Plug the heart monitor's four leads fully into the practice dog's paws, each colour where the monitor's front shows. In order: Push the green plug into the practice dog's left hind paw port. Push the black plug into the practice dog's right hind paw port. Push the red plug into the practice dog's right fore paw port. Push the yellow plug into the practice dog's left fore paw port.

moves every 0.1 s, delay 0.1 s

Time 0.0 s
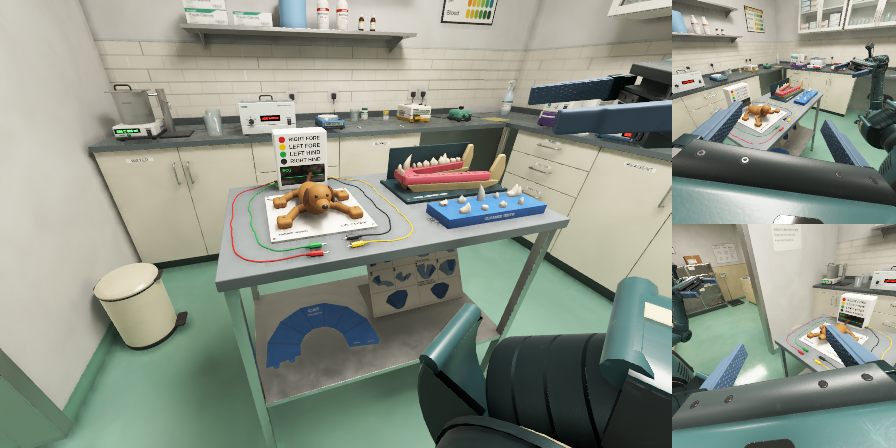C529 R554507328408514536535489593110e608572289 L432499290564507576573525436110e382562217 E457530

hold
R500498500 L500498500
R500491500e500491500 L500491500e500491500
R500483500e500483499 L500483500e500483500
R500478500e500478500 L500477500e500478500
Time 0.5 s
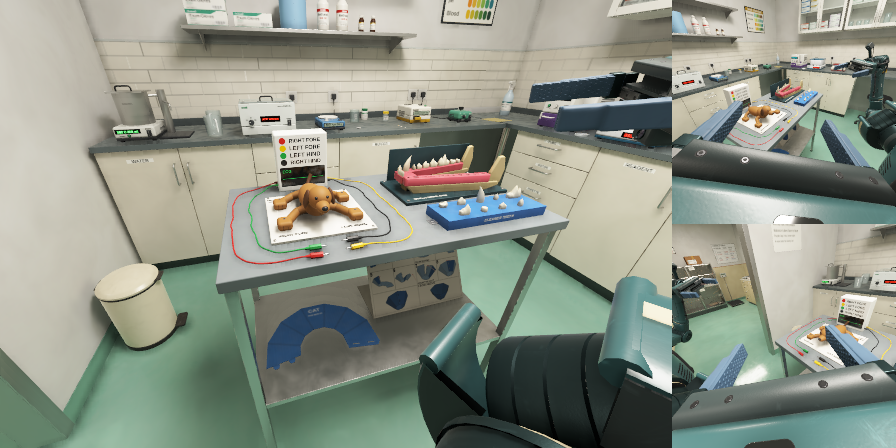C529 R554506328408514536535489593110e608572289 L432499290564507576573525436110e382563218 E457530

R500474500e501475503 L500474500e500475502
R500475500e501476503 L500476500e500476501
R500480500e500480500 L500480500e500480500
R500480500e500480499 L500480500e500480500
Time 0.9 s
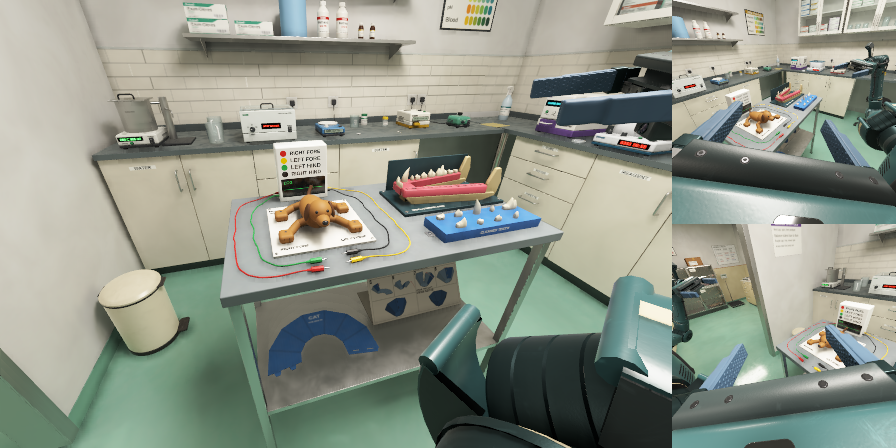C529 R554505328408514536535489593110e608571290 L432497290564507576573525436110e382562218 E457530

R500480500e500480499 L500480500e500480500
R500481500e500481499 L500481500e500481499
R500485500e499485497 L500485500e500485498
R500492500e498491497 L500492500e501491498
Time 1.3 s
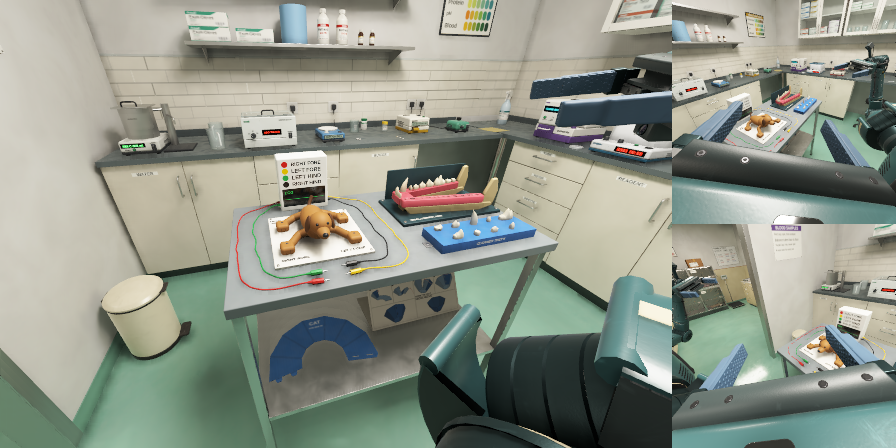C529 R554506328408514536535489593110e608571290 L432498290564507576573525436110e382562218 E457530

hold
hold
hold
hold
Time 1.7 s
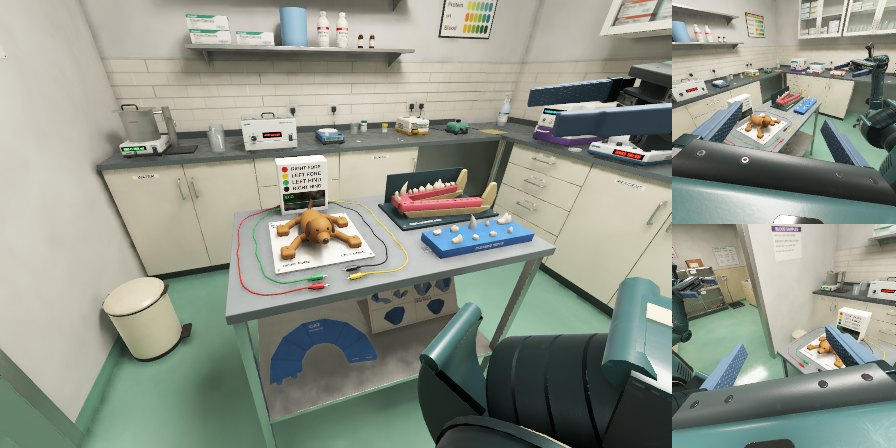C529 R554507328408514536535489593110e608572289 L431499290564507576573525437110e382563217 E457530

hold
B502498497
B507494491
B512488483
B518482475
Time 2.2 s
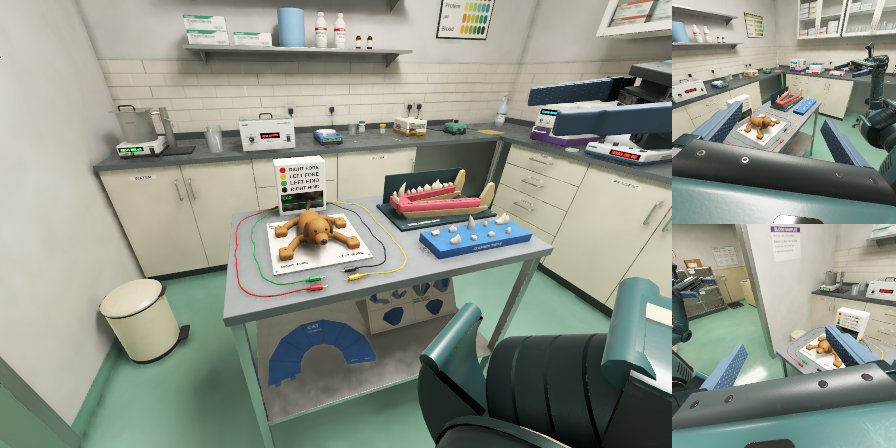C529 R554507328408514536535489593110e608572289 L432499290564507576573525437110e382563218 E457530

B523476467
B527472461
B531468457
B533466454
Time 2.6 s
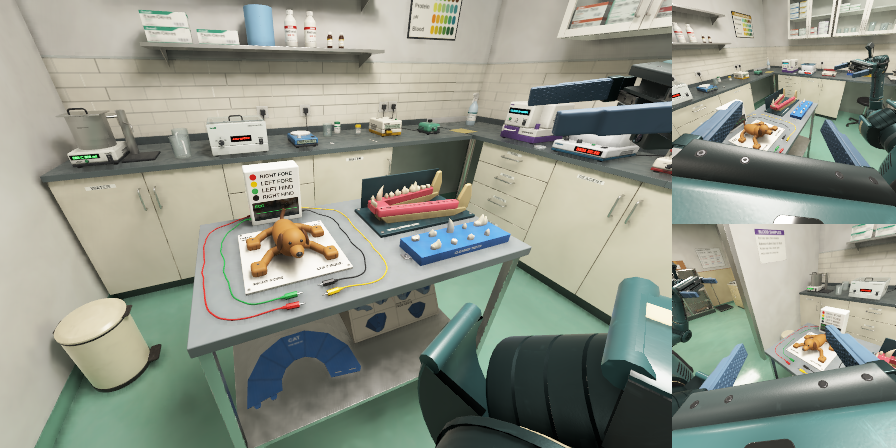C529 R554507328408514536535489593110e608572289 L432499290564507576573525437110e382563218 E457530

B534464450
B534464449
B534464450
B533465453
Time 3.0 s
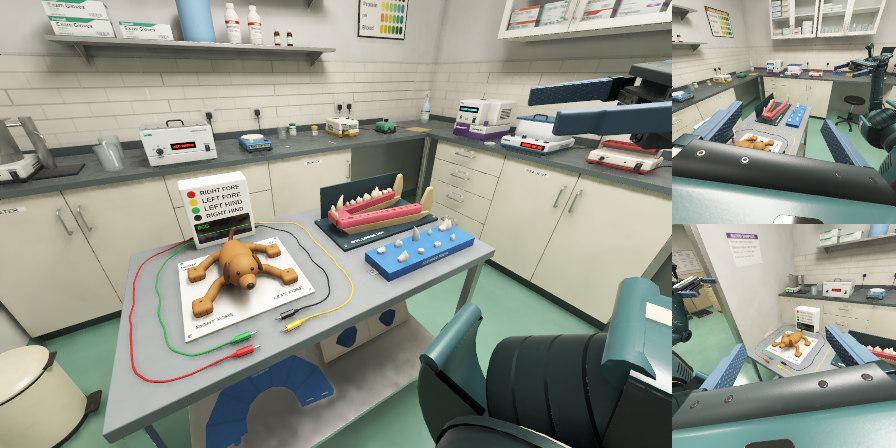C529 R554507328408514536535489593110e608572289 L432499290564507576573525436110e382563217 E457530

B531467456
B529471459
B525475464
B520480471
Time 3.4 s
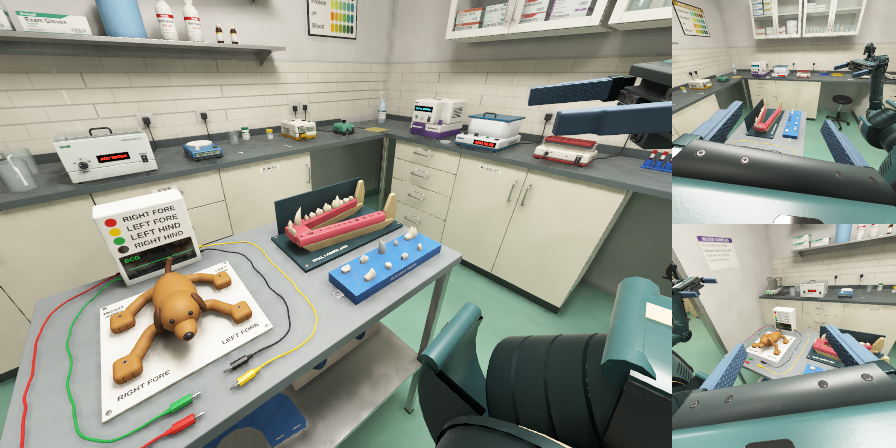C529 R554507328408514536535489593110e607572289 L432499290564507576573525436110e382563217 E457530

B515484478
B510490486
L500500499
hold
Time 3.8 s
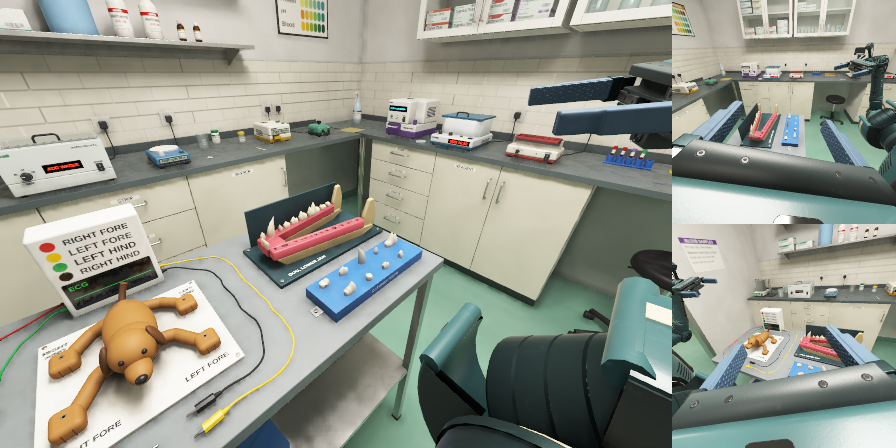C529 R554507328408514536535489593110e607572289 L432499290564507576573525436110e382562217 E457530

hold
hold
hold
E507502
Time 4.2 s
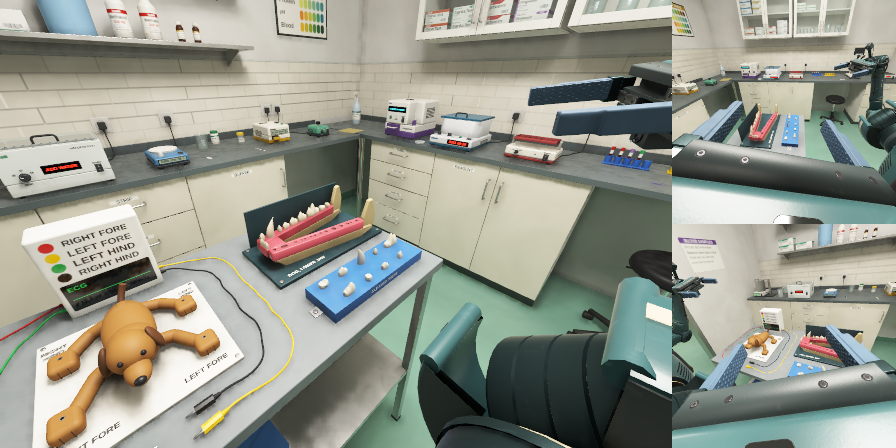C529 R554507328408514536535489593110e608572289 L432499290564507576573525436110e382563217 E457530

E528508
E561518
E593527
E614533
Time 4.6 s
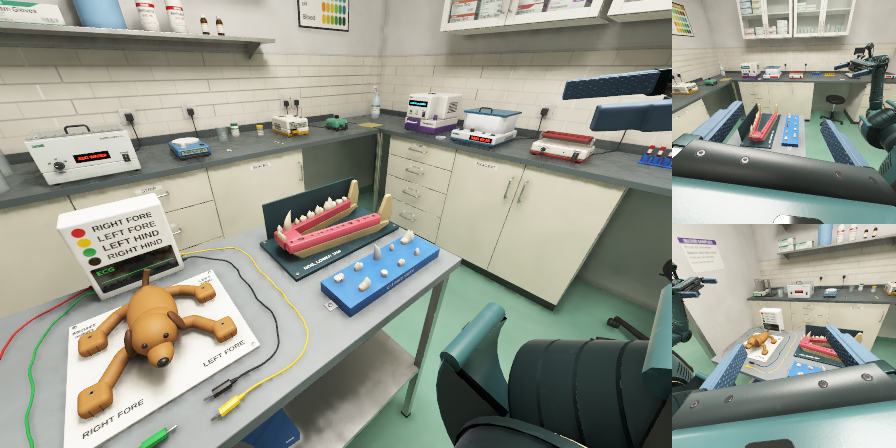C531 R564507322412514546544489589110e613571277 L438499297572507569566525429110e382562230 E463531

E619534
E607531
E577522
hold
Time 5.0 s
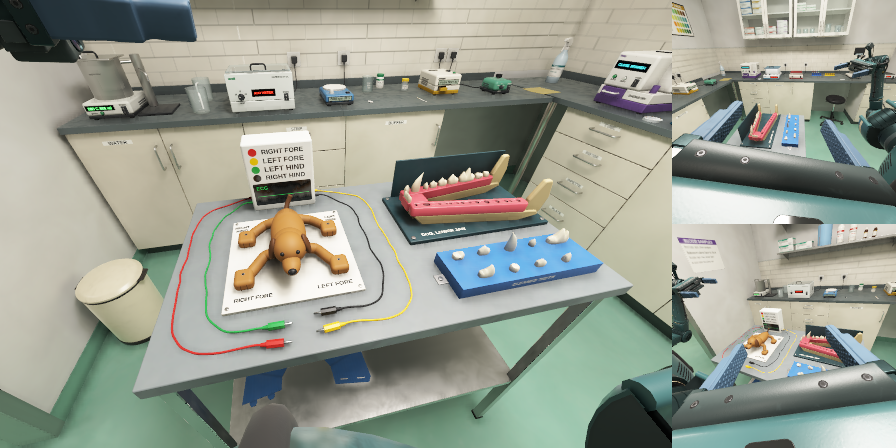C539 R600504281444514582581489557110e623568219 L478496319596507527525525406110e396559287 E491540

hold
hold
hold
hold
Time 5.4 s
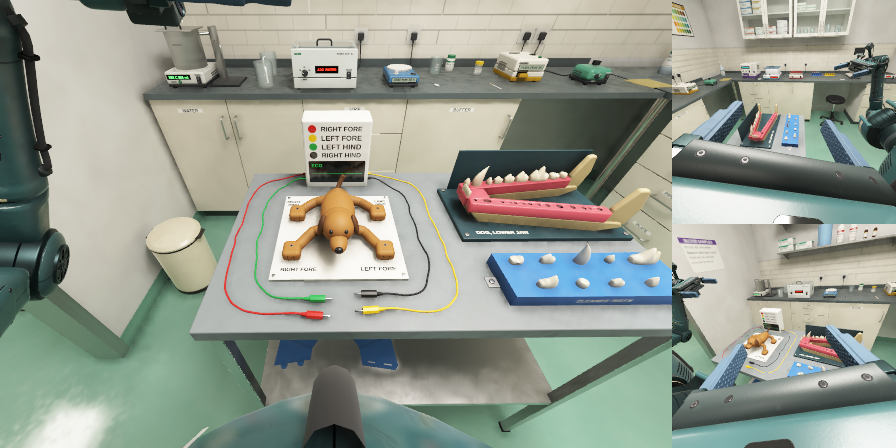C541 R607503266457514589589489545110e620567202 L491495322599507513511525404110e406558302 E500542

hold
hold
R494507507497497499460 L499512499499501503460
R488516514493493497460 L498527499497501506460
R481525523490489495460 L497542499495501510460
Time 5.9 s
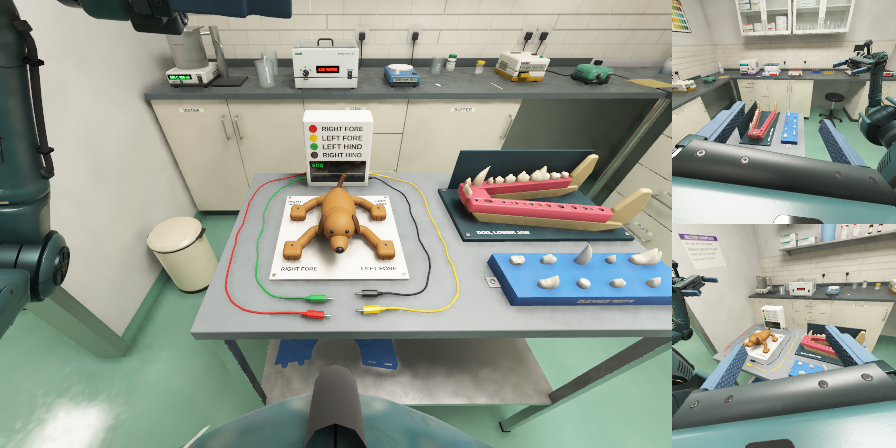C541 R605505268454517587587490548104e620567202 L491499321599510512509525404100e405559301 E500542

R477531528488486494460 L496553498494502512460
R475533530488485494460 L496558497494502513460
R475533529489485493460 L496557497494502513460
R475533529490486493460e510488513 L496557497495501514460
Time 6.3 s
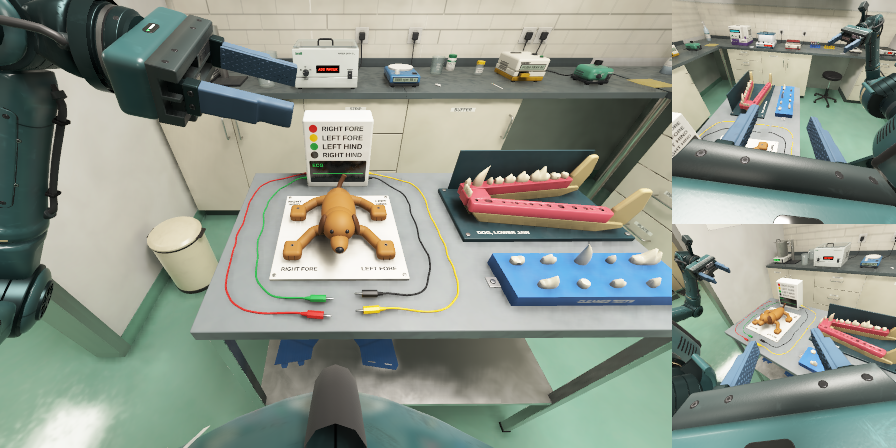C541 R595518280439536571574492567068e622564204 L489522320596528508503517402064e400566295 E500542

R475533529491486493464e511487516 L495558498495501514500
R475533528492486493500e512483519 L495558498495501513500
R476532528493486493500 L496557497495501513500
R475533529494486492500 L496557497495500513500
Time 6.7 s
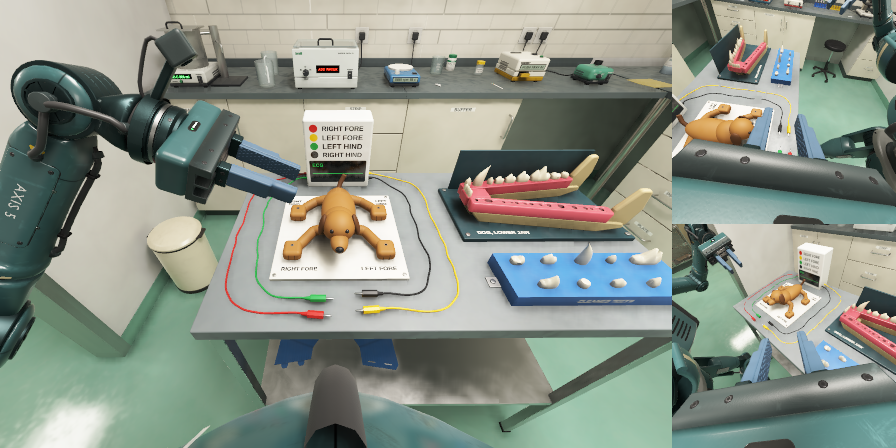C541 R584533293430551550556495582032e627557210 L487547319588547504499510400028e395572288 E500542

R476532528495486493500 L496555498495500513500
R476531528495486493500 L497556498496500513500
R476532529496487493500 L500556498497500512500
R476532529497487494500 L505553498497500510500
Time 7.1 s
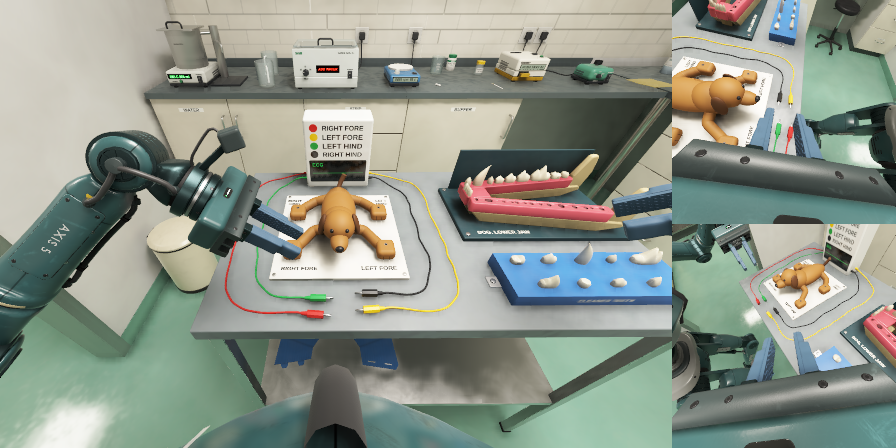C541 R573547305428562530536498593028e632547223 L486572318577564500497503400028e392577282 E500542

R476531528498486495500 L508548499498500508500e509515494
R477530527498487495500 L508535500
R479528525498488495500 L506522500
R484521519499491497500 L503510500500499501500
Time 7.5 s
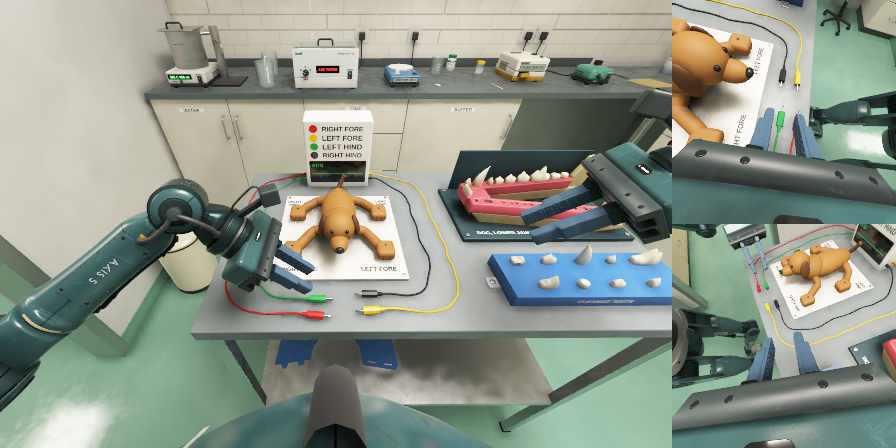C541 R563561317429569512516500599028e634537242 L489591318571570498497500400028e395583279 E500542

R490513512500495498500 L501502500
R496505505 L501499499500500500500
R499501501
hold
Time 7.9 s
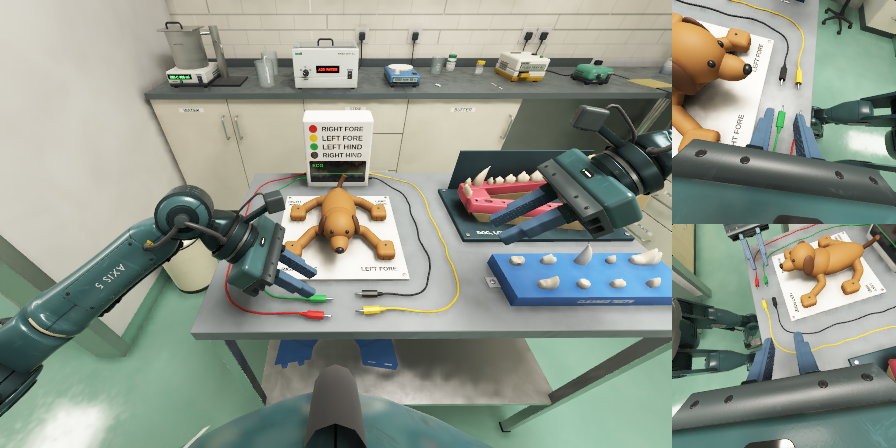C541 R559566322430571506509500600028e632534253 L490593318571571498498500400028e395584278 E500542

hold
L503513500500500500497
L506525500
L505524500
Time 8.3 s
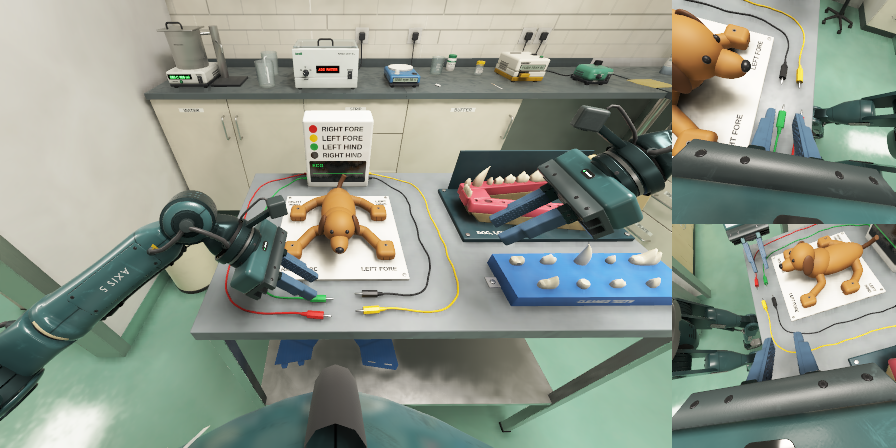C541 R559566322430571507509500600028e632534252 L491596318571571498498500400025e396585278 E500542

L501516500500501500500
L500510500
L500506500
hold
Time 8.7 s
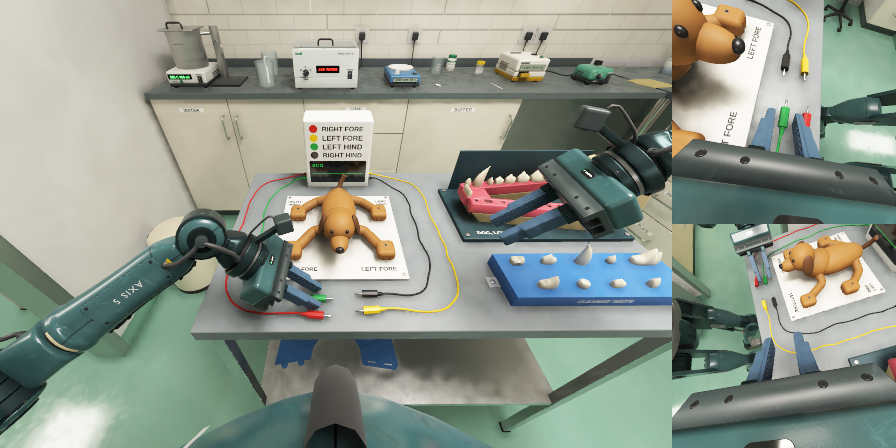C541 R559566322430571507509500600028e632534252 L492603318571571497497500400025e396588275 E500542

hold
L500500500500500500495
hold
hold
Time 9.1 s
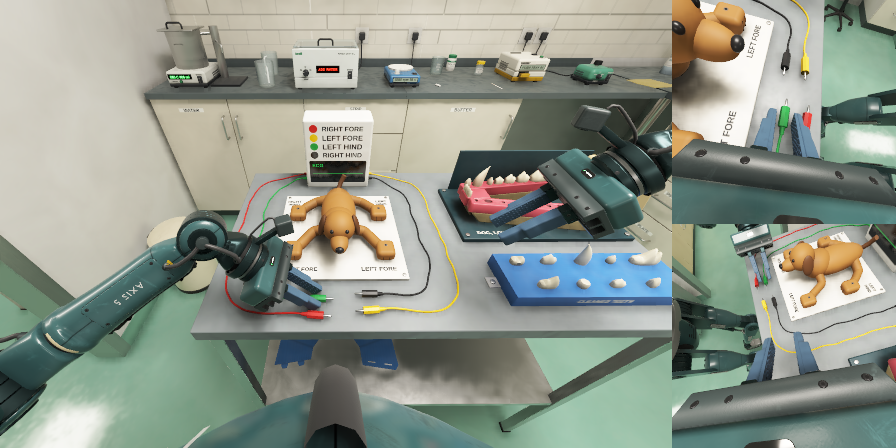C541 R559566322430571507509500600028e632534252 L492603318571571498497500400020e396588275 E500542

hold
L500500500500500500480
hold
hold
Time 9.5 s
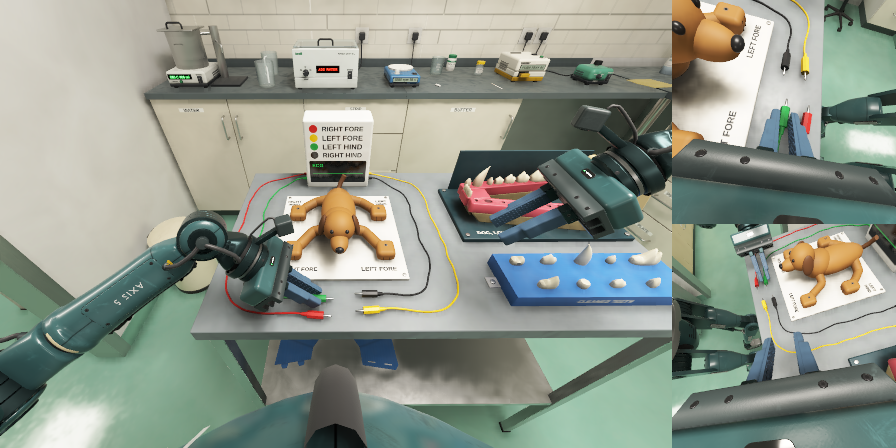C541 R559566322430571507509500600028e632534252 L492603318571571497497500400013e396588275 E500542

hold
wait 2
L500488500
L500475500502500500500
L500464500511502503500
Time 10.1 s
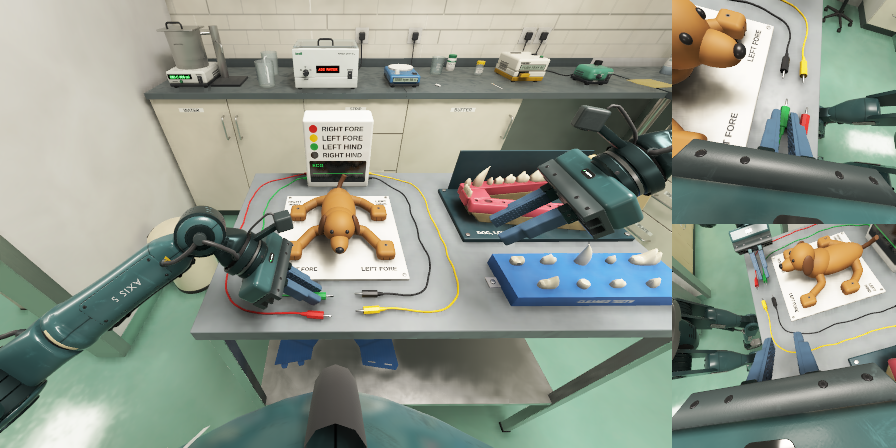C541 R559566322430571507509500600028e632534252 L492600318571571498497500400012e396587276 E500542

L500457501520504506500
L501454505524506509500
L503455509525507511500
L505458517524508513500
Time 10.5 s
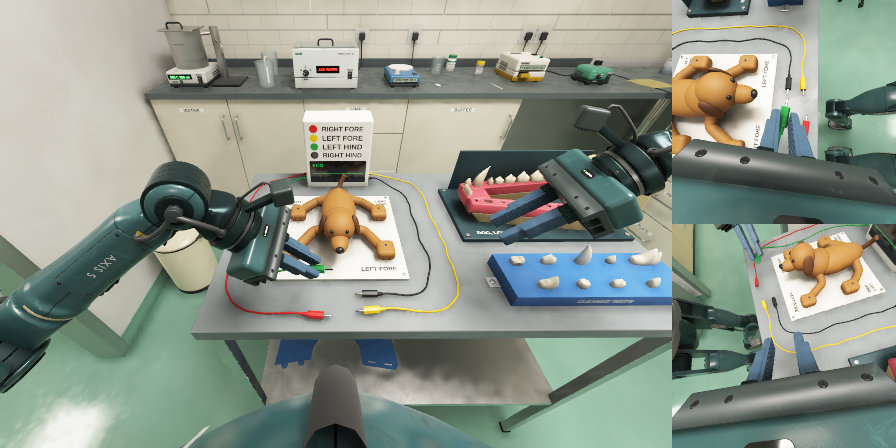C541 R559566322430571507509500600028e632534252 L492581319563576516488529405012e397579284 E500542

L505461525523508514500
L506466533522508516500
L508471538521509517500
L511476542520509519500
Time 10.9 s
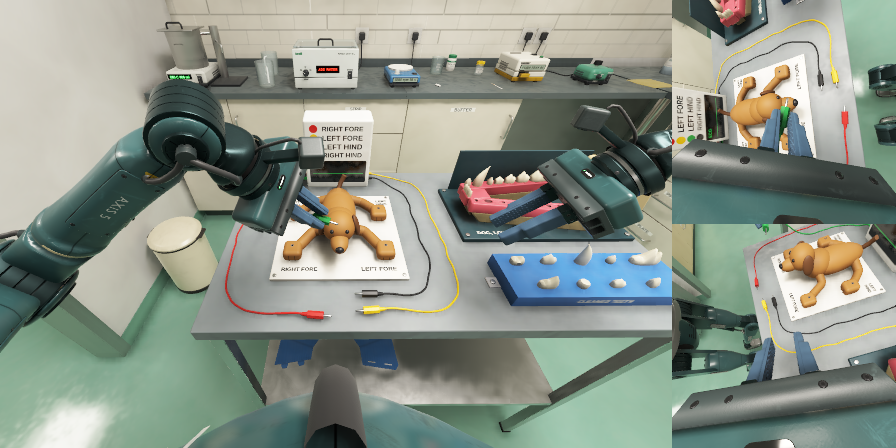C541 R559566322430571507509500600028e632534252 L495565331549580536467555423012e405565299 E500542

L515482544519509520500
L520490543517510521500
L525497542515510522500
L530505540514509523500
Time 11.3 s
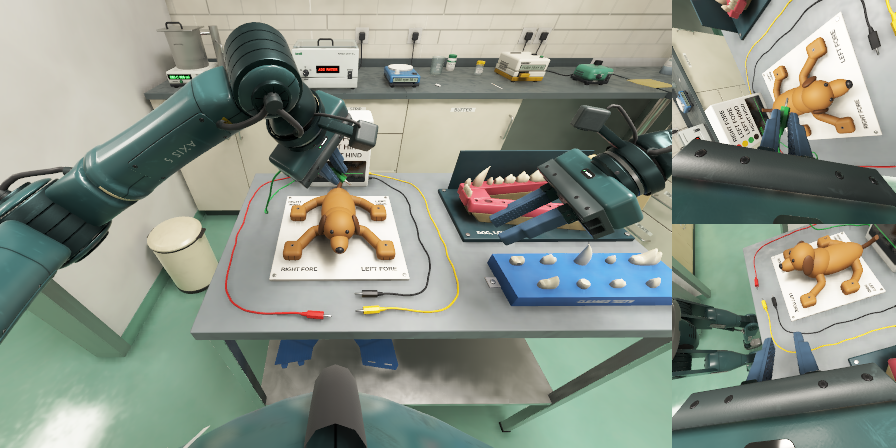C541 R559566322430571507509500600028e632534252 L502558350530580552439558446012e418550309 E500542

L533513535512509524500e547484510
L533518531510509525500e550488506
L532522529509508526500
L528529525507508527500
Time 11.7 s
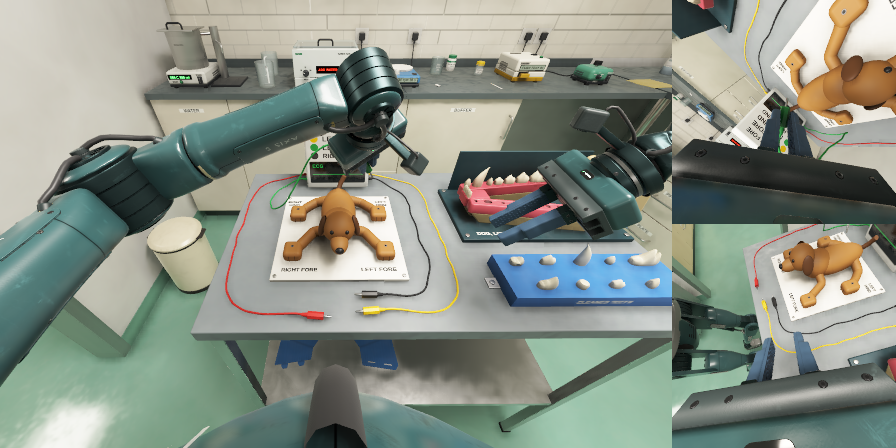C541 R559567322430571507509500600028e632534252 L516564365508577563414537465012e439542313 E500542

L523537520505507527500
L516541514503505522500
L509543508501504517500
L504535503500502509500
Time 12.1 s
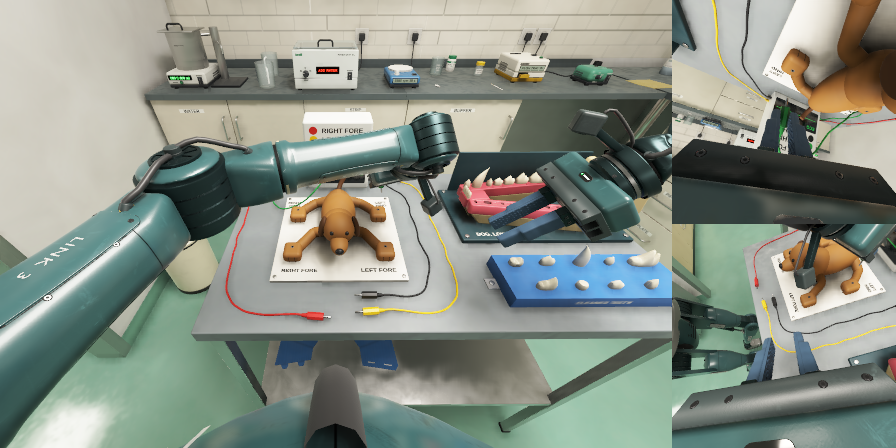C541 R559567322430571507509500600028e632534252 L525580374485571569403505475012e460541311 E500542

L501525500
L500513499
hold
hold
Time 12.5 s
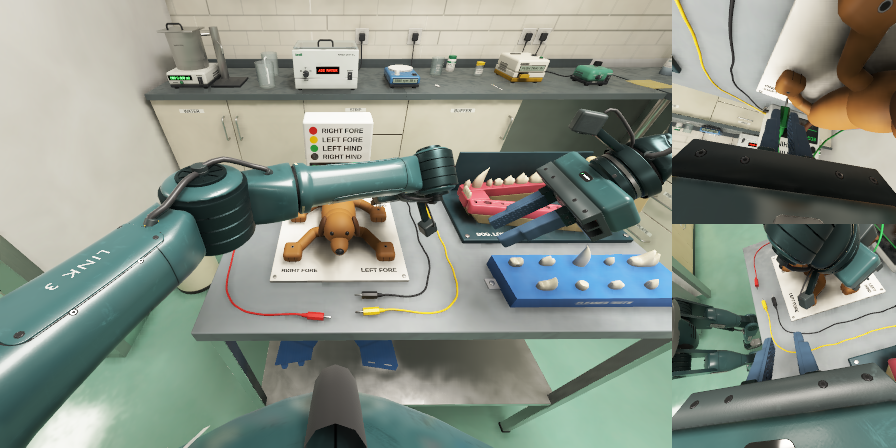C541 R559567322430571507509500600028e632534252 L525589374483570569403500476012e465545310 E500542

hold
L500502500
L500504500
L500505500
L500505500
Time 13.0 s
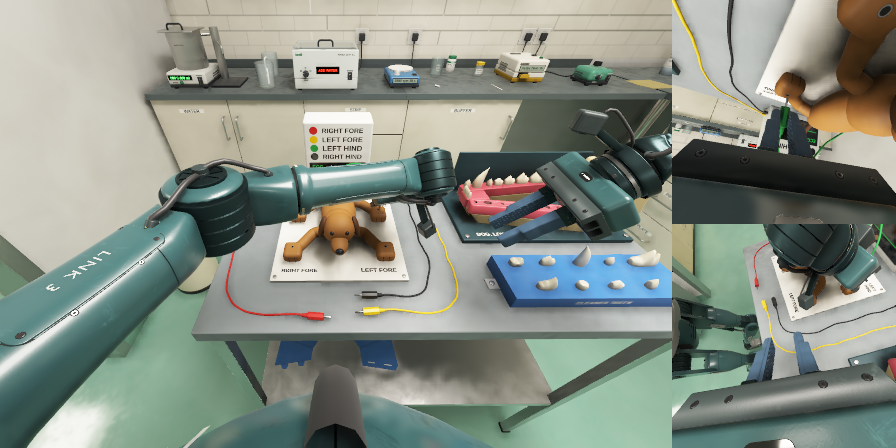C541 R559567322430571507509500600028e632534252 L525590374483571569403500476012e465546310 E500542

L500506500
L500506500
L500506500
L500508500
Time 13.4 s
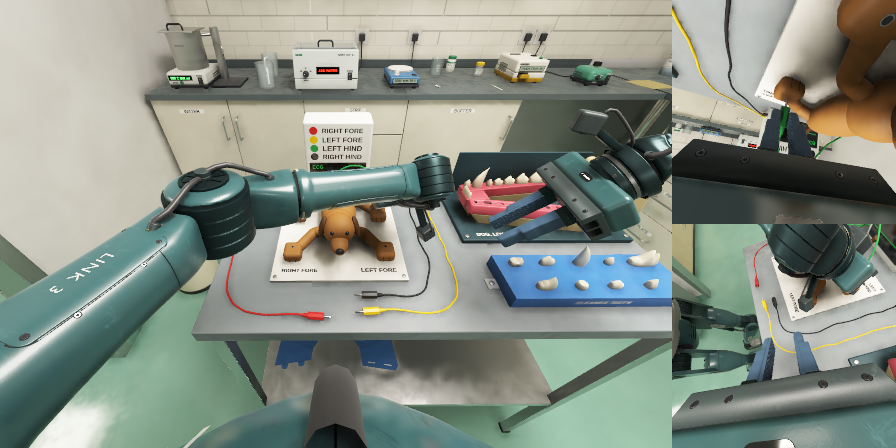C541 R559567322430571507509500600028e632534252 L525591374483570569403500476012e465547310 E500542

L500511500
L500513500
L500516500
L500518499
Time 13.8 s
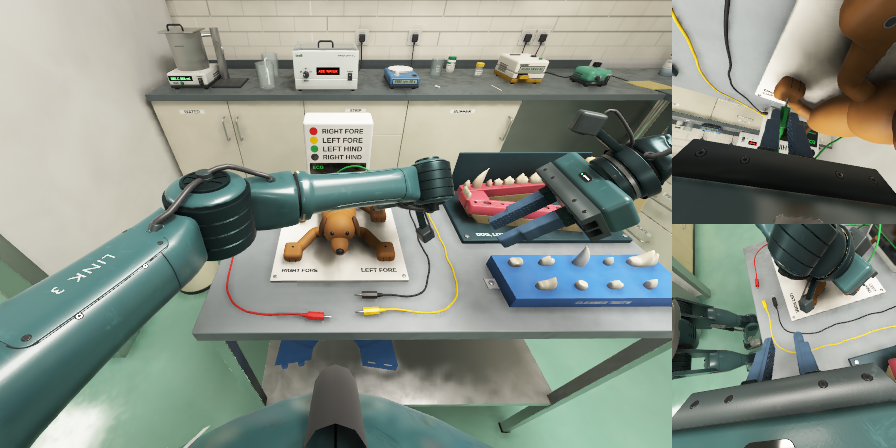C541 R559567322430571507509500600028e632534253 L525592375482568571403501475012e465547310 E500542

L501520498
L501522497
L500501501500500500500
L501499500
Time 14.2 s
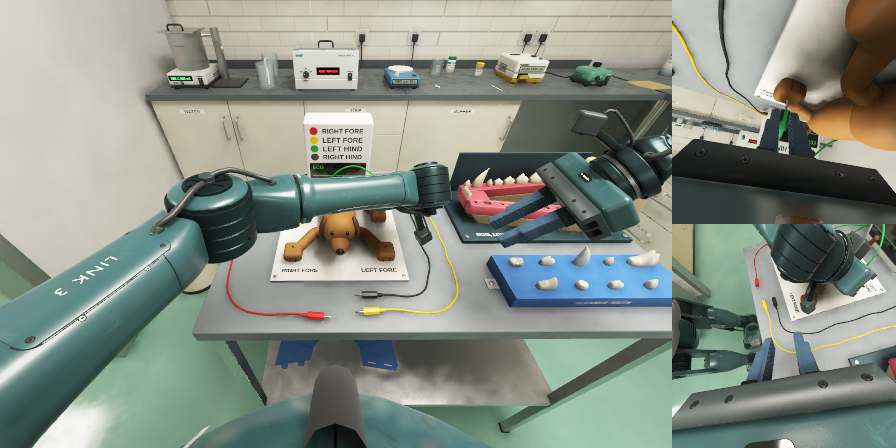C541 R559567322430571507509500600028e632534253 L525593376482567572403501475013e465548310 E500542

hold
hold
L500499500
R500501500
hold
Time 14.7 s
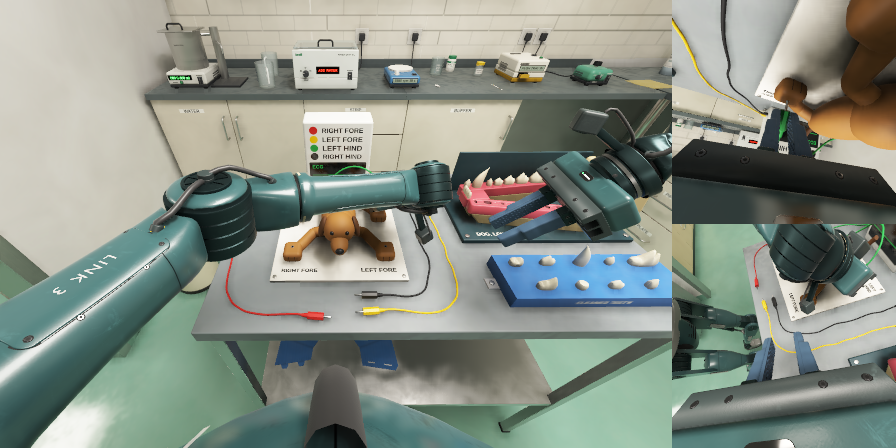C541 R559567322430571507509500600028e632534252 L525593375482567572403501475012e465547310 E500542

L499499501
L499498502
L499499503
L498500504
L499501503
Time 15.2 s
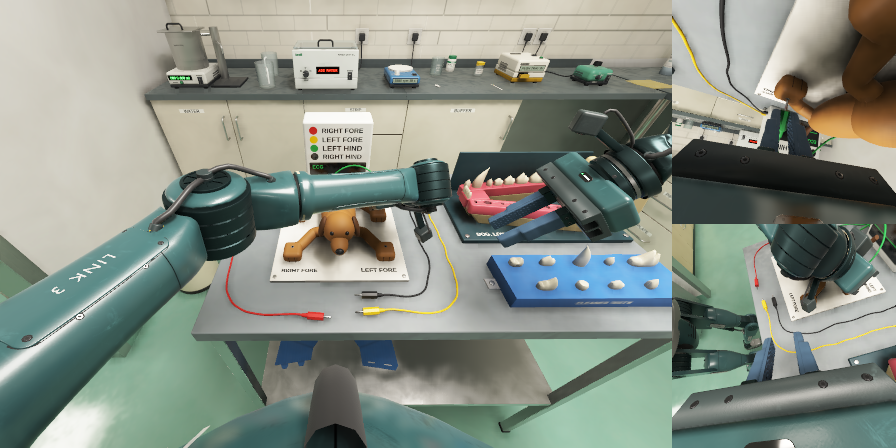C541 R559567322430571507509500600028e632534252 L525592376482567572403501475012e465547310 E500542

hold
L500502500
L500503500
hold
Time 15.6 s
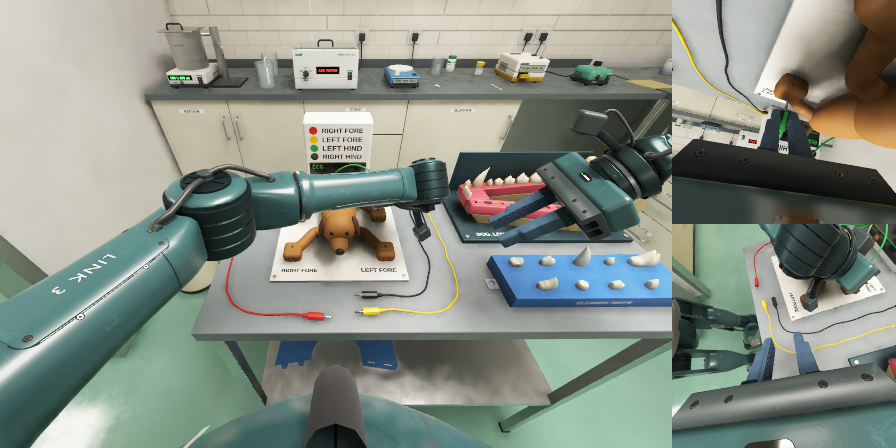C541 R559567322430571507509500600028e632534252 L525592377482567572403501475012e465547310 E500542

L500502500
hold
hold
hold
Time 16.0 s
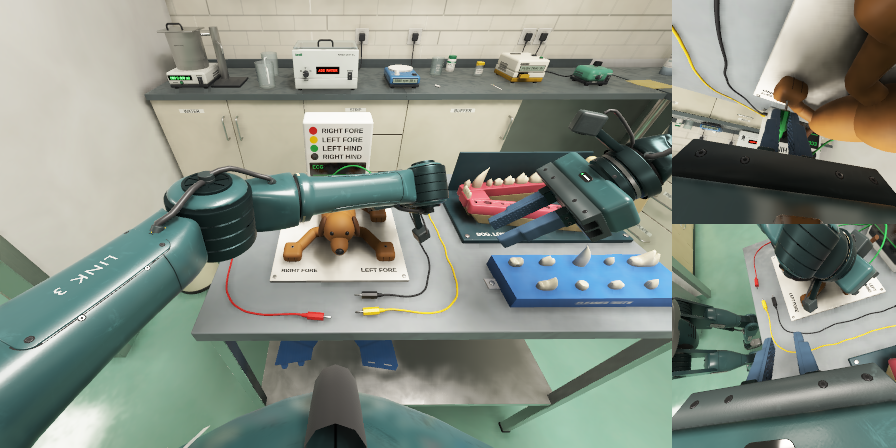C541 R559567322430571507509500600028e632534252 L525593377482567572403501475012e465548310 E500542

hold
L500501500
L500501499
L501501497
L501501496
L501501495
L502502494
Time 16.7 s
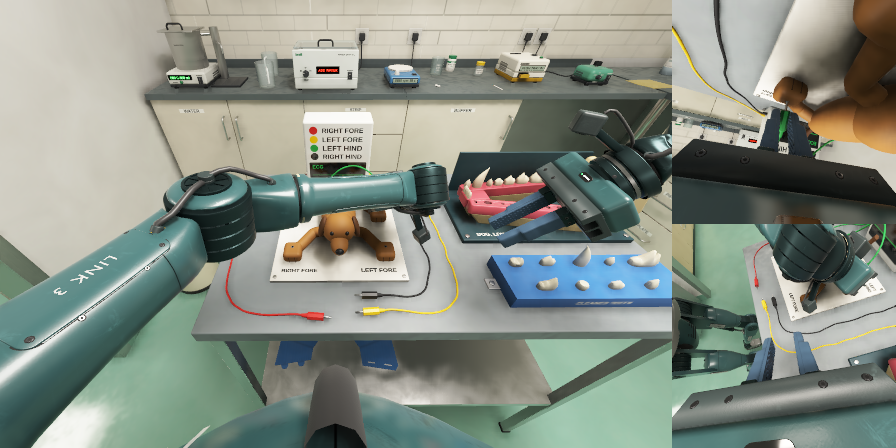C541 R559567322430571507509500600028e632534252 L525593376482566573403501475012e465548309 E500542

L502502493
L503503492
L502505493
hold
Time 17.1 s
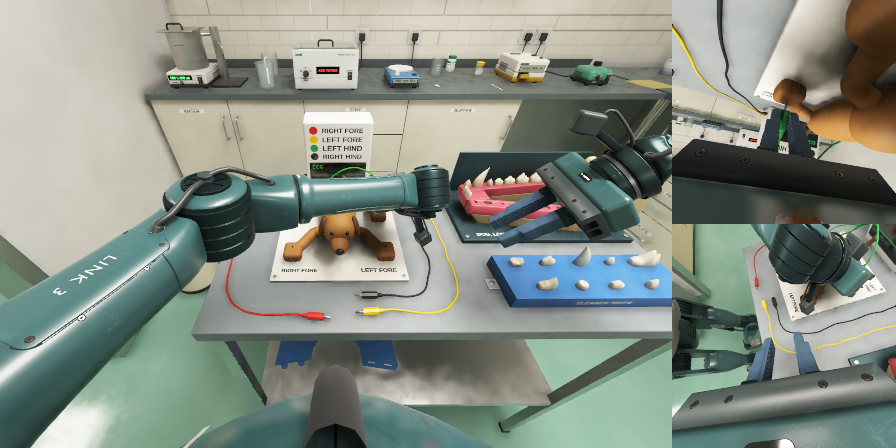C541 R559567322430571507509500600028e632534252 L525593375482566573403501475013e465548310 E500542

hold
L501504498
hold
L501505498
L501508498
L501510498
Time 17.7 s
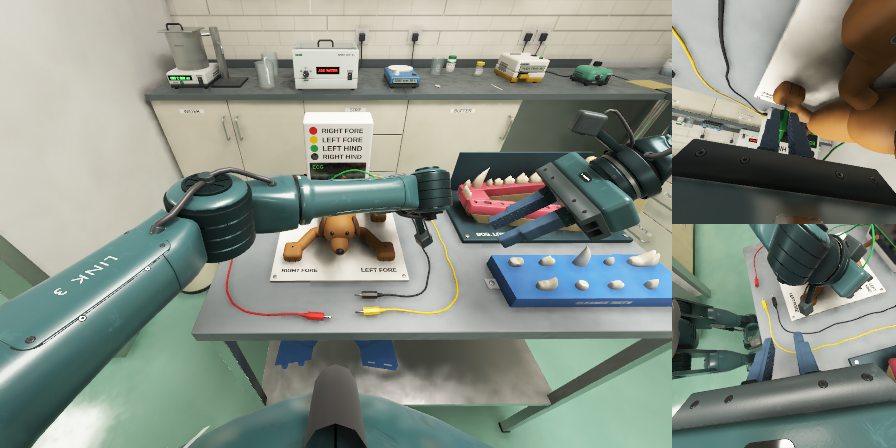C541 R559567322430571507509500600028e632534252 L525594374482566573403501475013e465548310 E500542

L500510498
L500512498
L500514499
L500515500
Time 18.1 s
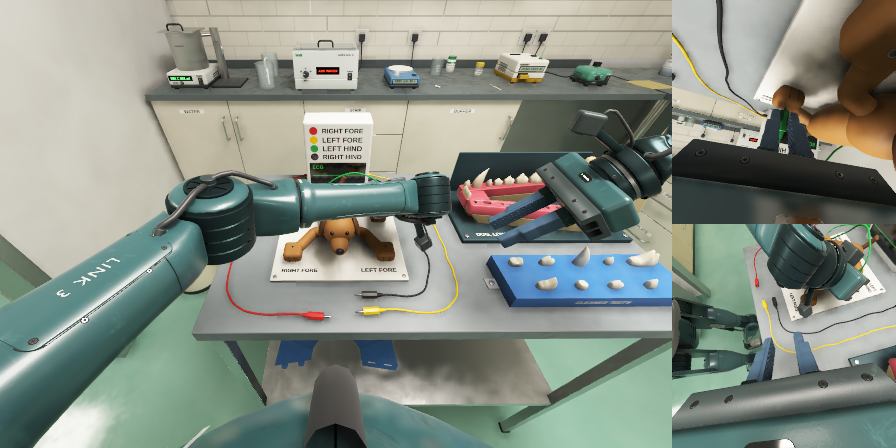C541 R559567322430571507509500600028e632534253 L525595374482565574403501475012e465549310 E500542

L500517500
L500515500
L500518500
L500520500
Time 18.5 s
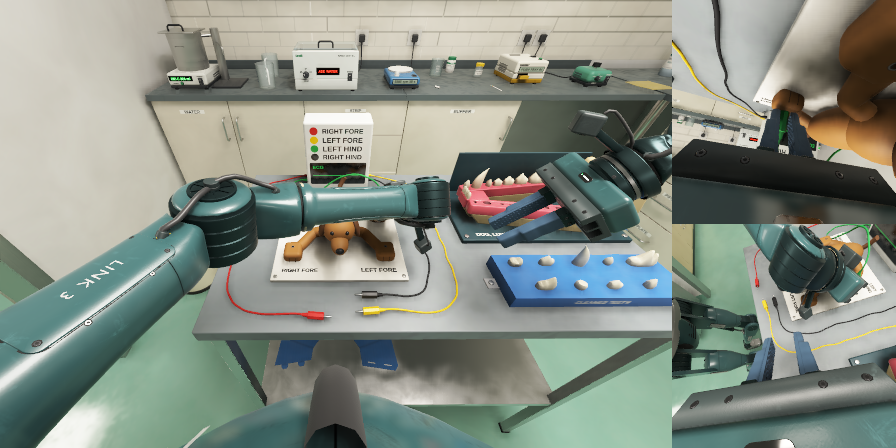C541 R559567322430571507509500600028e632534253 L526596375482565574403501475013e465550310 E500542

L500521500
L500502502500500500500
hold
hold
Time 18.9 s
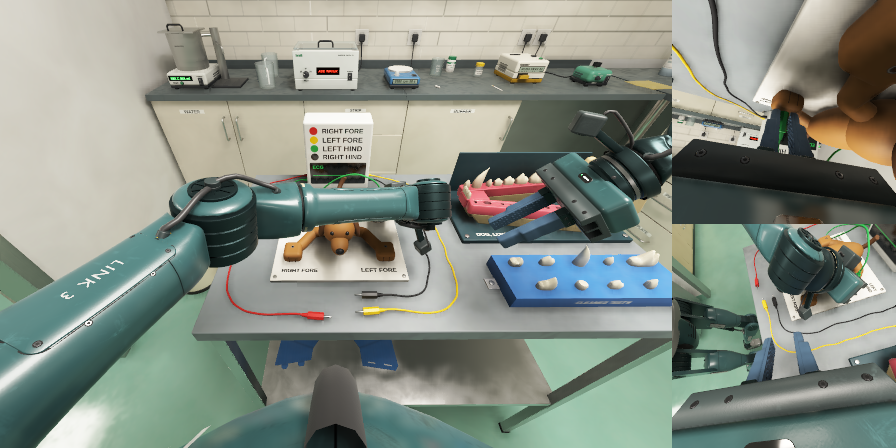C541 R559567322430571507509500600028e632534252 L525596374481564574403500475012e466549309 E500542

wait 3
L501500502
L501499502
hold
hold
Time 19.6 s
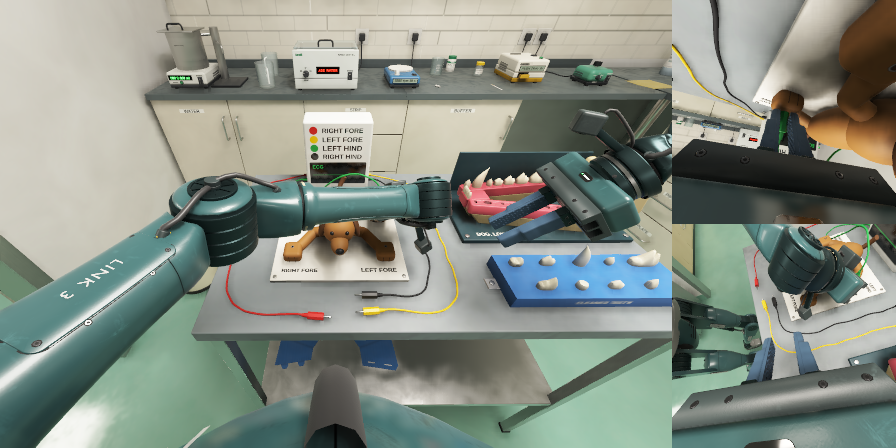C541 R559567322430571507509500600028e632534252 L525596374481565574403500475012e466549309 E500542

L500500500500500500500
hold
hold
hold
L500500500500500500516
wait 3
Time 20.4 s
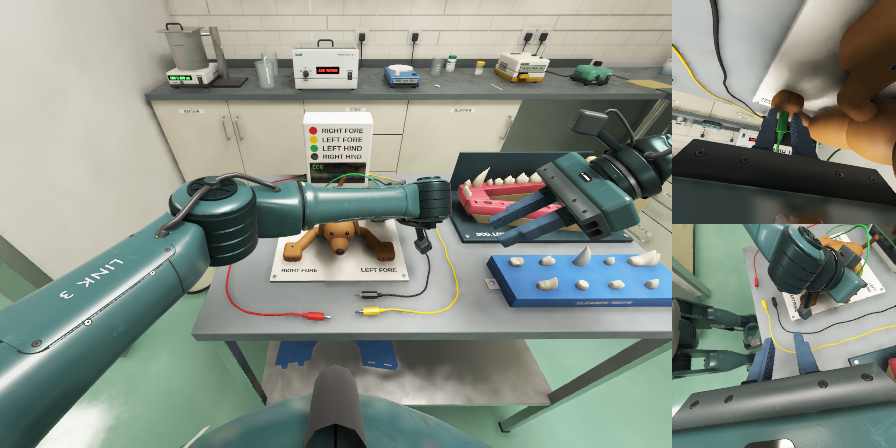C541 R559567322430571507509500600028e632534252 L525596374481565574403500475025e466549309 E500542

L501497498
L502488492
L501477484500500498500
L499468474500501495500
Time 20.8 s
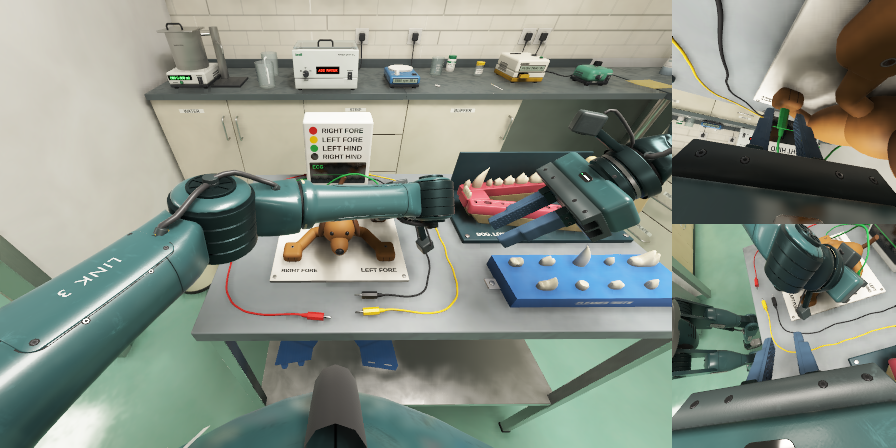C541 R559567322430571507509500600028e632534252 L526594372481565574403500475028e465548309 E500542

L495463468499501493500
L490463466497500489500
L487465465497500486500
Re500500499 L483466465497501486500e463482504
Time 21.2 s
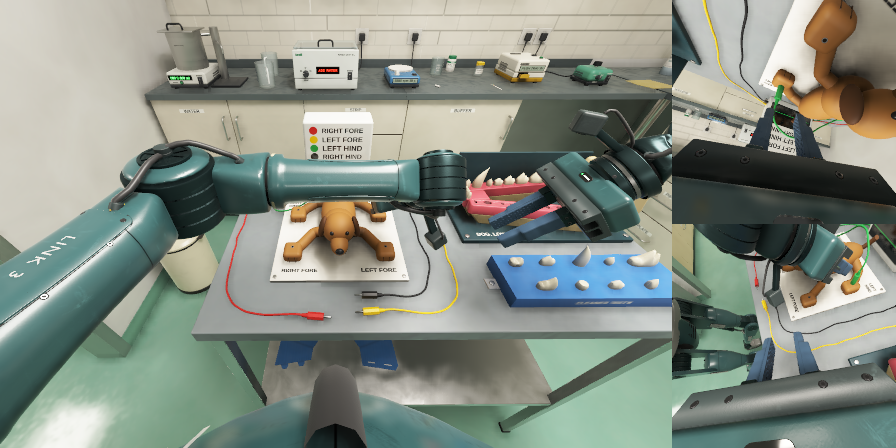C541 R559567322430571507509500600028e632534252 L524581361488567573403508476028e454540313 E500542

L478468467496501487500
L473472468496500487500
L466478472496499487500
L458487478495499488500
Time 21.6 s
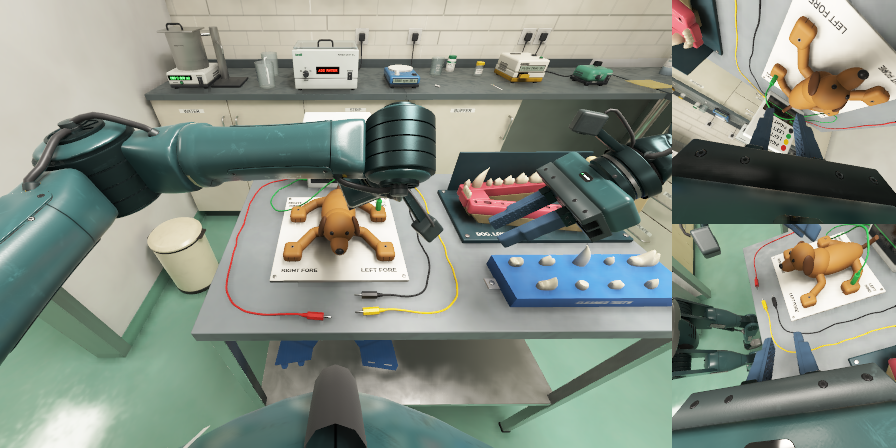C541 R559567322430571507509500600028e632534252 L514564344505572570408530476028e437535313 E500542

R496502500 L453495485495500488500
R487506499500499500500 L450503492495500488500
R475511499500498500500 L450509496495499488500
R463516498500498500500 L449510498495499488500e439527463
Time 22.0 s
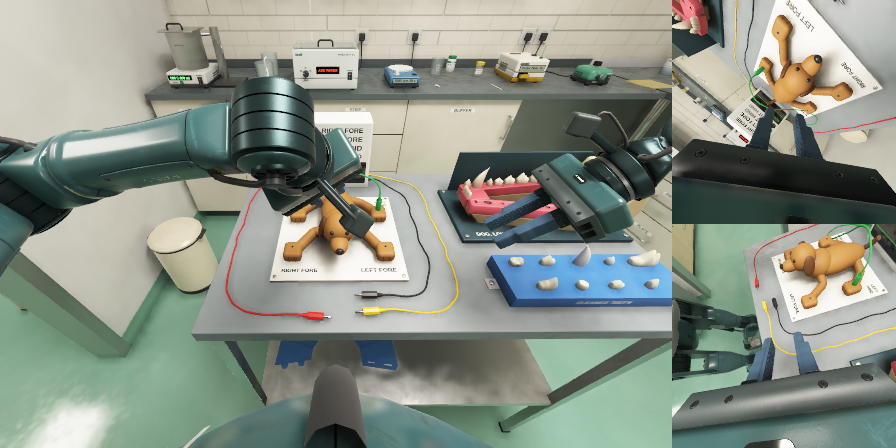C541 R557568322430571506509500600028e632534253 L494561337519574565415545474028e411539307 E500542

R455519498500497500500 L450510499495500488500
R452520498500497500500 L450511499495500489500
R452522497500497501500 L449510499495499489500
R455525497500497501500e481498536 L449510498495499489500
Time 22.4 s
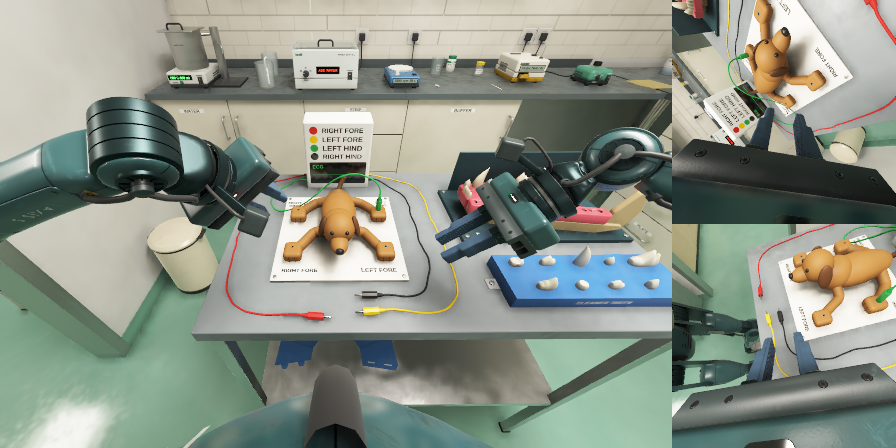C541 R538576321430571503505500600028e628532265 L472566336532574559424557469028e385548288 E500542

R459529498500497500500 L450510498495500489500
R465532499500497500500 L453509499494500489500
R473531499500498501500 L459508499495500490500
R484524499 L470505500497500493500
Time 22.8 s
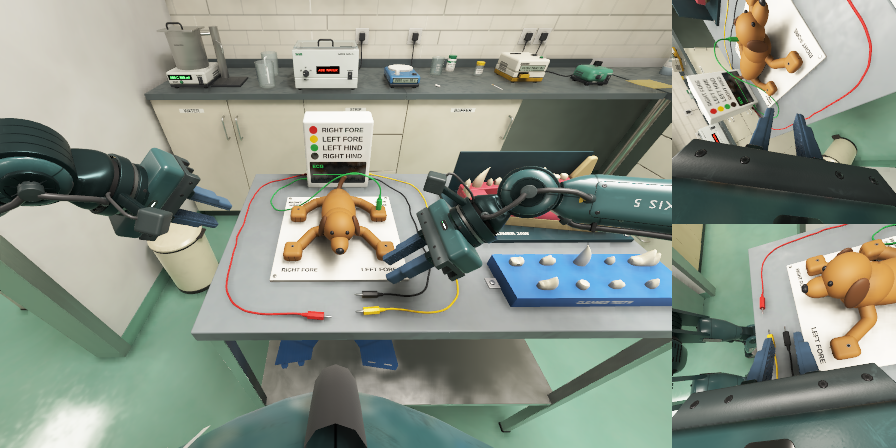C541 R520589320430571499500501600028e619533281 L451569336545572553435567464028e369546261 E500542

R493515500501500500500 L482502500498500496500
R498507501
L499501500
R500500500
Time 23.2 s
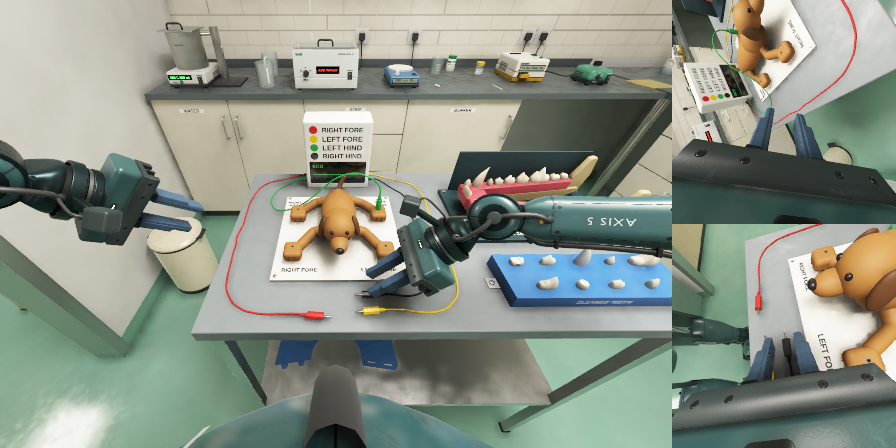C541 R515596320429571499499500600028e616535285 L441571336550570551440570461028e366543251 E500542

hold
R500503499
R501510499500501500500 L500500500
R501515499
R501515500
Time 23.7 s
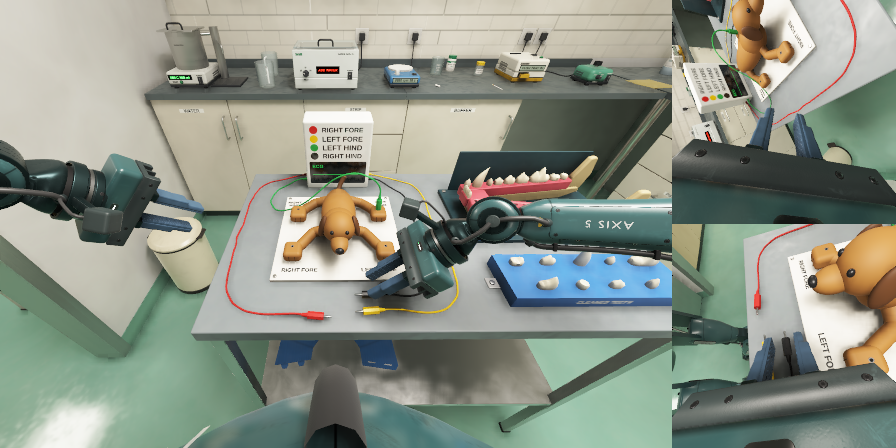C541 R515598320429571500499500600028e616536285 L441571335550570551440570461028e366543251 E500542

R500512500
R500508500
R500505500
hold
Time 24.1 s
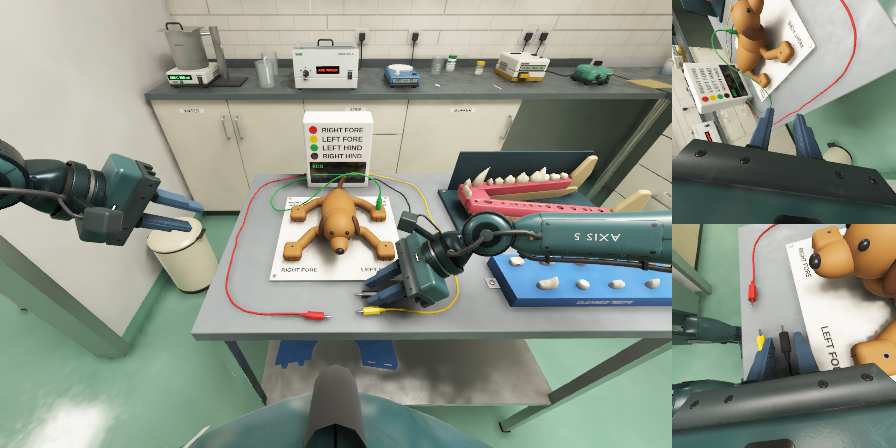C541 R515604320429571500500500600028e615539286 L441571335550570551440570461028e366543251 E500542

hold
R500501500500501500492
hold
R500501500500500500500
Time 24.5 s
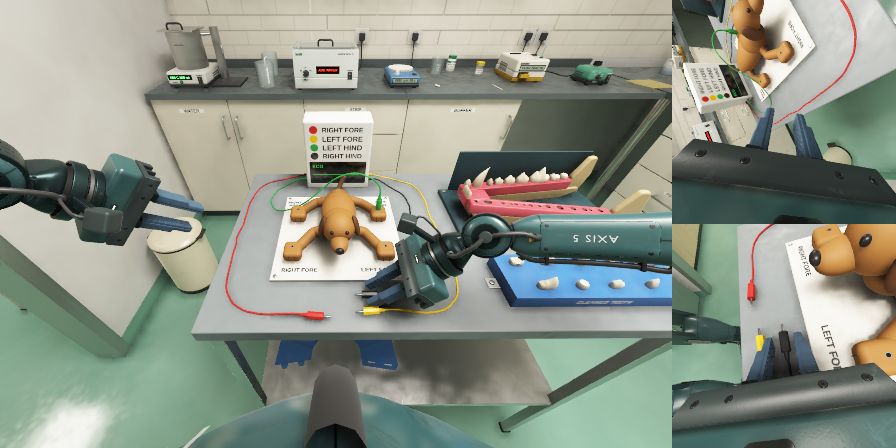C541 R515604320429571500500500600028e615539286 L441571335550570551440570461028e366543251 E500542

hold
R500501501500500500500
R500501501500500500480
hold
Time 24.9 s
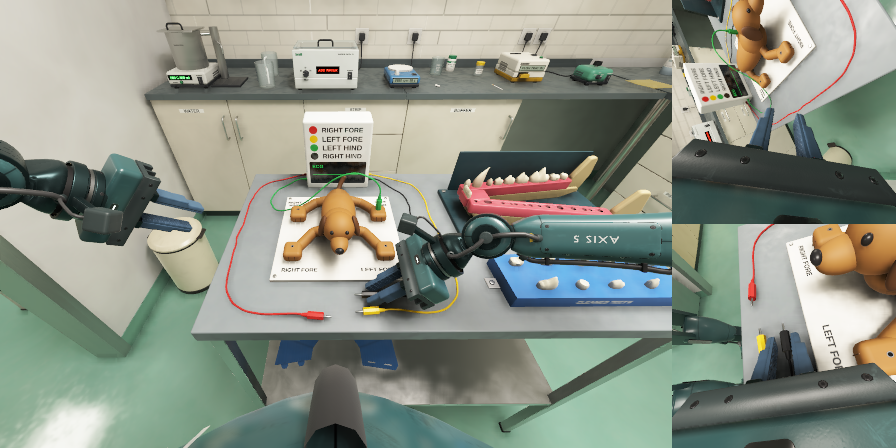C541 R515604320429571500500500600020e615539286 L441571336550570551440570461028e366543251 E500542

hold
hold
hold
hold
R500489501
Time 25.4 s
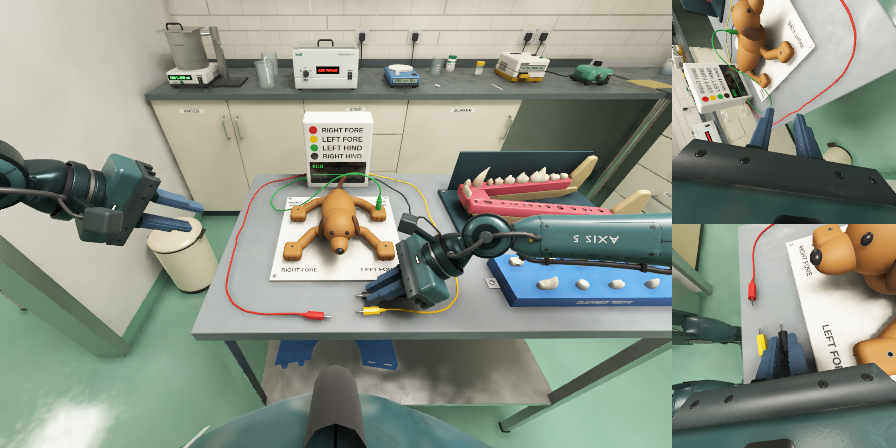C541 R515604320429571500500501600012e615539286 L441571336550570551440570461028e366543251 E500542

R499476501502500499500e503483497
R499464500511498497500
R499457500520495494500
R497455503524494491500
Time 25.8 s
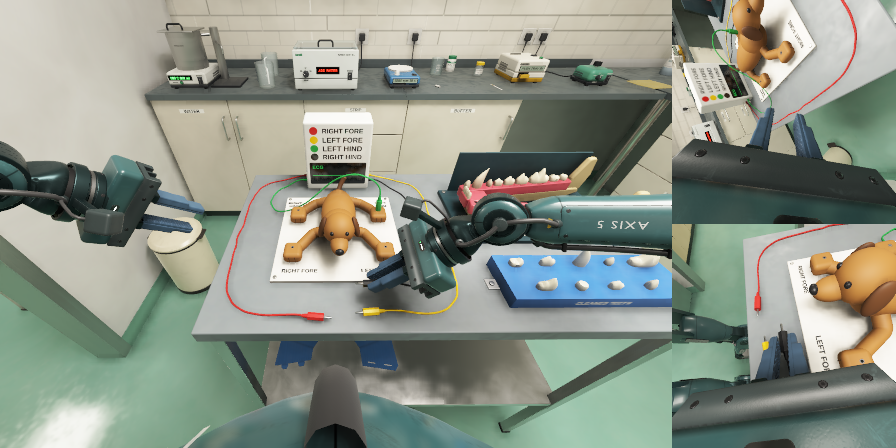C541 R515593320432573507498489599012e616533285 L441572336550570551440570461028e366543251 E500542

R495455509525493489500
R493458516524492487500e486465504
R491461523523492485500e479464509
R489467531522491483500e473468513
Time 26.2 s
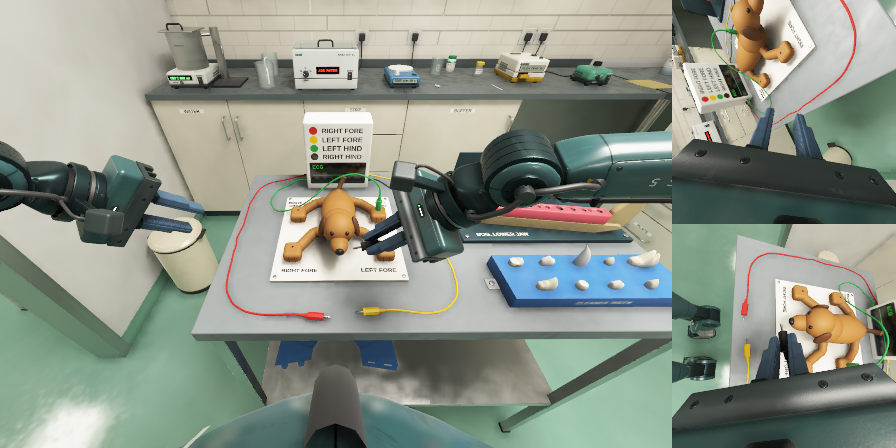C541 R513573325444578528481455587012e614518284 L441571335550570551440570461028e366543251 E500542

R486472537521491483500e468471516
R483477540520491482500
R480482541518490480500
R476491541517490478500
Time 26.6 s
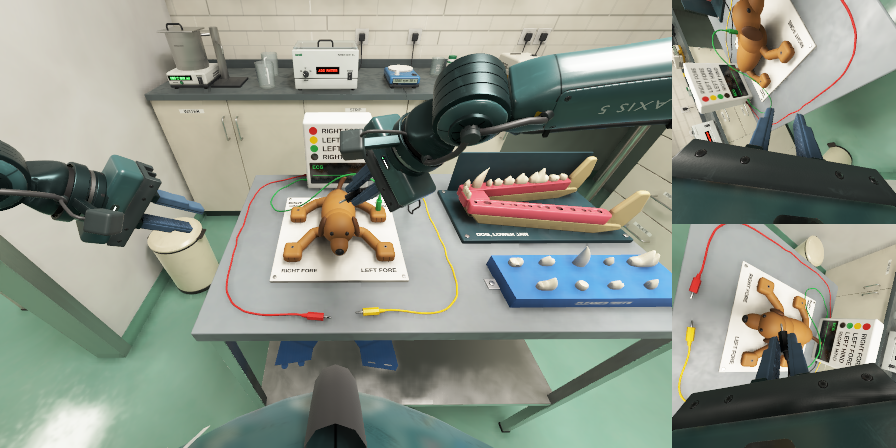C541 R507562342461580546455440566012e600505291 L441571336550570551440570461028e366543251 E500542

R471498540516491477500
R468507537514491477500
R467514534512491476500e434497515
R468519531510491475500
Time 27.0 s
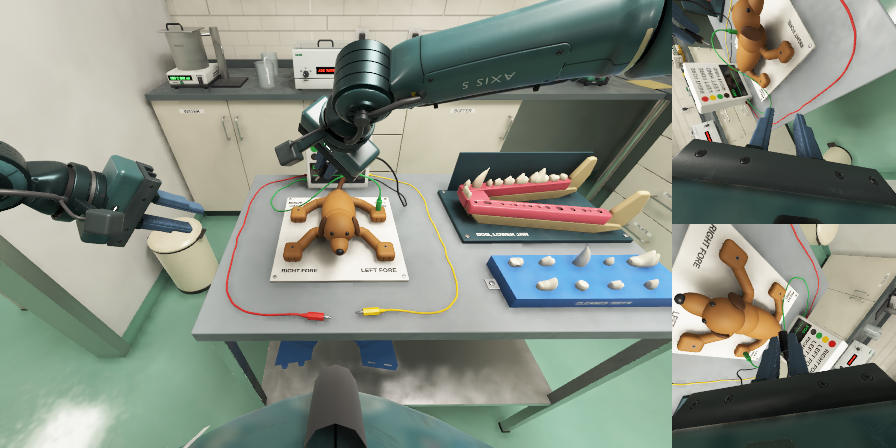C541 R494562359482579559426449545012e575499300 L441572335550571551440570461028e366543251 E500542

R469523528509491474500
R473530524507492473500
R479536520505493473500e442533507
R486541514503495477500e459545509
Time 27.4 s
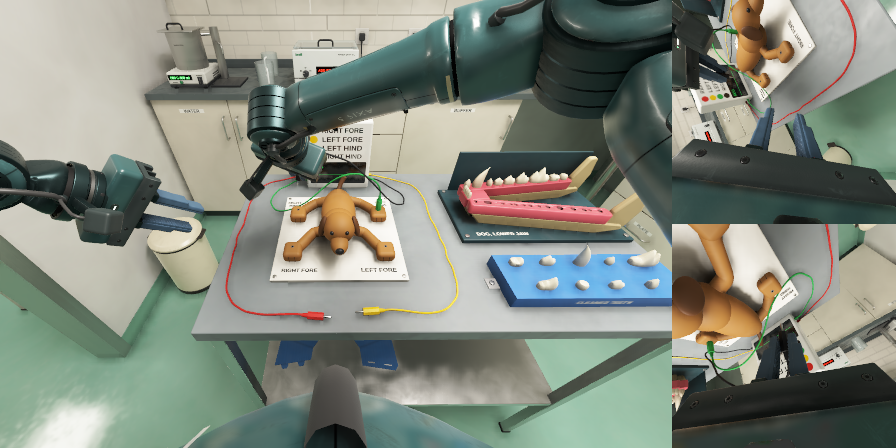C541 R481572371505574567407480529012e545504304 L441571335550570551440570461028e366543251 E500542

R493542508502497483500e476548509
R498535503501498491500e489537507
R500524500e497521504
R500511499e500509502
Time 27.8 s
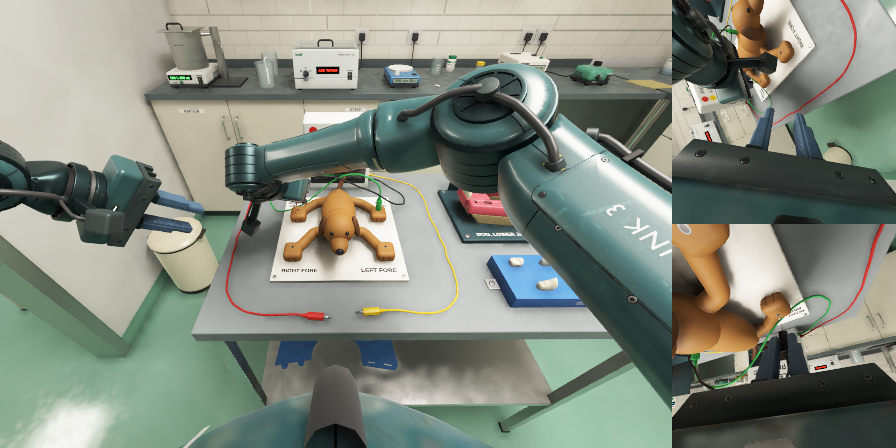C541 R478588374518570569403500525012e533523308 L441572335550570551440570461028e366543251 E500542

R500504500
hold
hold
hold
hold
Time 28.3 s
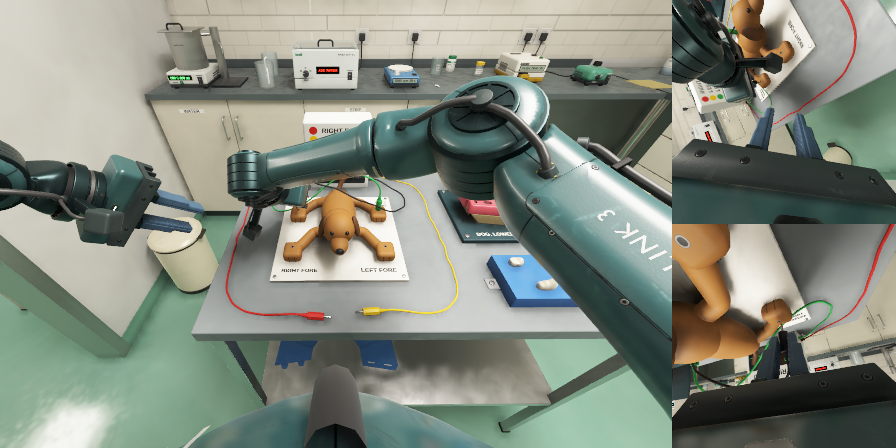C541 R478590374517570569403500525012e533525308 L441571335550570551440570461028e366543251 E500542

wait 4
R502501500
R503502501
R502504501
R501505500
R500506500
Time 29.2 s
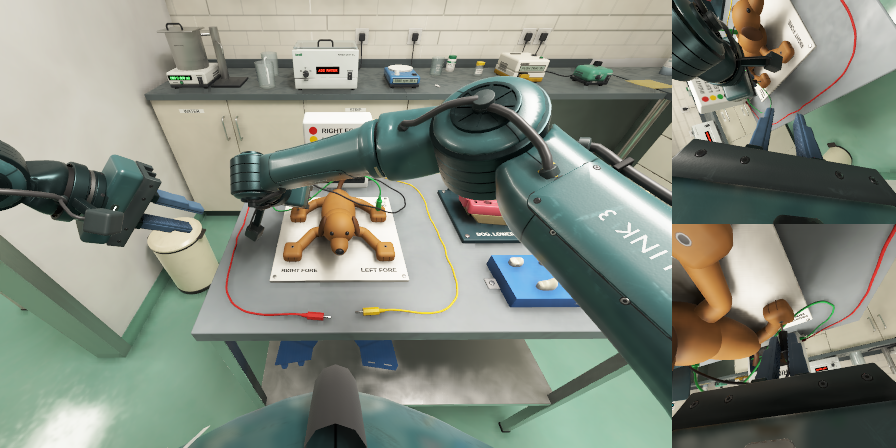C541 R479591375517570569403500525012e533525309 L441571335550570551440570461028e366543251 E500542

R500506500
R500507499
R500508499
R500510499
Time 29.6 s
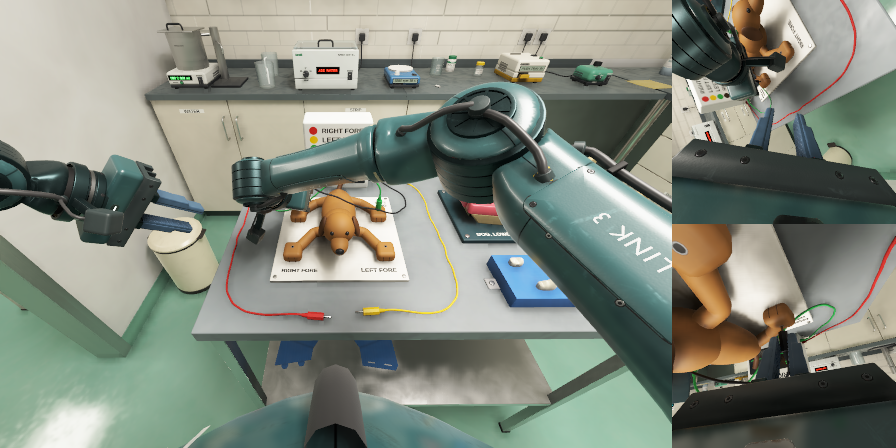C541 R479592375517570570403499525012e533526309 L441571336550570551440570461028e366543251 E500542

R500509499e501510502
R500511499
R500513499
R500515499
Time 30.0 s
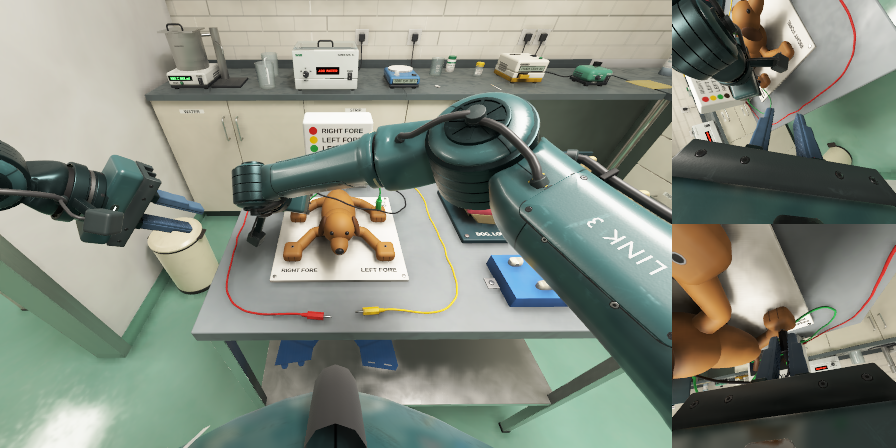C541 R479593375518569570403499525012e533528309 L441571336550570551440570461028e366543251 E500542

R500517499
R500516499e501513502
R501518499
R501520499
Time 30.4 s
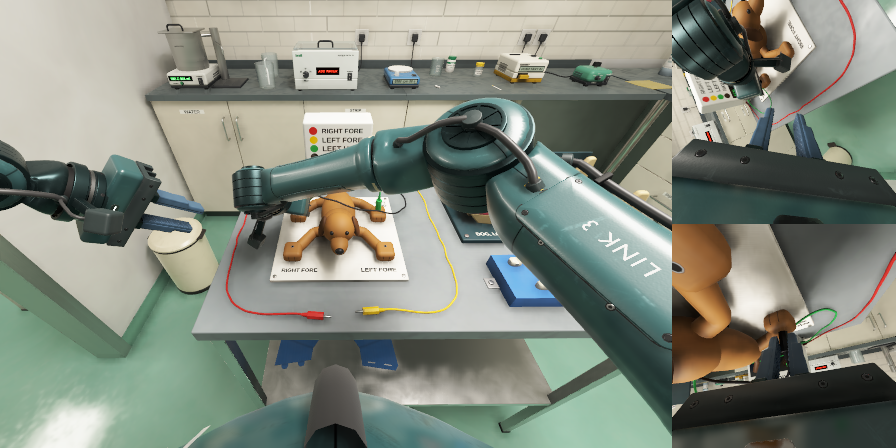C541 R479594376518568571403499525012e533530310 L441571336550570551440570461028e366543252 E500542

R500502502500500500500
R500502502499500500500
hold
hold
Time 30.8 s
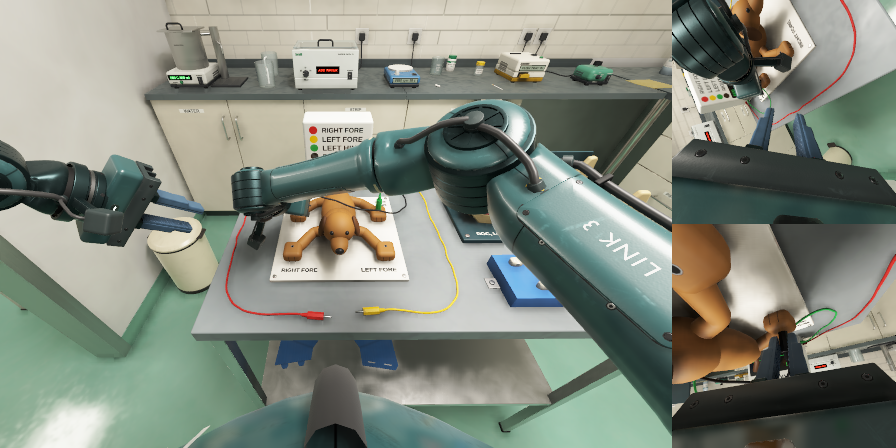C541 R479594375518568571403500525012e533530309 L441571335550570551440570461028e366543251 E500542

hold
hold
R500500501
R500499501
hold
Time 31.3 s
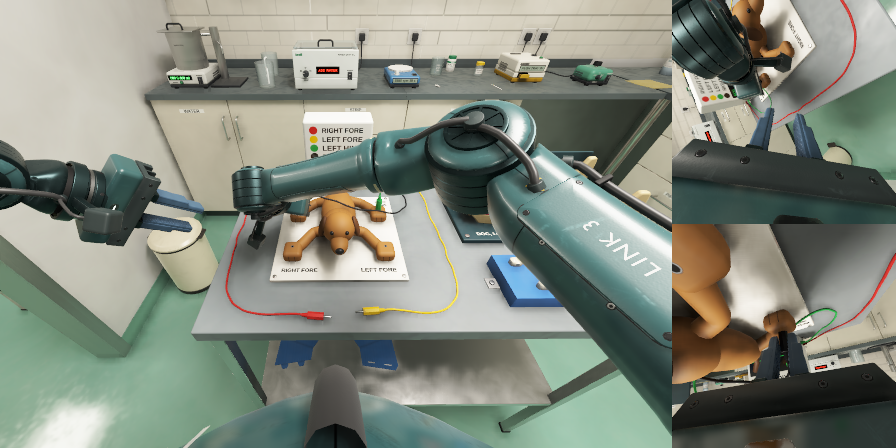C541 R479594375518568571403499525012e533530309 L441571335550570551440570461028e366543251 E500542

R500498501
hold
hold
R500500500500500500500
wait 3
R500500500500500500516
hold
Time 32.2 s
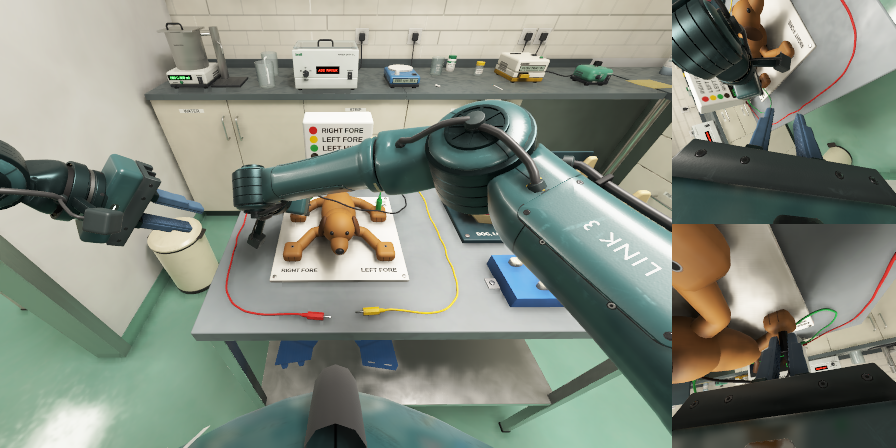C541 R479594375518569570403499525012e534530309 L441571335550570551440570461028e366543251 E500542

hold
hold
R499497497501500500500
R499488491
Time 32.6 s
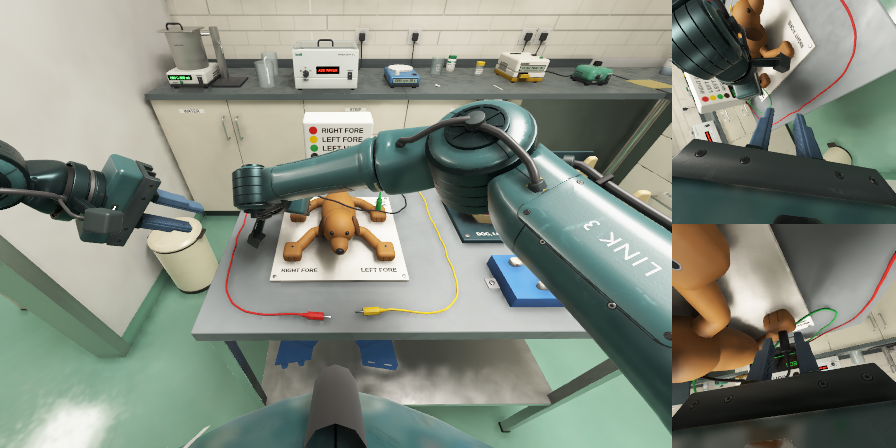C541 R479594375518569571403499525028e533530309 L441571335550570551440570461028e366543251 E500542

R499477483500500502500
R501467474499500506500
R504463467498500511500 L503501498498499499500
R509464464497500514500 L510503494494498497500
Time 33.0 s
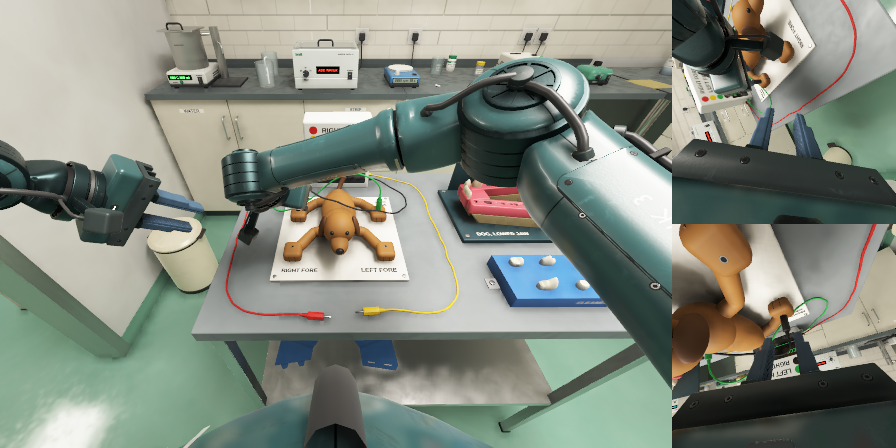C541 R479582366513569571403493525028e538522309 L442571335550570550441570461028e366543251 E500542

R514465464497500515500 L518505490489497494500
R518467463496501516500 L527508485483495491500
R523470463495501516500 L534509481480493490500
R529474465495501516500 L537510480478492490500
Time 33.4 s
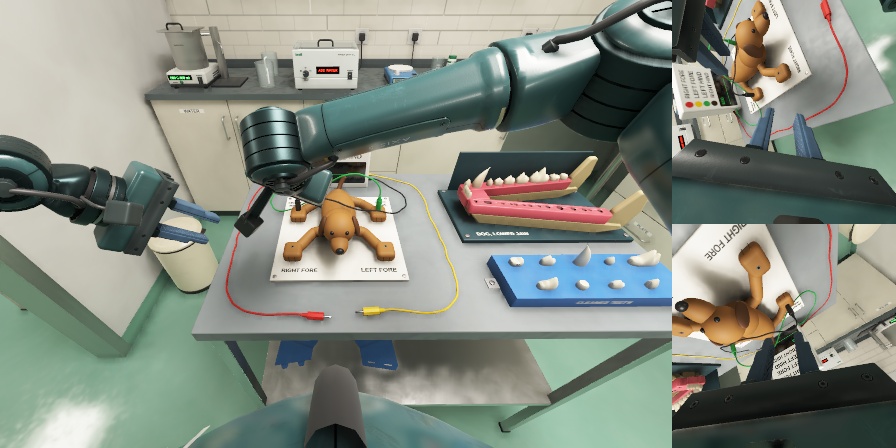C541 R485567350496574568408472526028e557510308 L451574330555574539451566443028e367545256 E500542

R536481470495501515500 L537511480478492490500
R543492478495501514500 L537511480478491491500
R548500485495501514500 L537511480477491492500
R550508492495501514500 L536511481478492492500
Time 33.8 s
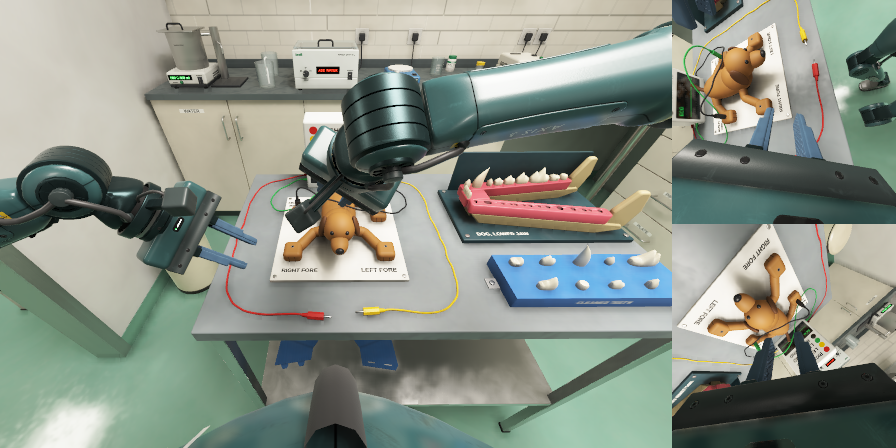C541 R502561337480575563416453529028e583509302 L467579321561576521468548418028e372551267 E500542

R550512496495502514500e566527464 L535514482477492493500
R550513498494501514500e562529455 L534518484476491494500e516514521
R549513498494501514500e555530449 L531522486477492495500
R548513498494501514500e546529445 L526526489480494495500
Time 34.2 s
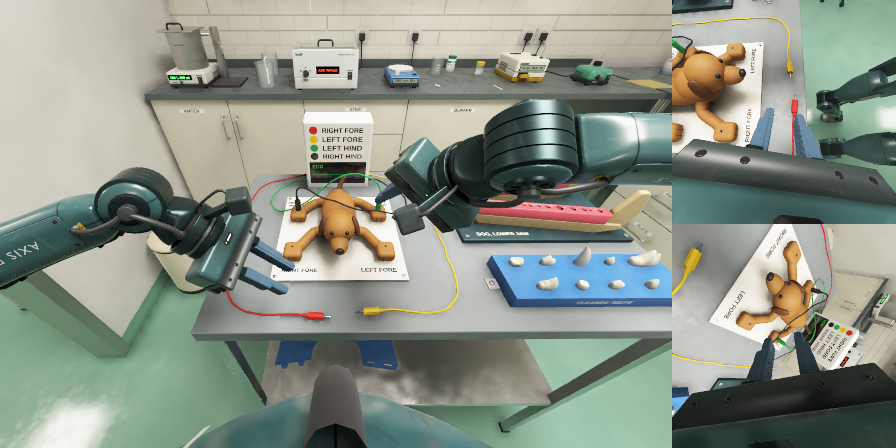C541 R524566335464574557429439535028e612521286 L482586313567574502483518403028e379558277 E500542

R543511498495501512500e535524448 L521527492484495496500
R530507499496500508500 L513520496
R517504500497500505500 L507513499498500500500
R507502500 L502507500
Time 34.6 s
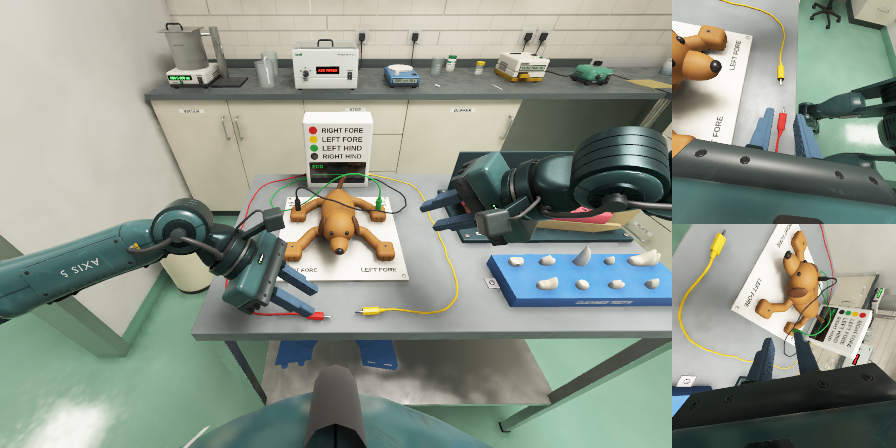C541 R540570334452571552440430540028e628531265 L491595310570571492489500401028e384565281 E500542

R502501500
hold
hold
L500506499501499500497
L500513498501498500500
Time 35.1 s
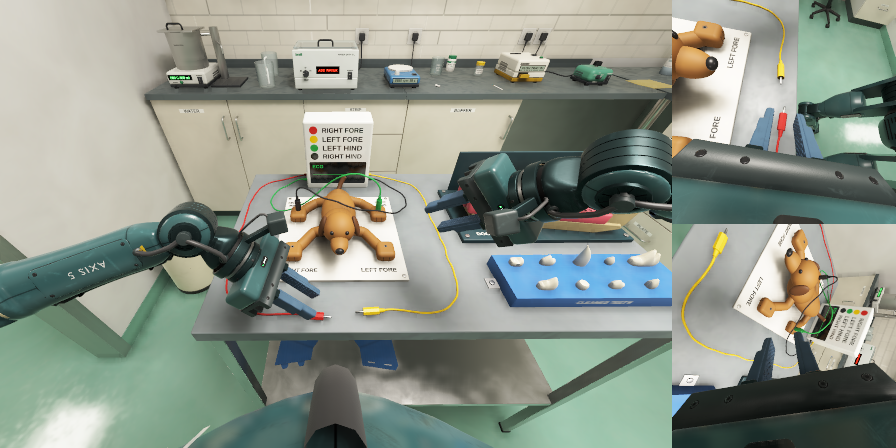C541 R541570334452571552441430540028e629532263 L491597310570571492489500401028e385566282 E500542

L500515499
L500514500
L501510500
L500506500
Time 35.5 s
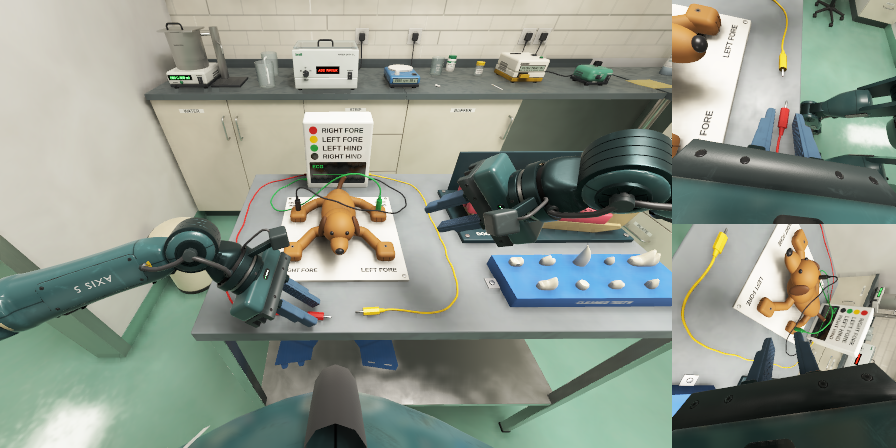C541 R541570334452571552441430540028e629532263 L491603310570571494490500400025e385568280 E500542

hold
L500501500
L500500500500500500495
hold
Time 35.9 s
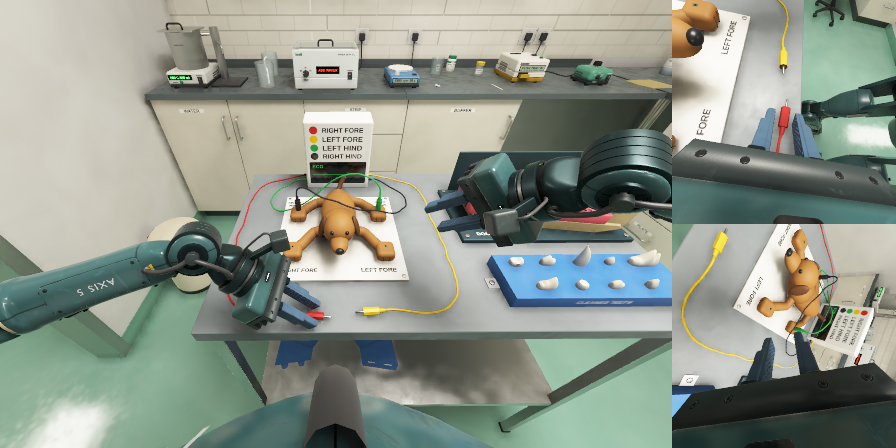C541 R541570334452571552441430540028e629532263 L491604310570571494490501400025e385569280 E500542

hold
hold
L500500500500500500480
hold
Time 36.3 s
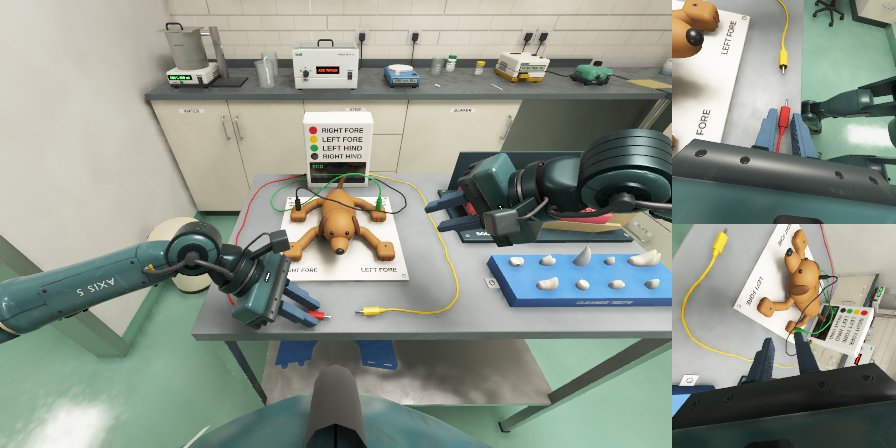C541 R541570334452571552441430540028e629532263 L491604310570571494490500400016e385569280 E500542

hold
hold
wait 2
L500491500502500500500
L500482500506502501500
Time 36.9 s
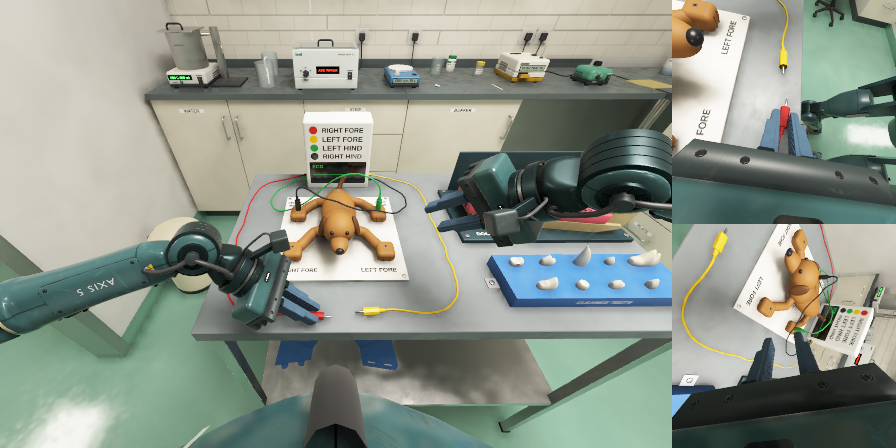C541 R541570334452571552441430540028e629532263 L491604310570571494490501400012e385569280 E500542

L500478500514506503500
L500477500522509505500
L499477501525510506500
L499477503525511508500
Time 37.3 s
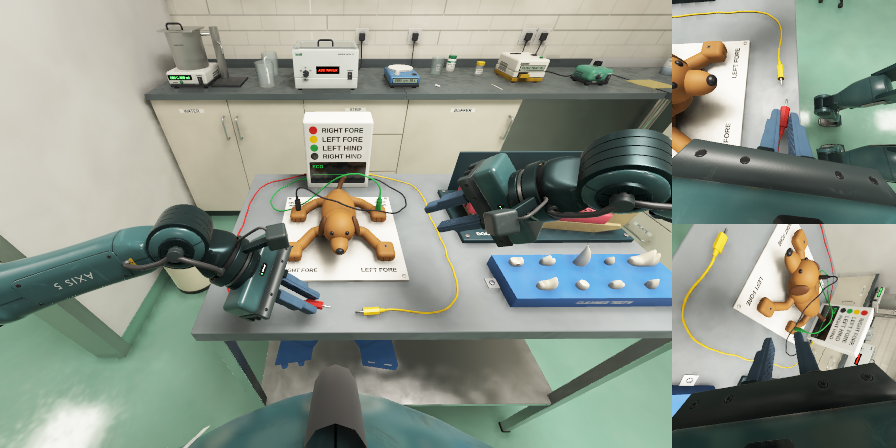C541 R541570334452571552441430540028e629532263 L491594310566575505480525405012e384565281 E500542

L498478506524512509500
L497479509524513510500
L496481512523513511500
L494483515522514513500e503482511
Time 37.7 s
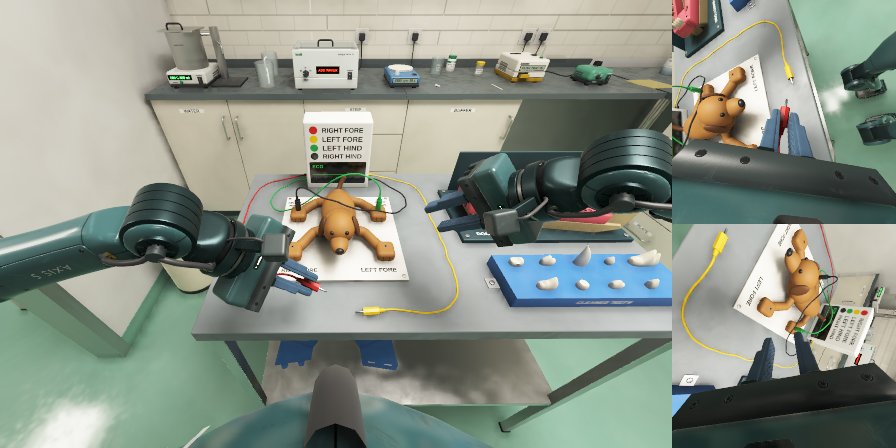C541 R541570334452571552441430540028e629532263 L490584313558578523458553426012e385559285 E500542

L493487518521513514500
L493490520521513514500
L492493521520514515500
L491495522519514516500
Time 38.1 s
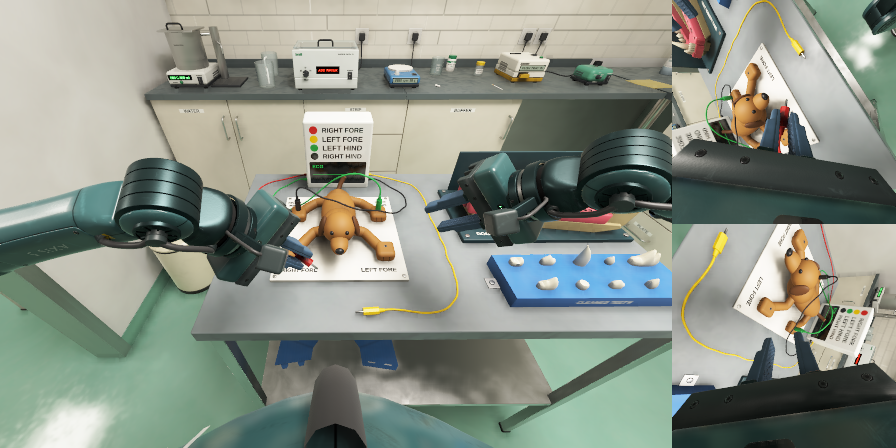C541 R541570334452571552441430540028e629532263 L487579321548579538433561457012e387552290 E500542

L491497523519513517500
L491499523518512518500
L491500523517512519500
L491502523516513520500
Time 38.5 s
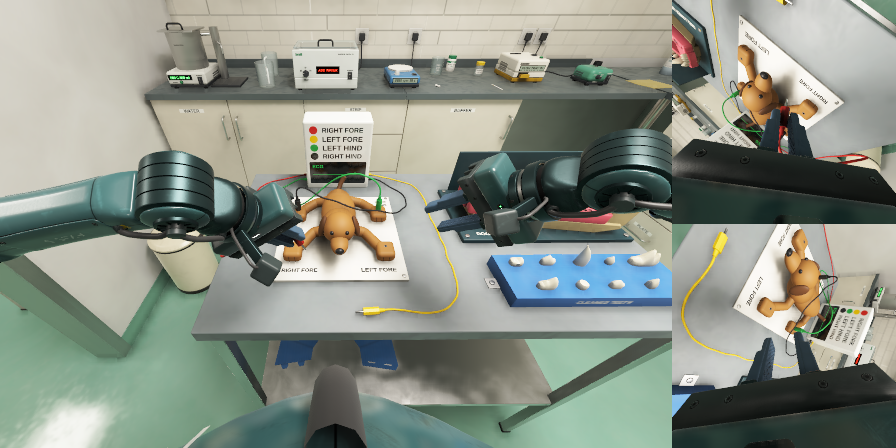C541 R541570334452571552441430540028e629532263 L483578331536578552413548489012e389548292 E500542

L491506522515512521500
L492509520515511522500
L493513516513510522500
L494516513511509520500
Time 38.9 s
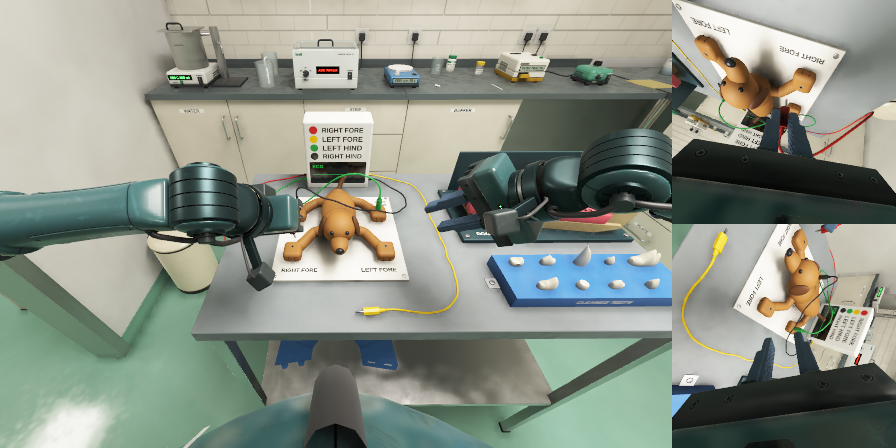C541 R541570334452571552441430540028e629532263 L479581341522573564402516514012e392546295 E500542

L496518508506505512500
L499518503502501504500
L500511500
L500503500
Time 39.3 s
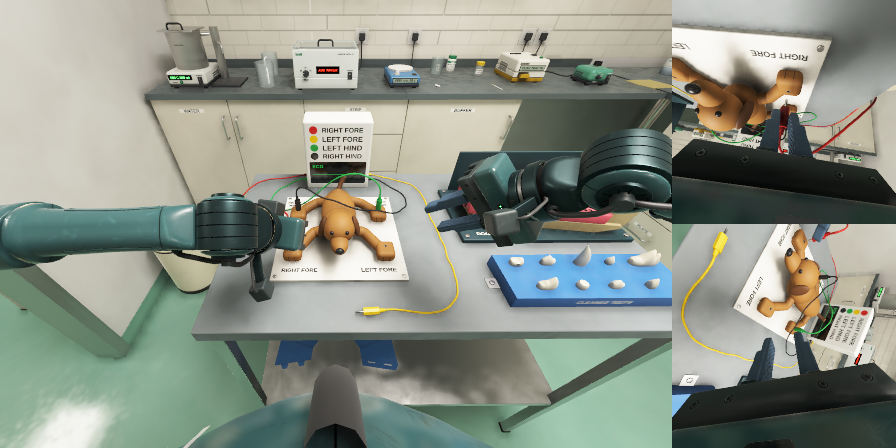C541 R541570334452571552441430540028e629532263 L478588344515571569402500521012e395547297 E500542

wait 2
L500501500
L500504500
L499506500
L500505500
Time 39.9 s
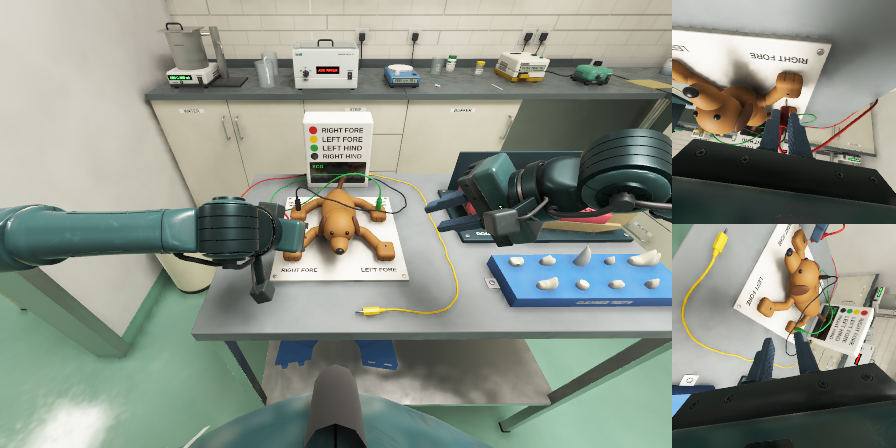C541 R541570334452571552441430540028e629532263 L478589344515571569402501521012e395548297 E500542

L500505500
L500506500
L500506500
L500506500
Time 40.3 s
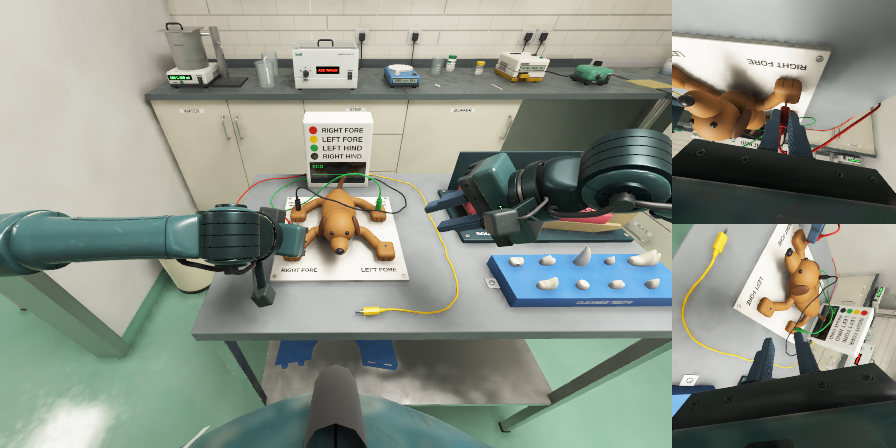C541 R541570334452571552441430540028e629532263 L478592344515571569402501521012e395550297 E500542

L500507500
L500509500
L500509500
L500510500
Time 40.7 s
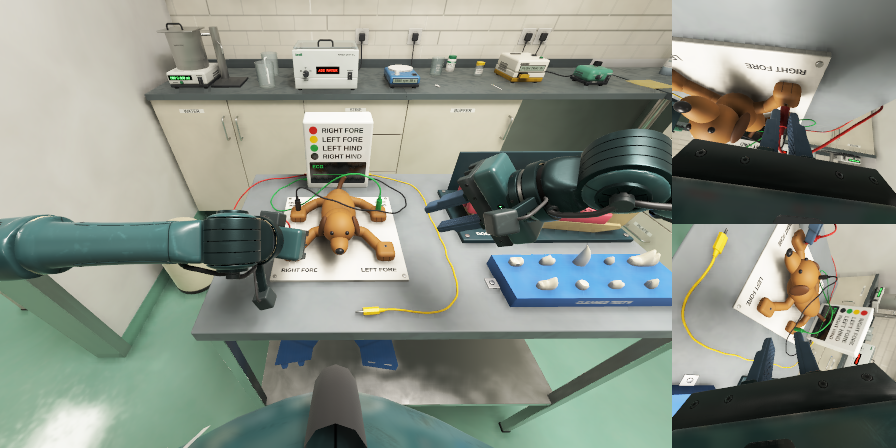C541 R541570334452570552441430540028e629532263 L478593344515570570402501520012e395551297 E500542

L500512500
L500514500
R500500501 L500513500
L499515500
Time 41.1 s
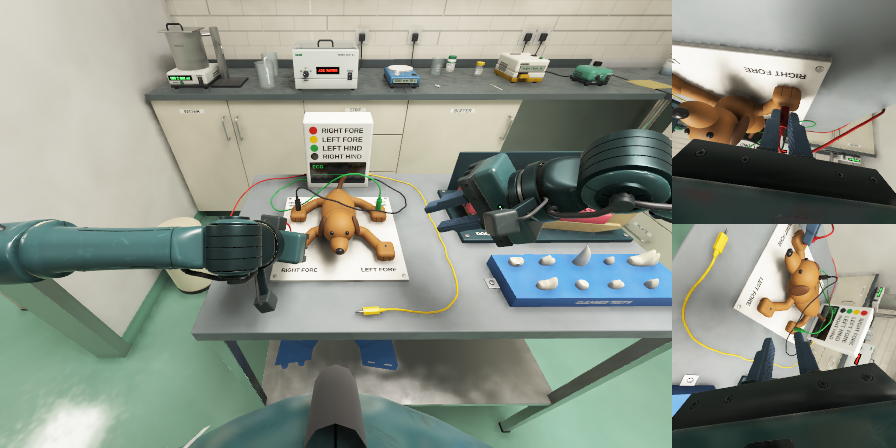C541 R541570334452570552441430540028e629532263 L478595344515569570402501521012e395552297 E500542

L499517500
L499520500
L499522499
L500501502499500500500
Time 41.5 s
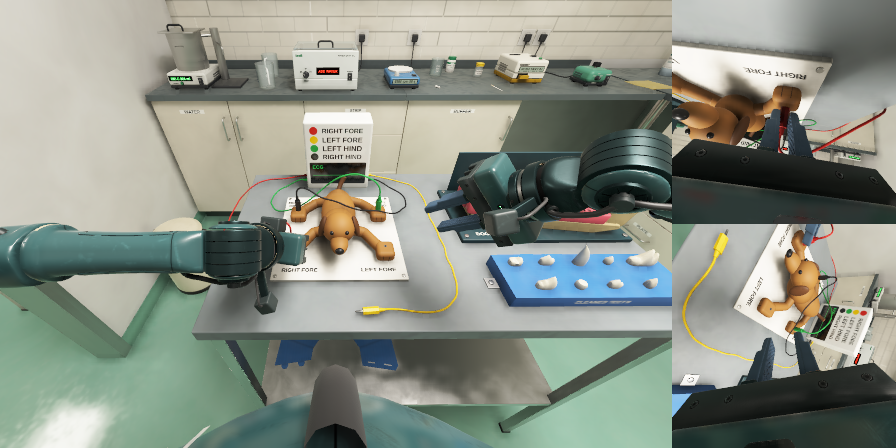C541 R541570334452570552441430540028e629532264 L478595345516567572402501521013e395553297 E500542

hold
hold
hold
hold
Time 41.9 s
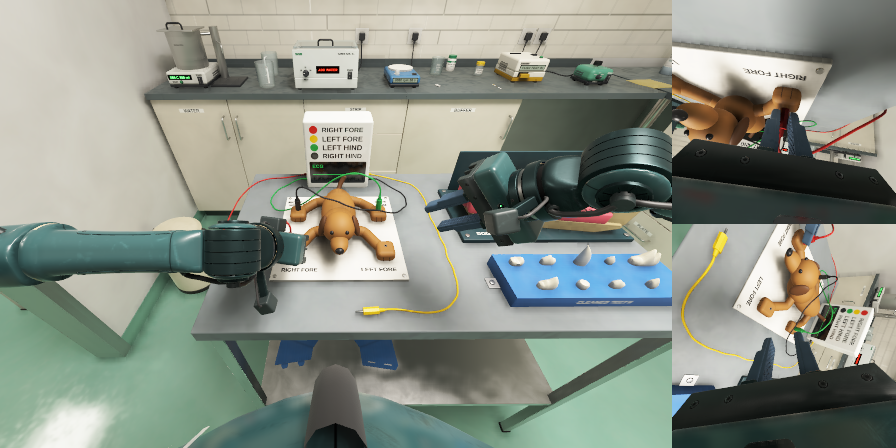C541 R541570334452571552441430540028e629532263 L478595344516568571402501521012e395552296 E500542

hold
L500499501
L500498501
hold
hold
L500500500500500500500
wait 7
L500500500500500500516
hold
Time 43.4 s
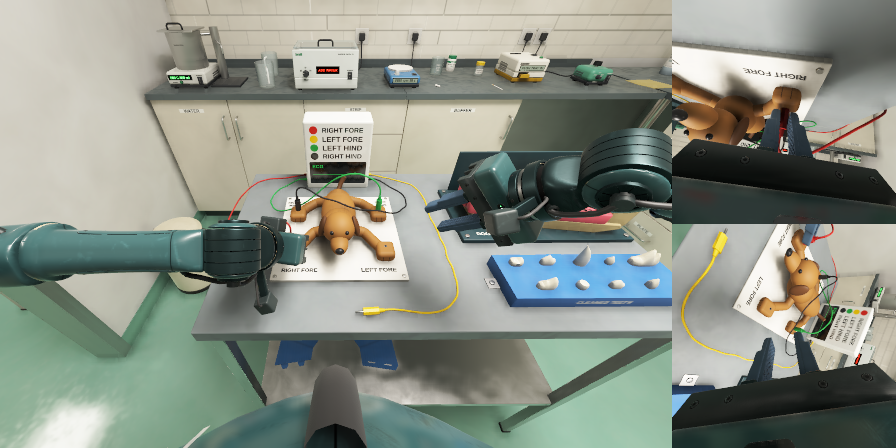C541 R541570334452571552441430540028e629532263 L478595344516568571402501521012e395552296 E500542

hold
hold
R499501499499500501500 L500498499
R496503496495502503500 L498490494500499498500
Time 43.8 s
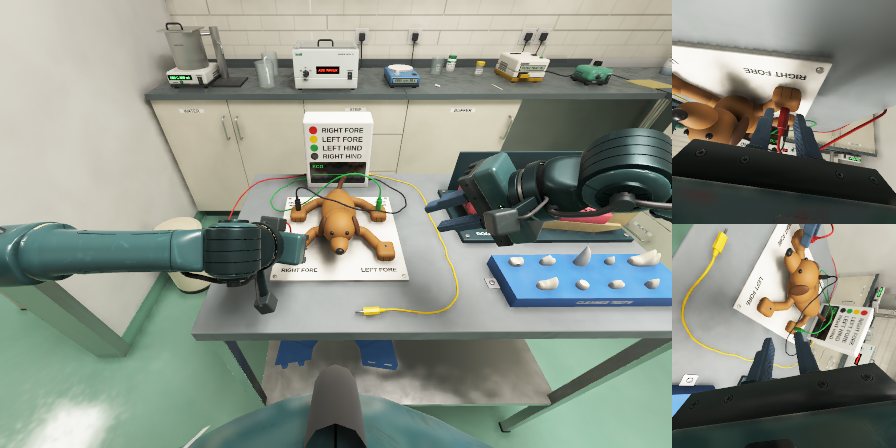C541 R541570334452571552441430540028e629532263 L478595344516568571402501521028e395552296 E500542

R492506491490503506500 L494480488498497495500
R487509486485505508500 L488473484494494487500
R484511482481507510500 L482467483491491480500
R482512481479508511500 L476468485490489478500
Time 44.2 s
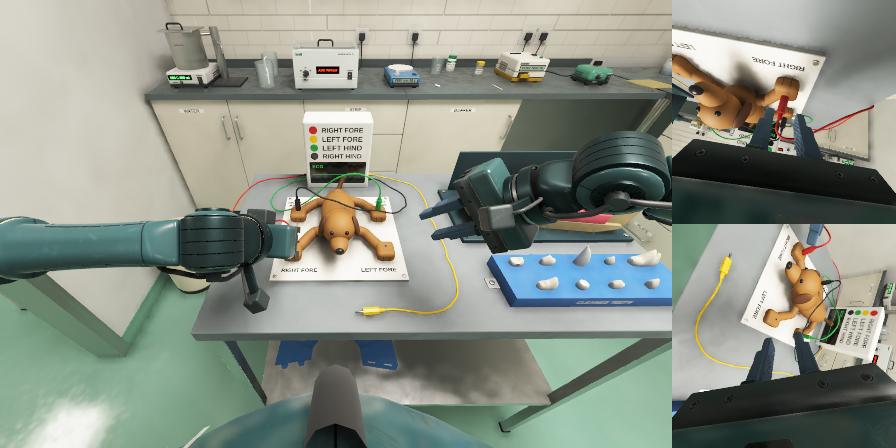C541 R537573330448573544449432553028e628532265 L475587340519570569402512515028e389549292 E500542

R481513481478508511500 L471469488489488478540
R482515481478508510500 L468472493490488478540
R482515481478509509500 L469477496491490480540
R482516483478509508500e493501513 L477484498493493485500
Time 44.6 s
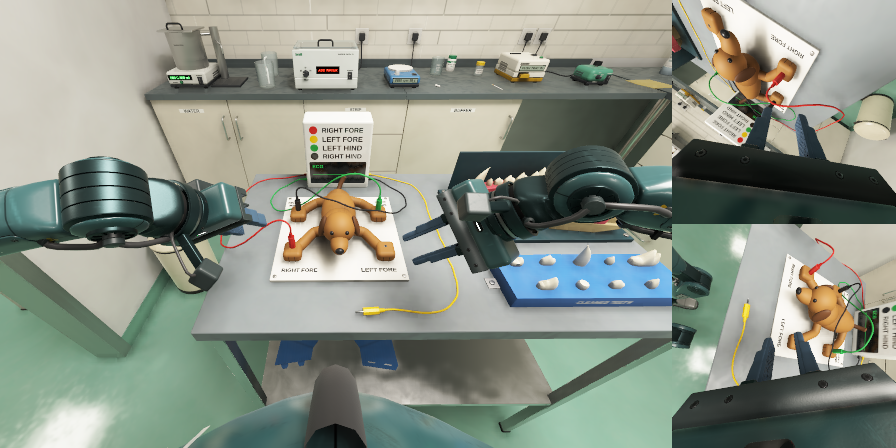C541 R529578322441576527467447578028e626533269 L463573334531572562411544494039e375544275 E500542

R483518485478508507500 L486490500496495491500
R484520487478508507500 L493496501498498496500
R485521488477508507500
R486522492478507506500
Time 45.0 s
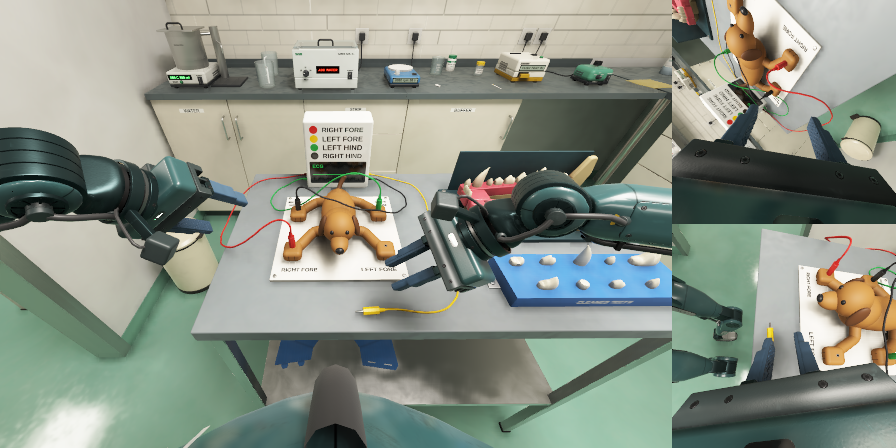C541 R522585316435575511482470594028e623535275 L456568334538571560419557484069e370542265 E500542

R488521495481506504500
R491518496489503502500
R494514498
R497507499
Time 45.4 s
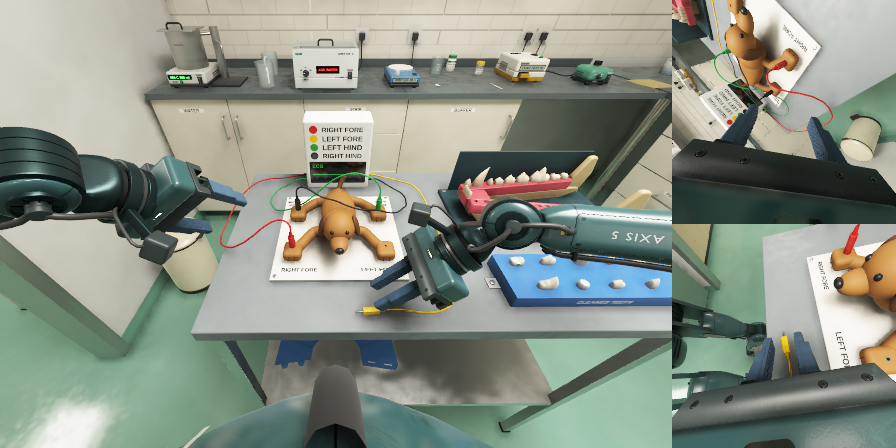C541 R516595312430571495493500600028e619540281 L455568334538571560420557484070e370542265 E500542

R499502500500500500500
hold
hold
R500506499501499500497
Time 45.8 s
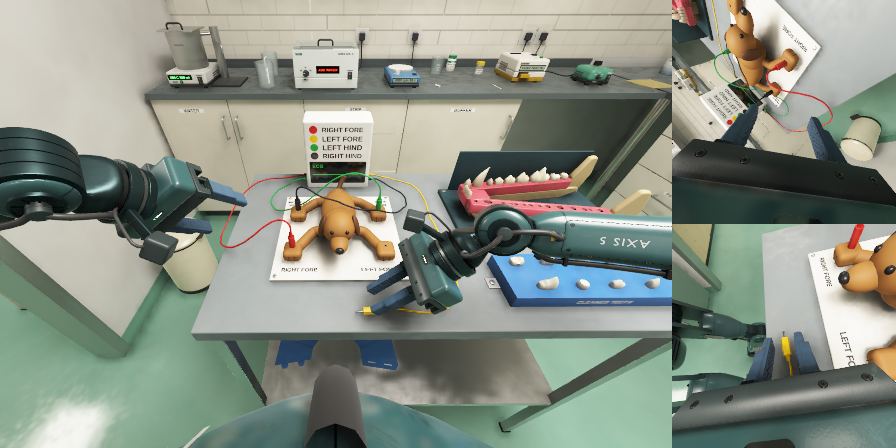C541 R515597312430571495493500600028e619541282 L455568334538571560420557484070e370542265 E500542

R500512498501498500500
R500514499500498500500
R500513500
R500510500e497501503
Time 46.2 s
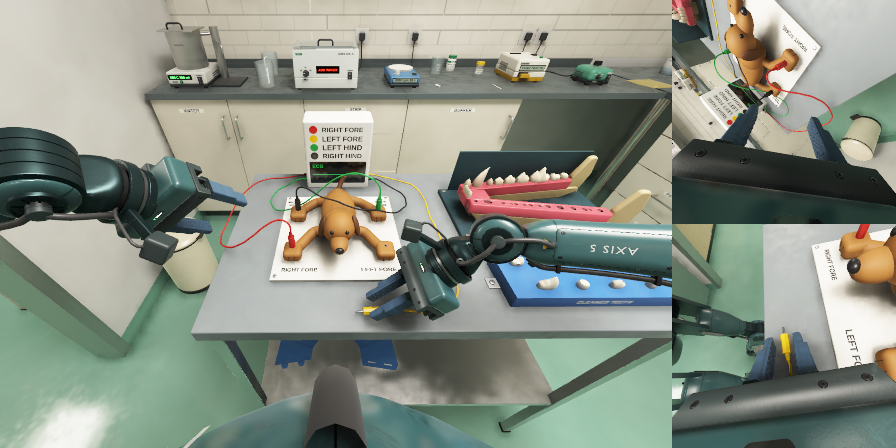C541 R515602312430571494491500600025e618543282 L455568334538571560420557484070e370542265 E500542

R500506500
hold
hold
R500500500500500500495
hold
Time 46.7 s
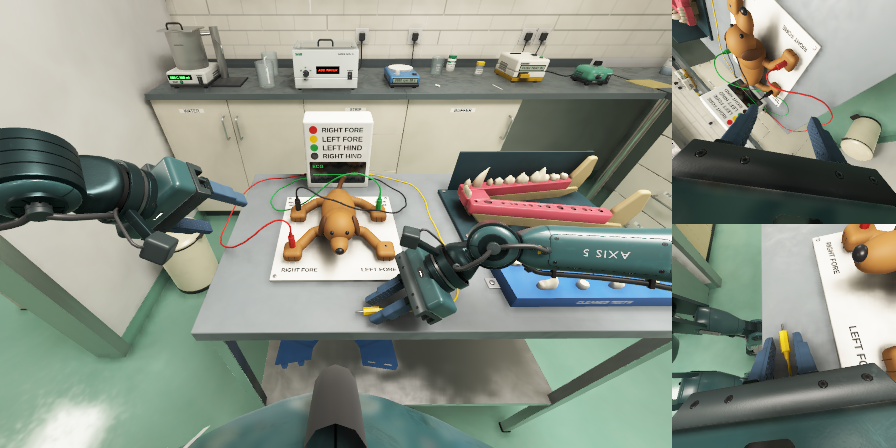C541 R515604312430571494491500600025e618543283 L456568334538571560420557484070e370542265 E500542

hold
hold
R500500500500500500480
hold
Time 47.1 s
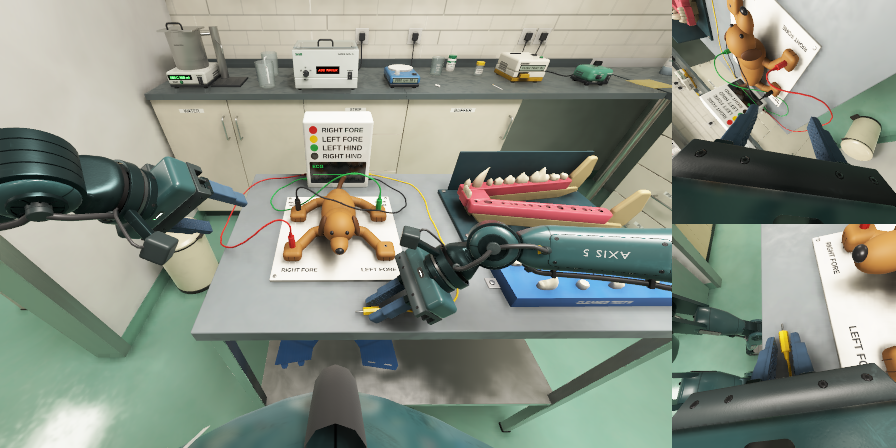C541 R515604312430571494491500600020e618544283 L456568334538571560420557484070e370542265 E500542

hold
hold
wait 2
R500491500503499500500
R500482500507498499500
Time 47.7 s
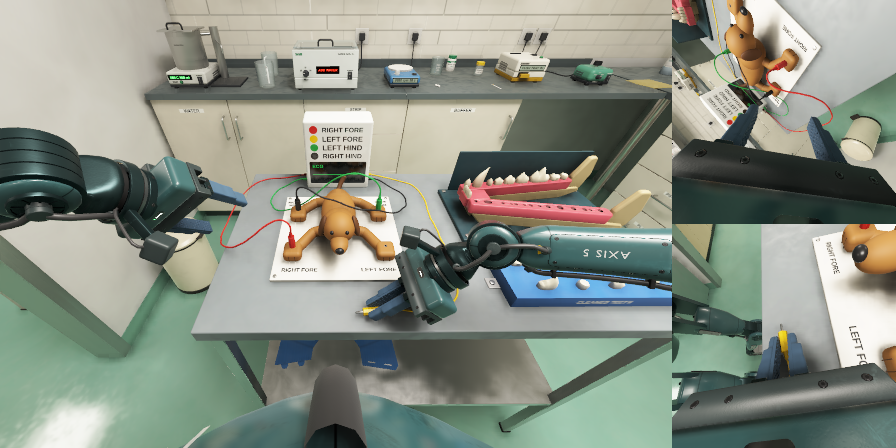C541 R515604312430571494491500600012e618544283 L455568334538571560420557484070e370542265 E500542

R499479500514495497500
R499478500522491495500
R500478500525489494500
R501479502525489493500
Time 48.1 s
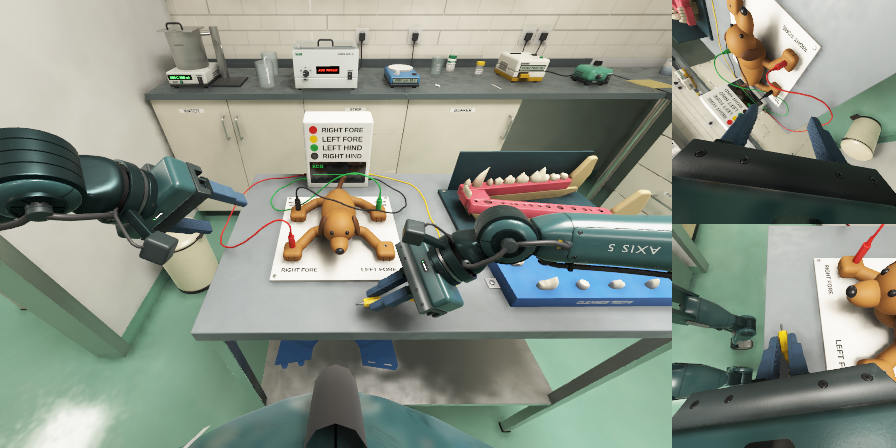C541 R515595312433574504482479596012e619538282 L455568334538571560420557484070e370542265 E500542

R501480505524488491500
R502479507524487490500e496483502
R503481510523487489500e495483503
R504483513522487488500e496484503
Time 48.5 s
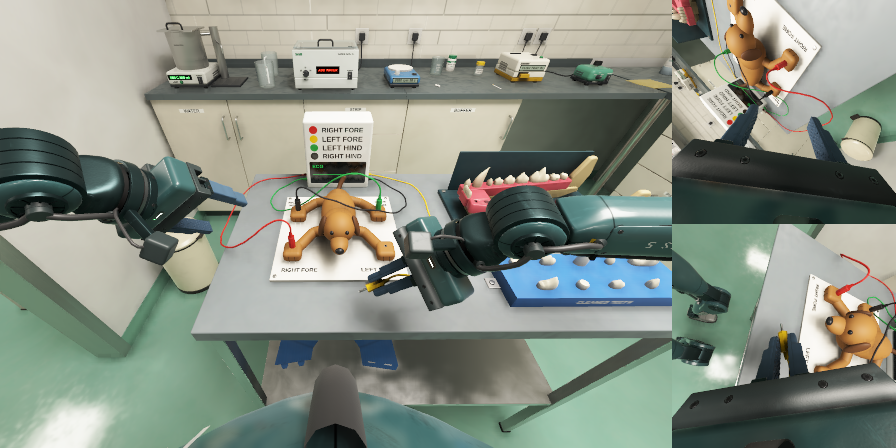C541 R516586314441578521461450577012e619532281 L455568334538571560420557484070e370542265 E500542

R505486516521487487500
R505489519521487486500
R506492521521487485500
R507494522520487484500
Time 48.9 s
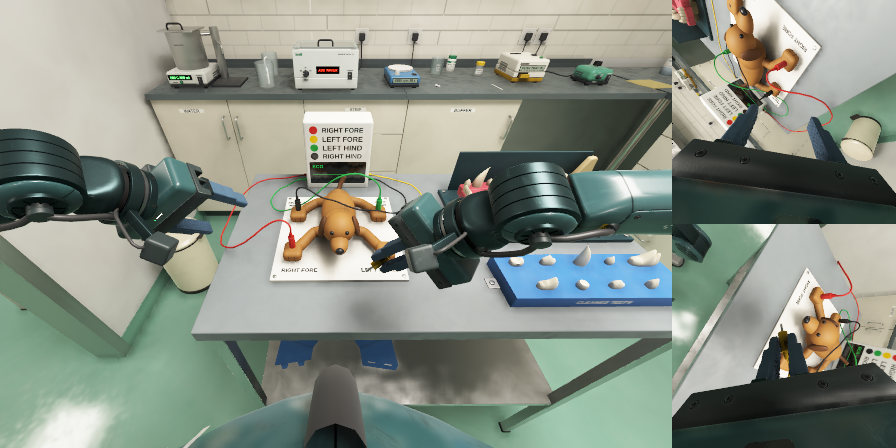C541 R518580321451579536436439547012e617526283 L456568334538571560420557484070e370542265 E500542

R507496522519487483500
R507499522518487482500
R507501523517488481500
R507503522517488480500e487490510
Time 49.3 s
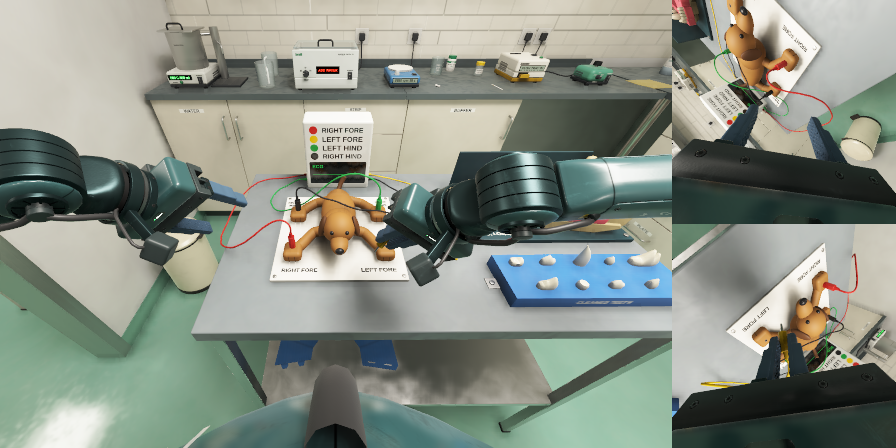C541 R521578331463578550415450515012e613522286 L455568334538571560420557484070e370542265 E500542

R507506521516488480500e487491510
R507509520515489479500
R506513515513490478500
R504516511511492479500
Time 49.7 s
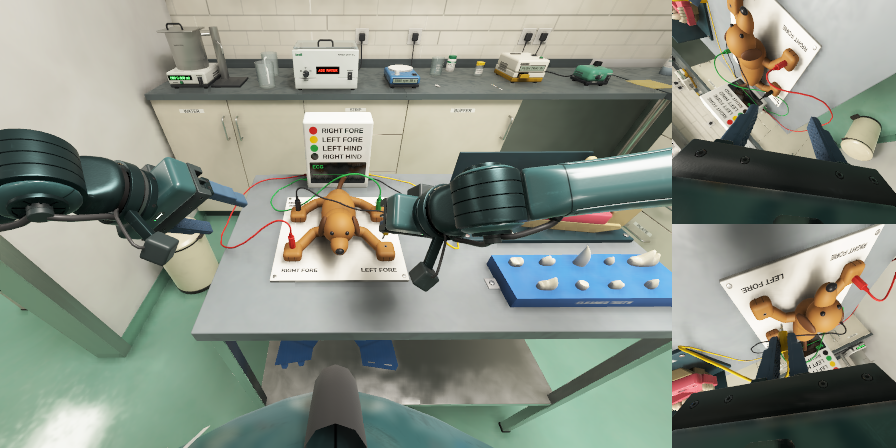C541 R524581340476574563403479489012e607519291 L456568334538571560420557484070e370542265 E500542

R502518507507495488500
R501517503
R501511501500500500500
R501503500
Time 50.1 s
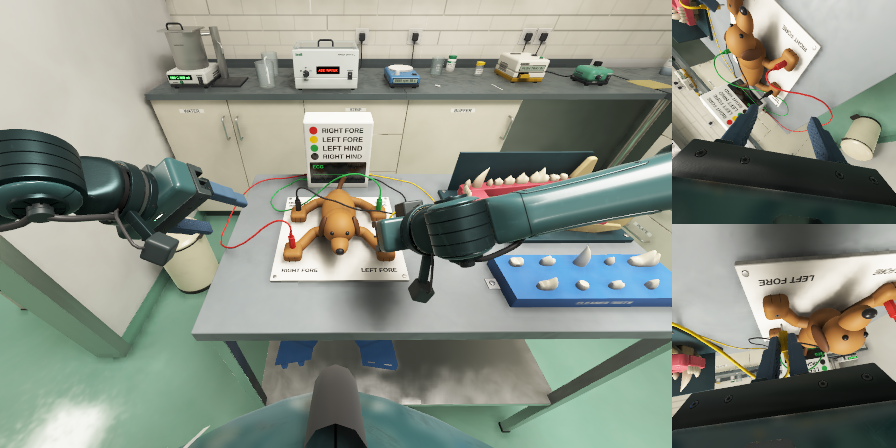C541 R526588344485570569402500479012e602521296 L456569334538571560420557484070e370542265 E500542

hold
hold
R500500500
R501502501
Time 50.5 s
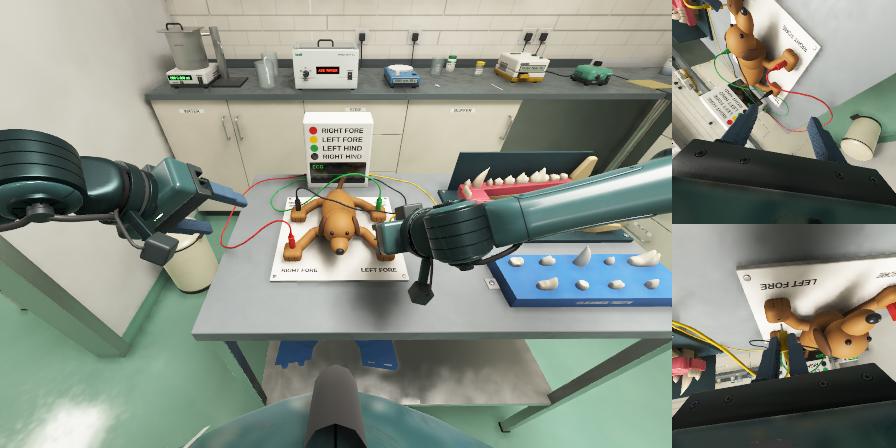C541 R526589344485571569402500480012e602521296 L455569334538571560420557484070e370542265 E500542

R501503503
R501505502
R500505501
R500505500
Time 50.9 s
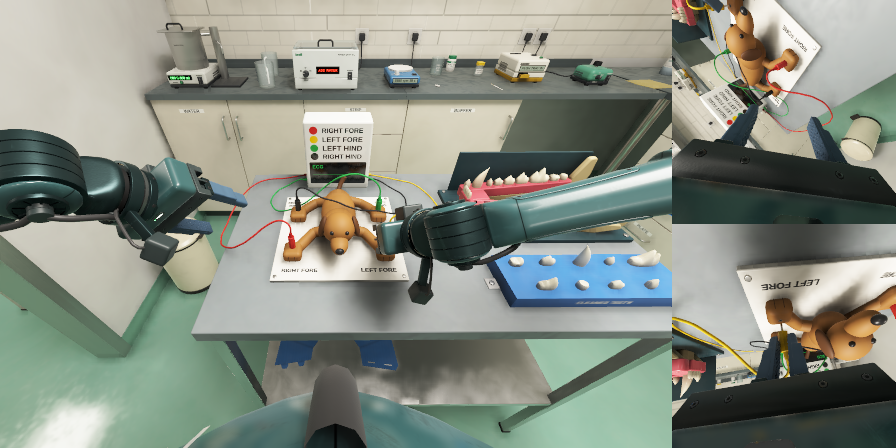C541 R526590344486571569402500480012e602522296 L455569334538571560420557484070e370542265 E500542

R500506500
R500506499
R500506499
R500507499
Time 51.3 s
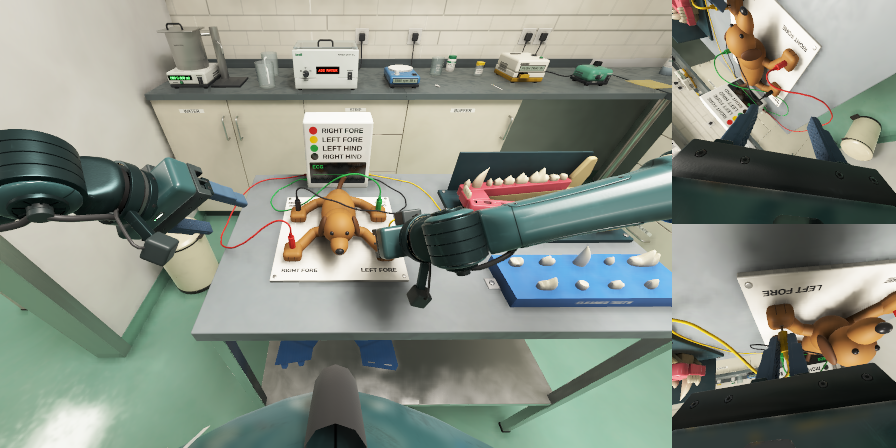C541 R526592345485570570402500480012e602524297 L455568334538571560420557484070e370542265 E500542

R500508499 L500500500
R500509499
R500510499
R500512499
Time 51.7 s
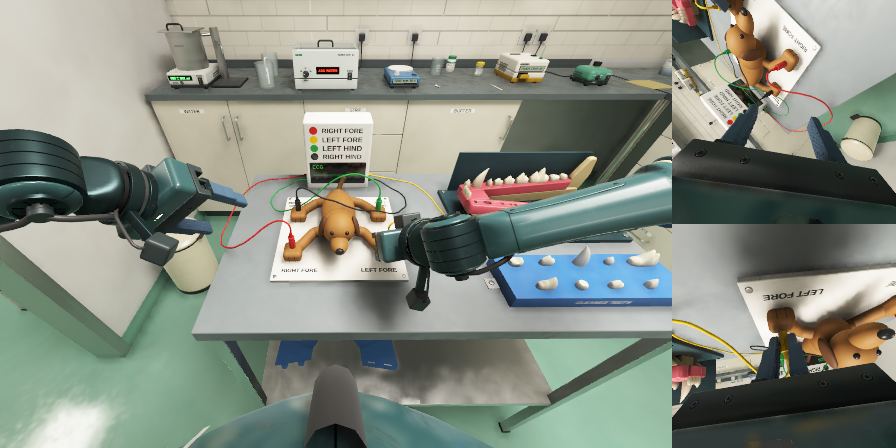C541 R526594345485569571402500480012e602525297 L455568334538571560420557484070e370542265 E500542

R500511499
R500513499
R500515499e496503503
R500518499
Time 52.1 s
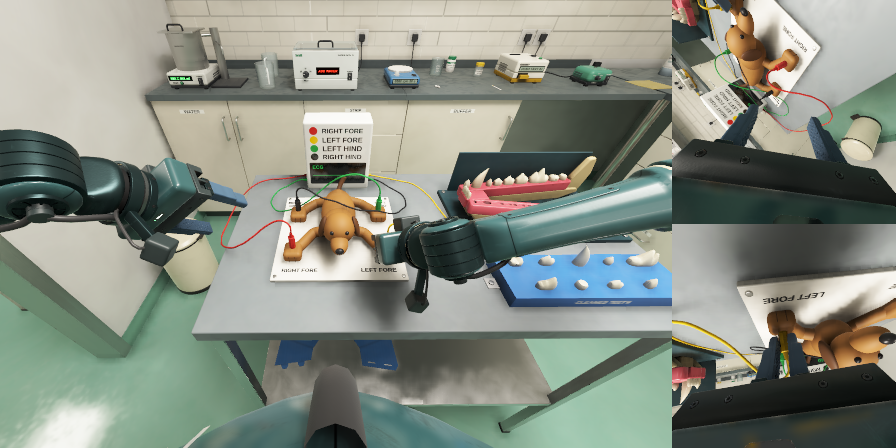C541 R526595345486569571402500480012e602527298 L455568334538571560420557484070e370542265 E500542

R501520499
R500501501499500500500 L500501502
hold
hold
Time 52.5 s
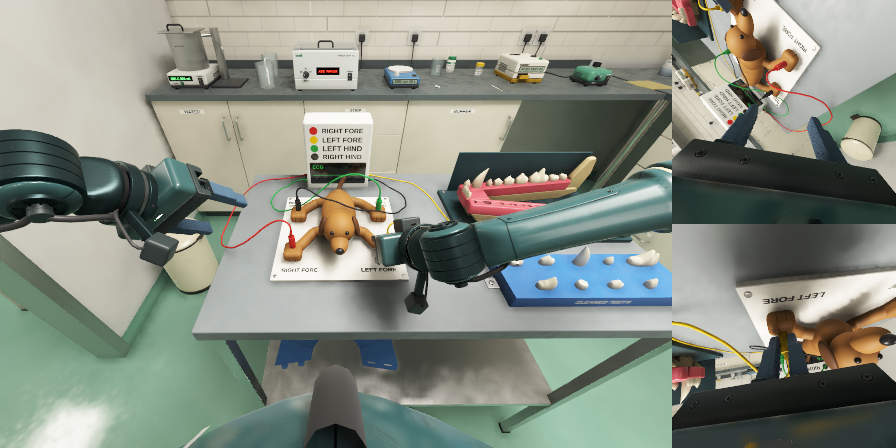C541 R526595345485567573402500480012e602526298 L455568334538571560420557484070e370542265 E500542

hold
hold
hold
R500499501
R500498501
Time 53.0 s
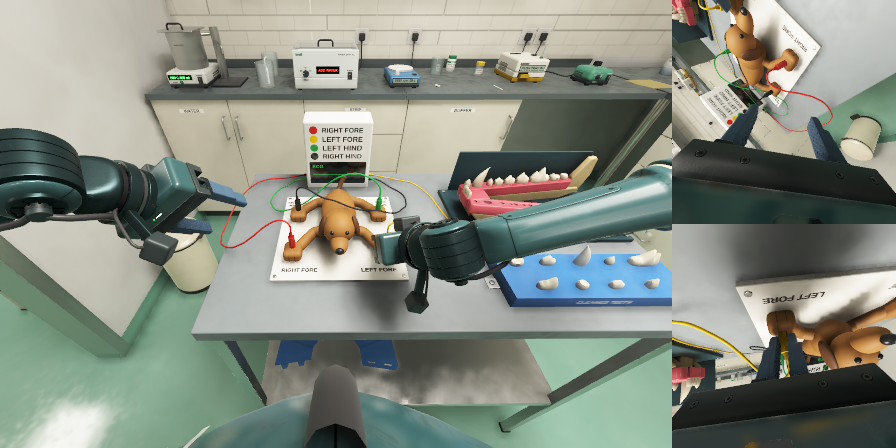C541 R526595345485568572402500480012e601526298 L455568334538571560420557484070e370542265 E500542

hold
hold
R500498501501500500516
hold
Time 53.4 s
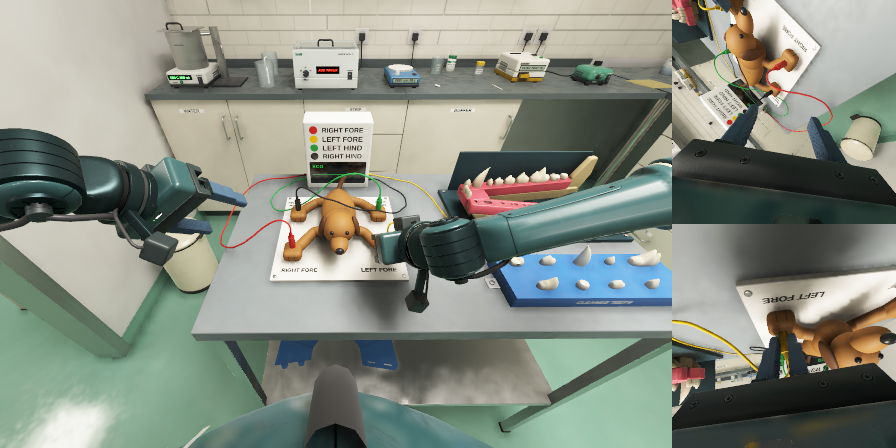C541 R526595345485569571402500480012e601525297 L455568334538571560420557484070e370542265 E500542

hold
hold
hold
hold
R501496496
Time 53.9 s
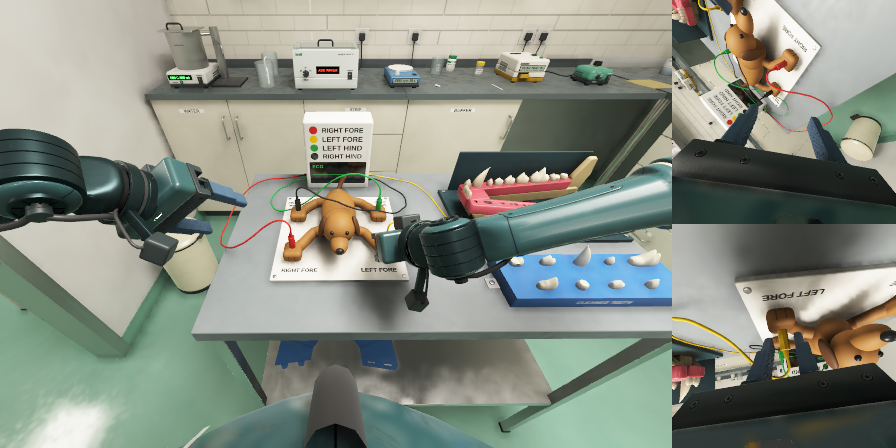C541 R526594345485568572402500480028e602525297 L455568334538571560420557484070e370542265 E500542

R502488491
R503478485
R504468479
R505461477500500500540
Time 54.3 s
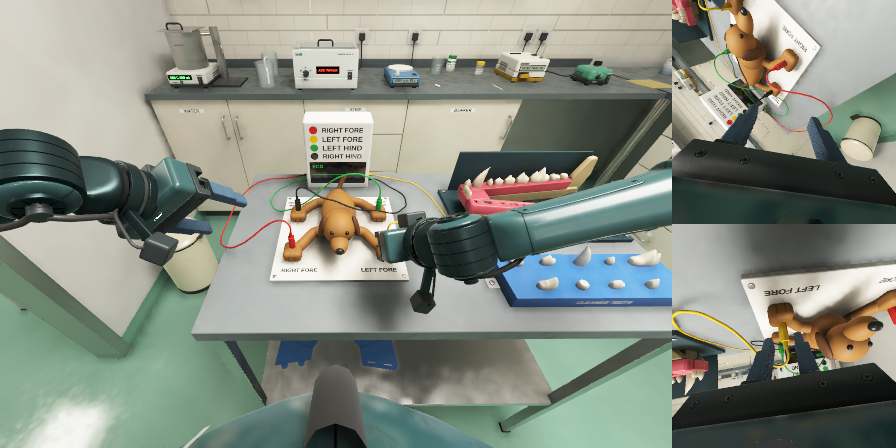C541 R527589341485568572402500480028e604522295 L455568334538571560420557484070e370542265 E500542

R505458478500500500540
R504459481500500500536e508474480
R504460483
R503466486
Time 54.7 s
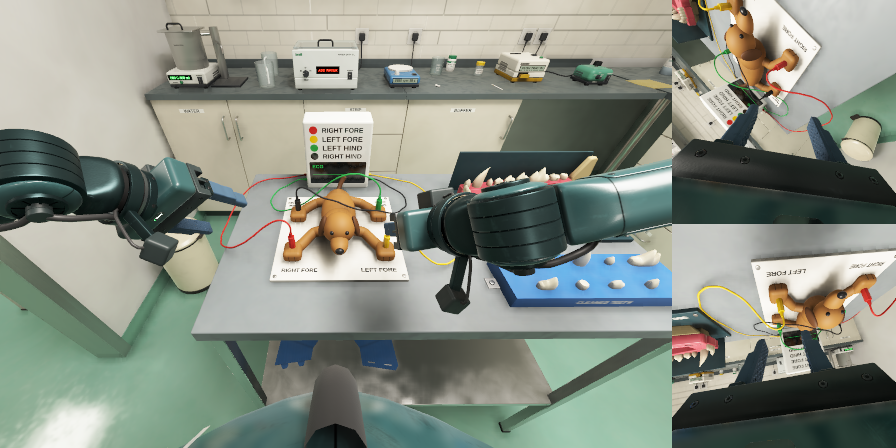C541 R529571332485568572402500480052e609512287 L455568334538571560420557484070e370542265 E500542

R502477491
R501488496
R500495499
R500499500
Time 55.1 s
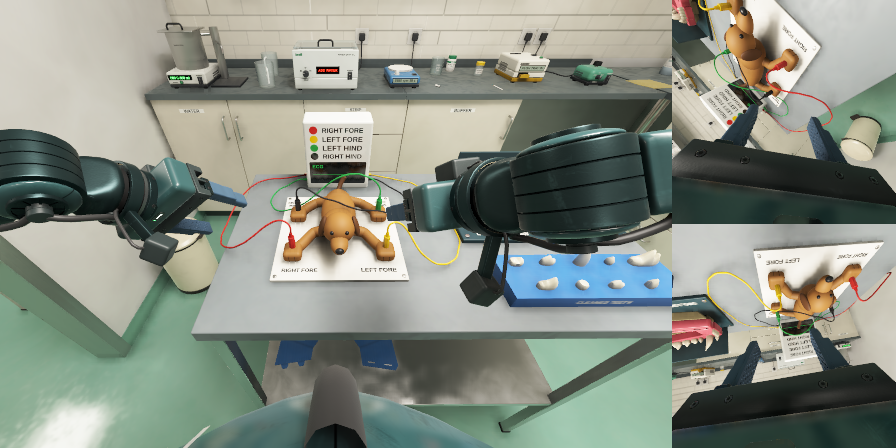C541 R530560327485568572402500480070e611507281 L455568334538571560420557484070e370542265 E500542

hold
hold
hold
hold
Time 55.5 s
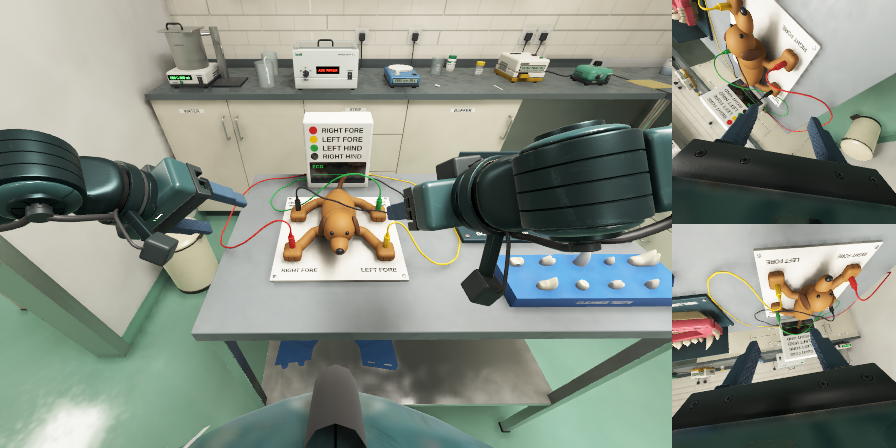C541 R530560327485568572402500480070e611507281 L455568334538571560420557484070e370542265 E500542

hold
hold
hold
hold
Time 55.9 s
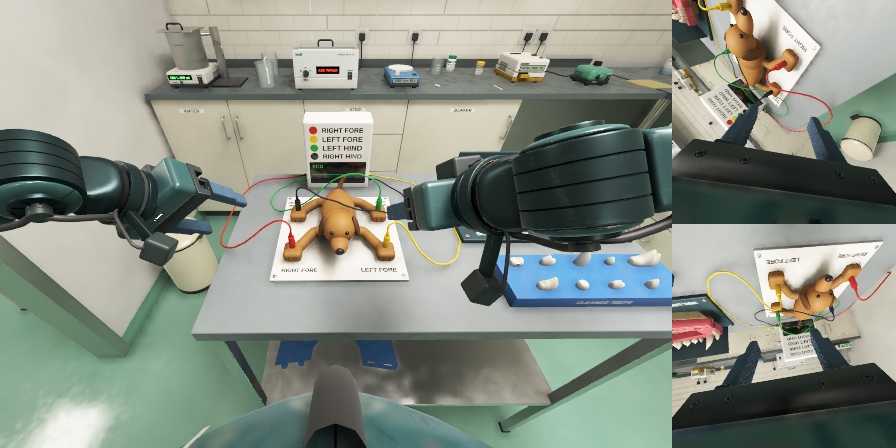C541 R530560327485568572402500480070e611507281 L455568334538571560420557484070e370542265 E500542

done
